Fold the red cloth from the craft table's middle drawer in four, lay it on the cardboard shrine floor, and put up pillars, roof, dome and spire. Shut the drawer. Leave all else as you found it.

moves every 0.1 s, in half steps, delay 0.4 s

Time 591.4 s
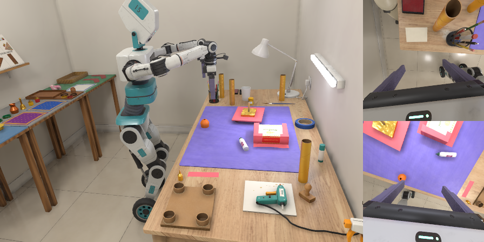C524 R530636632500600500495500400128e463582600 L532660832500600500495500400128e459603847

hold
B496500502
B487500506
B475500512
B463499518
B452499523
R499498502 L497498501 B444499527
B439499530
B437498531
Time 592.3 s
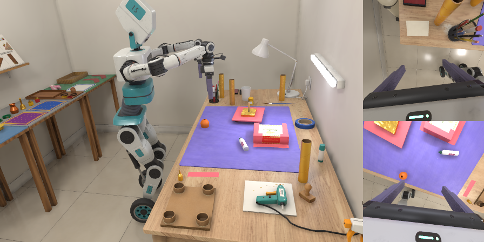C524 R525637635500600500498500400128e460582601 L522660836500600500498500400128e451603848

B437498531
B440498529
L500500500 B445498526
B453499523
B464500518
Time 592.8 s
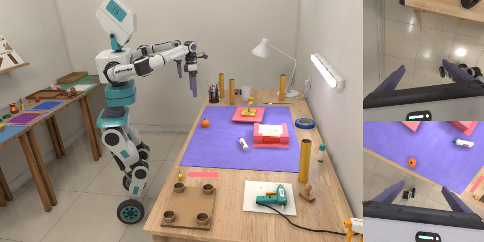C524 R501636649500600500508500400128e442582608 L476660848500600500509500400128e407603852

R501502498 L503502499 B475500512
B487500506
B497500498
B501500486
B501500473
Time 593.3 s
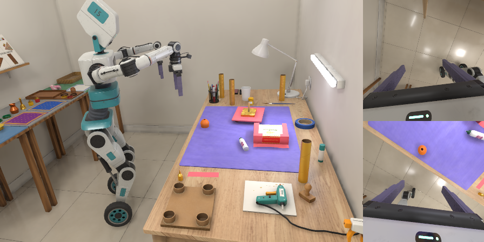C524 R481636657500600500517500401128e424582611 L439660853501600500517500401128e366603852

R499500497 L501498498 B500500460
L502498496 B500500448
R499500497 B499500439
B499500432
B500500428
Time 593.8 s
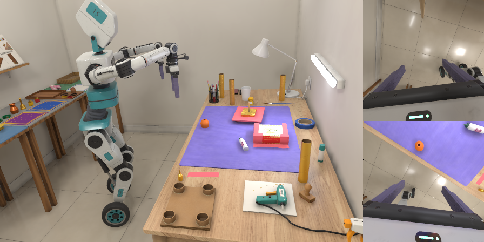C524 R477637652500600500514500401128e417582608 L442660850500600500514500401128e368603850

L501500498 B500500426
B500500427
B500500431
R498500499 B500500438
R500500500 L499500502 B500500446
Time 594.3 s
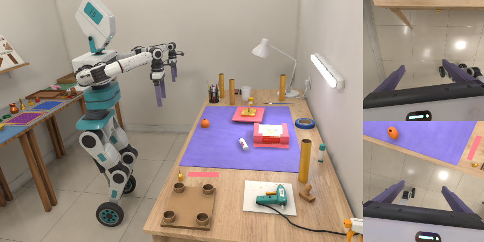C524 R455636618500600500487500401128e390582593 L474660817500600500488500401128e399603840

B500500456
R502500501 B500500468
L501500503 B500500482
R503500504 L500500504
hold
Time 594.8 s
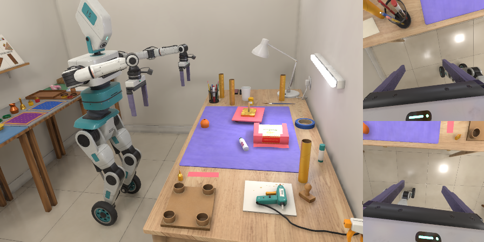C524 R429636593500600500464500407128e358582584 L494660782500600500464500407128e428603821

hold
hold
hold
R500502500 L500502500
R500510500e500510500 L500510500e500510500
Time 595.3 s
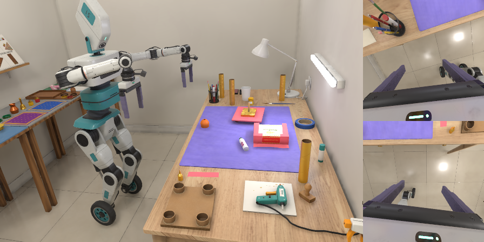C524 R424636590500600500460500408128e350582583 L497660776500600500460500408128e434603815

R500522500e500522500 L500522500e500522500
R500534500e500534500 L500534500e500534500
R500542500e500540500 L500542500e500540500
R500552500e498546499 L500552500e500546500
R500550500e498546499 L500550500e500546500
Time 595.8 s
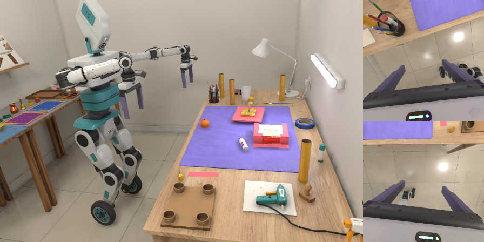C524 R424637589500600500460500408128e350583583 L497661776500600500460500408128e434604815

R500544500e500544500 L500544500e500544500
R500544500e500544500 L500542500e500542500
R500544500e500544500 L500544500e500542500
R500542500e500544500 L502542501e500542500
R500540500e500542500 L500540500e500542500
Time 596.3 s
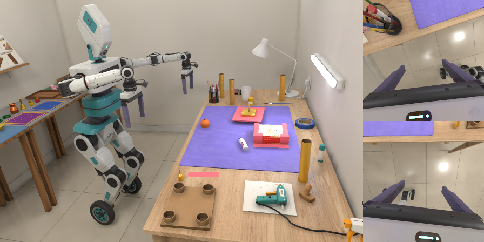C524 R424651589500600500460500408128e350594583 L497674776500600500460500408128e434615816

R500540500e500542500 L500540500e500542500
R500544500e500542500 L500544500e500542500
R500544500e500542500 L500544500e500542500
R500540500e500542500 L500540500e500542500
R500540500e500542500 L500540500e500542500
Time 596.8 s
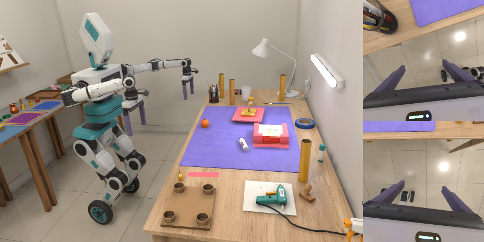C524 R424662589500600500460500408128e350606583 L497686776500600500460500408128e434626816

R500540500e500540500 L500540500e500542500
R500532500e500536500 L500534500e501538498
R500520500e501528503 L500520500e501530498
L500508500
R500502500
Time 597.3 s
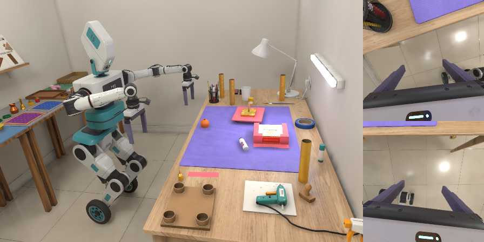C524 R424674589500600500460500408128e350618583 L497698776500600500460500408128e434638816

hold
hold
R500502500
L499502493500500500460
L493508453497498492460
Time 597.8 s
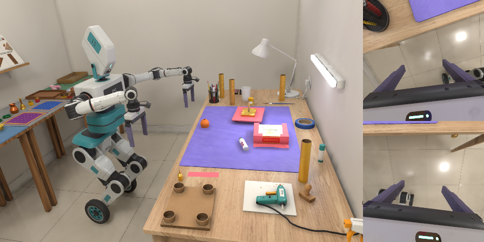C524 R424677589500600500460500408128e350623583 L497701776500600500460500408128e434644815

L487514412495496484460
L483514392493496483500
L484514391493498483464
L483516392493496483500
L483514392491496482500
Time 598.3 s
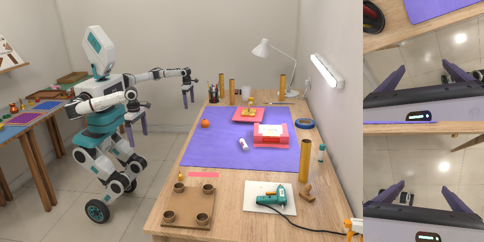C524 R424678589500600500460500408128e350623583 L497702772502600499461500408128e434644815

L483514392491496482500e524510463
L483514392493496483500e527508456
L484514391493496483500
L483514392493498483500
L485512393494498481500
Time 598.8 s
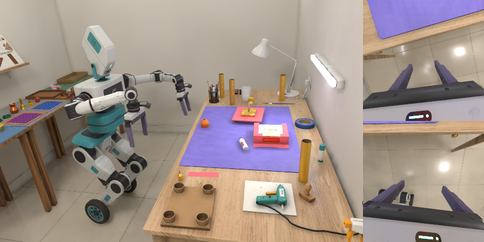C524 R424678589500600500460500408128e350623583 L492706742520598494465502407075e439648809

L483514392492496480500
L483514392491496482500
L483512394493496483500
L483512394494496481500e511516409
L483512392492496480500e505514403
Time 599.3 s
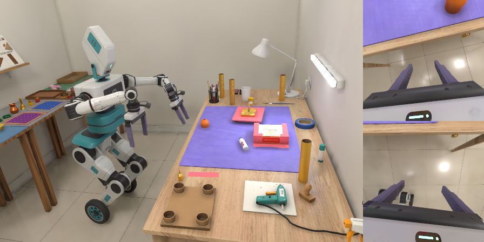C524 R424678589500600500460500408128e350624583 L487710710538592489469502405075e447652793

L483512392492498480500
L486514396493498483500
L497516411494498486500
L511520431495498488500
L526522459
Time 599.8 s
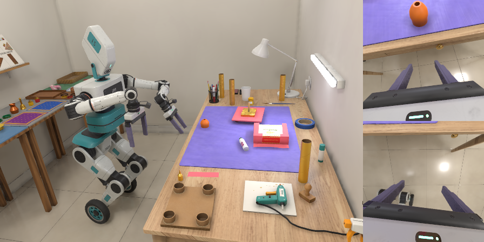C524 R424678589500600500460500408128e350623583 L483713681554583486473501404075e450658768

L535522480499500497500
L539524491e497500492
L538524492
L538522492
L538522492
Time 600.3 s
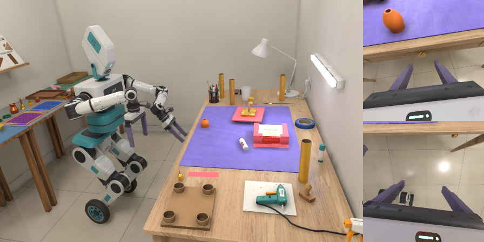C524 R424678589500600500460500408128e350623583 L484718662562577484475500403075e447663748

L539522491
L534520491
L521512495
hold
hold
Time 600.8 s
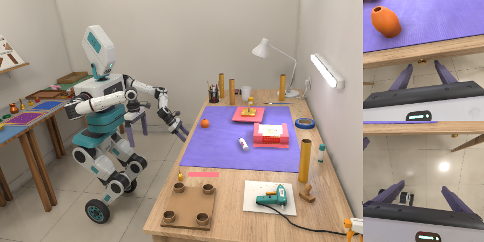C524 R424678589500600500460500408128e350623583 L494724659562577484475500403075e446664745

hold
L500500500500500500460
L500500500500500500460
L500500500500500500460
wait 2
L500500500500500500466
hold
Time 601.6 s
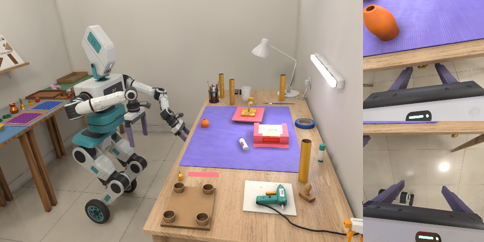C524 R424678589500600500460500408128e350623583 L499727658562577484475500403075e445665743

hold
hold
hold
L497500496
L484500501
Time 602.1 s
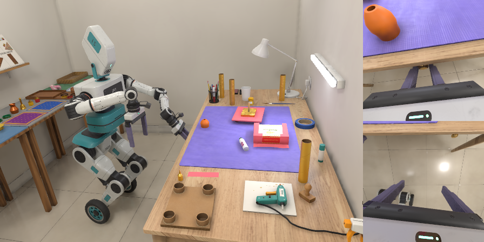C524 R424678589500600500460500408128e350623583 L499727659562577484475500403034e445665743

L464500509500502504500
L434500515502502510500e507498522
L410500521503500515500e507498522
L403500522504500518500e504502518
L405500523504500518500e503504515
L405500523504500518500
L405500523506502519500
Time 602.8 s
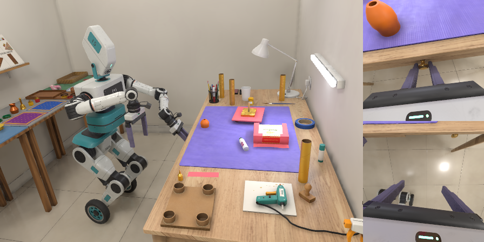C524 R424678589500600500460500408128e350623583 L494727660561578484475500403034e445665745

L405500523507502517500
L405500523505500516500
L404500525505500516500e496508503
L404500525504500518500e496506498
L404500525504502518500e495510497
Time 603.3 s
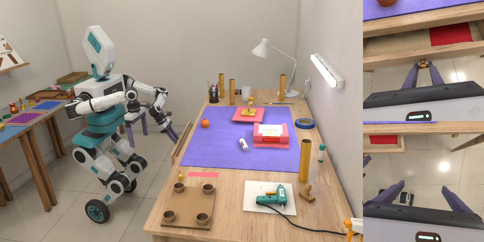C524 R424678589500600500460500408128e350623583 L473727665551585486475499403034e446667750

L404500525505502516500e494514495
L402500524507502517500
L401500526506502519500
L402500524504502518500e497498487
L409500523505500516500e506478485
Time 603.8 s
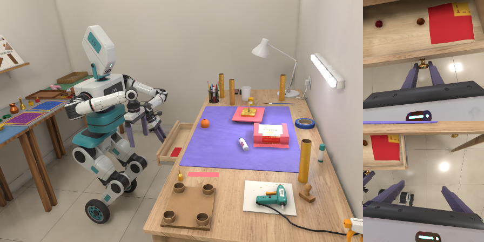C524 R424678589500600500460500408128e350623583 L449727672539591489475499403034e445669750

L438500515e505482487
L469500509
L489500503502502505500
hold
hold
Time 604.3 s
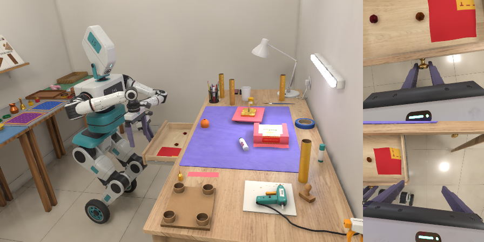C524 R424678589500600500460500408128e350623583 L426727677528596492475499403034e444670748

R518506539500498500460
R534514578500496500460
R542518594500496500460
R541518591
R542518594501496498500
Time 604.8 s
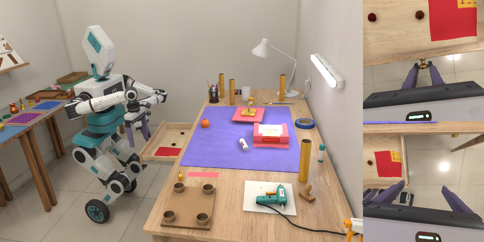C524 R424678589500600500460500408128e350623583 L424728678526596493475499403034e444669747

R542516594500494500460
R541516591500496500460e559494539
R541516591501496498460
R541518591501496498478
R541522591
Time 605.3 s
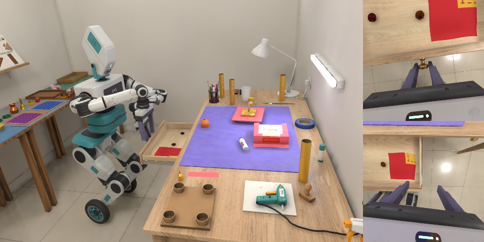C524 R433682610500600500462500407096e364623589 L424728678526596493475499403034e445669747

R539534585501496498500
R537548577501496498500
R531564570
R528572564501498498500
R524580550
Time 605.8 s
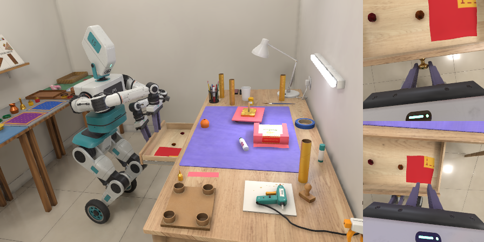C524 R446687638499600500466499406026e380624602 L424728678526596493475499403034e444669747

R518580539501498498500
R510552521
hold
R500500500
hold
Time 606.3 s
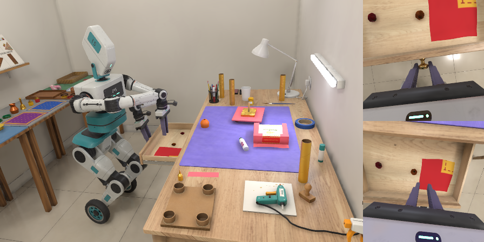C524 R454705656500600500468500405026e392632614 L424728678526596493475500403034e444669747

R498506499500498500500
R494538495497496501500
R492570489495494502500e503526504
R495576493e504530506
R499564497
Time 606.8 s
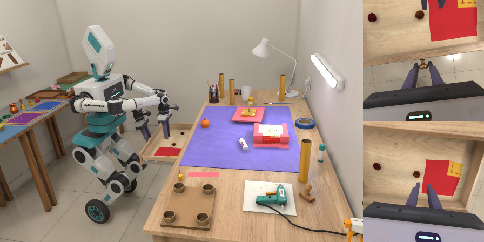C524 R456712659500600500469500405026e394636617 L424728678526596493475500403034e444669747

R500546500
R499528502
hold
R497508501
hold
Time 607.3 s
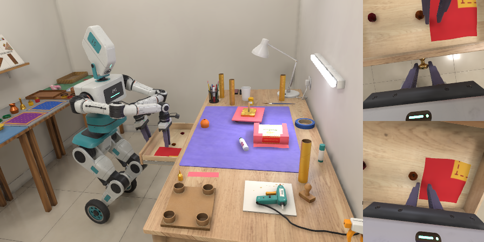C524 R455727657499600498472498404026e394643618 L424728678526596493475500403034e445669747

hold
R497506501
R497504501
hold
hold
R497504501500500500474
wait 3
R499504497
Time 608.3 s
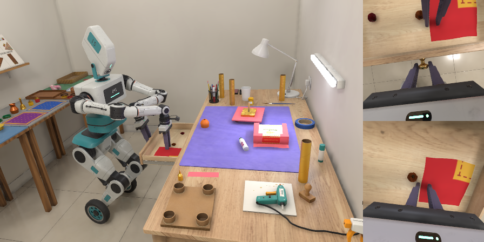C524 R455730657500600497472497404026e395644618 L424727678526596493475500403034e445669747

hold
hold
hold
R498472499502500501526
R498442499
R502424501503500499500
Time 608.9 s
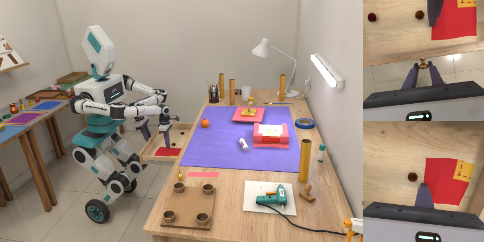C524 R455730658500600497472497404000e395644618 L424727678526596493475500403034e445669747

R499428502503500499500
R500456500503500499500
R500486500
hold
R499500502
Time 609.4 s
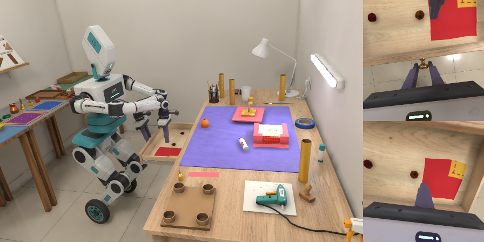C524 R455718658500600499472499404002e394639616 L424727678526596493475500403034e445669747

hold
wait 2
R499526497
R497552496497500501500
R497562496
R497558496496500500500
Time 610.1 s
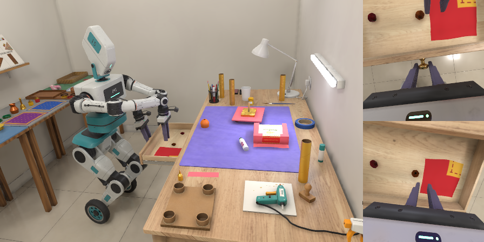C524 R454714658500600500472500404026e393637615 L424727678526596493475500403034e445669747

R499546497
R498530499
R500514500
R500504500
hold
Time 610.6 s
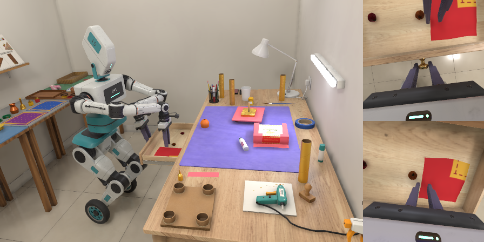C524 R454725657499600499472498404026e394643617 L424727678526596493475500403034e445669747

hold
R500504500500500500495
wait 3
R497504501500500500495
hold
R499504502502500501495
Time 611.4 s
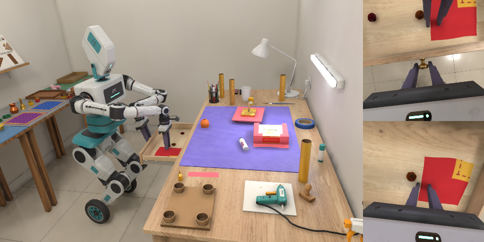C524 R454730657499600497472497404026e394645617 L424727678526596493475499403034e445669747

hold
R499504502500500500497
hold
R497504501500500500497
hold
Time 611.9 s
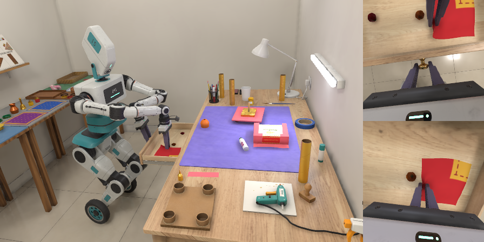C524 R454730657499600497472497404012e394645617 L424727678526596493475499403034e445669747

R498504499500500500497 L492500503
hold
hold
R498504499500500500504
hold
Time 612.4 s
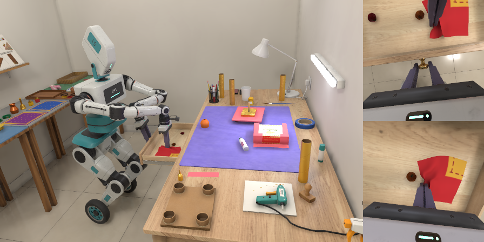C524 R454730657499600497472497404003e394644617 L424727678526596493475499403034e445669747

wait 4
R497478492504500500500
R495452484
R492440471504500500500
R489448461
R485462450
R485474443500500500500
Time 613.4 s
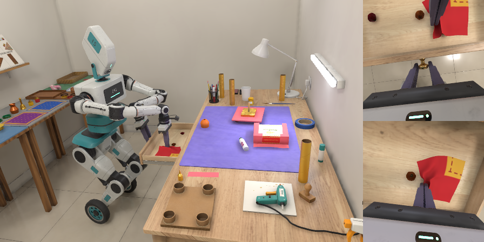C524 R454727655500600499472499404002e393644616 L424727678526596493475499403034e445669747

R484490440
R485506438e472496467
R485524443
R486536448
R491550461
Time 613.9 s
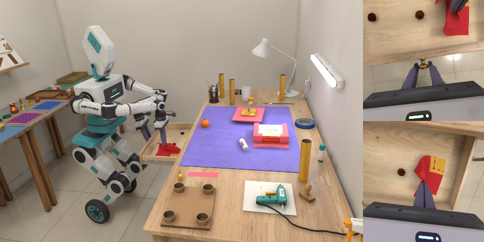C524 R451716644500600500472500404002e387638606 L424727678526596493475499403034e445669747

R493554474
R495536488
R497512496
hold
hold
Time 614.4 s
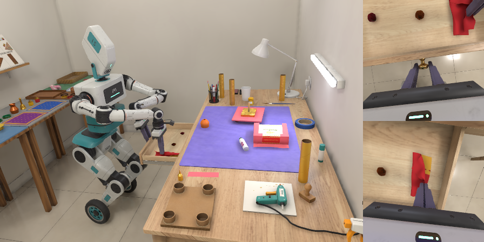C524 R447724630500600500472500404002e380640599 L424727678526596493475499403034e444669747

hold
hold
hold
R502498501
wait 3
R500484504
R501468507
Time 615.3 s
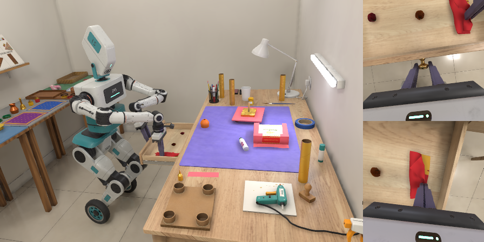C524 R447728629500600500472500404002e380643599 L424727678526596493475499403034e444669747

R503462508
R502464510
R503464515
R504464518
R506468523
R505470525
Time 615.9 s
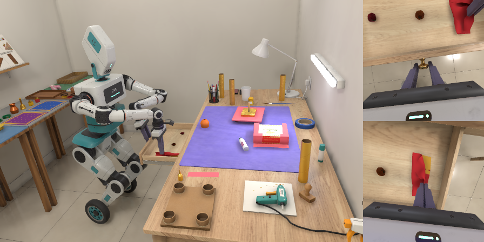C524 R447724630500600500472500404002e380640599 L424727678526596493475499403034e444669747

R507474526
R508476529
R509480531
R507482530
R505490521
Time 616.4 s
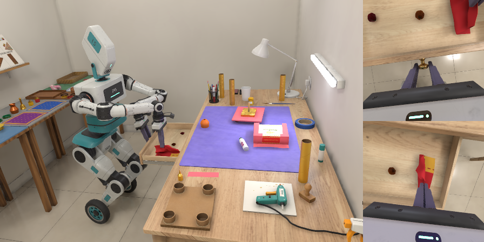C524 R449714635500600500472500404002e382636601 L424727678526596493475499403034e444669747

hold
hold
R498500499
hold
hold
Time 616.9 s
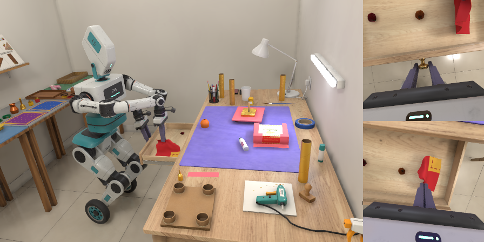C524 R451709643500600500472500404002e386634605 L424727678526596493475499403034e444669747

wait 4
R505508521
R508518542
R508526549
R508528545
R508534540
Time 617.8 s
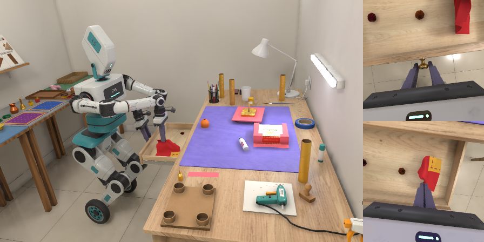C524 R451709643500600500472500404002e386634605 L424727678526596493475499403034e444669747

R507538535
R505540530e512516520
R503542524e511512517
R503542520e508518515
R503538515
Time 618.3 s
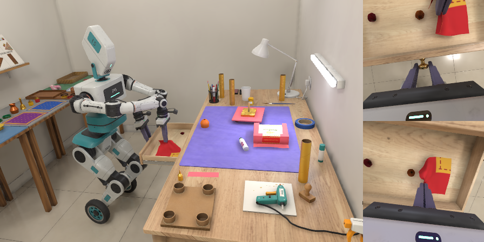C524 R453717655499600500472500404002e391638612 L424727678526596493475499403034e444669747

R501524507
hold
R500500500
hold
R500500500500500500518
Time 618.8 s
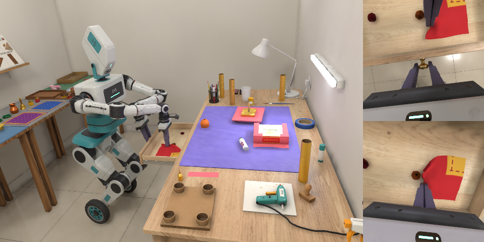C524 R454727660500600500472500404002e394643618 L424727678526596493475499403034e444669747

hold
hold
hold
hold
hold
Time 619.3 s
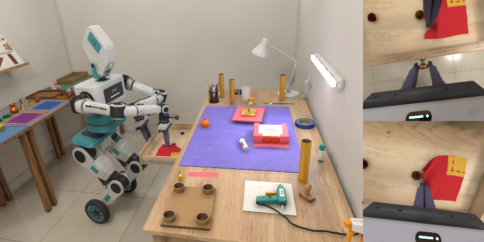C524 R454728660500600500472500404002e394643618 L423727678526596493475499403034e444669747

R510466489
R524436476
R540436458
R553454446
R560460441
R555464445
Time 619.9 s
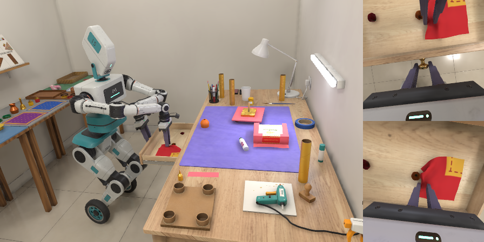C524 R456723659500600500472500404020e394642618 L423727678526596493475499403034e444669747

R533478467
R511494488
hold
hold
R500500500
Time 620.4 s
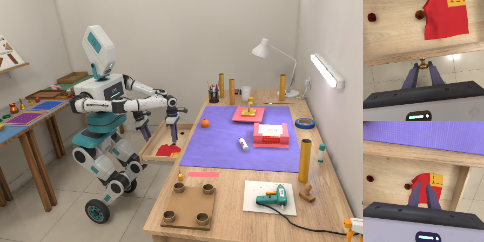C524 R469712645499600501472501404020e397638623 L423727678526596493475499403034e444669747

hold
R494504504500512500540
R479514510500534500540
R469522513500550500540
R464524513500556500540
R469526511500550500540
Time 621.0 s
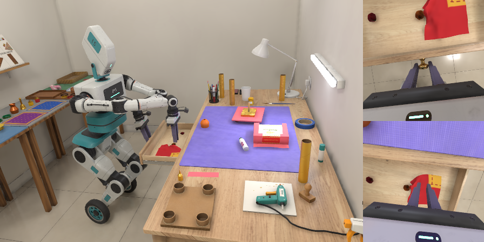C524 R470712644500600500472500404020e398638624 L423727678526596493475499403034e444669747

R478532509500536500534
R487538507502520501500
R494540504502508501500
R500538500
R500536500
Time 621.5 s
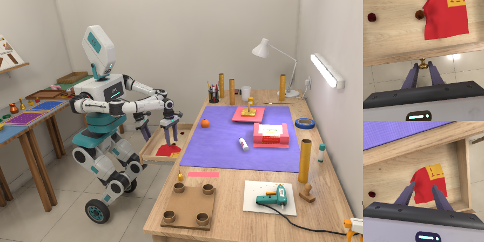C524 R463717647500600500435500424060e394639618 L423727678526596493475499403034e444669747

R499528497500502500500
R500520491498506499500
R501510480498508499500
R500504473500512500500
R500504469500514500500
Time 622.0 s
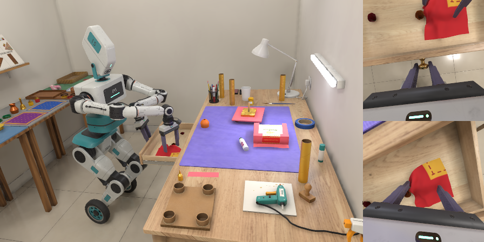C524 R461728648500600500429500430094e394644617 L423727678526596493475499403034e444669747

R500504469500514500500
R499504475500512500500
R498504486
hold
hold
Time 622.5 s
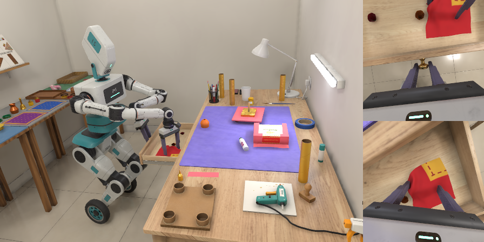C524 R462730643500600500423500437094e393645616 L423727678526596493475499403034e444669747

hold
R498504499500500500530
hold
hold
hold
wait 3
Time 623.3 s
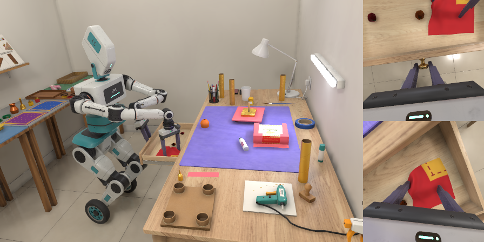C524 R462730640500600500419500441094e393646615 L423727678526596493475499403034e444669747

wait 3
R498490499
R498472499
R503440499
R508416497
R532414494
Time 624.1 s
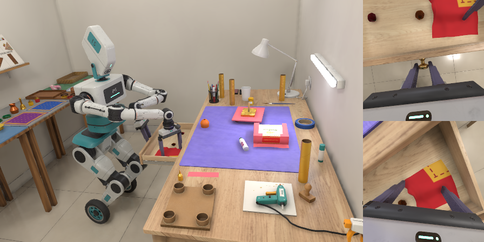C524 R462730640500600500419500441124e393646615 L423727678526596493475499403034e444669747

R553430489
R538462492
R513488497
hold
hold
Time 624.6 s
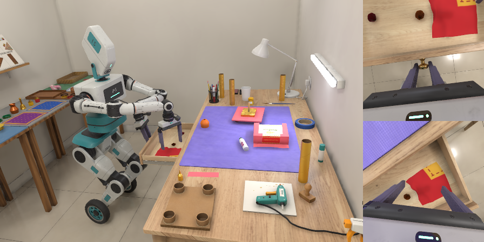C524 R465714639501600500419501441124e393638616 L423727678526596493475499403034e445669747

R475508478498474499460
R450516456500450500460
R440518446500442500460
R442518452500442500500e452498432
R442518452499442502500e452500441
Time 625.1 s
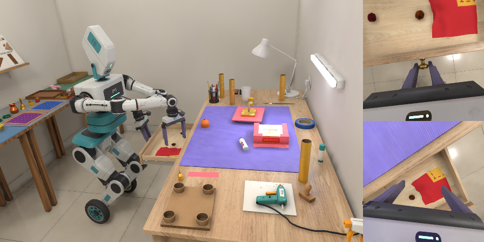C524 R470709638500600500419500441124e396637621 L423727678526596493475499403034e444669747

R444518455501446503460e454504449
R465512473501466503460e468500470
R487504491500488500460e488498489
R498498499500498500460
R500498500499502502460
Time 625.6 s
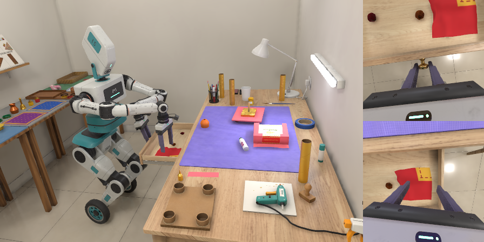C524 R455714625501600500460500409084e383637603 L423727678526596493475499403034e444669747

R502500501499502502465
R500500500
hold
hold
hold
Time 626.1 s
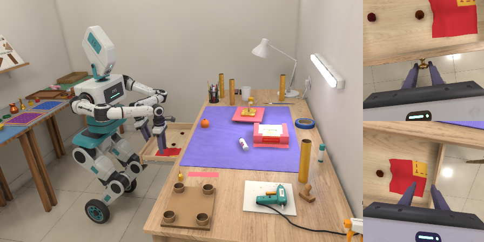C524 R450715622500600500474500403050e379637599 L423727678526596493475499403034e445669747

R500524500503500499500
R499550497
R496560495503500499500
R497554496504498497500
R499542497
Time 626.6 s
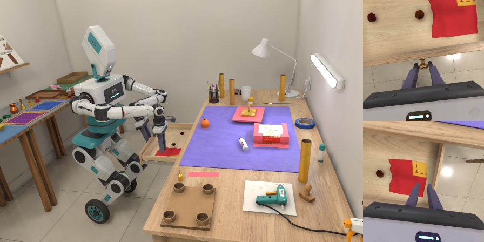C524 R450716622500600500474500404026e380637599 L423727678526596493475499403034e445669747

R498528499
R499512502
hold
hold
R500502500500500500495
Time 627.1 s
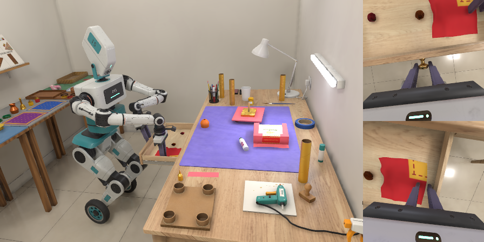C524 R450729621501600503474503403026e379644598 L423727678526596493475499403034e445669747

hold
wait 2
R498502499500500500495
hold
R498504499499500502495
hold
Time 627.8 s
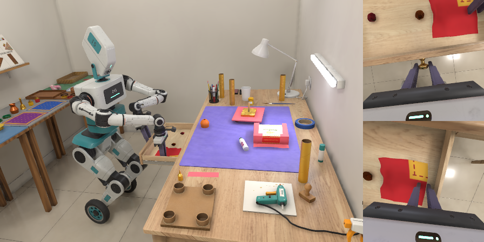C524 R450730621501600503474503403021e379645598 L423727678526596493475499403034e445669747

R499504502500500500496
hold
R497504501500500500497
hold
hold
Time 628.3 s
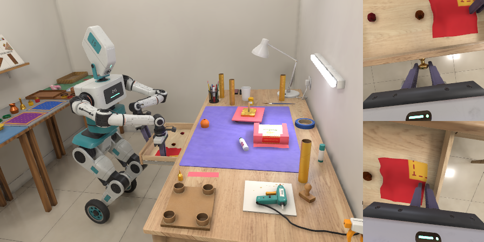C524 R450730621501600503474503403012e379645599 L423727678526596493475499403034e445669747

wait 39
R498496504499500502526
R500490504
R502484505
R500484504497500501500
R501490503
hold
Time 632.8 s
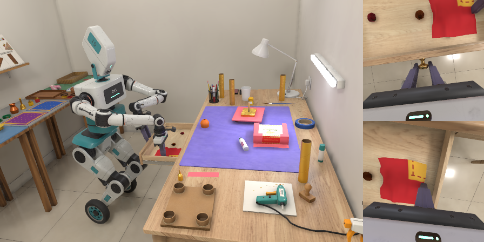C524 R450730621501600503474503403000e379644598 L423727678526596493475499403034e445669747

hold
hold
hold
hold
R497508501
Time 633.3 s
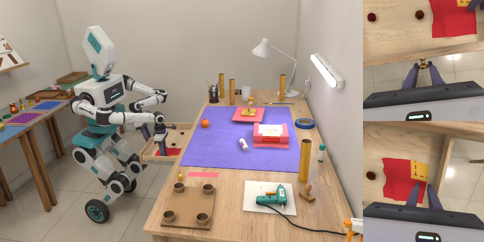C524 R450727622500600501474501403026e380643599 L423727678526596493475499403034e445669747

R497516501
R498518499
R500512500
R499506502
R499504502
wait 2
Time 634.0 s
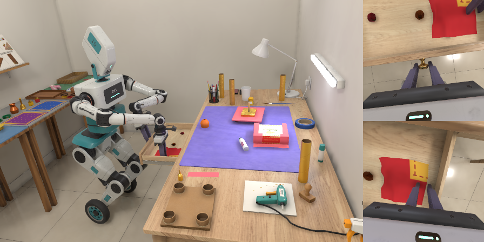C524 R450730622500600501474501403026e380644599 L423727678526596493475499403034e445669747

R499504502500500500495
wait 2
R498504499
R498504499500500500495
hold
R498504499500500500495
hold
R498504499499500502497
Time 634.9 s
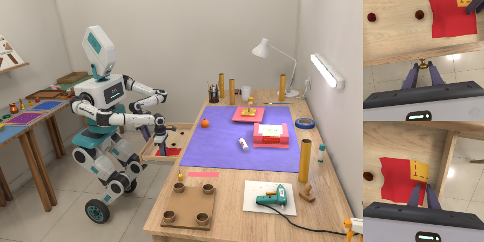C524 R450730622501600501474501403021e380644599 L423727678526596493475499403034e445669747

hold
R498504499500500500497
hold
R498504499500502500497
hold
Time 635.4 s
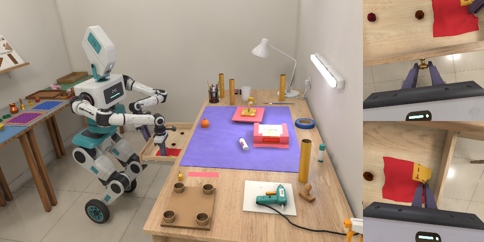C524 R450730622501600501474501403008e380645599 L423727678526596493475499403034e445669747

hold
R498504499500500500504
hold
hold
hold
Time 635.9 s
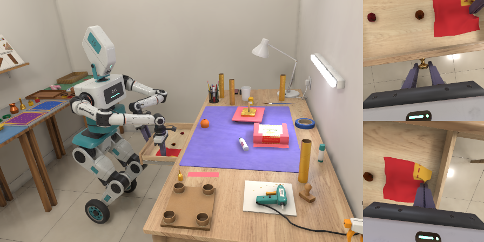C524 R450730622501600502474502404002e380644599 L423727678526596493475499403034e445669747

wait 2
R500478509497500501500
R502450517
R510440532
R511450544
R515464553
R519476559
R519490564
R519504564
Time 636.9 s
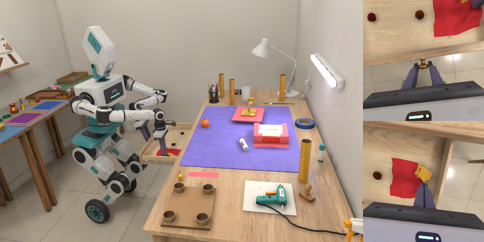C524 R451722626501600500474501404002e381640600 L423727678526596493475499403034e445669747

R518522561
R515536553
R511550539
R509554527
R504536513
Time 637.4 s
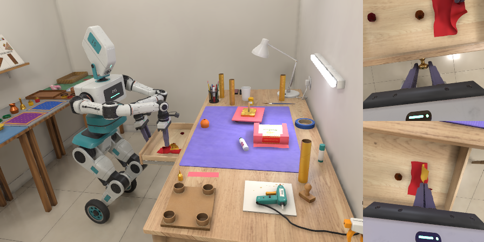C524 R455716640500600500474500404002e389639609 L423727678526596493475499403034e445669747

R502512505
hold
hold
hold
hold
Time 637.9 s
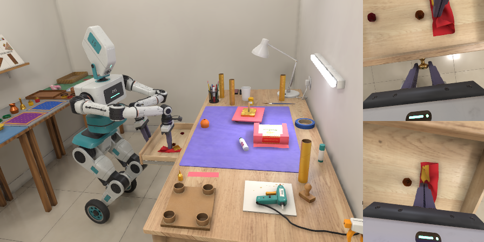C524 R459728652500600500474500404002e394645617 L423727678526596493475499403034e445669747

hold
hold
R498500499500500500524
hold
R500500500
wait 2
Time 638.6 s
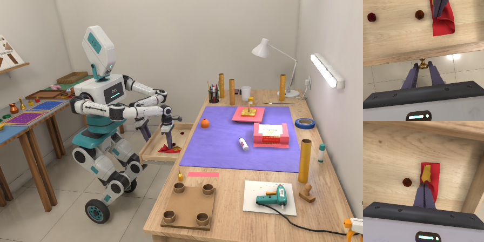C524 R459728652500600500474500404002e394645617 L423727678526596493475499403034e445669747

hold
hold
hold
R501482503
R504462505
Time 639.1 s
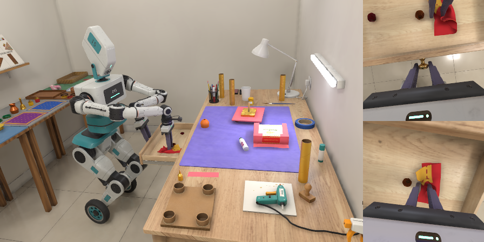C524 R459728652500600500474500404026e394645617 L423727678526596493475499403034e445669747

R515448492
R527444473
R536438460
R536442460
R523464473
hold
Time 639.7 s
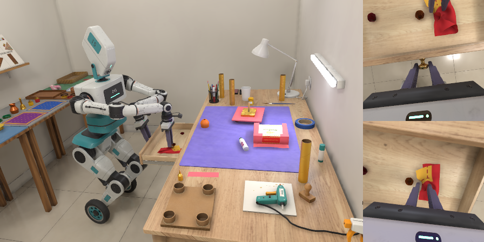C524 R460721651500600500474500404026e394642617 L423727678526596493475499403034e445669747

hold
hold
R494504504500522500540
R490508506500546500540e500492496
R488510510500556500540e498492495
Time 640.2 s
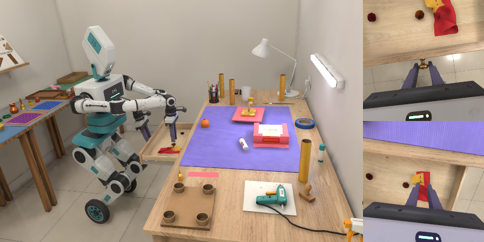C524 R467710644500600501474501404026e396638620 L423727678526596493475499403034e445669747

R486510509500556500540e497498492
R486512509500556500540
R487510507500556500530
R486510509500556500500
R486510509500556500500
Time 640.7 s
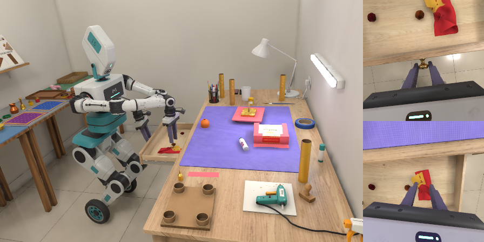C524 R466712645500600500448500414051e395636619 L423727678526596493475499403034e445669747

R488510510500556500500
R489510508500554500500
R489510508502554501500
R486512509502554501500
R490524506500542500500
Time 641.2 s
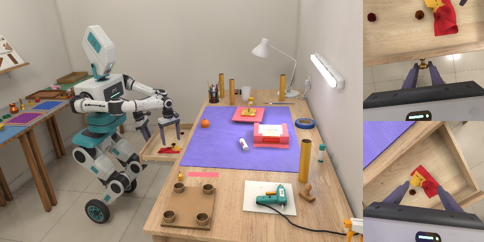C524 R462715647500600500412500452096e394637617 L423727678526596493475499403034e444669747

R494536504500526500500
R496544503500512500500
R499548502500504500500
R502540501
R500528500
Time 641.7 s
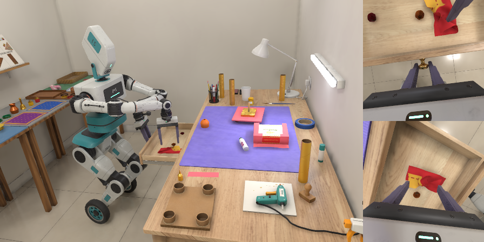C524 R459718649500600500400500496096e393638616 L423727678526596493475499403034e444669747

R500514500
hold
hold
R497504501500518500529
R495504502500536500500
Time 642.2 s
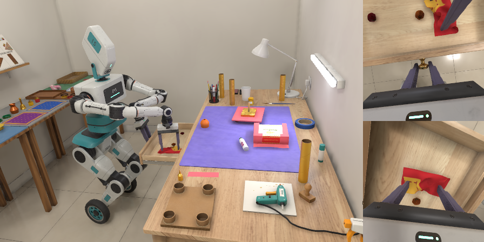C524 R459729650500600500400500505096e394644617 L423727678526596493475499403034e444669747

R492504503500542500500
R494504504500540500500
R495504502500524500500
hold
R498504499500502500500
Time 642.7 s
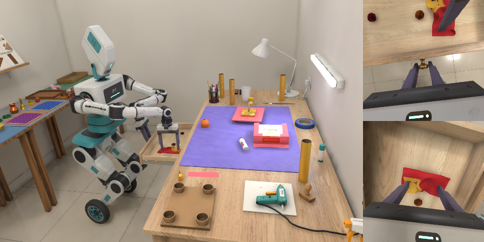C524 R459730650500600500401500517096e394644617 L423727678526596493475499403034e444669747

hold
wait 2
R498492499
R498478499
R503448495
R509424487
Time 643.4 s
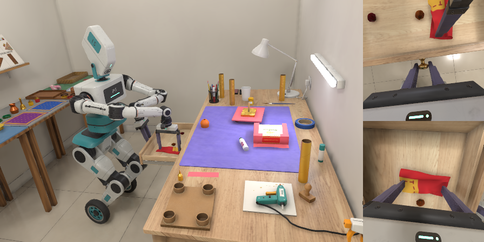C524 R458730650500600500406500535125e394643616 L423727678526596493475499403034e444669747

R522424466
R531440453
R522466466
hold
hold
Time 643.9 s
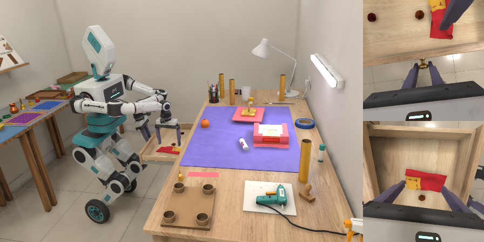C524 R459717648500600500406500535125e393638615 L423727678526596493475499403034e444669747

R500500500
R504502497500500500495
R517514489501502503500
R531528480
R538536475501502503500
R538532475501504503495
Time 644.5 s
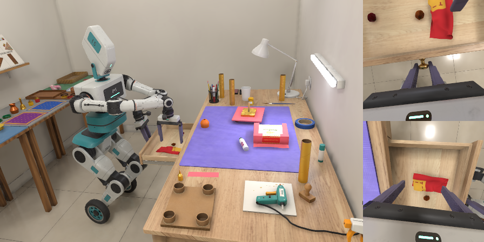C524 R463711642500600500406500535125e393635616 L423727678526596493475499403034e444669747

R532524478500504500495
R523522481498502499495
R504506497501500503500 L504504497502500501500
R497504501502502505506
hold
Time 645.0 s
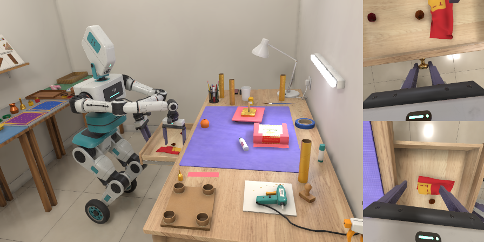C524 R469716639497600502407497537108e398641625 L423727678526596493475499403034e444669748

R502504501 L505504498500500500500
hold
R504504497500500504495
hold
R504506497
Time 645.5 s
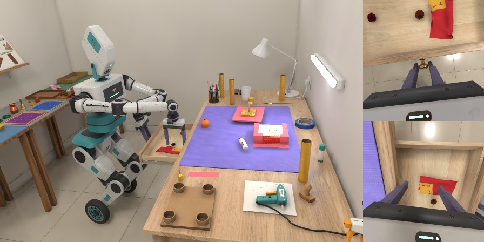C524 R470717639499600502407499537102e397641623 L423727678525596493475500403034e444669747

hold
hold
R499504502501500503495
R501500498500500500500
R501500498500500500495
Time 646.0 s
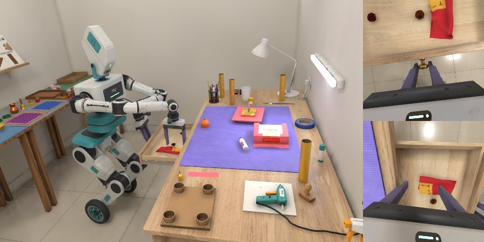C524 R469716639498600502407498537103e397641624 L423727678525596493475500403034e444669747

hold
R498500499500500500495
hold
R501500498500500500495
hold
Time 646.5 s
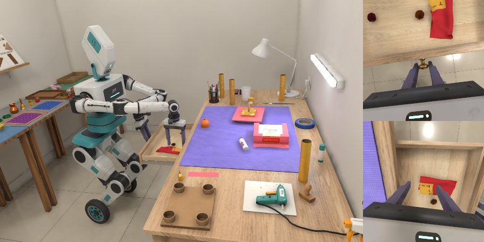C524 R470717639497600502407497537087e398641625 L423727678525596493475500403034e444669747

R502502501500500500495
hold
R500502500500500500495
R500500500
R500500500500500500495
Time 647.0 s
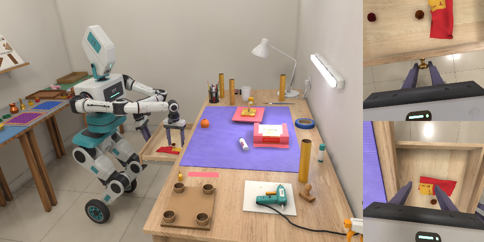C524 R470717638497600502407497537077e398641625 L423727678525596493475500403034e444669747

hold
R500502500500500500495
hold
R501500498500500500495
hold
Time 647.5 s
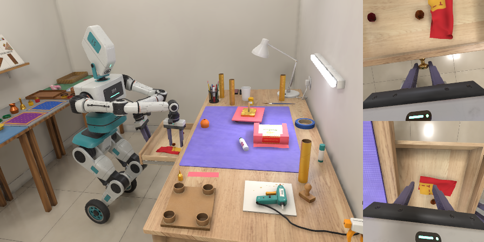C524 R470717639498600502407497537062e398641625 L423727678525596493475500403034e444669747

R500500500500500500495
hold
R503502499500500500495
hold
R500502500500500500495
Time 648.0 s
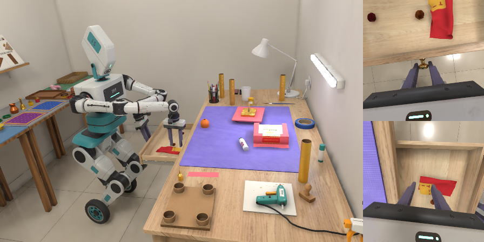C524 R470717639498600502407497537052e398641625 L423727678525596493475500403034e444669747

hold
R500500500500500500495
hold
hold
hold
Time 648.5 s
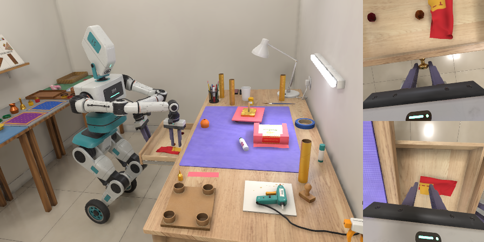C524 R470717639498600502407497537037e398641625 L423727678525596493475500403034e444669747

hold
hold
R500502500500500500497
R499502497
hold
hold
R500502500
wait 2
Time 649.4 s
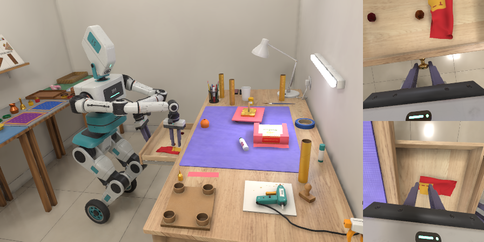C524 R470717639498600502407497537032e398641625 L423727678525596493475500403034e444669747

hold
R510510489500500504500
R515518483499500506500
R510514489
hold
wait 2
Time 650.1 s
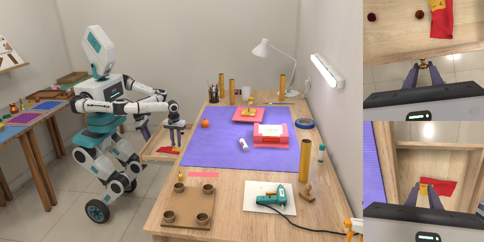C524 R471718637497600502407496537029e399642627 L423727678525596493475500403034e444669747

R490508502 L495504502
R477516506 L485504503
R471518508 L474504507e498500495
R473514509 L466504509e500494491
R482508504 L471504508e499496493
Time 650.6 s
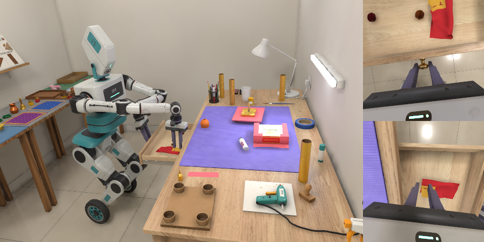C524 R472720636495600502407495537029e400644632 L423727678525596493475500403034e444669747

hold
hold
hold
hold
hold
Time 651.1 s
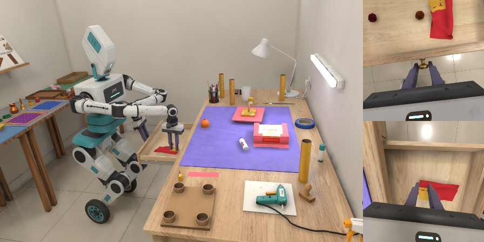C524 R466723637495600501407495537029e396643621 L420727679527596493475499403034e444668746

R499498502
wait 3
R510514498499498497500
R517528498498498495500
R513532500499500497500
R505526498
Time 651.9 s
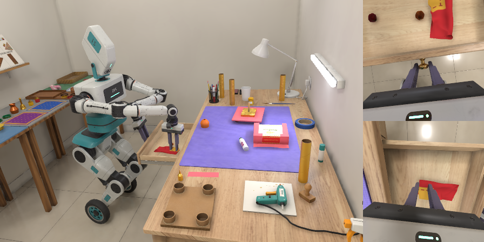C524 R466723638495600502407495537029e396643621 L420727679527596493475499403034e444668746

R500516500
hold
hold
R500500500500500500495
hold
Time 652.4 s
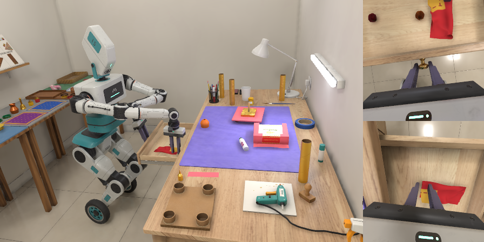C524 R468729638497600501407496537029e398647625 L420727679527596493475499403034e444668746

hold
hold
R500500500500500500495
hold
R500502500500500500495
hold
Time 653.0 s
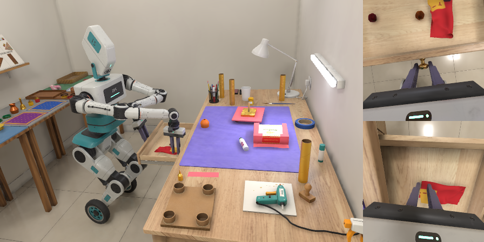C524 R468730638497600501407496537024e398647625 L420727679527596493475499403034e444668746

R500502500498500499495
hold
R498502499500500500497
hold
R498502499500500500497
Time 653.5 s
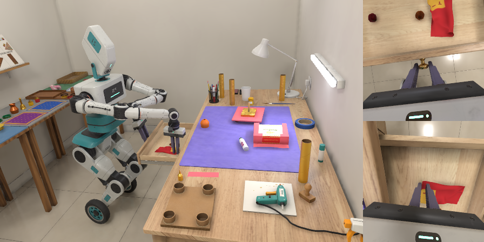C524 R468730638497600501407496537015e398647625 L420727679527596493475499403034e444668746

hold
hold
hold
R492476503499500497500
R478450507498500495504
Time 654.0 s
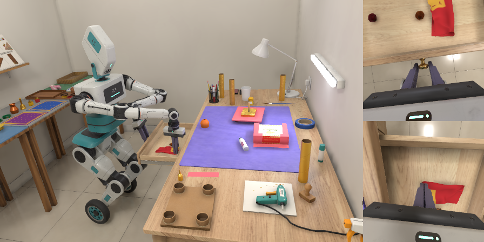C524 R468730638497600501407497537002e397647625 L420727679527596493475499403034e444668746

R465442511498500495500
R454454515
R446466517
R438476520
R435490521
R435504521
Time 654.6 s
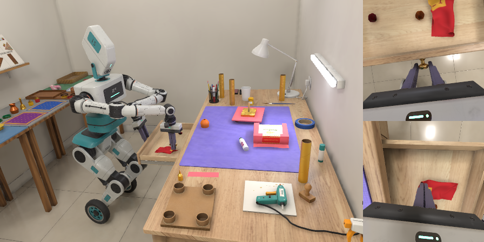C524 R465723639500600499407500537002e393641616 L420727679527596493475499403034e444668746

R438518520
R443528518
R456544516
R467552512
R481534506
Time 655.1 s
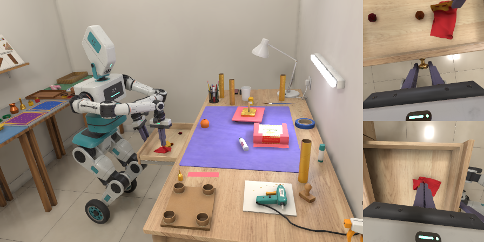C524 R448717644501600499407501537002e385636605 L420727679527596493475499403034e444668746

R495510502
hold
hold
R496500503500506500520e498492499
R494500504500512500500
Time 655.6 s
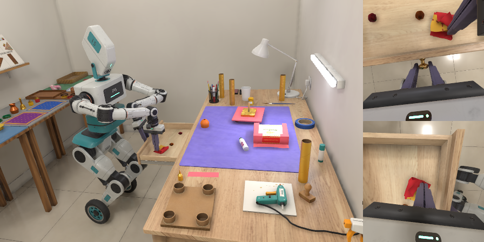C524 R437727648500600499407500537002e382640601 L420727679527596493475499403034e444668746

R493500505500514500500
R493500505500512500500
hold
R498498499501502498500
hold
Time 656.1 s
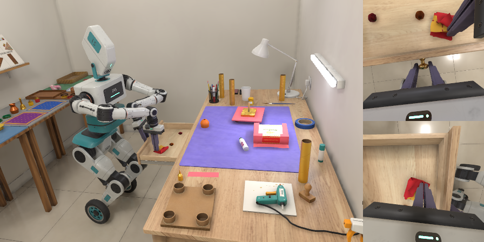C524 R436727648500600500409500542014e382639601 L420727679527596493475499403034e444668746

R500500500
hold
hold
hold
R500482500
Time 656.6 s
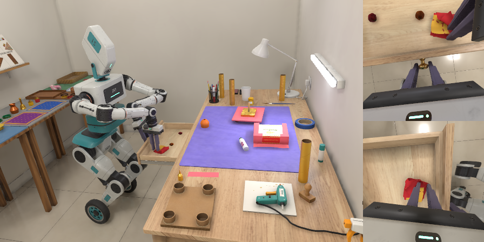C524 R436727649501600500411501546022e381639600 L420727679527596493475499403034e444668746

R503464499
R514454491500504500500
R529456483499508502500
R545456474500510500500
R551460470500512500500
R535474480
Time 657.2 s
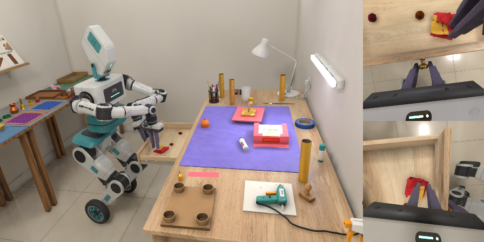C524 R436722648501600500411501546022e381637600 L420727679527596493475499403034e444668746

hold
R501500498
hold
hold
hold
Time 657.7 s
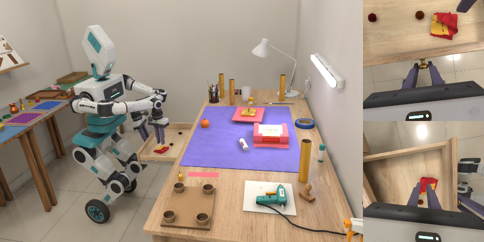C524 R446713643500600500415500553022e383633603 L420727679527596493475499403034e444668746

R525510495500506500500
R548524489500510500500
R546536490500508500500
R530542493
R512546499
R498542504
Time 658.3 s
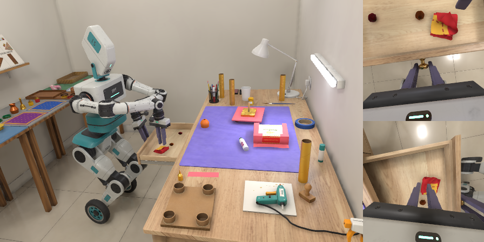C524 R450714642500600500417500556022e385634604 L420727679527596493475499403034e444668746

R486526513
R477508519
R471500521
R471500521
R474502520
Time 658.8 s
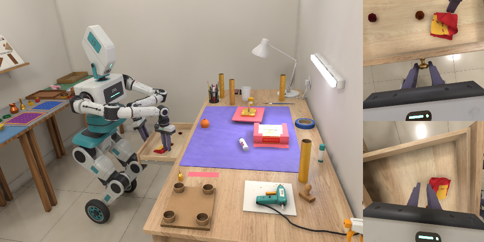C524 R455726641500600500418500558022e389641609 L420727679527596493475499403034e444668746

R477504519
R477506519
R479508519e499496497
R484510514e502498501
R490510511e502500501
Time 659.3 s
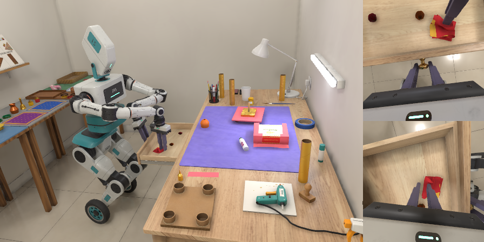C524 R448726647500600500418500558022e387640606 L420727679527596493475499403034e444668746

R494508504
hold
hold
hold
R500484500500502500508
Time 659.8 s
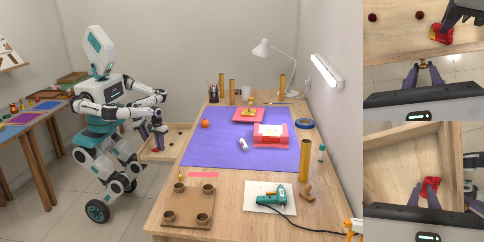C524 R443729651500600500418500558022e386640606 L420727679527596493475499403034e444668746

R501466498
R507454490
R515454480
R528452463
R534458452
R522474466
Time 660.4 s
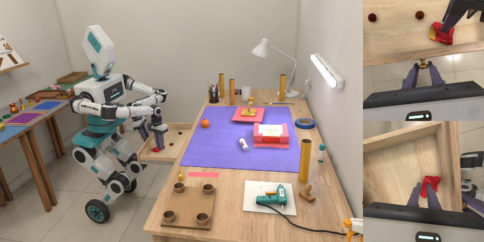C524 R443725650500600500419500558022e386638605 L420727679527596493475499403034e444668746

hold
hold
R500500500
R498502504
R485510521500502500500
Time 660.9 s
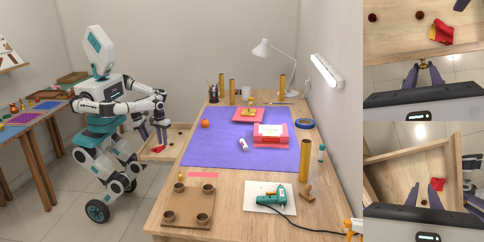C524 R449714642500600500419500558030e385634605 L420727679527596493475499403034e444668746

R469518538500506500500
R461522545500508500500
R464524544500508500500
R474528534500506500500
R484532519
R492536507
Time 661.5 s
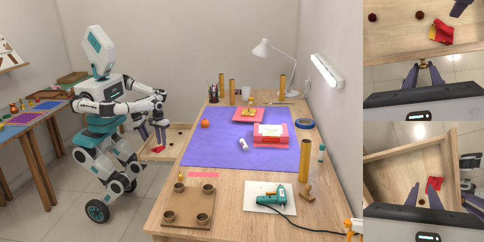C524 R446717646500600500420500560030e385635604 L420727679527596493475499403034e444668746

R499534502
R500528500
R500522500
R500512500
hold
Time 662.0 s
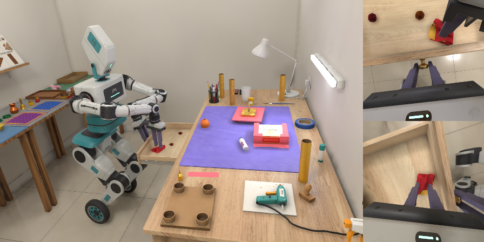C524 R440724653500600500423500563030e386638605 L420727679527596493475499403034e444668746

hold
R508502493500500500513
R517502489
R520502488
R518502487
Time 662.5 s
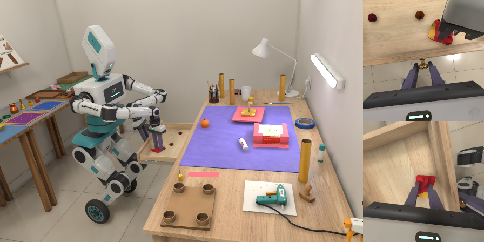C524 R440729654500600500423500563030e386640605 L420727679527596493475499403034e444668746

hold
hold
hold
R501502498
hold
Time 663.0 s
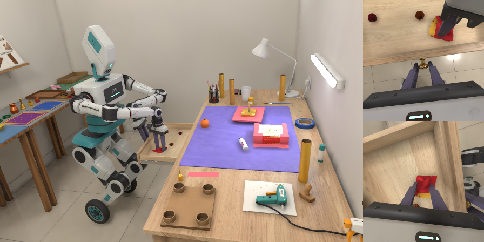C524 R444729651500600500422500563043e387641606 L420727679527596493475499403034e444668746

hold
R500494500
R500486500
R501472498
R504460493
R511452470
R517454450
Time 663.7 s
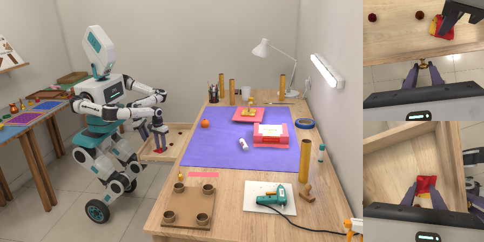C524 R444729651500600500422500563043e387641606 L420727679527596493475499403034e444668746

R512470463
hold
R500500500
hold
R501502503500500500495
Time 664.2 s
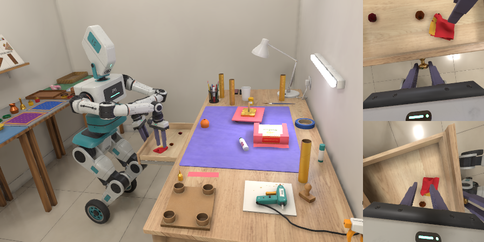C524 R447718643500600500423500563043e385636604 L420727679527596493475499403034e444668746

R500514513503498504500
R501526525505496507500
R502532523505496507495
R502534514504496505500
R499532506
R498528504
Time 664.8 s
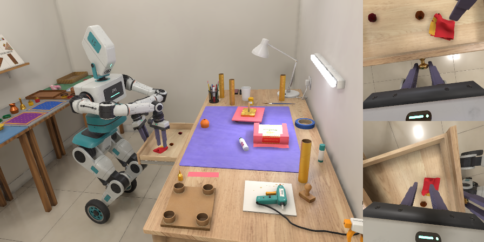C524 R447719644499600501422499563038e385637604 L420727679527596493475499403034e444668746

R500524500e504506505
R501518498
R500510500
R500504500
R500502500
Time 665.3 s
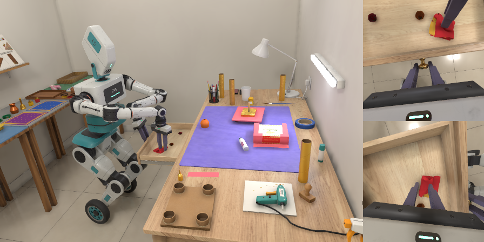C524 R447727648495600504421494561033e388642608 L420727679527596493475499403034e444668746

hold
R500502500500500500495
hold
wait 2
R500502500500500500495
hold
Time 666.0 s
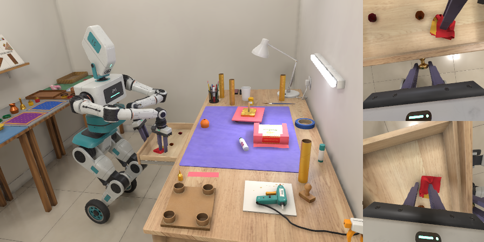C524 R447730648495600504421494561033e388643608 L420727679527596493475499403034e444668746

R498502499498500499495
hold
R498504499500500500495
hold
R497504501500500500495
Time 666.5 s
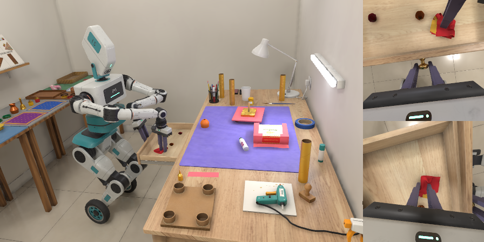C524 R447729648495600504421494561019e388643608 L420727679527596493475499403034e444668746

hold
R498504499499500502497
hold
R496506498500500500497
hold
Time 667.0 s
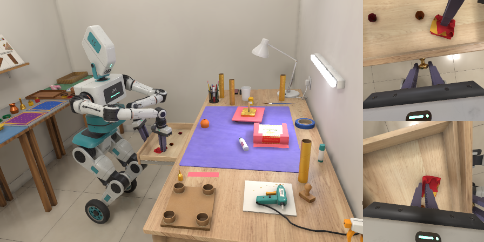C524 R447729648496600504421494560010e388642608 L420727679527596493475499403034e444668746

hold
hold
R498460499 L490504502501500503521
R498414499499500502504
R500390500
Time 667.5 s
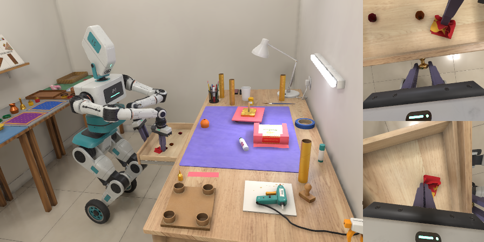C524 R447729648496600504421494560003e388642608 L420727679527596493475499403034e444668746

R498392499
R498392499
R497394496 L499500502
R490398484500496500500
R483404467500490500500 L507500499
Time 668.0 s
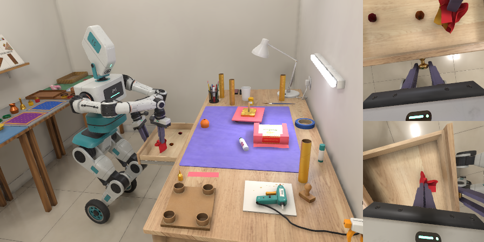C524 R447711648495600503421494560003e387635607 L419728679526596493475499403042e444668746

R474412450500486500500 L541500490500500496500
R469422439499484502500e458462472 L577500481498500490500
R461438428497480501500 L593498476497500489500
R458454420497476501500 L614498471495500484500
R456476410498474499500 L614496471495500484500
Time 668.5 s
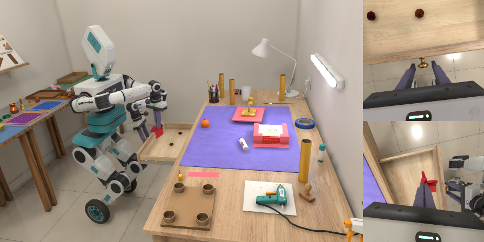C524 R445683643496600503418495556003e383622605 L420728679526596493475500403055e444668746

R452490405498474499500 L609496473494500481500e510478507
R450500405497474501500 L611494472495500479500e509478505
R450502405497474501500 L611494472495500479500e504484500
R450502405497474501500 L611492472495500479500e503488499
R451500403496474498500 L611490472493500478500e503488495
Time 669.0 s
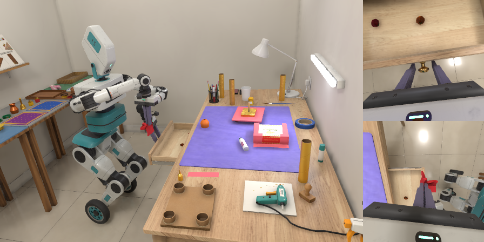C524 R433670621497600501408497538003e369617594 L443728673534594491475500403055e446665749

R452502405496474498500 L611490472493500478500e502490492
R450504405497472501500 L609488473495500479500e499492488
R450504405497472501500 L601488474494500481500e498494486
R452504405498474499500 L592488478494500481500e498494486
R452504405496474498500 L574488482495500484500
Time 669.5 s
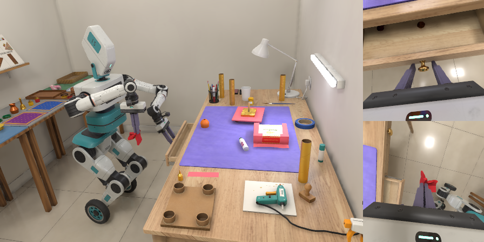C524 R419670595498600498401499514003e350620584 L469728666547587488475500403055e448661749

R450504405496472500500 L554488487497500487500
R450504405496472500500 L533490492
R450504405498474499500 L513488497
R452504405498474499500 L481476506
R452502405496472500500e478500500 L447466515
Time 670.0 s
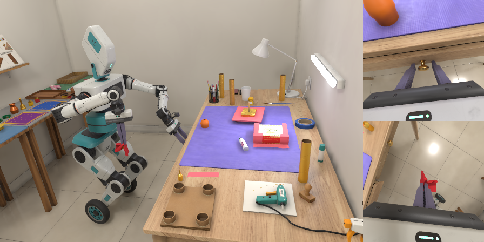C524 R406671569500600496401500489003e335625579 L490728661557581485475500403055e447660745

R452502405496472500500 L423466519
R454502411496476498500 L427470519
R472504445496484498500 L455482513
R492500480 L484494505
hold
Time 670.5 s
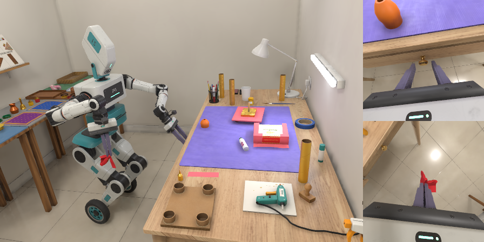C524 R392672543502600495407500464003e327627578 L484723663559579484475500403055e448659747

hold
hold
hold
L498502499
hold
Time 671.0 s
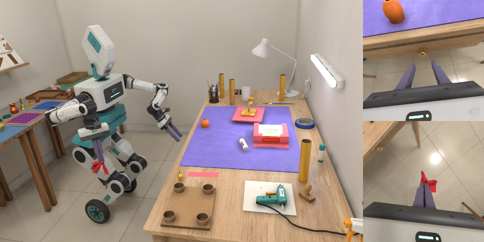C524 R387672533503600494411500455003e326628578 L476719665559579484475500403055e448658749

hold
L498500499
hold
L500500500
R500498500 L500498500e502492501
R500490500e500488500 L500490500e502484501
R500478500e500476500 L500478500e502476501
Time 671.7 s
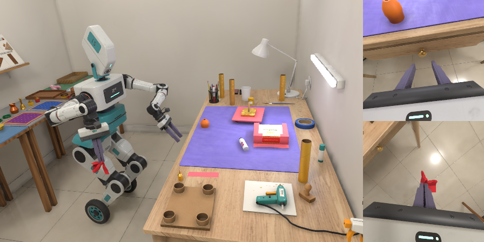C524 R387672534503600494411500455003e326628578 L476719665559579485475500403055e448659749

R500466500e500466500 L500466500e502466501
R500458500e502462501 L502458501e502460501
R499454502e503462499 L500454500e502460501
R499458502e502462501 L500458500e499464502
R500464500e500462500 L500462500e500464500
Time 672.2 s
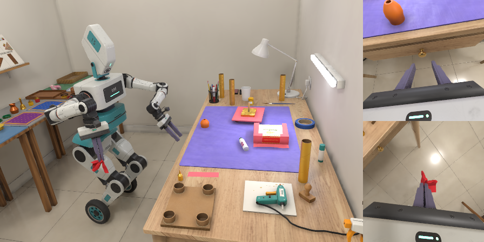C524 R387670533503600494411500455003e326625579 L476717665559579484475500403055e448655749

R501466498e500464500 L500466500e500464500
R500466500e500466500 L500466500e500464500
R500466500e500466500 L500466500e500466500
R500466500e500466500 L500466500e499466502
R500464500e500464500 L500466500e499464502
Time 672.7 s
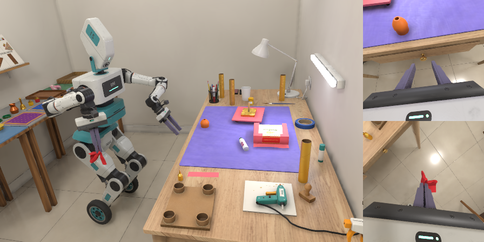C524 R387658534503600494411500455003e326615579 L476705665559579484475500403055e449645749

R500462500e500460500 L500462500e500462500
R500462500e500462500 L500462500e500462500
R500464500e500464500 L500462500e500462500
R500464500e500464500 L500462500e500462500
R500464500e500462500 L500464500e500464500
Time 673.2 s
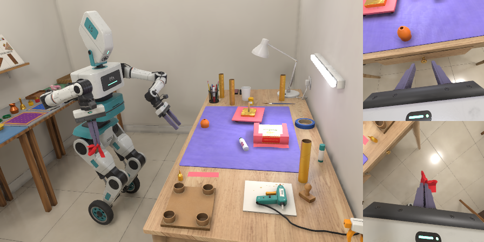C524 R387649534503600494411500455003e326605579 L476696665559579484475500403055e449635749

R500464500e500464500 L500464500e500464500
R500464500e500464500 L500466500e500466500
R500466500e500466500 L500466500e500466500
R500466500e501466498 L500468500e500466500
R500464500e501464498 L500464500e500462500
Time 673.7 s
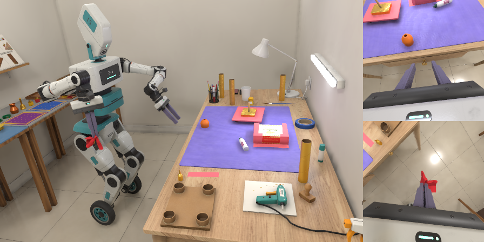C524 R387639534503600494411500455003e326595579 L476685665559579485475500403055e449625749

R500466500e498462499 L500466500e500462500
R500474500e496464498 L500474500e498468499
R500484500e498478499 L500486500e498480499
hold
hold
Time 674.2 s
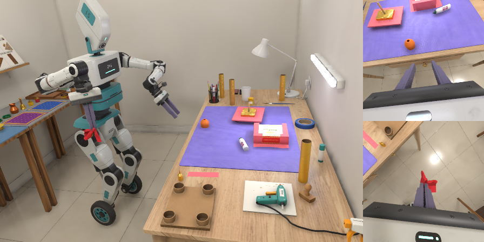C524 R387629534503600494411500455003e326585579 L476676665559579485475500403055e449615749

hold
hold
L500498500
B502500497
B509500487
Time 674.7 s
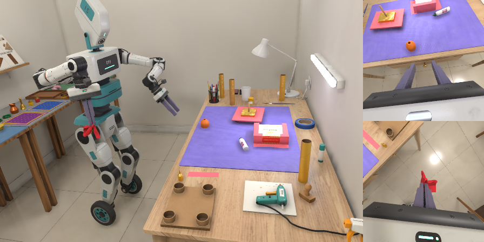C524 R387625533503600494411500455003e326580578 L476672665559579485475500403055e448611749

B521499474
B534499460
R500504496 L502502496 B545498448
L500502496 B552497438
B557496431
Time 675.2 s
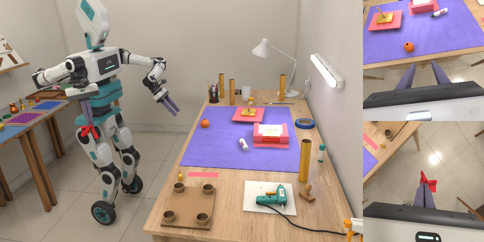C524 R385625533503600494410500456003e325580578 L476672662559579483473500404055e450610746

R498502499 B560496427
B561496427
B558496431
B553497437
B545498445
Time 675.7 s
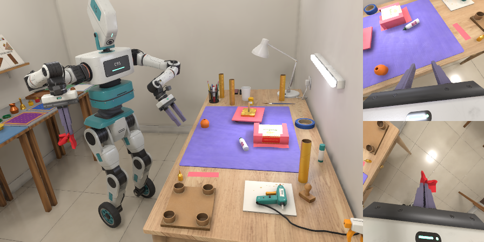C524 R365625512502600493402500478003e318580572 L484672617553579470452500412055e475610711

B536498456
B526499469
R500498500 L501498503 B514500483
R504498502 L503498504 B505500498
R503496504 B503500512
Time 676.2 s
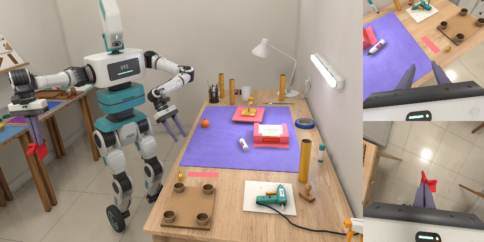C524 R341625497500600493400500502003e309580566 L481672570545579459432500426055e496610661

B509500525
R504500497 L503502499 B516501536
R506502496 B521501547
R505500498 L504502502 B524501556
B528501564
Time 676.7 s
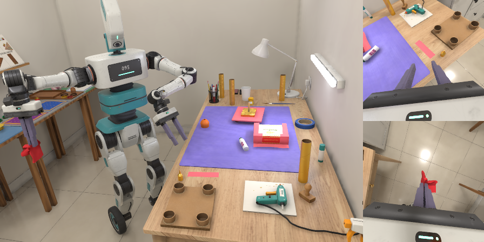C524 R341625493500600493400500504003e309580563 L483672564544579458431500428055e500610650

R503500499 B530502570
B532502575
L502500501 B532502577
B532502576
B531503573
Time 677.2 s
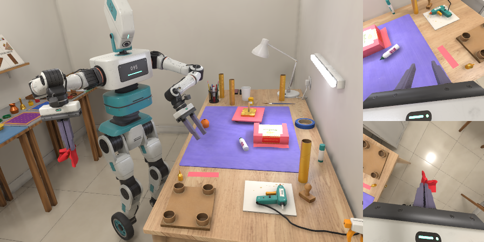C524 R389625478501600493401500484003e339580542 L512672577552579467447500415055e510610663

B529502568
B526502562
B522501554
L498498499 B518501544
R497500501 B514500532
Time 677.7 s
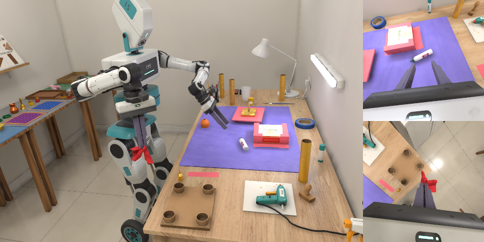C524 R457625474503600494410500457003e392580521 L548672604559579483473500404055e521610686

R496500500 B509500520
R495500497 L497498496 B503500509
R495498497 L497498496
hold
hold
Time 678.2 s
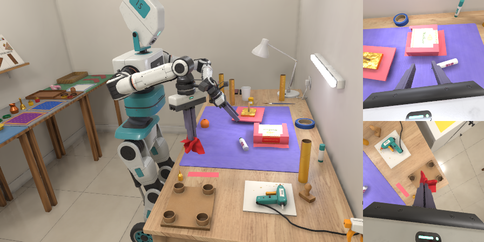C524 R497625481504600494419500442003e428580516 L565672624561579493490500401055e524610702

hold
hold
hold
R466528483502516501500 L501500541500504500515
R433558468502534501500 L505498581501508503500
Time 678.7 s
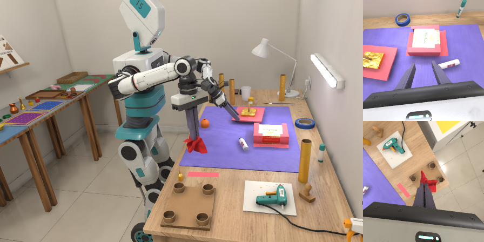C524 R498625481504600494419500441003e430580516 L565672624561579494491500400055e524610703

R417570469503540499500 L505498599501508503500
R418568476504540500500 L503498598501508503500e487484604
R420572486504542500500 L504500597501508503500e480480604
R420572499504544502500 L506498598501508503500e471480604
R419572517504544502500 L504500597501508503500
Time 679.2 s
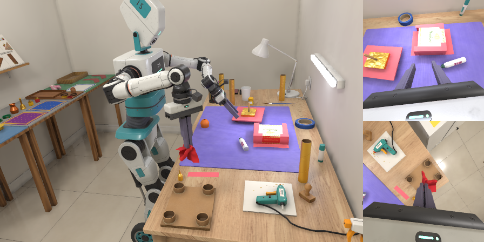C524 R489633477503600495411500455003e425584514 L566672636560580492487500401055e524610713

R424572530504542500500 L504500597501508503500
R427570541504540500500 L504500597501508503500
R433572547504538500500 L505500590501506503500
R450582540504528502500e449518521 L503500555501504503500
R470588527504518502500e470516514 L502500519
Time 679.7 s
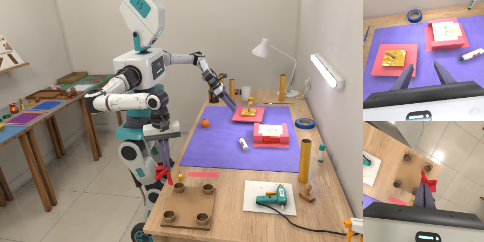C524 R467653477501600497400501494003e404592515 L567671662558581488479500402070e518606742

R487558511503510499500e488506505
R495520504
R499500502
R500498500
hold
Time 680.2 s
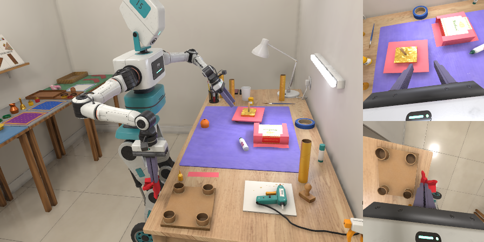C524 R454674486499600500402499521003e388598520 L567671678556582485475500403070e507603758

hold
L502500501
R503500499
hold
hold
hold
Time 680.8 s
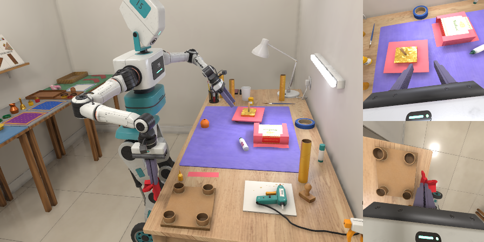C524 R453675486500600500402500521003e387598521 L567671678556582486475500403070e508603758

hold
hold
R506530501
R512560502
R517570502
R522564500
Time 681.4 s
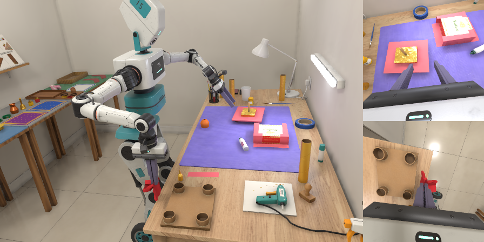C524 R454675486500600500402500521003e387598520 L568671678556582486475500403070e508603758

R536542496
R548520491
R556510488
R557508486
R558506487
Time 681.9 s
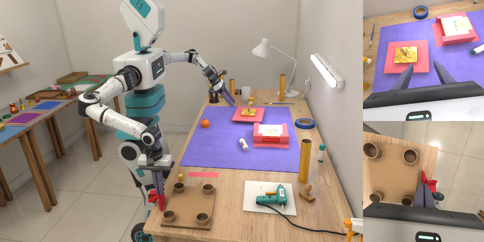C524 R458690486500600500402500521003e394596518 L568671678556582486475500403070e508603758

R556508488
R557510489
R556514488
R556516488e569500502
R551520488
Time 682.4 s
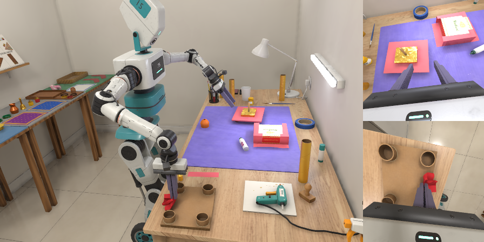C524 R472693483500600500402500521003e410595514 L568671678556582486475500403070e508603758

R548518489
R538518492
R522510496
hold
L500498500
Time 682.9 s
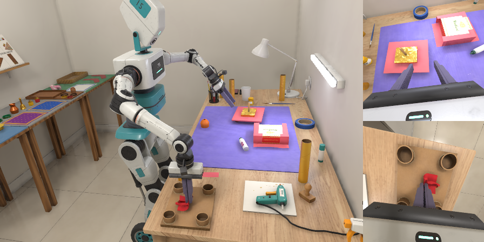C524 R488697480500600501402500521003e429595514 L568671678556582486475500403070e508603758

hold
R501502498500500500522
hold
hold
hold
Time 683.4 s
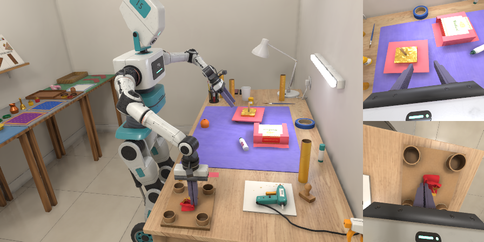C524 R492699479500600500402500521003e435597515 L568671678556582486475500403070e508603758

hold
hold
hold
hold
R513490497
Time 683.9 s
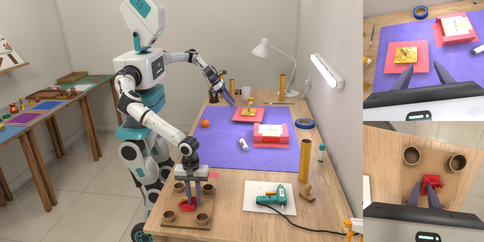C524 R492699479500600500402500521025e436597516 L568671678556582486475500403070e508603758

R523476494
R522458493
R509442487
R500428469 L500500500
R497426453
R497454467
R499484488
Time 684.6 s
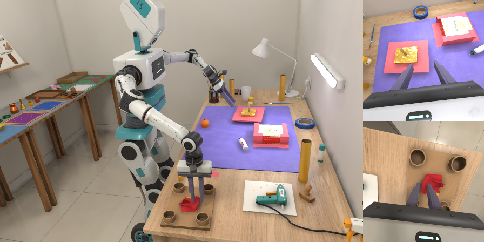C524 R495694478500600500402500521025e438596516 L568671678556582486475500403070e508603758

hold
hold
hold
hold
R494506508498524499475
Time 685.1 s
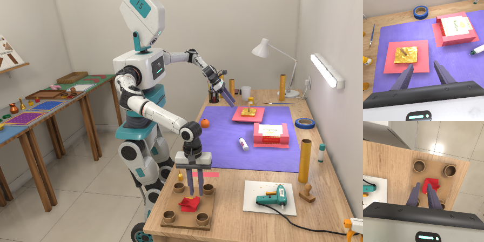C524 R495680471500600500402500521025e438593516 L568671678556582486475500403070e508603758

R488510514498548499500
R486510515498556499500
R487510516498556499500e473490495 Le500502500
R486510518496558498500e473490495
R486510518498558499500e471500496
R485512517499556497500e471508496
R485512517499556497500 Le503492499
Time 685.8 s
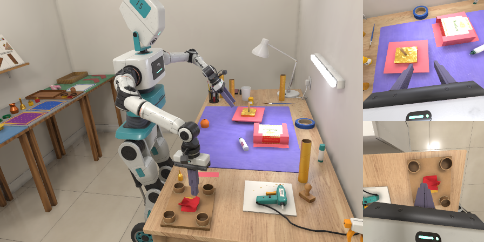C524 R493682473501600499412501548000e434592515 L568671678556582486475500403070e508603758

R486510515498556499500
R486510515498558499500
R486510518496558498500
R485512517496556498500
R487514516499556497500
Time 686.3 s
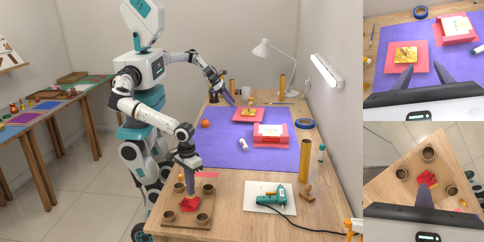C524 R489685478501600496449504586000e426592514 L568671678556582486475500403070e508603758

R486518515499552497500
R491526509498532499500
R495538504500512500500
R499542502
R500540500
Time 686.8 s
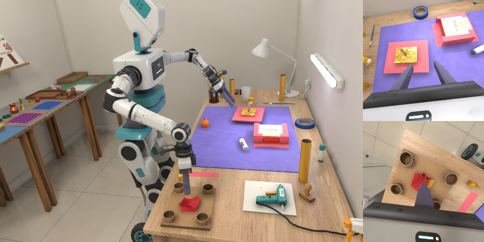C524 R485688482500600494500506600000e421593514 L568671678556582485475500403070e508602758

R500532500
R502522501
R500510500
hold
hold
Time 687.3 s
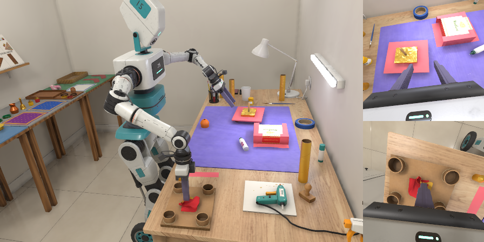C524 R484698483499600493515507599000e424595514 L568671678556582486475500403070e508602758

R496502482500500500536
R492500467
R495502475
hold
R499502502506500501500
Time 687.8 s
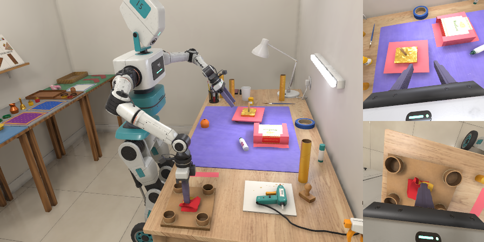C524 R484700484499600493515507599000e425596514 L568671678556582486475500403070e508602758

R499504502512500499500
R502504501510500498500
hold
hold
R500494500
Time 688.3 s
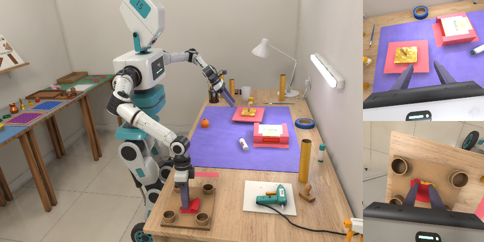C524 R483700479499600495515505599036e426596514 L568671678556582485475500403070e508602758

R499484502
R499462502500498500500
R496444500500494500500
R484438501500476500500
R470444505502454501500
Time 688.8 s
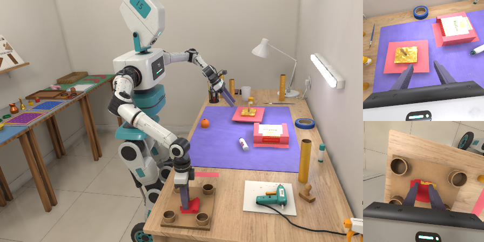C524 R483700479500600499515501599036e427597514 L568671678556582486475500403070e508602758

R466448505502444501500
R466454505502448501500
R479472502502468501500
hold
R500500500
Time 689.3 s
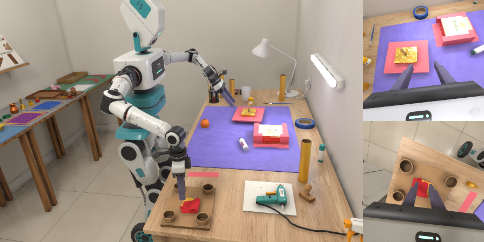C524 R480686480500600499497501600036e417594514 L568671678556582486475500403070e508602758

hold
hold
hold
L501486546500490500500
L503472594500480500500
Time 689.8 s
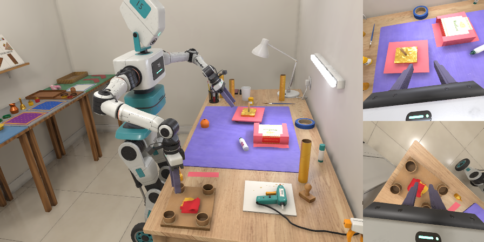C524 R475680480500600500472500596036e411594514 L568671678556582486475500403070e508602758

L503466612500476500500
L502470609500474500500
L502470609500474500500
L504468610500476500500
L502466609500476500500
L502468609502474501500
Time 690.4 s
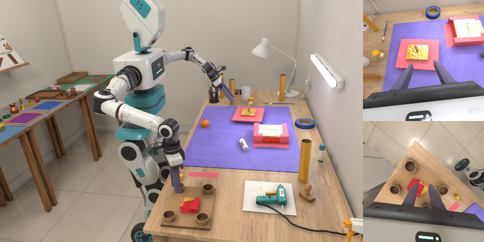C524 R475680480500600500472500596036e411594514 L568666694557582492487500401070e499600767

L502468609502474501500
L501470611500476500500
L501468611500476500500
L502468609502474501500
L502470609502474501500
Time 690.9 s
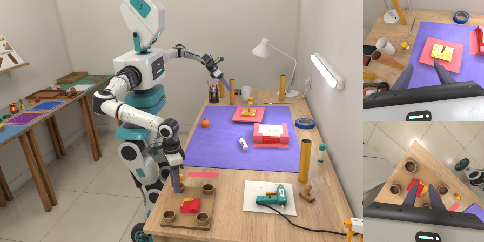C524 R475680480500600500472500596036e411594514 L569657723557582506510500401070e483596778

L501474611500476500500
L500482613500476500500
L500490613501474498500
L500496613503474499500
L501498615502474501500
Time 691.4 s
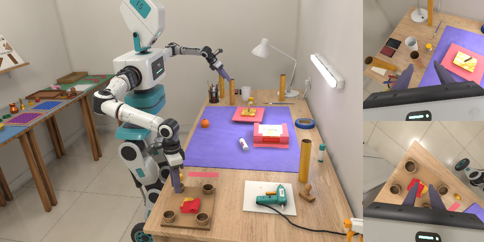C524 R475680480500600500472500596036e411594514 L569649754554582519533500406070e470593783

L501498615500474500500
L500498613501474498500
L499498612503474499500
L498498605502476501500
L500498565500484500500
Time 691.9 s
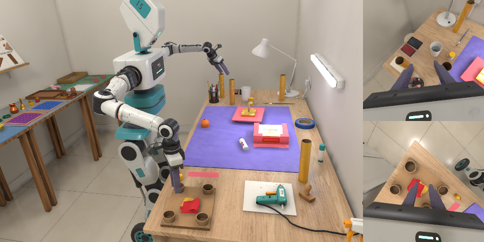C524 R475680480500600500472500596036e411594514 L569646785548582531554500416070e465592784

hold
hold
hold
L500530500
L501560498
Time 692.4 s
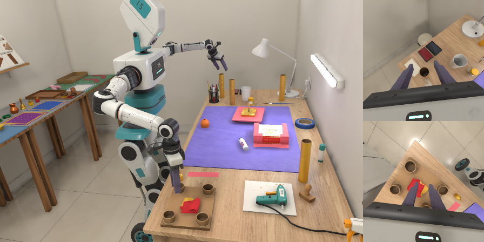C524 R475680480500600500472500596036e411594514 L569646812540582540571500430070e467592784

L501572498
L499570497
L499558497
L501544498
L500524500
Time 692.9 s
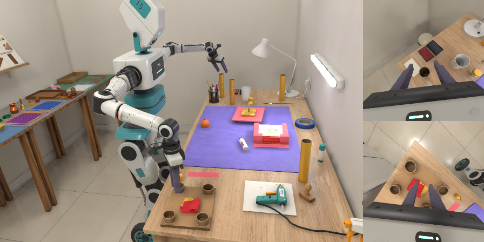C524 R475680480500600500472500596036e411594514 L569652812540582541571500430070e467592783

hold
hold
hold
R500500500500500500534 L500500500500500500466
hold
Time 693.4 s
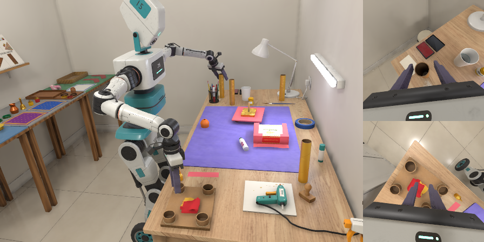C524 R475680480500600500472500596036e411594514 L570666811540582541571500430070e469593783

hold
hold
hold
hold
R496498498497496501500 L503492499
R489488487491478504500 L508456493500502500497
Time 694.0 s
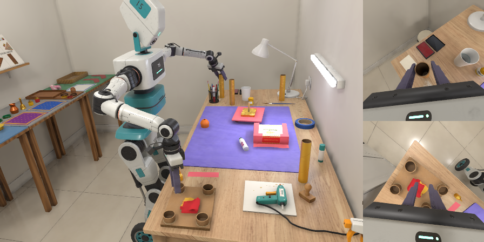C524 R475680480500600500472500596044e411594514 L569666811540582541571500430040e469593783

R481474477485460508500 L518418482500504500500
R478468473481452511500 L537410467500508500500
R476468472481452511500 L554422451500510500500
R476470472481452511500 L562432444500512500500
R478470473480450512500 L564432441502512501500
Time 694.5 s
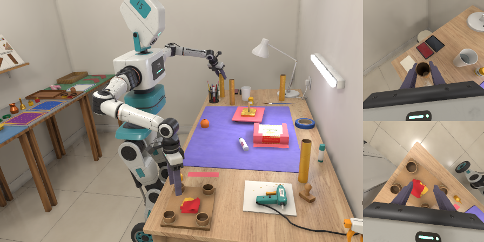C524 R474679479499600497465502594070e410594514 L570662811541582540571500429039e469593783

R479468471480450512500 L562432440503512499500
R479468471480452512500 L561436435501514498500
R478466473481452511500 L561452426500516500500e556492470
R480466474481450511500e460514513 L559470416500518500500e553490467
R482468473481450511500 L551488405501522498500
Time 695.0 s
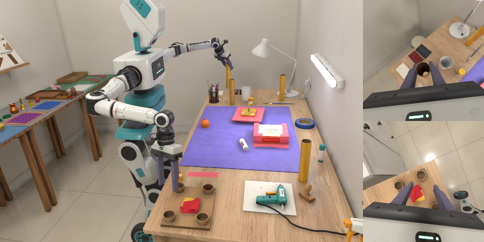C524 R468670472495597477426512567070e402594515 L584640798544582536564500423038e480594779

R481470472480452512500 L539498399501522498500
R481466472480452512500 L517502392500524500500
R482466475481452511500 L495506392500524500500
R482466475481452511500 L473508396498522499500
R482470477481454511500e455514526 L456510403498522499500
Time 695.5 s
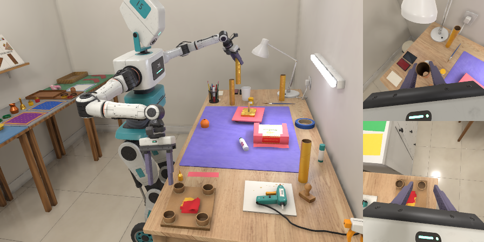C524 R462661464501591458403511523070e391597519 L600630777549582529550500414038e495593771

R489482486488472505500 L443508410500522500500
R498494495496490503500 L435508412499520502500
L429510416499518502500
L423510422499516502500
L420508425499516502500
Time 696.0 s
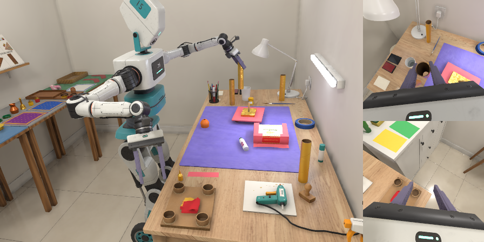C524 R457652457514583445403501477070e379600525 L597631748555581518531500405038e495594770

L425506432499516502500
L452504457499510502500
R500500500
hold
hold
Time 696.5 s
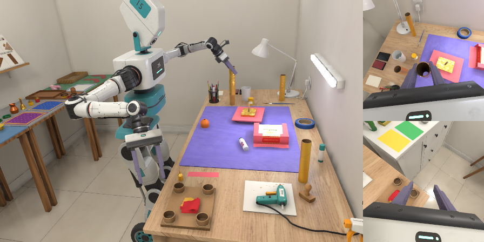C524 R457651457515582445404500473070e379600525 L577633725558581509514501401038e489595774

L500500500
hold
hold
R499502502
hold
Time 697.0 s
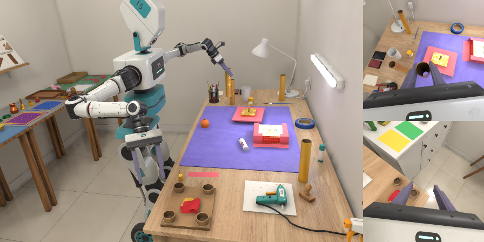C524 R457651457515582445404500473070e379600525 L571634720557582506510500400038e488594775

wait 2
B498500503
B494500511
R498498499 B488500524
R500498500 L498500504 B482499537
R502498501 B477499548
R502500501 L496498503 B472499557
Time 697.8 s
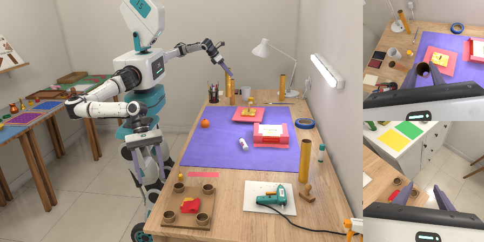C524 R457652457515582445404499473070e378600525 L571634720557582506510500400038e488594775

B469498565
R499498502 B466498571
R500500500 B464498574
R502500501 L500500500 B463497576
B463497575
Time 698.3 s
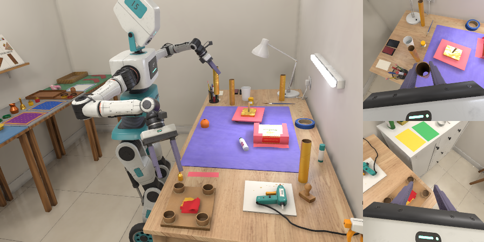C524 R476652466523582448409500459070e388600522 L549634744556582514525500403038e458594786

B465497572
B468498567
B471498561
B475499552
R499500497 L501500498 B480499541
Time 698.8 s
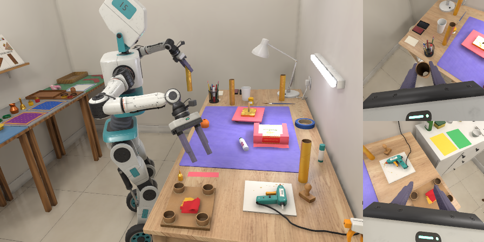C524 R507651491537582456424499435070e407600520 L498634778550582529551500414038e400594793

B486500529
R499502497 B492500516
R497502496501500498500 L505502498 B499500507
B507500508
B516500517
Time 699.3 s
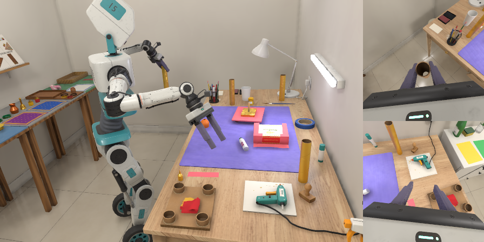C524 R524651515545582465440499420070e421600522 L455633793542582539568500426038e356594787

R504500505 L500502504 B525501529
R504500506 B533501540
R504500505 B541502549
B547503557
L499502502 B553503564
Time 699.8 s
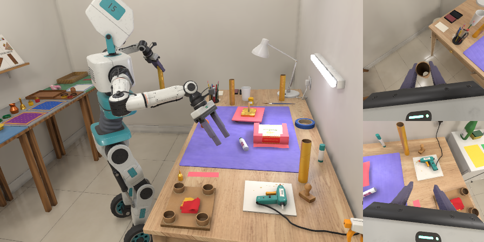C524 R532651522548582468444500417070e427600525 L448633797540582542572500430038e350595786

R500498504 B558503569
B562504574
B565505577
B566505579
B566505579
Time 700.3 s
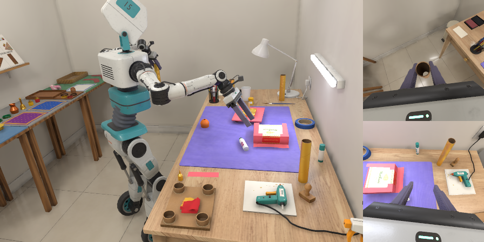C524 R569652561553582477459500409070e471600549 L440633818532582548582500443038e344594790

R500500500 B564505577
B562505574
B558504570
B553503565
R499498497 B548502557
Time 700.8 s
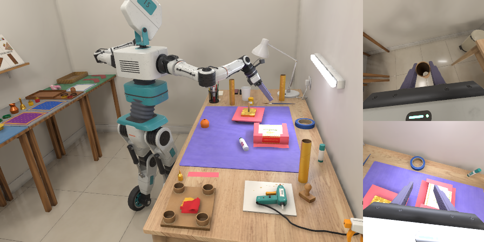C524 R615651639557582492486500401070e526600600 L418634848518582555595500469038e334594794

B541502549
R499500497 B533501540
L501498498 B525501530
R498498495 B516500519
R500500496 L503498499 B507500509
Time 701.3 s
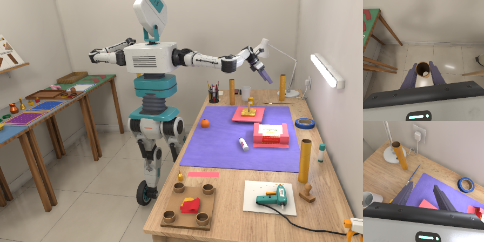C524 R637651726557582509515500401070e559600656 L388634870501582558600500497038e324594795

R501500494
L501498498
hold
hold
hold
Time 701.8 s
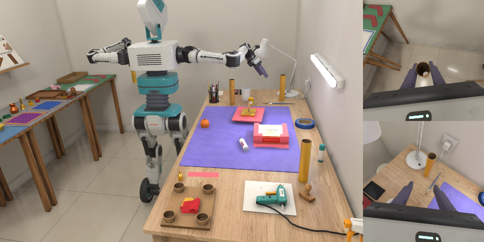C524 R638651757556582514525500403070e568600680 L377634876496582557600500507038e321594795

hold
R538492504
R578486511
R595484513
R595482513500498500500
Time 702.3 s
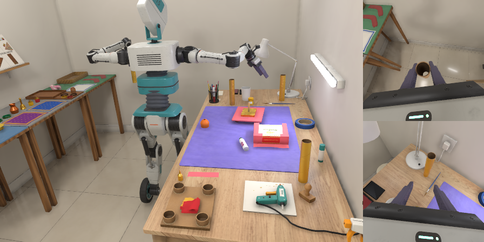C524 R638651756556582514525500403070e568600679 L377634876495582557600500508038e321595795

R593482512
R593486512
R593490512
R587492511499498497500
R555496506
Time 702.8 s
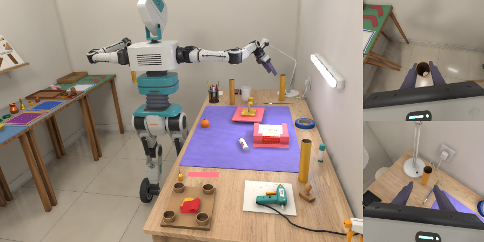C524 R657648759555582515526500403070e574597690 L377634876495582557600500508038e321595795

R521498502
hold
hold
R500530500
R500560500
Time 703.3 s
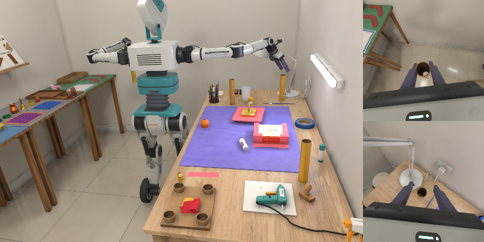C524 R678646762555582515527500404070e579592709 L377634876495582557600500508038e321595795

R500572500
R499568502
R499558502
R500544500
R500524500
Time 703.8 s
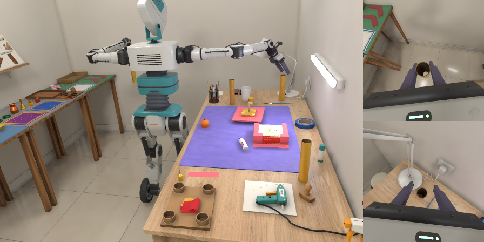C524 R679652762556582515527500404070e580593709 L377634876495582557600500508038e321595795

hold
hold
hold
hold
R500500500500500500466
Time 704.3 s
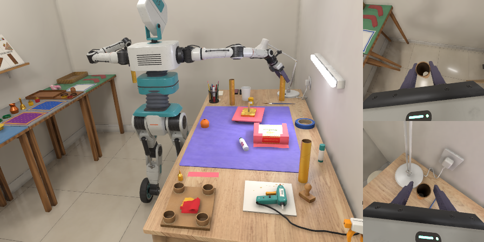C524 R679666762556582515527500404070e580595711 L377634876495582557600500508038e321595795

hold
hold
hold
hold
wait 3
R498492499 L507500499500502500500
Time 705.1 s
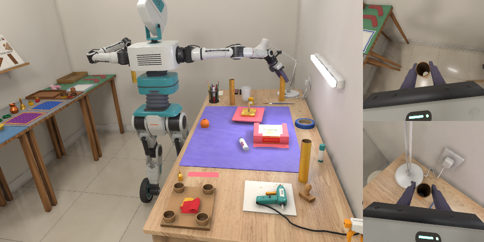C524 R679666762556582515527500404042e580595711 L377634876495582557600500508038e321595795

R489460499 L545500496500510500500
R475426501500498500500 L584500494500518500500
R449424503502494501500 L601500491500522500500
R425440502502492501500e481510427 L604500491500522500500
R414448501500490500500e475518431 L604500491500524500500e548504552
R410452505499490502500e478518442 L604500491500524500500e550496548
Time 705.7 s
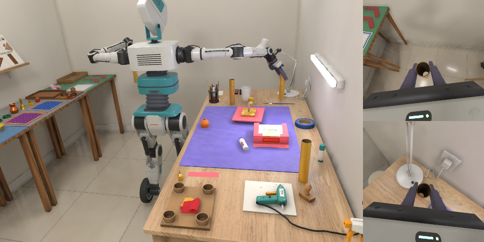C524 R677660762556582515527500404038e580594709 L384634876498582558600500502038e322595797

R409454511499488502500e482512457 L604498491501524498500
R409456514499488502500e483514464 L604500491501522498500
R410454521499490502500 L603500492500522500500
R414452528499490502500 L604500491500524500500
R415454535499488502500 L604500491501524498500
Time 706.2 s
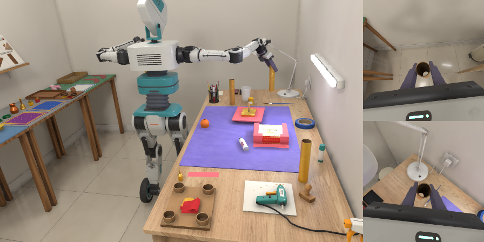C524 R656644763554582520535500406038e574597691 L412634873511582557598501481038e334596811

R415456539501488503500 L602498490501524498500
R415458546499488502500 L602500490500524500500
R418462554499488502500 L604500491500522500500e569494527
R421464558499488502500 L605500489501522498500
R421464561499488502500 L596498489501522498500
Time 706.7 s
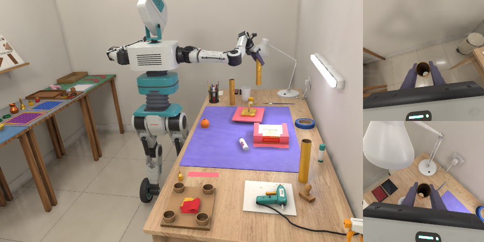C524 R633630769552581525544500410038e571598685 L441634871523582553592500460038e352597823

R422464563499488502500 L558500492501514498500
R430466561501490503500 L519500498
R457478536502494501500
R485492512
R502500501500498500500
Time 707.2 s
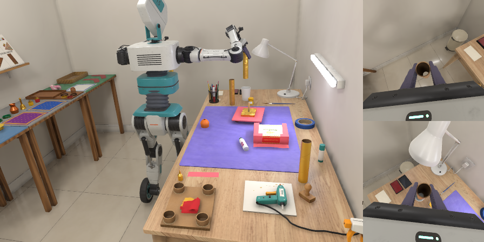C524 R611620784549582530553499415038e575595693 L467634868533582547582501442038e371597830

hold
hold
hold
hold
B498500498
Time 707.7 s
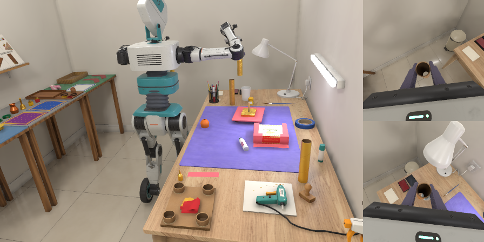C524 R604616791548582532557500418038e578592701 L468634868534581547581500442038e373597830

B494500494
R498500499 B487500488
B480500481
B473501474
R500498496 L501498498 B467501468
L501498498 B461501463
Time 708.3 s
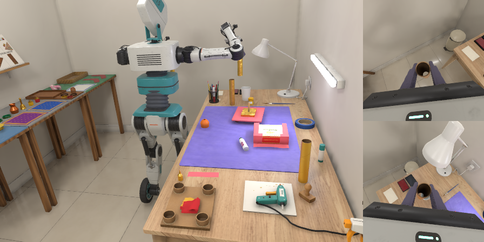C524 R604616789548582532556500417038e577592699 L469634867534581547581500441038e373597830

B456502457
B451502452
R499498497 B446503447
L501498498 B441503443
B438503440
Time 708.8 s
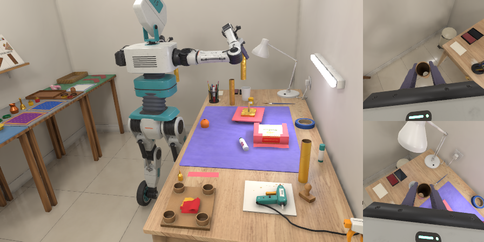C524 R605616756551582527547500412038e569592670 L479634848539582543574500433038e380597821

B435504437
R500500500 B432505434
R498500499500502500500 L498500499 B430505431
L498500499500502500500 B429504430
B428504430
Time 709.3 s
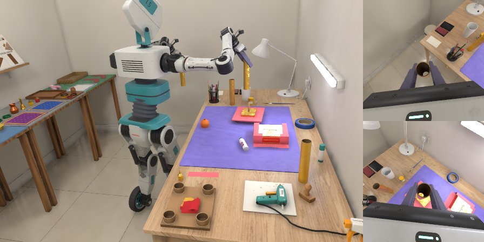C524 R597616694555582516528500404038e543592616 L492634810547582534559500419038e390597804

B428505430
B429505431
B430504432
B432504433
B434504435
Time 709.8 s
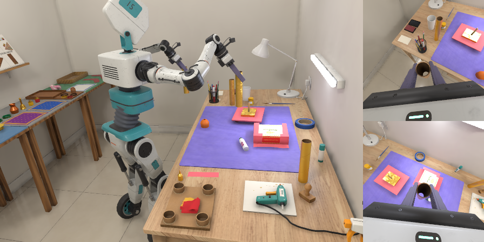C524 R568616619557582501502500400038e497592558 L497634758554582521536500407038e397597779

B437504439
R501498503 B441503443
B445503447
B450502451
L499500502 B455502456
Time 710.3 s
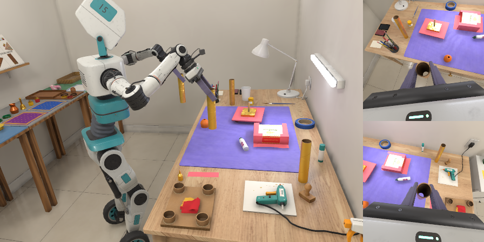C524 R522616555556582486476500403038e437592515 L489634708557582506511500401038e397597754

B461501461
B467501467
B473500474
R503500504 B479500480
L501500503 B485500486
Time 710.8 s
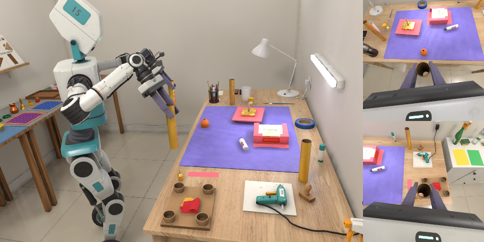C524 R476616516552582476457500410038e385592493 L473634672558582495491500400038e393597735

R504500502 L501500503499498502500 B492500492
B500500495
L502502501500500500500 B510500489
B521500477
L503502499 B531499464
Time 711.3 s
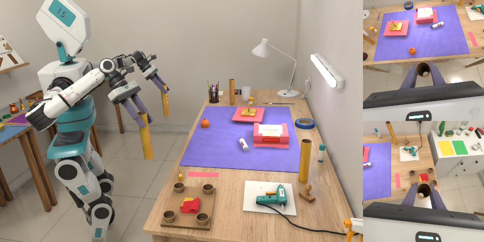C524 R452616501550582471449500414038e360592486 L464633656557582490482500402038e390597726

R501504498 L504502497 B540498453
B548498444
R499502497 L502502496 B555497436
B560496430
B563495426
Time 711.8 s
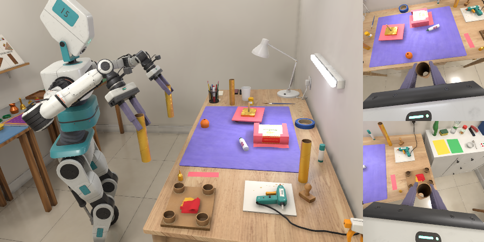C524 R451616495548582468445500417038e358592485 L471633650556582487477500403038e404597723

B564495424
B564495424
B563496426
B559496430
B553497437
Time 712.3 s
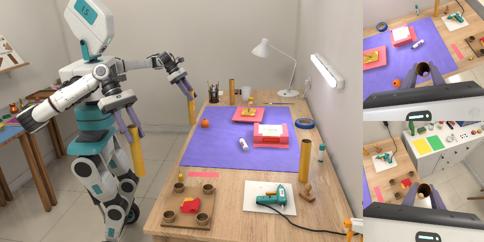C524 R447616470539582458427500432038e354592482 L503634616551582474455500411038e457597701

B546498445
B539498455
B530499466
R500500500 L499498502 B519500478
R501498503 B508500489
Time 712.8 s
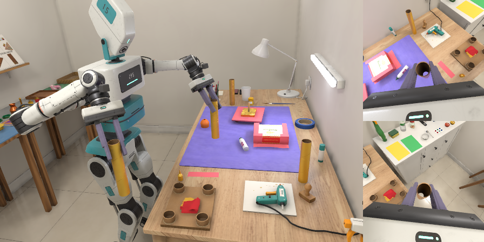C524 R435616443526582449411500455038e349592480 L529634567542582461432500427038e507597662

L499496506
R499498502
R500500500500498500500
R503500499
hold
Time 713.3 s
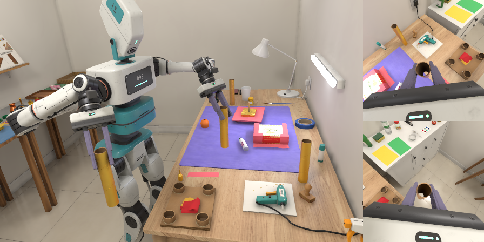C524 R427616430519582446405500468038e347592479 L537634541536582456423500437038e525597643

hold
R539514511500494500500
R579530521500486500500
R595538524500484500500
R593536525500484500500
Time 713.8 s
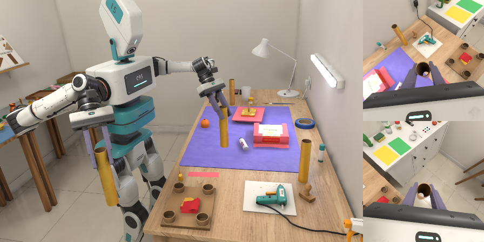C524 R427616431519582446406500467038e347592479 L536634542537582456423500437038e525597643

R593534525500484500500
R593536525500484500500
R593536525500484500500
R593534525501482498500
R593534525499482497500
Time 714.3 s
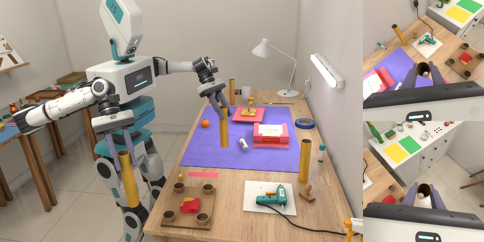C524 R445623436525582448410500457038e357590474 L536634542537582456423500437038e525597643

R592536527498484499500e565498491
R593536525500484500500e571498494
R593534525501484498500e569504497
R590538526501484498500e573506502
R586542524500484500500
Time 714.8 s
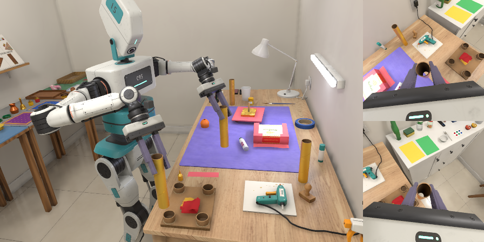C524 R471633442532582453418500443038e375590469 L536634542537582456423500437038e525597643

R570556518498488499500
R547570513499492497500
R521548507501494498500
R504516500
hold
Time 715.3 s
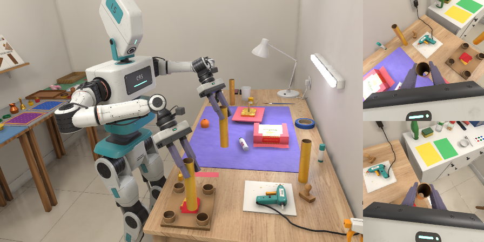C524 R496644449538582458427500432038e395591469 L536634542537582456423500437038e525597643

hold
R500510500
R498520499
R498528499
R498530499
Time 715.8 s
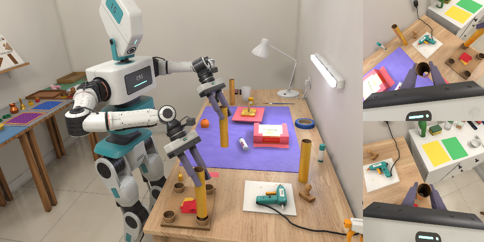C524 R502653451541582460430500429038e400594470 L536634542537582456423500437038e525597643

R500530500
R500526500
R500516500
hold
hold
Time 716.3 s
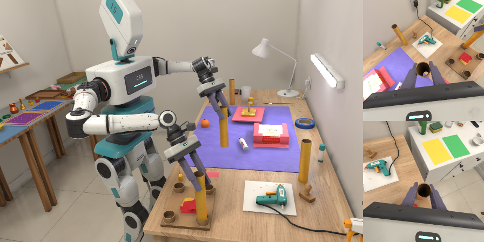C524 R502659451541582460430500429038e400596470 L536634542537582456423500437038e525597643

hold
R500500500500500500532
hold
hold
hold
hold
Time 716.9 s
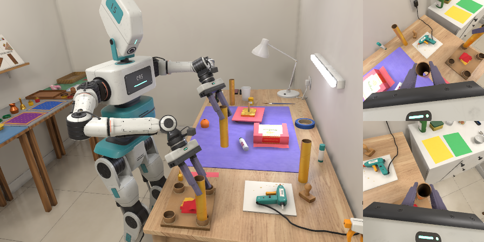C524 R502663451541582460430500429038e400598470 L536634542537582456423500437038e525597643

hold
R500476500 L487506477500510500500
R500432500 L465514437500526500500
R484410501503502504500 L446522409500536500500
R458420503509504509500 L441524400500538500500
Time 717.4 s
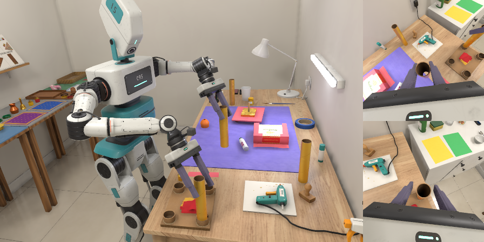C524 R502663451541582460430500429070e400598470 L536634542537582456423500437038e525597643

R430448505517506515500 L443524401500540500500
R405480505523508521500 L442522403498540499500e478508430
R398516506525508522500 L442522403498540499500e473504430
R406550508521506520500 L442522403500540500500
R420576506518506518500 L447540414500536500500
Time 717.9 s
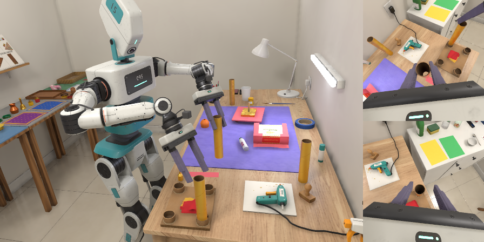C524 R496645452537585463429500430070e397592469 L525638522523582448408500460038e523600631

R435588505517504515500 L460564434498528499500
R442592504515504514500 L475562460498518499500
R444592505513504514500 L490532484
R455572504509504509500
R479534502
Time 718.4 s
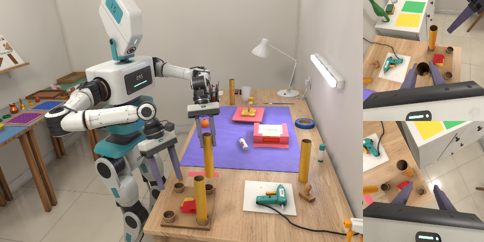C524 R472656453519596479424500435070e385592468 L510647497503583444400500494038e514603611

hold
hold
hold
hold
hold
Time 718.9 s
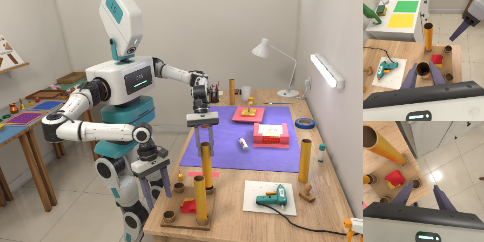C524 R462673454511598486423500437070e380597469 L508654494501582443400500499038e511607607

R502498501
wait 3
L498508499
L498518499
L498526499
L500528500
L500532500
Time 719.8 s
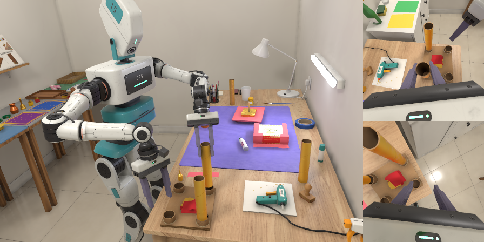C524 R462672454511598486423500437070e380597469 L508654494501582443400500499038e511607607

L500530500
L498518499
hold
L500500500
hold
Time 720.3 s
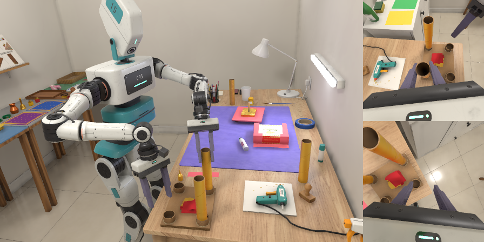C524 R462672454511598486423500437070e380597469 L508661494501582443400500499038e510610607

hold
hold
hold
hold
hold
R500500500500500500485 L502498501500500500532
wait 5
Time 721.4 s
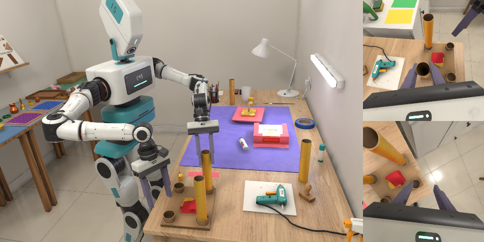C524 R462672454511598486423500437070e380597469 L508662494501582443400500499038e510612607

R484500519 L499476502
R457500552 L499430502e510458498
R436500575 L508408515500496500500
R430500583 L524420541500488500500
R433500582502500501500 L541450568499480502500
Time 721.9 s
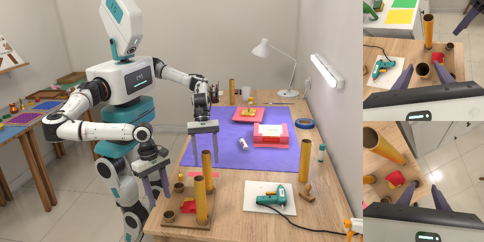C524 R462672454511598486423500437055e380597469 L508662494501582443400500499070e510612607

R435500583 L552478587500474500500
R448500566 L556496596502470501500
R475502532 L557502599502470501500e530502590
R495502506 L556504601502470501500e525498587
L556506601502470501500e519498586
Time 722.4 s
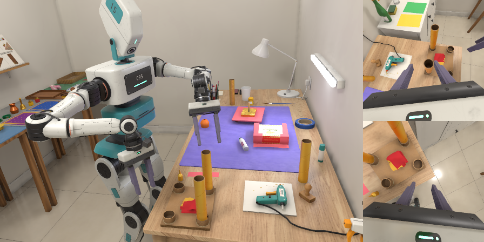C524 R445672475511598486423500437055e365596471 L514643505507582443401500488070e516603614

L555504603502470501500
L555502603500470500500
L555504603500470500500
L553502602502470501500
L550502604502470501500e492494581
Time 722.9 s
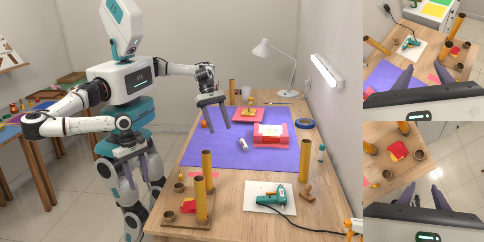C524 R440672481511598486423500437055e360596473 L529643532523582447408500461070e524603638

L550502604502470501500e488490579
R499500502 L549502606502470501500e484490575
L547502605502470501500
L544502606500468500500
L543502608500468500500
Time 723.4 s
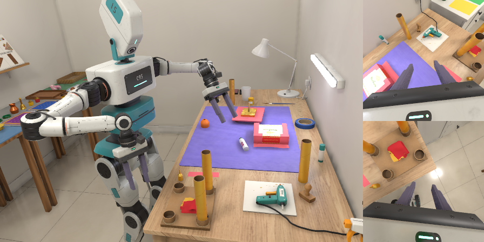C524 R440672481511599487423500437055e360596473 L544644560537582455423500436070e524603662

L543502608502470501500
L541500609503470499500
L536502609503470499500
L535502610500468500500
L535500610500468500500
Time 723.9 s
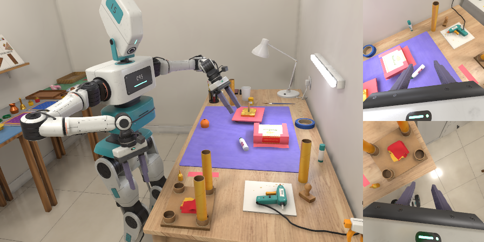C524 R440672481511599487423500437055e360596473 L556644590548582468445499417070e517602683

L533502611502470501500
L530502612502470501500
L528500611500468500500
L527500613500468500500
L525500614500470500500
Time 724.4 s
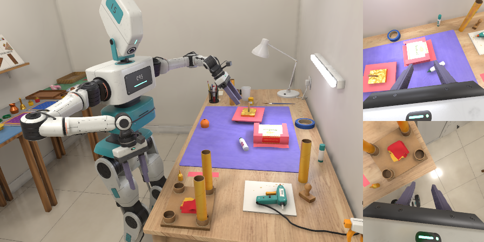C524 R440672481511599487423500437055e360596473 L566644620555582483471500404070e506599700

L522502615502470501500
L522500615501468498500
L518500613501468498500
L516502614502470501500
L515502616500470500500
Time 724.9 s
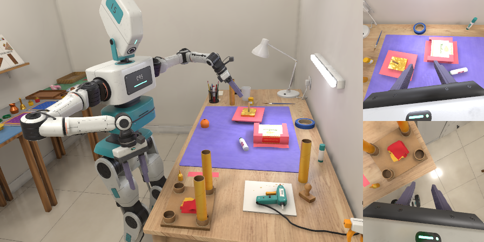C524 R440672481511599487423500437055e360596473 L574645651557582499499500400070e494594712

L513500615500470500500e474496516
L510500616502470501500
L510500616500470500500
L508502616500468500500
L508500616503468499500
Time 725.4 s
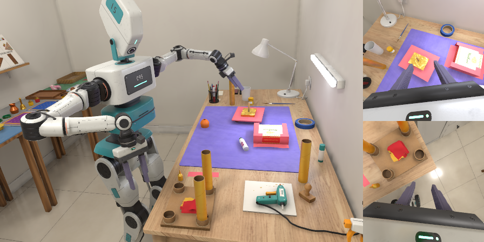C524 R440672481511599487423500437055e360596473 L578645682555582516528500404070e484589718

L507500614503470499500
L505500613500470500500
L504500615500470500500
L502500614501470498500
L502500614503470499500
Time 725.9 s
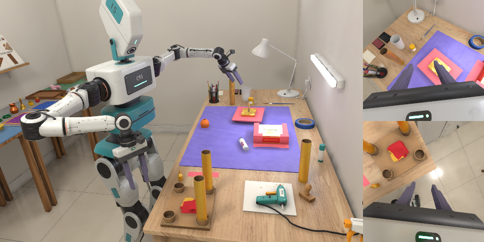C524 R440672481511599487423500437055e360596473 L581645714548582531554500416070e479588721

L502500614503470499500
L502500614500470500500
L502500614500470500500
L501500586503478499500
L500500538503490499500
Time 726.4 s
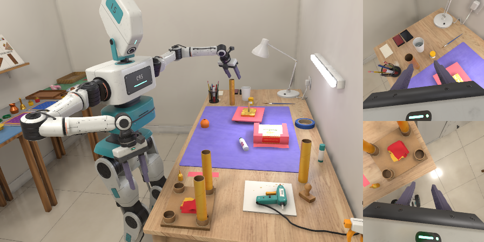C524 R440672481511599487423500437055e360596473 L582645745537582543576500435070e481589720

hold
hold
hold
L502502501
L500506500
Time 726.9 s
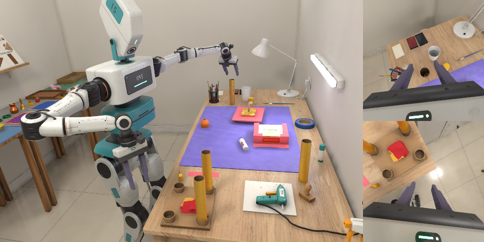C524 R440672481511599486423500437055e360596473 L582646766528582549587500450070e489592715

L500530500
L500556500
L500570500
L500568500
L500558500
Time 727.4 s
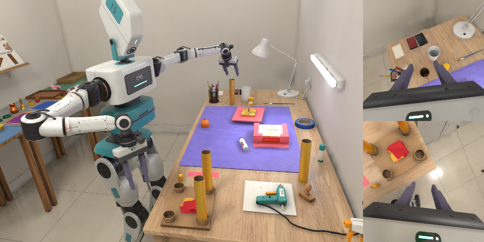C524 R440672481511599486423500437055e360596473 L582647766529582550587500450070e489592715

L501544498
L499524497
hold
hold
hold
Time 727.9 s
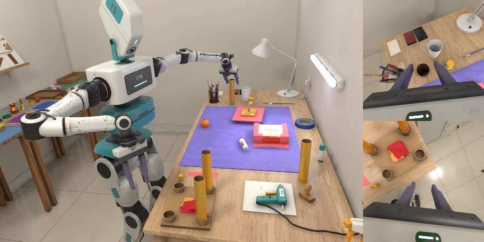C524 R440672481511599487423500437055e360596473 L582664766528582550587500450070e491594714

L502500501500500500465
hold
L500500500
hold
hold
hold
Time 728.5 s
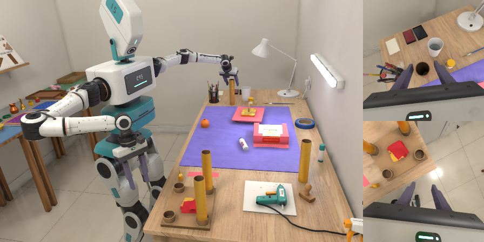C524 R440672481511599486423500437055e360596473 L582666766528582550587500450070e491595714

R504502505 L499492497
R529508535500498500500e541502485 L496456487500504500500
R555516569500496500500e586506477 L493420470500510500500
R567518584500494500500 L487420442500518500500e446474531
R570518588500494500500 L480438416500528500500e436480532
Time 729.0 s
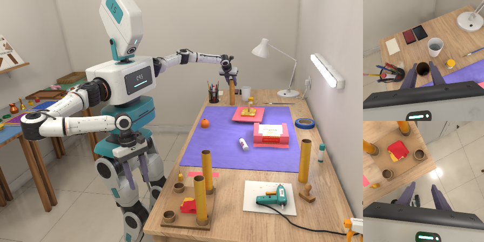C524 R440672481511599486423500437055e360596473 L582665766529582550587500450038e491595714

R568520587500494500500 L475450404500532500500e436480528
R568520587501494498500 L474454399499534502500e447478520
R568518587501494498500 L474456397499534502500
R569518585501494498500 L474456397499534502500
R570518588501494498500 L474456397497534501500
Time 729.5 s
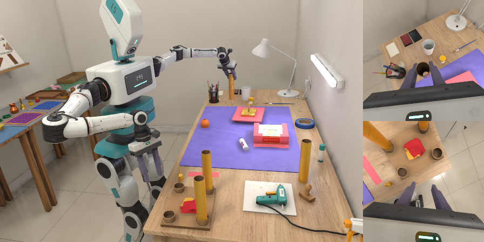C524 R453676498511599487425499434055e383598469 L579649754535581546579500439038e480589720

R564516580 L476458402497532501500
R540510550501496498500 L485476438499520502500
R511504517 L496492478
hold
hold
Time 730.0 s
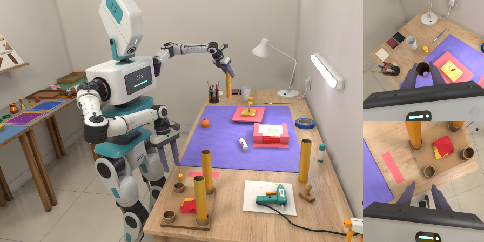C524 R470681519512598487428499430055e415605475 L573638729547581535559501419038e467584724

hold
hold
R504542502
R507582504
R505590503
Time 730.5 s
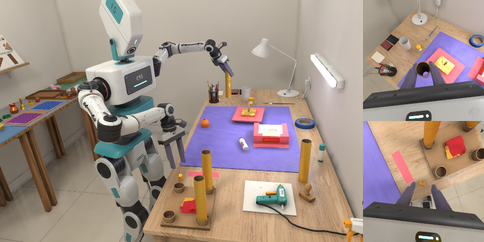C524 R477683528513598488430500429055e422607479 L570633719550582529549500413038e466584725

R504572502
R499542502500500500500
hold
hold
hold
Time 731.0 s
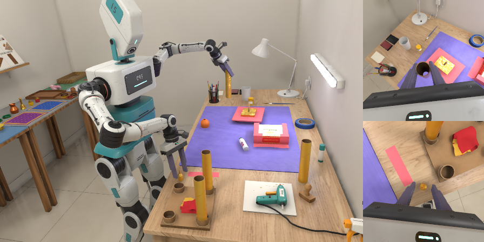C524 R478698529512598488430500429055e423613481 L570634718550582528549500413038e466584725

R501500498500500500466
hold
hold
hold
hold
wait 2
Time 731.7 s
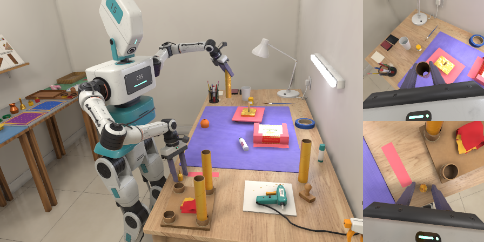C524 R478702529512598488430500429055e423616482 L570634718550582528549500413038e466584725

hold
R501474498500500500497 L499500475500506500500
R503430495500498500500 L498500434500514500500
R508402484500492500500 L499500405500520500500
R515396472500484500500 L499500396500522500500e525514495
R518398464502480501500 L500500394500524500500
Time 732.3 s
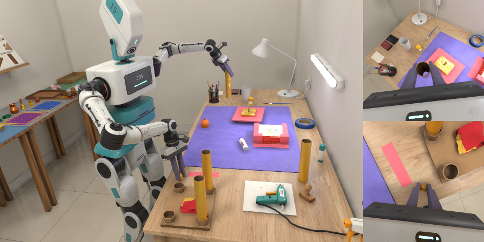C524 R478702529512598488430500429024e423616482 L570634718550582528549500413038e466584725

R519400463502480501500 L499500396500524500500
R518400460499480502500 L498500395499524502500
R518400460499478502500 L498500395497522501500
R519402458500478500500 L499502396498522499500
R521402459500480500500 L499500396500524500500
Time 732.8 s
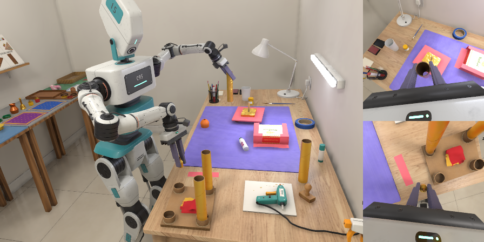C524 R481677523514598489438500422024e420603477 L570633695554582519533501405038e471586724

R520400461500480500500 L498500395500524500500
R520400461499478502500e495452502 L498502395500524500500
R518402460497478501500 L497502397499524502500
R518400460498480499500 L498498395497524501500
R514424469500484500500 L498498395498522499500
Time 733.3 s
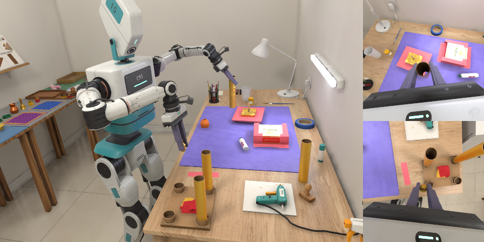C524 R486650512516598493454501411024e415590474 L569633666557582507511500401038e483589719

R507464486 L498500395500522500500
L498502420500518500500e542512458
L499500463e518498482
hold
hold
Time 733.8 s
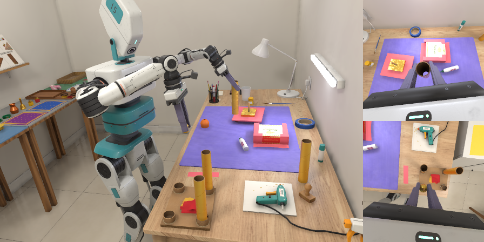C524 R491625503517598495471500404024e414579475 L569633641557582495491500400038e499595708

L502500501
B497500496
L500500500 B490500485
B481500470
R494498499 L496496498 B472501454
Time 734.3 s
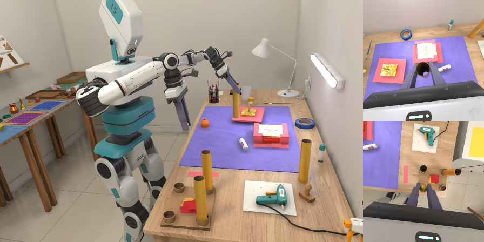C524 R491623502517599495473500404024e415579475 L568633627556582490482500402038e505596703

B464502442
L498498499 B459503434
L498500499 B457503431
L498500499500502500500 B457503432
R500500500 B460502436
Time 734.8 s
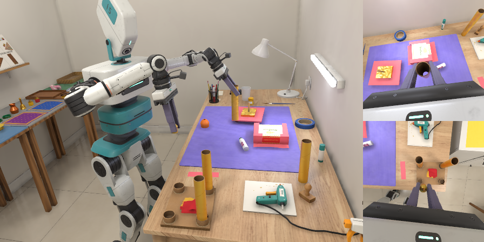C524 R476624499516599494465500406024e397579479 L563634617555582485473500404038e506596698

R500500500 B466502445
B474501457
L504502500 B483501472
R504502500 L504502502 B494500487
R504502500 L504502502 B506500492
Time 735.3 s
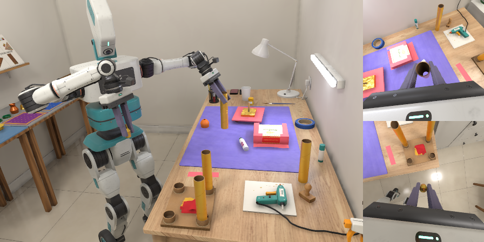C524 R429623499514598490442500418024e348579499 L543634591549582471449500414038e509596684

R505502498 B519500485
B532499472
R498502495 B544498461
L498502495 B553498453
B558497448
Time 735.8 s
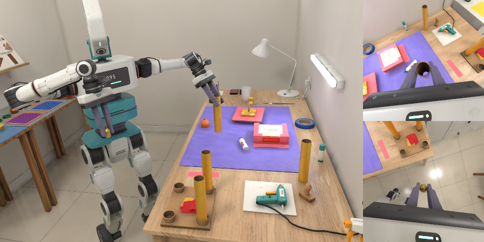C524 R412623501513598488435500424024e332579509 L535633582546582466441500419038e510596677

L501500498 B560497446
B559497447
B554497452
B546498459
B535499468
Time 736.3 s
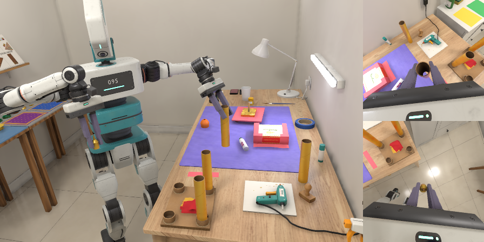C524 R405623476511598487424500435024e326579496 L539634538540582460430500429038e527596636

B522500479
L500498504 B509500492
R503498504 L501498507498498499500
hold
R500500500
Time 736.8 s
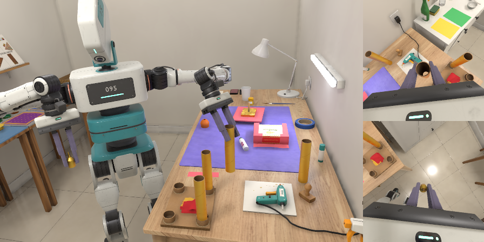C524 R393624451509599486415500448024e318579483 L535634490534582454419500441038e540596586

hold
hold
hold
L461506484500506500500
L421514466500512500500
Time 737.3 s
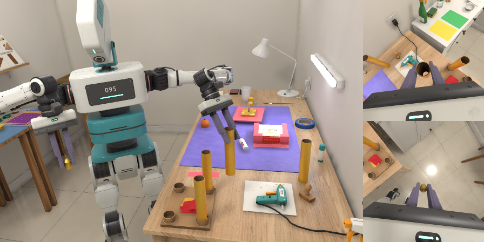C524 R391623448509599485413500450024e318579482 L534634485533582453418500442038e540596583

L404518459500514500500
L406516460500514500500
L409516462500514500500
L407516461500516500500e478514425
L407516461500516500500e473508425
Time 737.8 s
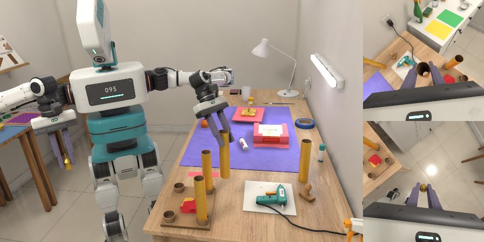C524 R391623448509599485413500450024e318579482 L528635482532582452417500445038e540598577

L407516461499514502500
L407516461499514502500
L407518461500514500500
L407518461500516500500
L411522463499514502500e455508439
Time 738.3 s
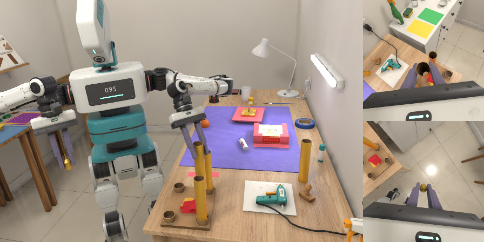C524 R391623448509599485413500450024e318579482 L500640470525582448409501458038e535602557

L429544472499512502500
L450560479499508502500
L476546490500504500500
L492516498
hold
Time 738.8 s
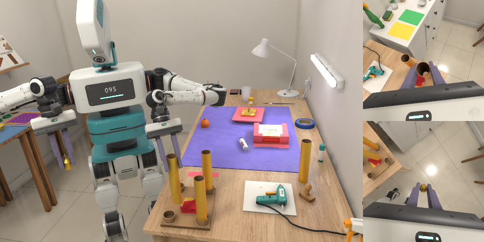C524 R391624448508599485413500450024e318579482 L475645460517582446405500470038e524606537

hold
L500510500
L500520500
L500528500
L500530500
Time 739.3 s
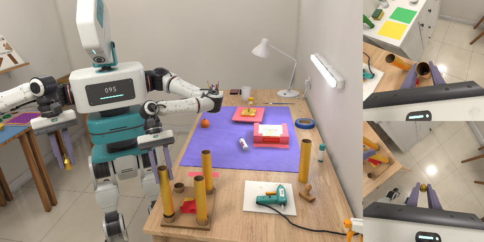C524 R391623448509599485413500450024e318579482 L468653457515582445404500474038e520610534

L500530500
L500526500
L500516500
L500506500
hold
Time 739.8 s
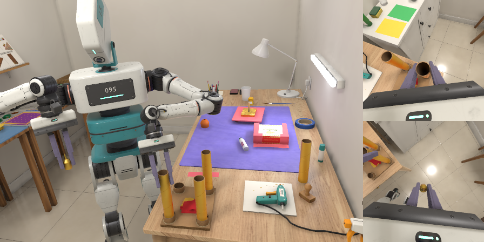C524 R391623448509599485413500450024e318579482 L468659457515582445404500474038e520613535

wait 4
L499502502
hold
hold
L500502500502500501532
hold
hold
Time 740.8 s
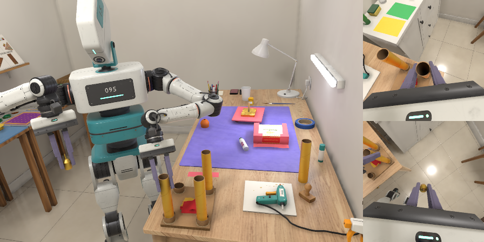C524 R391623448509599485413500450024e318579482 L468662457515582444404500474038e520615536

hold
L498492499
L500452500
L506412501e506458492
L531410509500494500500e518452505
L560432520500488500500
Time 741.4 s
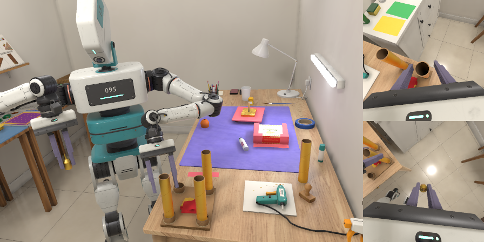C524 R391623448509599485413500450024e318579482 L468663457515582445404500474070e520615536

L587464527500482500500
L605486532500478500500
L610500534500478500500
L610502536500478500500e540490575
L608500535501478498500e535488572
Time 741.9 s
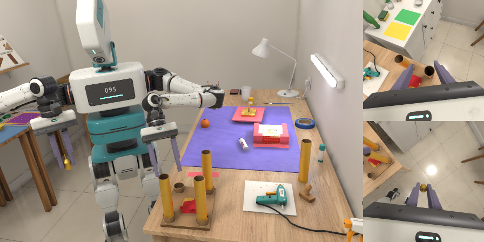C524 R391624448509599485413500450024e318579482 L474645459517582445405500470070e523606537

L610500536501478498500e529488571
L610502534500478500500e524488571
L610502536500478500500e518488566
L608502535500478500500e514490561
L608502535500478500500e511484557
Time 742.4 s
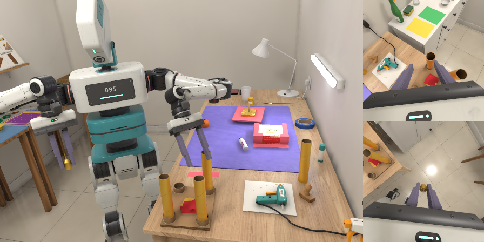C524 R391623448509599485413500450024e318579482 L504644468528582450413500451070e535604556

L610502536501478498500
L610500536501478498500
L609502538500478500500
L607502537500478500500
L608502535500478500500
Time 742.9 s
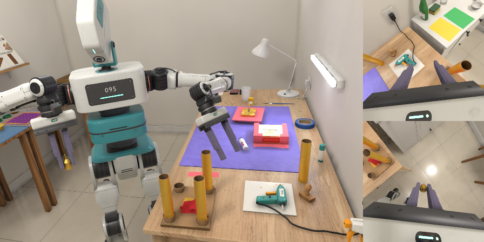C524 R391623448509599485413500450024e318579482 L530644477536582456423499436070e540600575

L608502535501478498500
L609502538499478497500
L607502537498478499500
L607502537500478500500
L607502537501478498500
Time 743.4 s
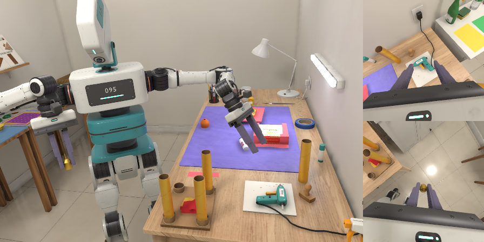C524 R391623448509598485413500450024e318579482 L563645488545582466440500420070e541598585

L608502535499478497500
L607502537499478497500e501500480
L605502536501478498500e500498469
L600500533501480498500
L562500519498488499500
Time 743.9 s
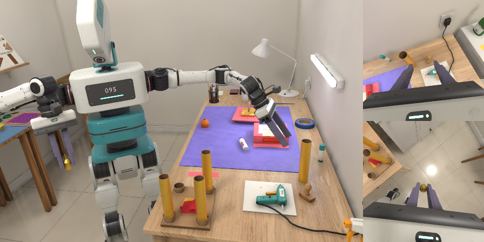C524 R391623448509599485413500450024e318579482 L593645498551582476458500409070e540598587

hold
hold
L498498499501500498500
hold
L501506498
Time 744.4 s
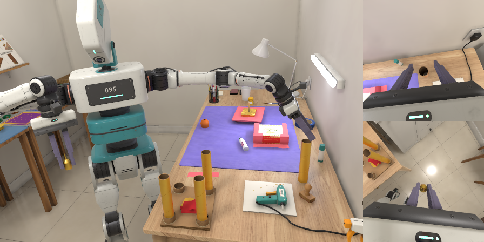C524 R391624448509599485413500450024e318579482 L618646507555583485474500403070e540598580

L502530501
L501558503
L503570504
L503568504
L501558503
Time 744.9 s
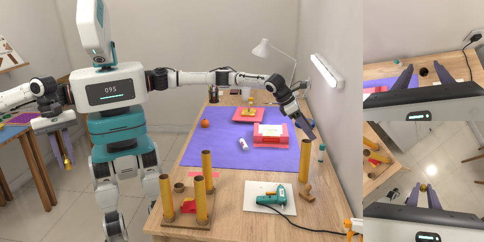C524 R391623448509599485413500450024e318579482 L619646507555582485474500403070e540598580

L500544500
L500524500
hold
hold
hold
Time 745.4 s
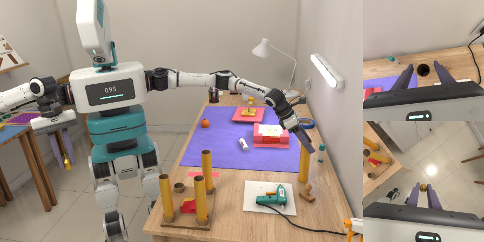C524 R391623448509599485413500450024e318579482 L619663508555582485475500403070e540602580

hold
hold
L500500500500500500465
hold
hold
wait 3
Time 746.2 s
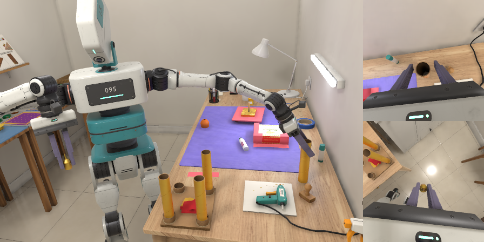C524 R391623448509599485413500450024e318579482 L619666508555582485474500403070e540603580

L495478497
L485440494500502500500
L464422491500508500500
L438432484500516500500
L420450477500520500500
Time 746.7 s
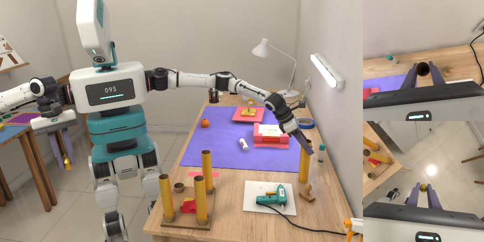C524 R391623448509599485413500450024e318579482 L619666508555582485474500403038e540603580

L412462475500520500500
L406470474502522501500
L404478473502522501500
L404482473499522502500
L402484472499524502500
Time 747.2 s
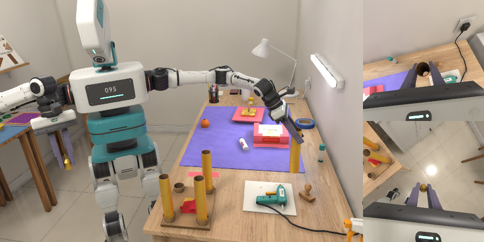C524 R391623448509599485413500450024e318579482 L604649503554582478463500407038e540598587

L402482472501524503500
L401482474502524501500
L402484472502524501500
L402482472499522502500
L402482472499522502500e505496482
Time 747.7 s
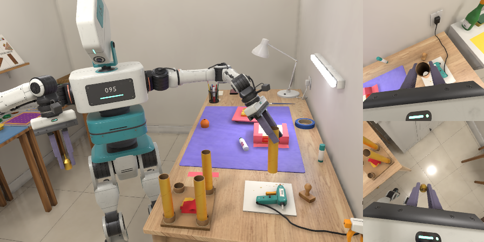C524 R391623448509599485413500450024e318579482 L581643497549581469446500416038e540596592

L401482474502524501500
L401482474502524501500
L402484472499522502500
L425486479499518502500
L464492491
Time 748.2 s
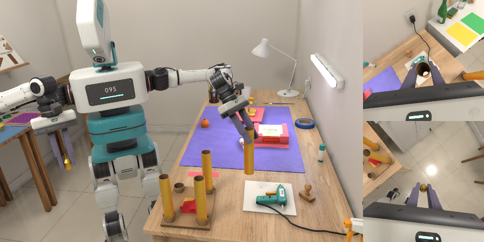C524 R391623448509599485413500450024e318579482 L551637489540582458428500431038e540596590

hold
hold
hold
hold
B499500503
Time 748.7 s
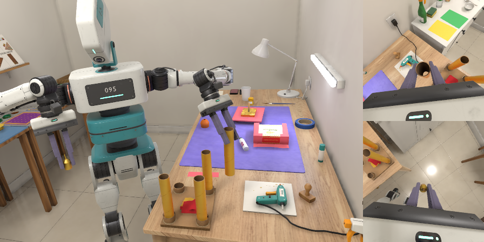C524 R391623448509599485413500450024e318579482 L533634484533582453418500443038e541597582

B499500510
B500500522
R502500501 L502500501 B501500533
L504502502 B500500544
R503500499 B500500553
B500500561
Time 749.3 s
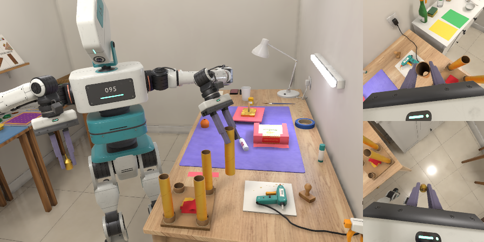C524 R393624448509599485414500449024e319579481 L534634486534582454419500441038e540597584

R502500501 L499500502 B500500567
B500500573
B500500576
L502500501 B500500578
B500500578
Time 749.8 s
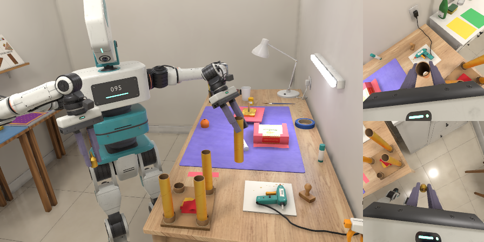C524 R416623448511599487424500435024e338579468 L549634511541582460430500428038e538597609

B500500576
B500500572
B500500566
B500500560
B500500552
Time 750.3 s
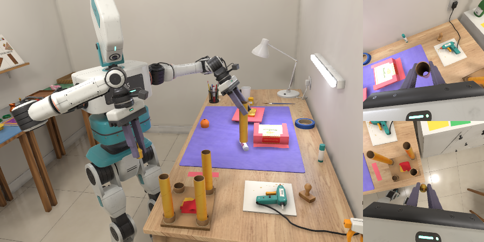C524 R450624457514599490443500417024e373579455 L562634552550582472451500413038e524597647

B500500542
L499498497 B500500532
B500500521
R499500497 B500500510
R497500496 L502500496
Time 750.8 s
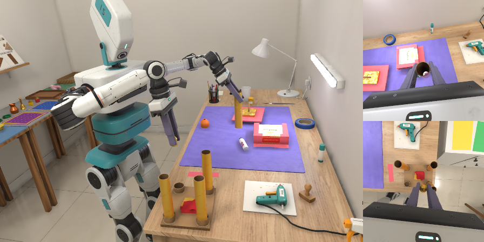C524 R482624474516599494468500405024e404579451 L564634596556582486477500403038e504597675

hold
hold
L499500502
hold
hold
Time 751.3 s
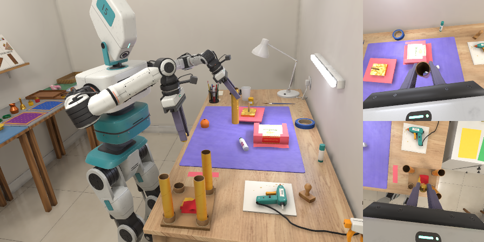C524 R489623480517599496475500403024e413579452 L563634607556582490483500401038e498597681

R500500500
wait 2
R496488469500514500500 L481504459500514500500
R490478436500528500500 L461508415500526500500
R488474422500534500500 L452508397500532500500
R490476427500532500500 L451508398500532500500
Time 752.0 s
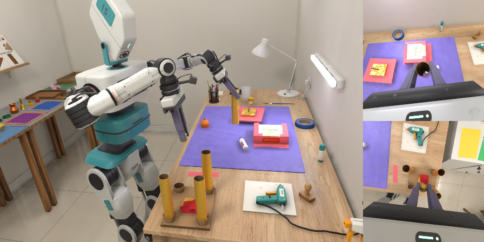C524 R489624480517599496474500403024e413579452 L563634607556582490483500401038e498597681

R495484457500520500500 L449510402500532500500
R497494487 L448510404500532500500e532510451
L446510405500532500500e530508450
L444508404499532502500
R500500500 L441508404499532502500
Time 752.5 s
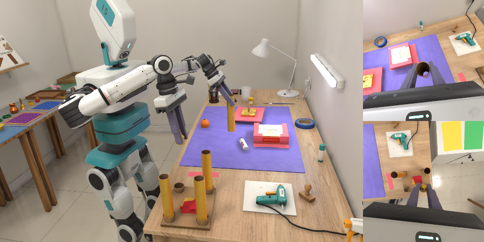C524 R486618464515599492452501412024e408578450 L552636584553582477460500408038e505600673

L439508408498532499500
L435508412498534499500
L432510413500534500500
L429510416499532502500e515508436
L428508418499532502500e512506437
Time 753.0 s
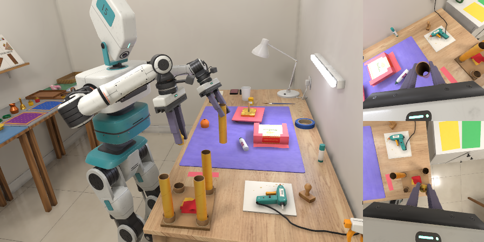C524 R486618463515599492451500413024e408577450 L538638560544582464437500423038e513603657

L424508420500532500500e510506433
L422510424500532500500e506508431
L420508425498532499500e503508434
L419508427497532501500
L417508430499532502500
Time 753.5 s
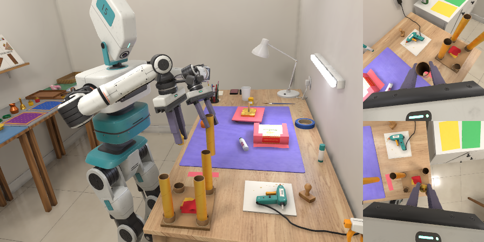C524 R486618463515599492451500413024e408577450 L517641535529582451414500448038e518606639

L414508431500532500500
L413508433500532500500
L416514436500530500500
L430538448497526501500
L449560464497518501500
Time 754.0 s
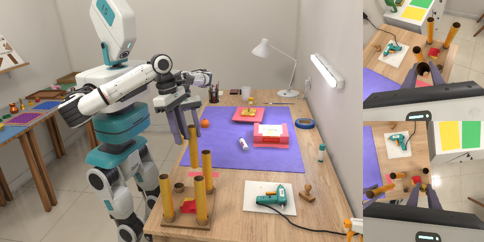C524 R486618463515599492451500413024e408577450 L495643515514582445403500476038e518608619

L475544483500510500500
hold
hold
L502500501
hold
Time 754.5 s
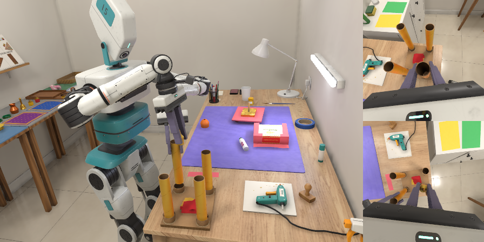C524 R486618463515599492451500413024e408577450 L476653501501582443400500499038e513613603

hold
hold
L502500501
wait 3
L498510499
L496518498
L498524499e500508504
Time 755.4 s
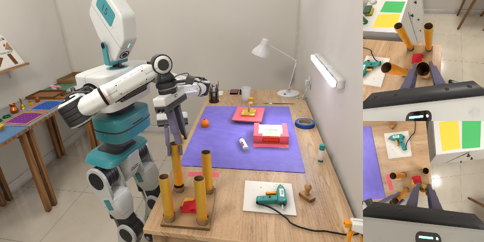C524 R486618463515599492451500413024e408577450 L477653501500582443400500500038e513614603

L500528500e499510506
L500532500e498514508
L498530499
L500518500
hold
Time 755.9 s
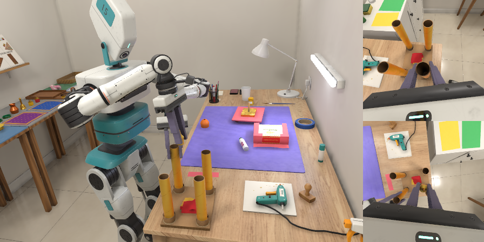C524 R486618463515599492451500413024e408577450 L476658500500582443400500500038e513616603

hold
hold
L500500500
L500500500500500500532
hold
hold
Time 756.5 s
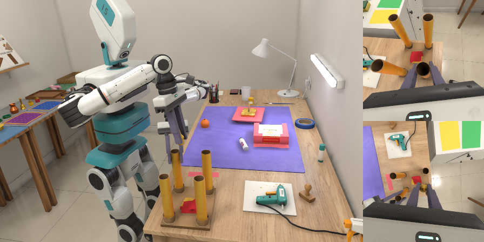C524 R486618463515599492451500413024e408577450 L476663501500582443400500500038e512618604

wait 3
L500492500
L500452500
L504414505499498502500
L526412520500490500500
L550432542500482500500
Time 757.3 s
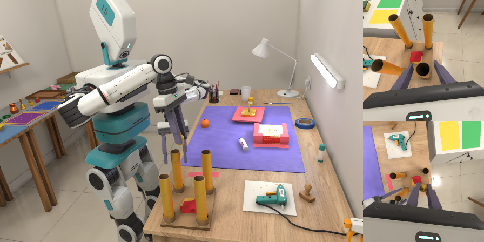C524 R486618463515599492451500413024e408577450 L476663501500582443400500499070e512618604

L571462559499476502500
L582490572501472503500
L587506576502470501500e513496583
L587510576502468501500e508496585
L587512576502468501500e502500584
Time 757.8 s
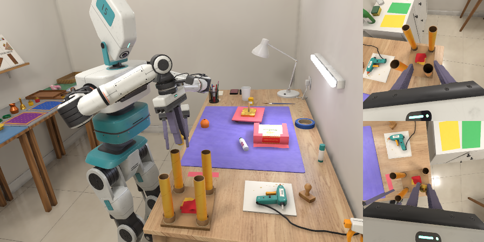C524 R486618463515599492451500413024e408577450 L482645505504582443400500492070e515610606

L585514580502468501500e496500581
L582516581502468501500e492500581
L582514581502468501500
L581514582502468501500
L579514583502468501500
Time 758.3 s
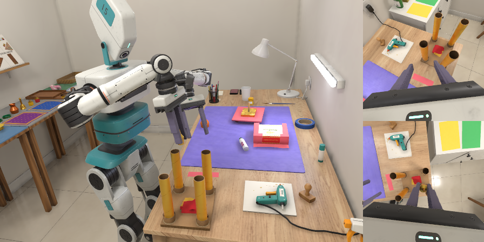C524 R486617463515599492451500413024e408577450 L505645525519582446406498465070e518609629

L578514585502468501500
L577514587502468501500
L574514588502468501500
L572514591502468501500
L571514593502468501500e472482555
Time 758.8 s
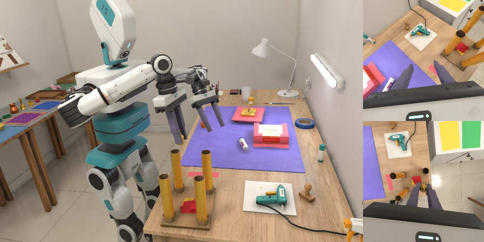C524 R486618463515599492451500413024e408577450 L527649548533583455421498438070e514609651

L569514594502468501500
L566514595500468500500
L562516597500468500500
L560514598502466501500
L557514599501468503500
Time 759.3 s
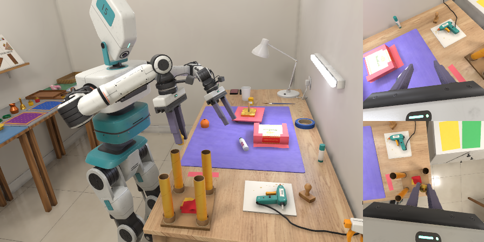C524 R486618463515599492451500413024e408577450 L547653573543584467443497418070e507606668

L555514603502468501500
L552514604502468501500
L550512604502468501500
L547514605502468501500
L544514606502468501500
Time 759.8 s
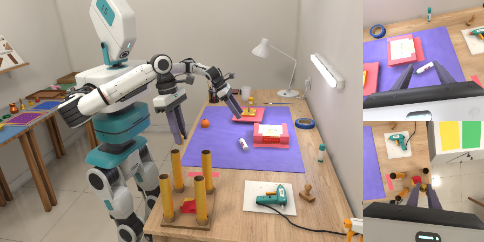C524 R486618463515599492451500413024e408577450 L564657599550585482471497404070e499603679

L542514607502468501500
L542514607500468500500
L540512606500468500500
L536512609502468501500
L535512610502468501500
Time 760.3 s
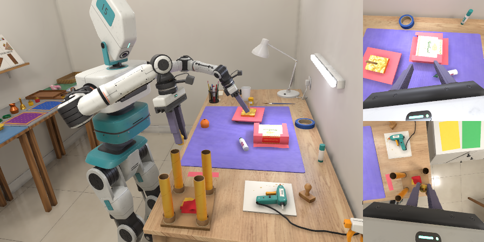C524 R486618463515599492451500413024e408577450 L578661628552586498501498400070e493600685

L534514610502468501500
L534514610502468501500
L532514609502470501500e515506488
L530514608502470501500e517502484
L531512610503468499500e524508476
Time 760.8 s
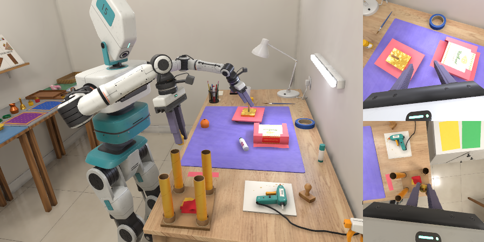C524 R486618463515599492451500413024e408577450 L589664658549586514531498405070e491599687

L528510602503470499500e530518468
L515508562502482501500e519514476
L505504521e507504490
hold
hold
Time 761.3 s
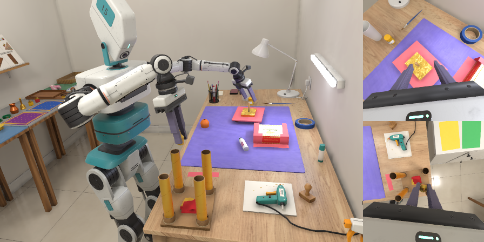C524 R486618463515599492451500413024e408578450 L597668688541587528557499418070e496601682

L501500498
hold
L500516500500500500480
L500546500
L500566500
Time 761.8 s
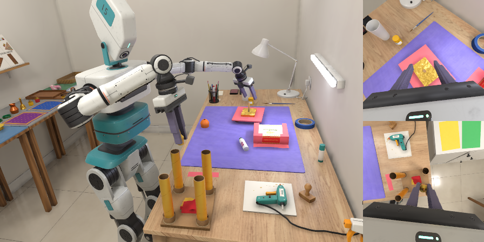C524 R486618463515599492451500413024e408577450 L599669696538587532564500423070e499603679

L500570500
L499564502
L500552500
L500534500
L500514500
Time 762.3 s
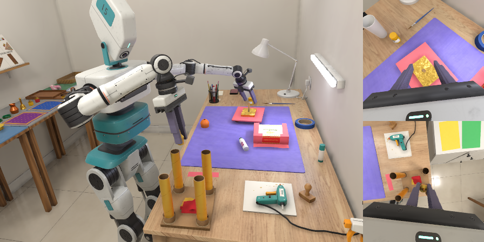C524 R486618463515599492451500413024e408577450 L599678696538587532564500423069e500606678

hold
hold
hold
hold
L500500500500500500460
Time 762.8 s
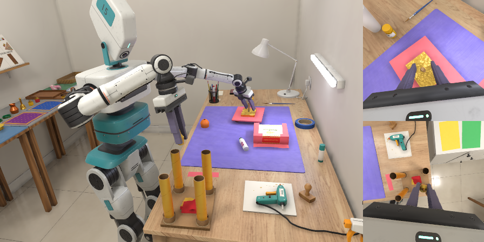C524 R486618463515599492451500413024e408577450 L599689696538587532564500423050e501611675

L500500500500500500460
L500500500500500500460
hold
L500500500500500500463
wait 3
R480492490500506500500 L497476496500502500500
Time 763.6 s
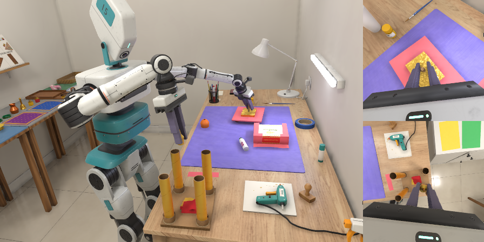C524 R486618463515599492451500413024e408577450 L599689696538587532564500423013e501611675

R447478473500514500500 L495432488500504500500
R419468461500520500500e425484484 L488402476500510500500
R410466456500524500500e419480487 L478400455500518500500
R414466458500524500500e421488491 L472418436500524500500
R416466459499522502500e428488496 L466436422499530502500
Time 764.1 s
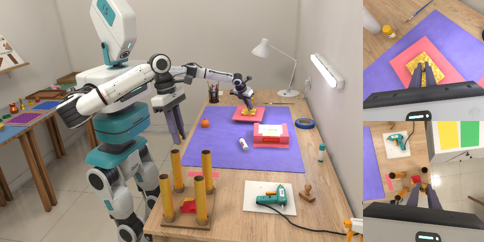C524 R483617462514599491448500415024e407577450 L599686696539587532563501422011e500610676

R414466458499522502500e431494498 L461450410499534502500
R412466457501524503500e434494502 L456464403497536501500
R434474466502518501500e448492505 L453472399497538501500
R470488484 L454476397499540502500
R495498497499502502500 L454476397499540502500
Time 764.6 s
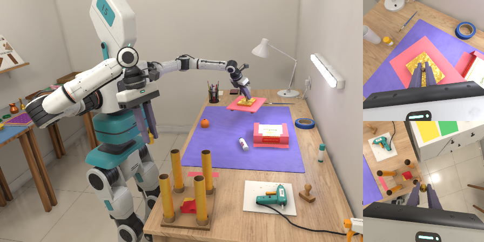C524 R462608451513598488433500426024e386574447 L593665682544586524548501412011e491599687

L454476397499540502500
L452474397500540500500
L450474396500538500500
R500500500 L451476398499538502500
L452476397497540501500
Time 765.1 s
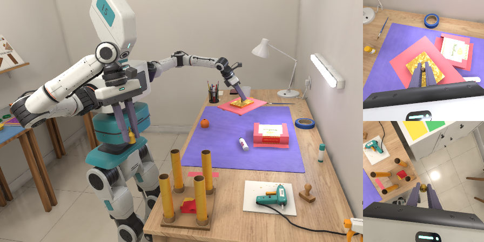C524 R449603445512599487424501435024e375573448 L580656655550587508514500401011e485594692

L451474398497540501500
L449472397499538502500
L451474398500538500500
L451476398500538500500e535512475
L450474400500538500500e539508468
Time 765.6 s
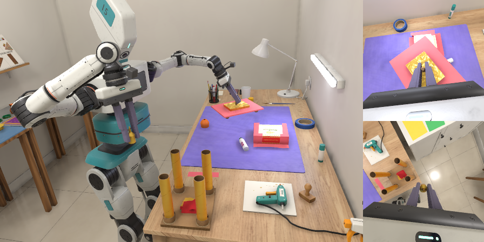C524 R449603445511599487424500435024e376573448 L566648625549586487474500403011e485594692

L448474401499540502500
L448474401499540502500
L448474401500538500500
L448474401498538499500
L448474401497538501500
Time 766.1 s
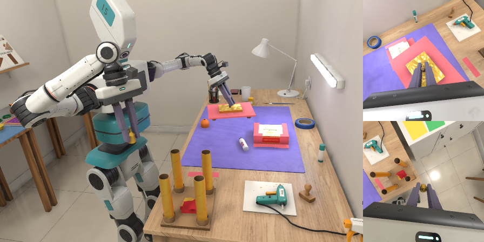C524 R449603445511599487424500435024e376573448 L552641597541587471442501419011e493597685

L448474401499538502500
L448474401500538500500
L448474401498538499500e539496419
L447474403498538499500e534492416
L448474404498538499500e530492412
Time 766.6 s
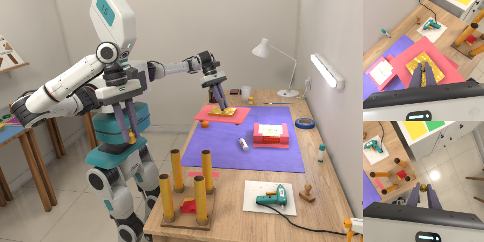C524 R449603445511599487424500435024e376573448 L539635573529587459418500442011e506601670

L447478403500540500500e525492407
L447486403500540500500
L445492402497538501500
L444498404497538501500
L444500404498538499500
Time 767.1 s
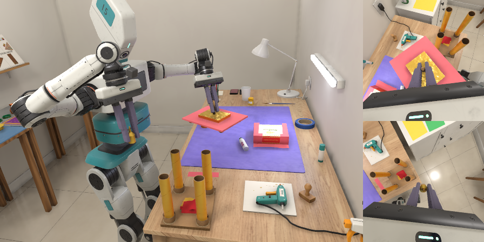C524 R449603445511599487424500435024e376573448 L523627543511587452402500479011e517600647

L445500402498538499500
L446498405498538499500
L446498405498540499500
L446498405498540499500
L446500405498538499500e458478398
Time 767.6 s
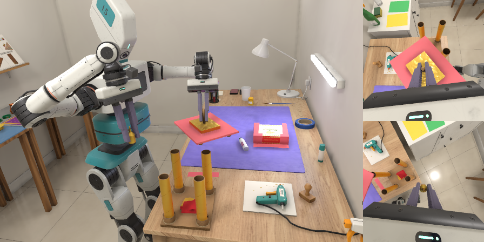C524 R449603445511599487424500435024e376573448 L508626517492587451401500516011e519599620

L446500405498538499500e448472399
L453514413498534499500
L461542428498528499500
L474544450498518499500
L490524479
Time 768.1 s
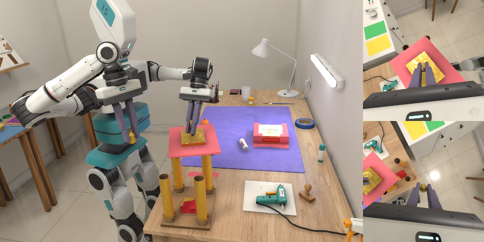C524 R449603445511599487424500435024e376573448 L493626490474587458415499552011e511596591

L502506496498500499500
L502500501
hold
hold
hold
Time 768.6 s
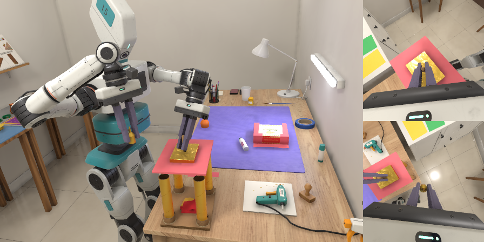C524 R449603445511599487424500435024e376573448 L485633477467587463426500567011e498595573

R498500499
hold
hold
hold
L499508502
L497518501
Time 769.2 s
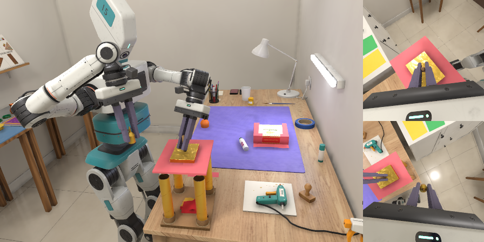C524 R448603445511599487424500435024e376573448 L485633477467587463426500567011e499595574

L498524499
L500524500
L500526500
L500526500
L500518500
hold
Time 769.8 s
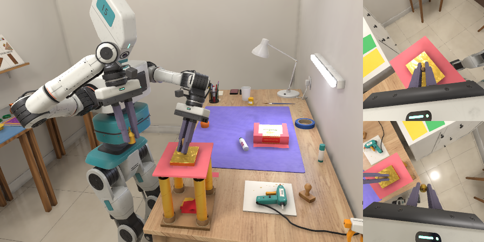C524 R448603445511599487424500435024e375573448 L484636477467587463426500567011e499597574

hold
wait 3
L500498500
hold
hold
hold
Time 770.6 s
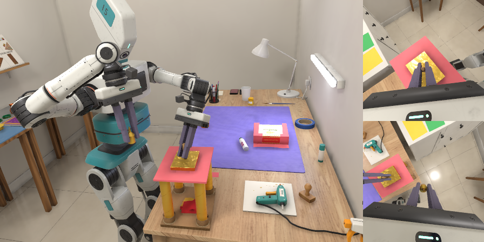C524 R448603445511599487424500435024e375573448 L484641477467587463426500567011e499600575

L500500500500500500540
L500500500500500500540
L500500500500500500540
L500498500500500500540
L500500500500500500540
L500500500500500500539
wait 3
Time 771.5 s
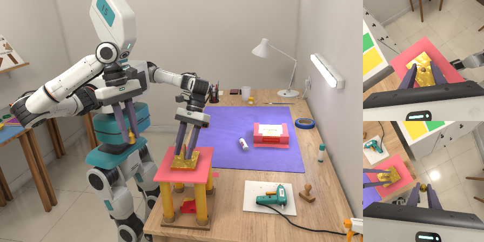C524 R448603445511599487424500435024e375573448 L484641477467587463426500567051e499600575

hold
R500516500 L506482510504496502500
R500544500 L518448525509488505500
R500564500 L536444548515476506500
R500568500 L552474574525464508500e535480545
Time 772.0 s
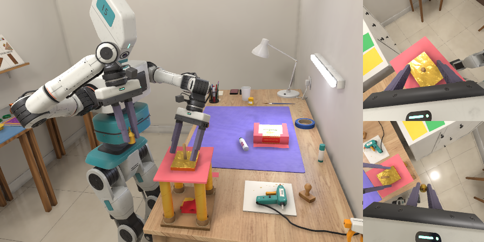C524 R448603445511599487424500435024e375573448 L484641477467587463426500567090e499600575

R502552501 L566502590530456511500e541492560
R502524501 L569512594530452511500e540498559
L566514595529452508500e535504559
L563516596530452507500e531502559
L561524595530452507500e526504558
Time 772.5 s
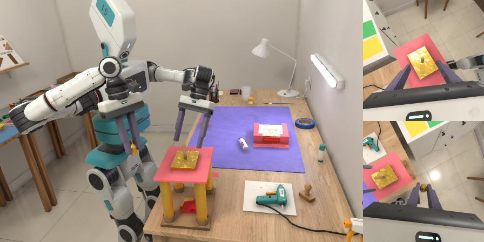C524 R448615445511599487424500435024e372578447 L492633487469589467415490552090e504595580

L560526594529450506500e524502562
L556532596528450503500
L552534599529450501500
L551532598527448500500
L548532599526448498500
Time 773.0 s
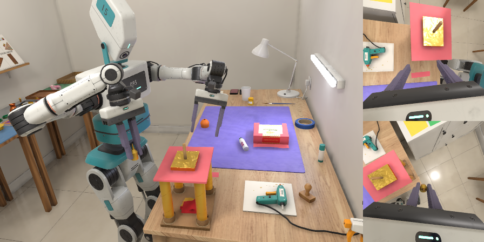C524 R448618445511599487424500435024e371579447 L510637513474594479403475504090e514596597

L543532601526448498500
L537532602524446497500
L535532603523446494500e504504567
L529532605524446492500e499502572
L523532604522446491500e496502568
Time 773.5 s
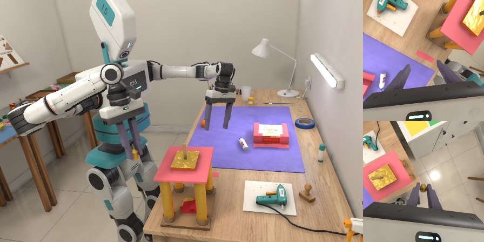C524 R449618445511599487424500435024e371579447 L523644537480598490413478457090e519598615

L518532604521446490500
L514530604522446489500
L510530607520446488500
L504530606519448485500
L499532607517448484500
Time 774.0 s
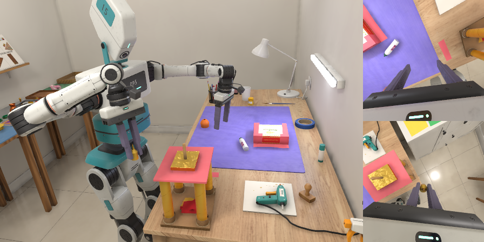C524 R449618445511599487424500435024e371579447 L533654568488599505450498413090e519600635

L496530608518446482500
L491530610516446481500
L486530610515448480500
L483530608515448479500
L481528607514448478500
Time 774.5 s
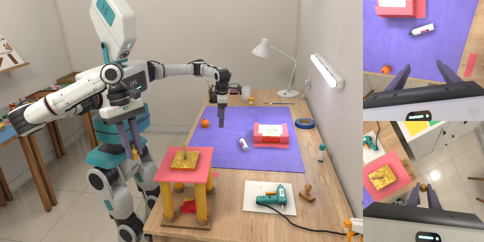C524 R449618445511599487424500435024e371579447 L535662594495598517494517402090e514602656

L477528605512450477500
L475528606512452477500
L472528607511452474500
L470528606509452473500
L468528605509454473500
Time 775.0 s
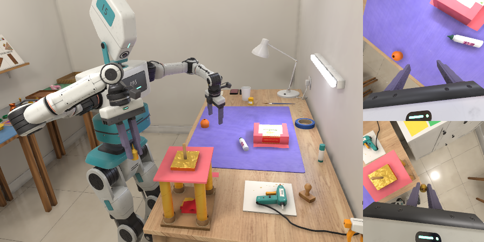C524 R449618445511599487424500435024e371579447 L531671627502595531551525418090e502602676

L469526603508454471500
L469526603507456470500
L474520581506466476500
L487508538
L497502505501496498500
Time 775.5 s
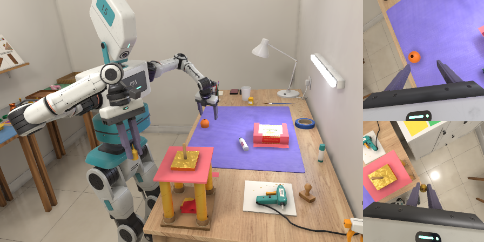C524 R449618445511599487424500435024e371579447 L524678653508591541584516448090e485596691

L501500498
hold
L502520501
L503560499
L503582499
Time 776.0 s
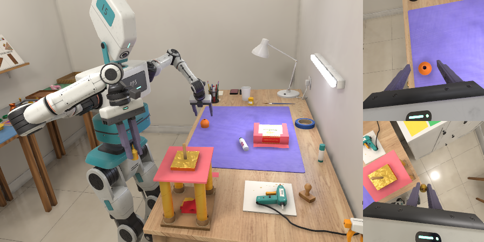C524 R449618445511599487424500435024e371579447 L518683672513587548597500475090e476590697

L502576501
L500552500
L498524499
hold
hold
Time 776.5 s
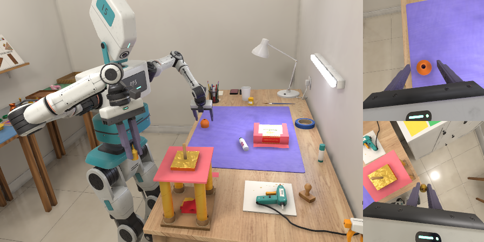C524 R449618445511599487424500435024e371579447 L519694672512587549597500475090e481594694

L500498500500500500464
hold
hold
hold
hold
hold
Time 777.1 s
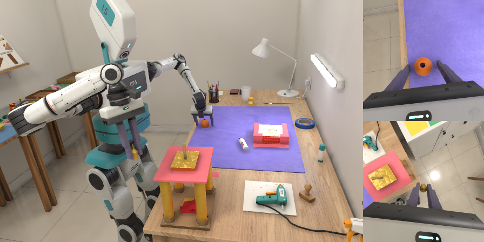C524 R449618445511599487424500435024e371579447 L519700672512587549597500475090e483597693

hold
hold
L501494498500502500500
L507458486500506500500
L514424469500512500500
L522426439500524500500
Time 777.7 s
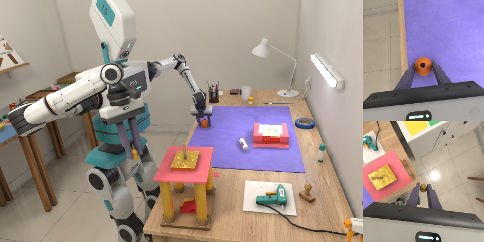C524 R449618445511599487424500435024e371579447 L519700672512587549597500475056e483597693

L532446415500534500500
L537460402500538500500
L539462399500540500500
L537462398502542501500e552522459
L535462397500542500500e552512455
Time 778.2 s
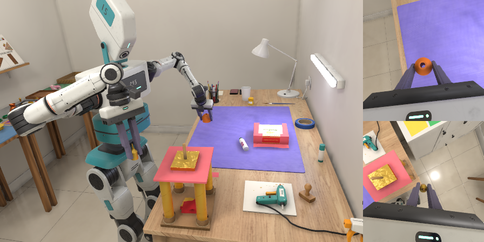C524 R448618445511599487424500435024e371579447 L523687662519587546592500462056e482594694

L533460396500540500500e550514451
L528460397500540500500e546514450
L525462396500542500500e544508449
L523460395498542499500e541506447
L521460394498542499500e539500446
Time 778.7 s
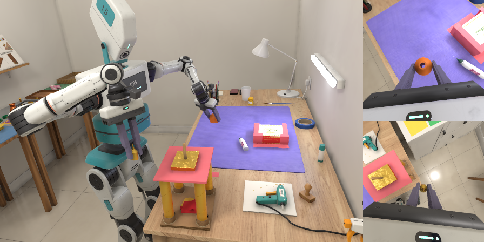C524 R449618445511599487424500435024e371579447 L532677637534587537574500432056e494600684

L517460394500544500500
L512458394500544500500
L508458394498544499500
L501458393498544499500
L497458393500544500500
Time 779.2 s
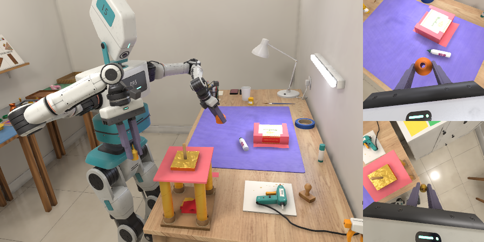C524 R449618445511599487424500435024e371579447 L539665606546587519538500408056e506603669

L492458393500544500500e523482438
L486458392498544499500e520480440
L480458395498544499500e516480443
L475458395498544499500e513482444
L470458397500544500500e511480443
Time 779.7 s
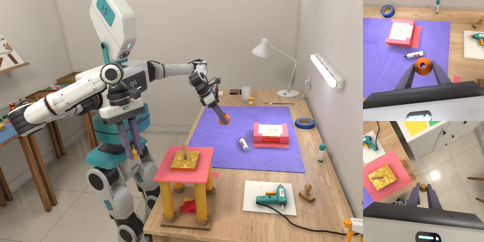C524 R449618445511599487424500435024e371579447 L540654576550587499497501400056e515601653

L465458398499544502500
L459458400497544501500
L456458401498544499500
L451458403498544499500
L447458405498542499500
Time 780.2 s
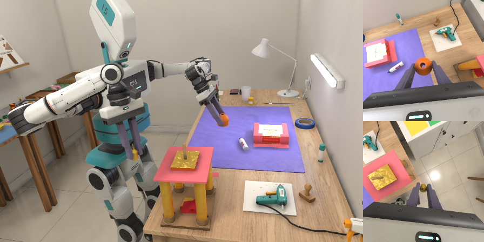C524 R448618445511599487424500435024e371579447 L533642548545587479457501410056e519595636

L444460408500542500500e492476437
L443460410500542500500e488476435
L440460411497542501500e485480438
L438460412497540501500
L437462413498540499500
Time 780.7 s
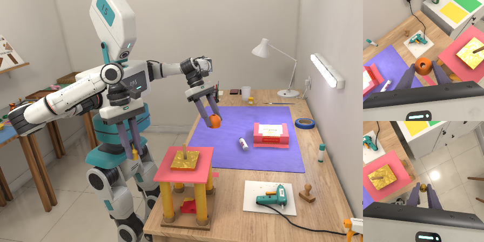C524 R449618445511599487424500435024e371579447 L521632524534587464427500432056e519591618

L434460414498540499500
L431468415500542500500
L432480418500540500500
L442518430497534501500
L457548448497526501500
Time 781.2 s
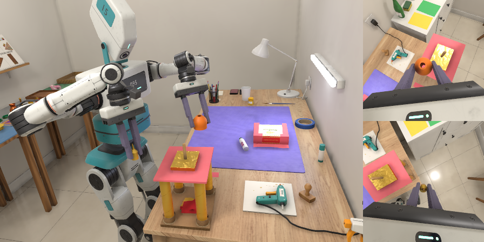C524 R449618445511599487424500435024e371579447 L503620497516587453405500468056e514585599

L478540473498514499500e493518487
L493514492
hold
L502502501
hold
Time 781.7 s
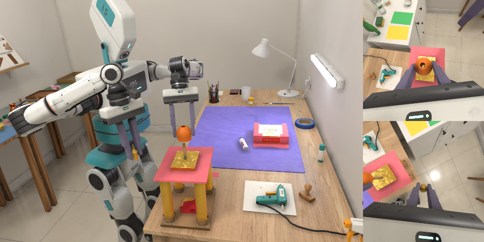C524 R449618445511599487424500435024e371579447 L488623479500587451400499499056e505586582

R500500500 L501508503
L500516504
L501520503
L502524501
L500536500
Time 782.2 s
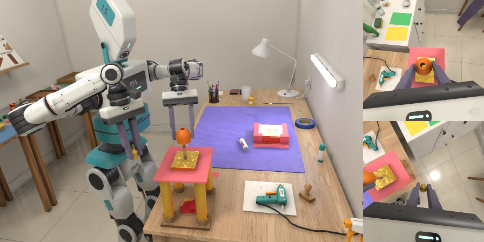C524 R449618445511599487424500435024e371579447 L488624478500587450400500500056e505586582

L499548502
L500554500
L500554500
L500544500
L500532500
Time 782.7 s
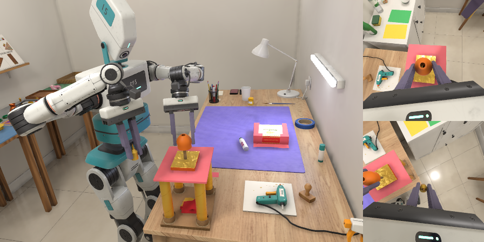C524 R448618445511599487424500435024e371579447 L488631479500587450400500500056e506590583

L500516500
hold
hold
L500502500500500500534
hold
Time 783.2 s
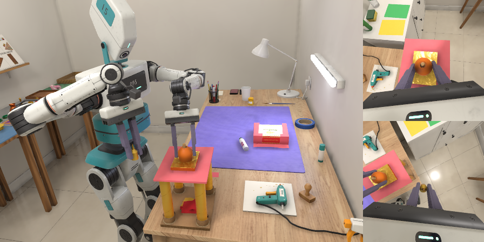C524 R448618445511599487424500435024e371579447 L488643479500587450400500500056e507598584

hold
hold
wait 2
L500490500
L499452502
R506500505500498500500e500498500 L501416507500498500500e500450500
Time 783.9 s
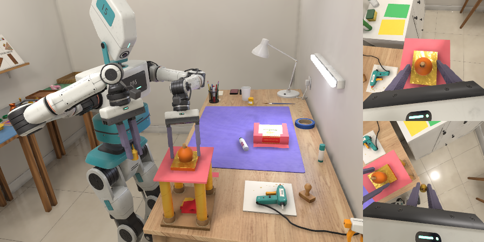C524 R448618445511599487424500435024e371579447 L488643479500587450400500500089e507598584

R534498531500484500500 L504418536502488501500
R563494557500472500500 L509442570504480502500
R579494570500466500500 L517478594504474502500
R582494572500464500500 L523508604504468502500
R581494571500464500500e578472511 L531524606505466503500e529504578
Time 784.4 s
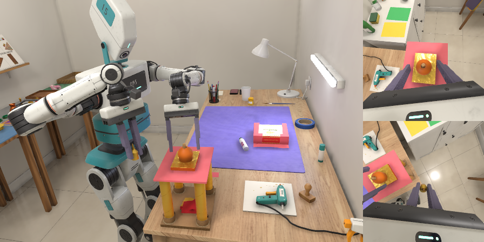C524 R449618445511599487424500435024e372579447 L488636479500587450400500499090e507592584

R580494573501464498500e575474516 L541532604506466501500
R578496572501466498500e576482519 L553534597506466501500
R575504568500466500500e577488522 L563534591505466503500
R564530555501472498500 L574536583507468504500
R547554540501480498500 L577540573505470503500
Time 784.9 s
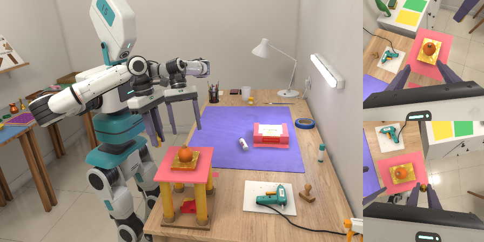C524 R469616463514599491448500415024e391572448 L493628503512588454404499474090e515589601

R523542521501488498500 L565562554504476502500
R508514506 L549584536504482500500
R500500500 L532600525504488500500
L523604516503492499500
L518608514500494500500e494546517
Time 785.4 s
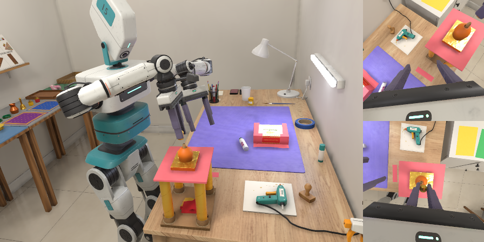C524 R487622479516599496473500404024e409571452 L510638527523590462416499446090e520593621

L516600513500494500500e494540517
L512560508500496500500
L504520502
hold
hold
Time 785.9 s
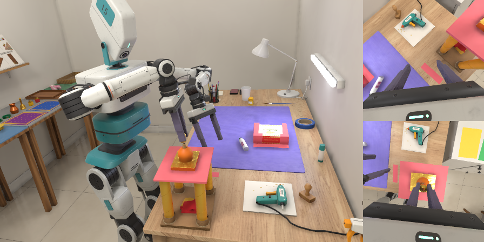C524 R488624480517599496475500403024e409572452 L519664534527591467423500436090e519606629

R503508499
R504514500
R504520500
R502522501
R500522500
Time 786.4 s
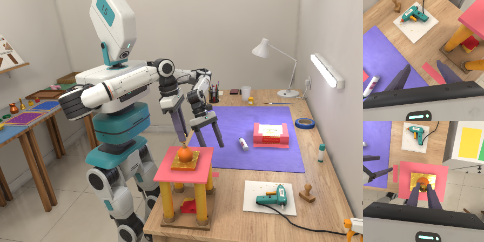C524 R488624480517599496475501403024e409572452 L521672535527591468424500435090e518609630

R498520499
R498514499
hold
R500500500
hold
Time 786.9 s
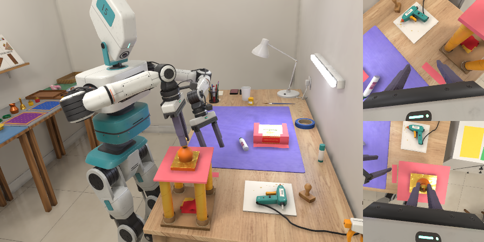C524 R489628480517599496475500403024e410574452 L521672535527591468424500435090e518609630

R500500500500500500531 L500500500500500500460
L500500500500500500460
L500500500500500500460
hold
L500500500500500500460
L500500500500500500460
L500500500500500500460
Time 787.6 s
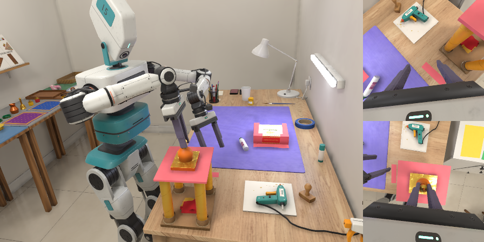C524 R488631480517598496475501403034e409575451 L521672535527591468424500435084e518609630

L500500500500500500460
L500500500500500500460
hold
hold
hold
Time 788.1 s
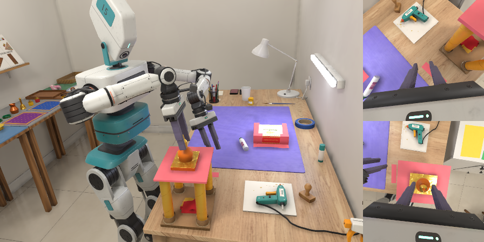C524 R488631480517599496475501403055e409575451 L521672535527591468424500435040e518609630

R500492500 L502500505500498500500
R500456500 L511500539500490500500
R502418496500502500500e506460514 L521500576500482500500
R512406481498506499500 L526500594500478500500
R524416458498512499500 L527500595500476500500
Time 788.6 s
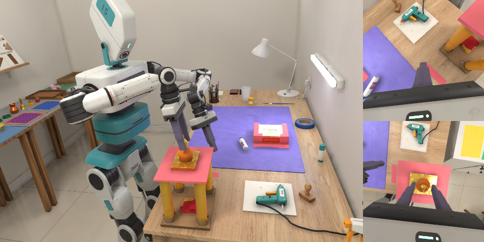C524 R488630480517599496475501403055e409575451 L521672535527591468424500435000e518609630

R535440432499520502500 L527500592500476500500
R542458418499526502500 L527500592500478500500
R545466413500526500500 L527502592502478501500e473484574
R541470416498524499500 L523502586502478501500e472480567
R526482446498516499500 L513500554
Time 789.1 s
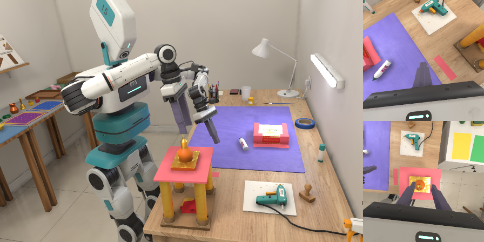C524 R491612475517598495470500404055e411567455 L526672554532591472435500424000e516609647

L506500519500496500500
hold
R501502498
hold
hold
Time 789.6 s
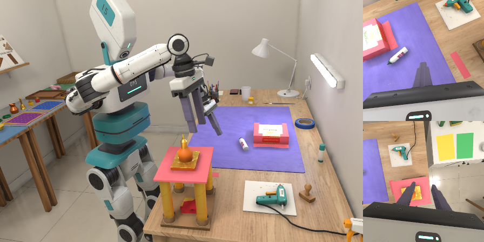C524 R501603455515599493451501413055e421563462 L532672576536591479450499413000e509605665

R502500501
hold
R502500501
hold
hold
B500500501
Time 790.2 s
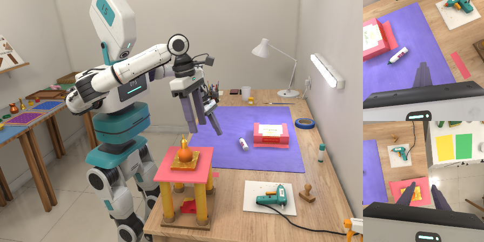C524 R501603455515599492451500413055e421563462 L532672576536591479450499413000e509605665

B497500508
B492500521
R501500503 L498498504 B486500535
L497498505500498500500 B482499548
R500498504 B478499559
B475498567
R501500503 L501500503 B473498571
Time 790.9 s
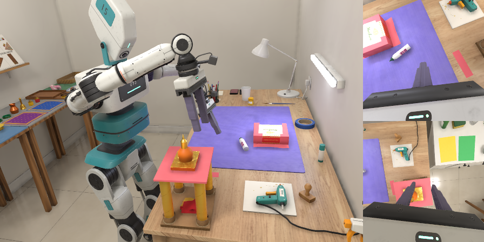C524 R505603460515599493455500411055e423563463 L531672582537591480454500411000e505605669

B473498572
B474499570
R501500498 B476499564
B479499555
L499500497 B484499544
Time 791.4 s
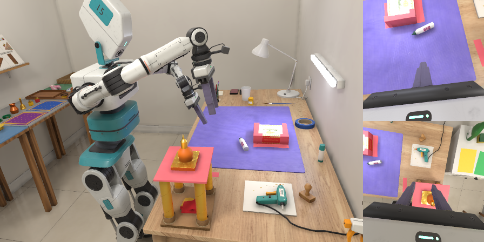C524 R519603494517599496477500403055e438563476 L514672619541591490478500403000e471605695

R500500496 B489499530
B495500515
R500502496 L504502497
hold
hold
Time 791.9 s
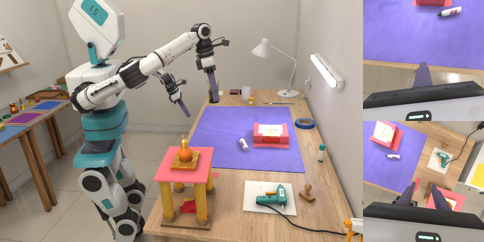C524 R524603525517599499498500400055e450563492 L493672646542591499498499400000e432605712

hold
L496506503
L482536518496496500500
L466570536490494502500
L459586544488494501500
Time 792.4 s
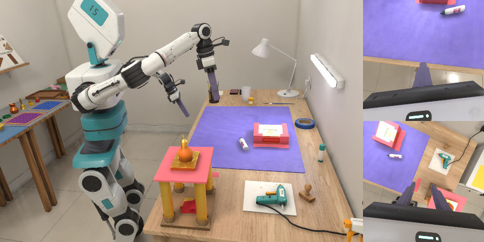C524 R524603527517599500499500400055e451563493 L492672647542591500500500400000e428605714

L461590541488494501500
L466592534491494500500
L469596529493494501500
L473598527493496501500
L476600526493496501500
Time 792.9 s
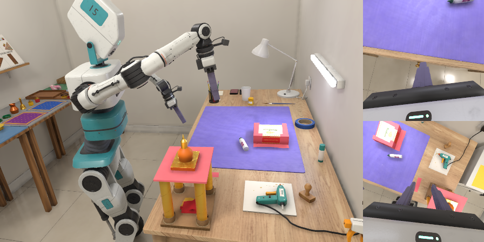C524 R524603527517599500500500400055e451563493 L486685654541591496503494400000e419607718

L476600524493496501500e498524495
L476592521495496502500
L486556513
L494518504
hold
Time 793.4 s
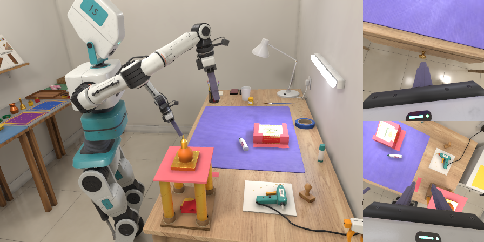C524 R524603527517599500500500400055e451563493 L477714662541591491509486401000e411613720

hold
L527500496498500499500
L553500489
L563500483500500500500
L560498484
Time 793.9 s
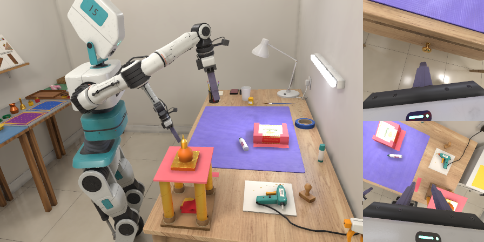C524 R524603527517599500500500400055e451563494 L475724665541591490510484402000e411616719

L555498485
L560498484
R504502497 L550498485
L535498489
R502500501 L524498492
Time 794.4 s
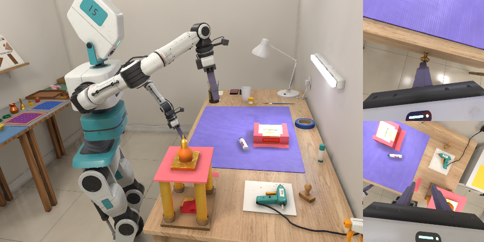C524 R524603527517598500500500400055e451563494 L486724662540591489511484402000e418619715

hold
R503504499
hold
R504502502
hold
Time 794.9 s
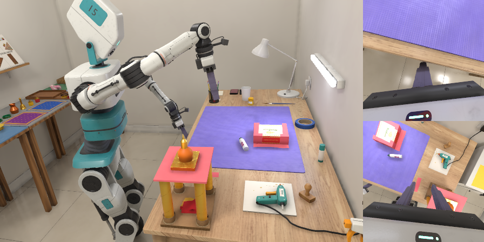C524 R524602527517598500500500400055e451563494 L492724661539592490511485402000e423621712

L519494494498500495540
L496476500498500495540e487486511
L470454507498500495540e465466529
L443442514498500495540e447458538
L430446518501500498522
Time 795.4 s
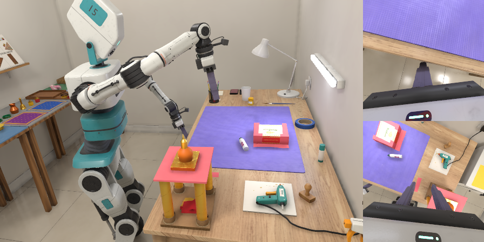C524 R524603527517598500500500400055e451563494 L492724661539592490511485402000e423620712

R500500500 L430448518500500500500
L437450517
L459470510
hold
hold
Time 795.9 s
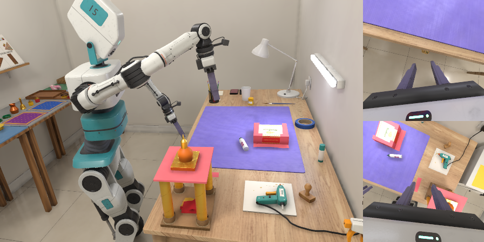C524 R524603527517599500499500400055e451563493 L482713663541591489510484402049e413613719

hold
hold
hold
hold
hold
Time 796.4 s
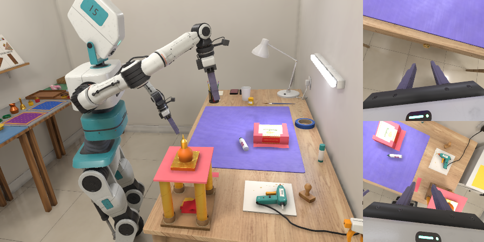C524 R524603527517599500500500400055e451563493 L473707665541591489510484402049e405607723

hold
hold
hold
hold
hold
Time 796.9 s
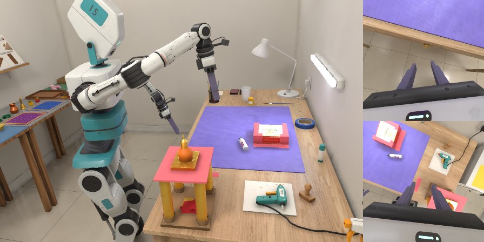C524 R524603527517599500500500400055e451563493 L473707665541591489510484402049e405607723

hold
hold
hold
hold
hold
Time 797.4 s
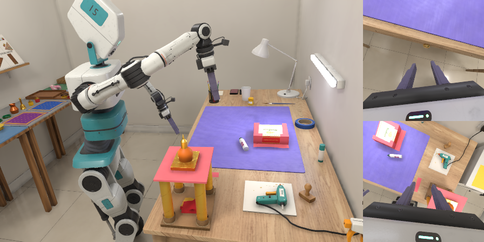C524 R524603527517599500500500400055e451563493 L473707665541591489510484402049e405607723

done
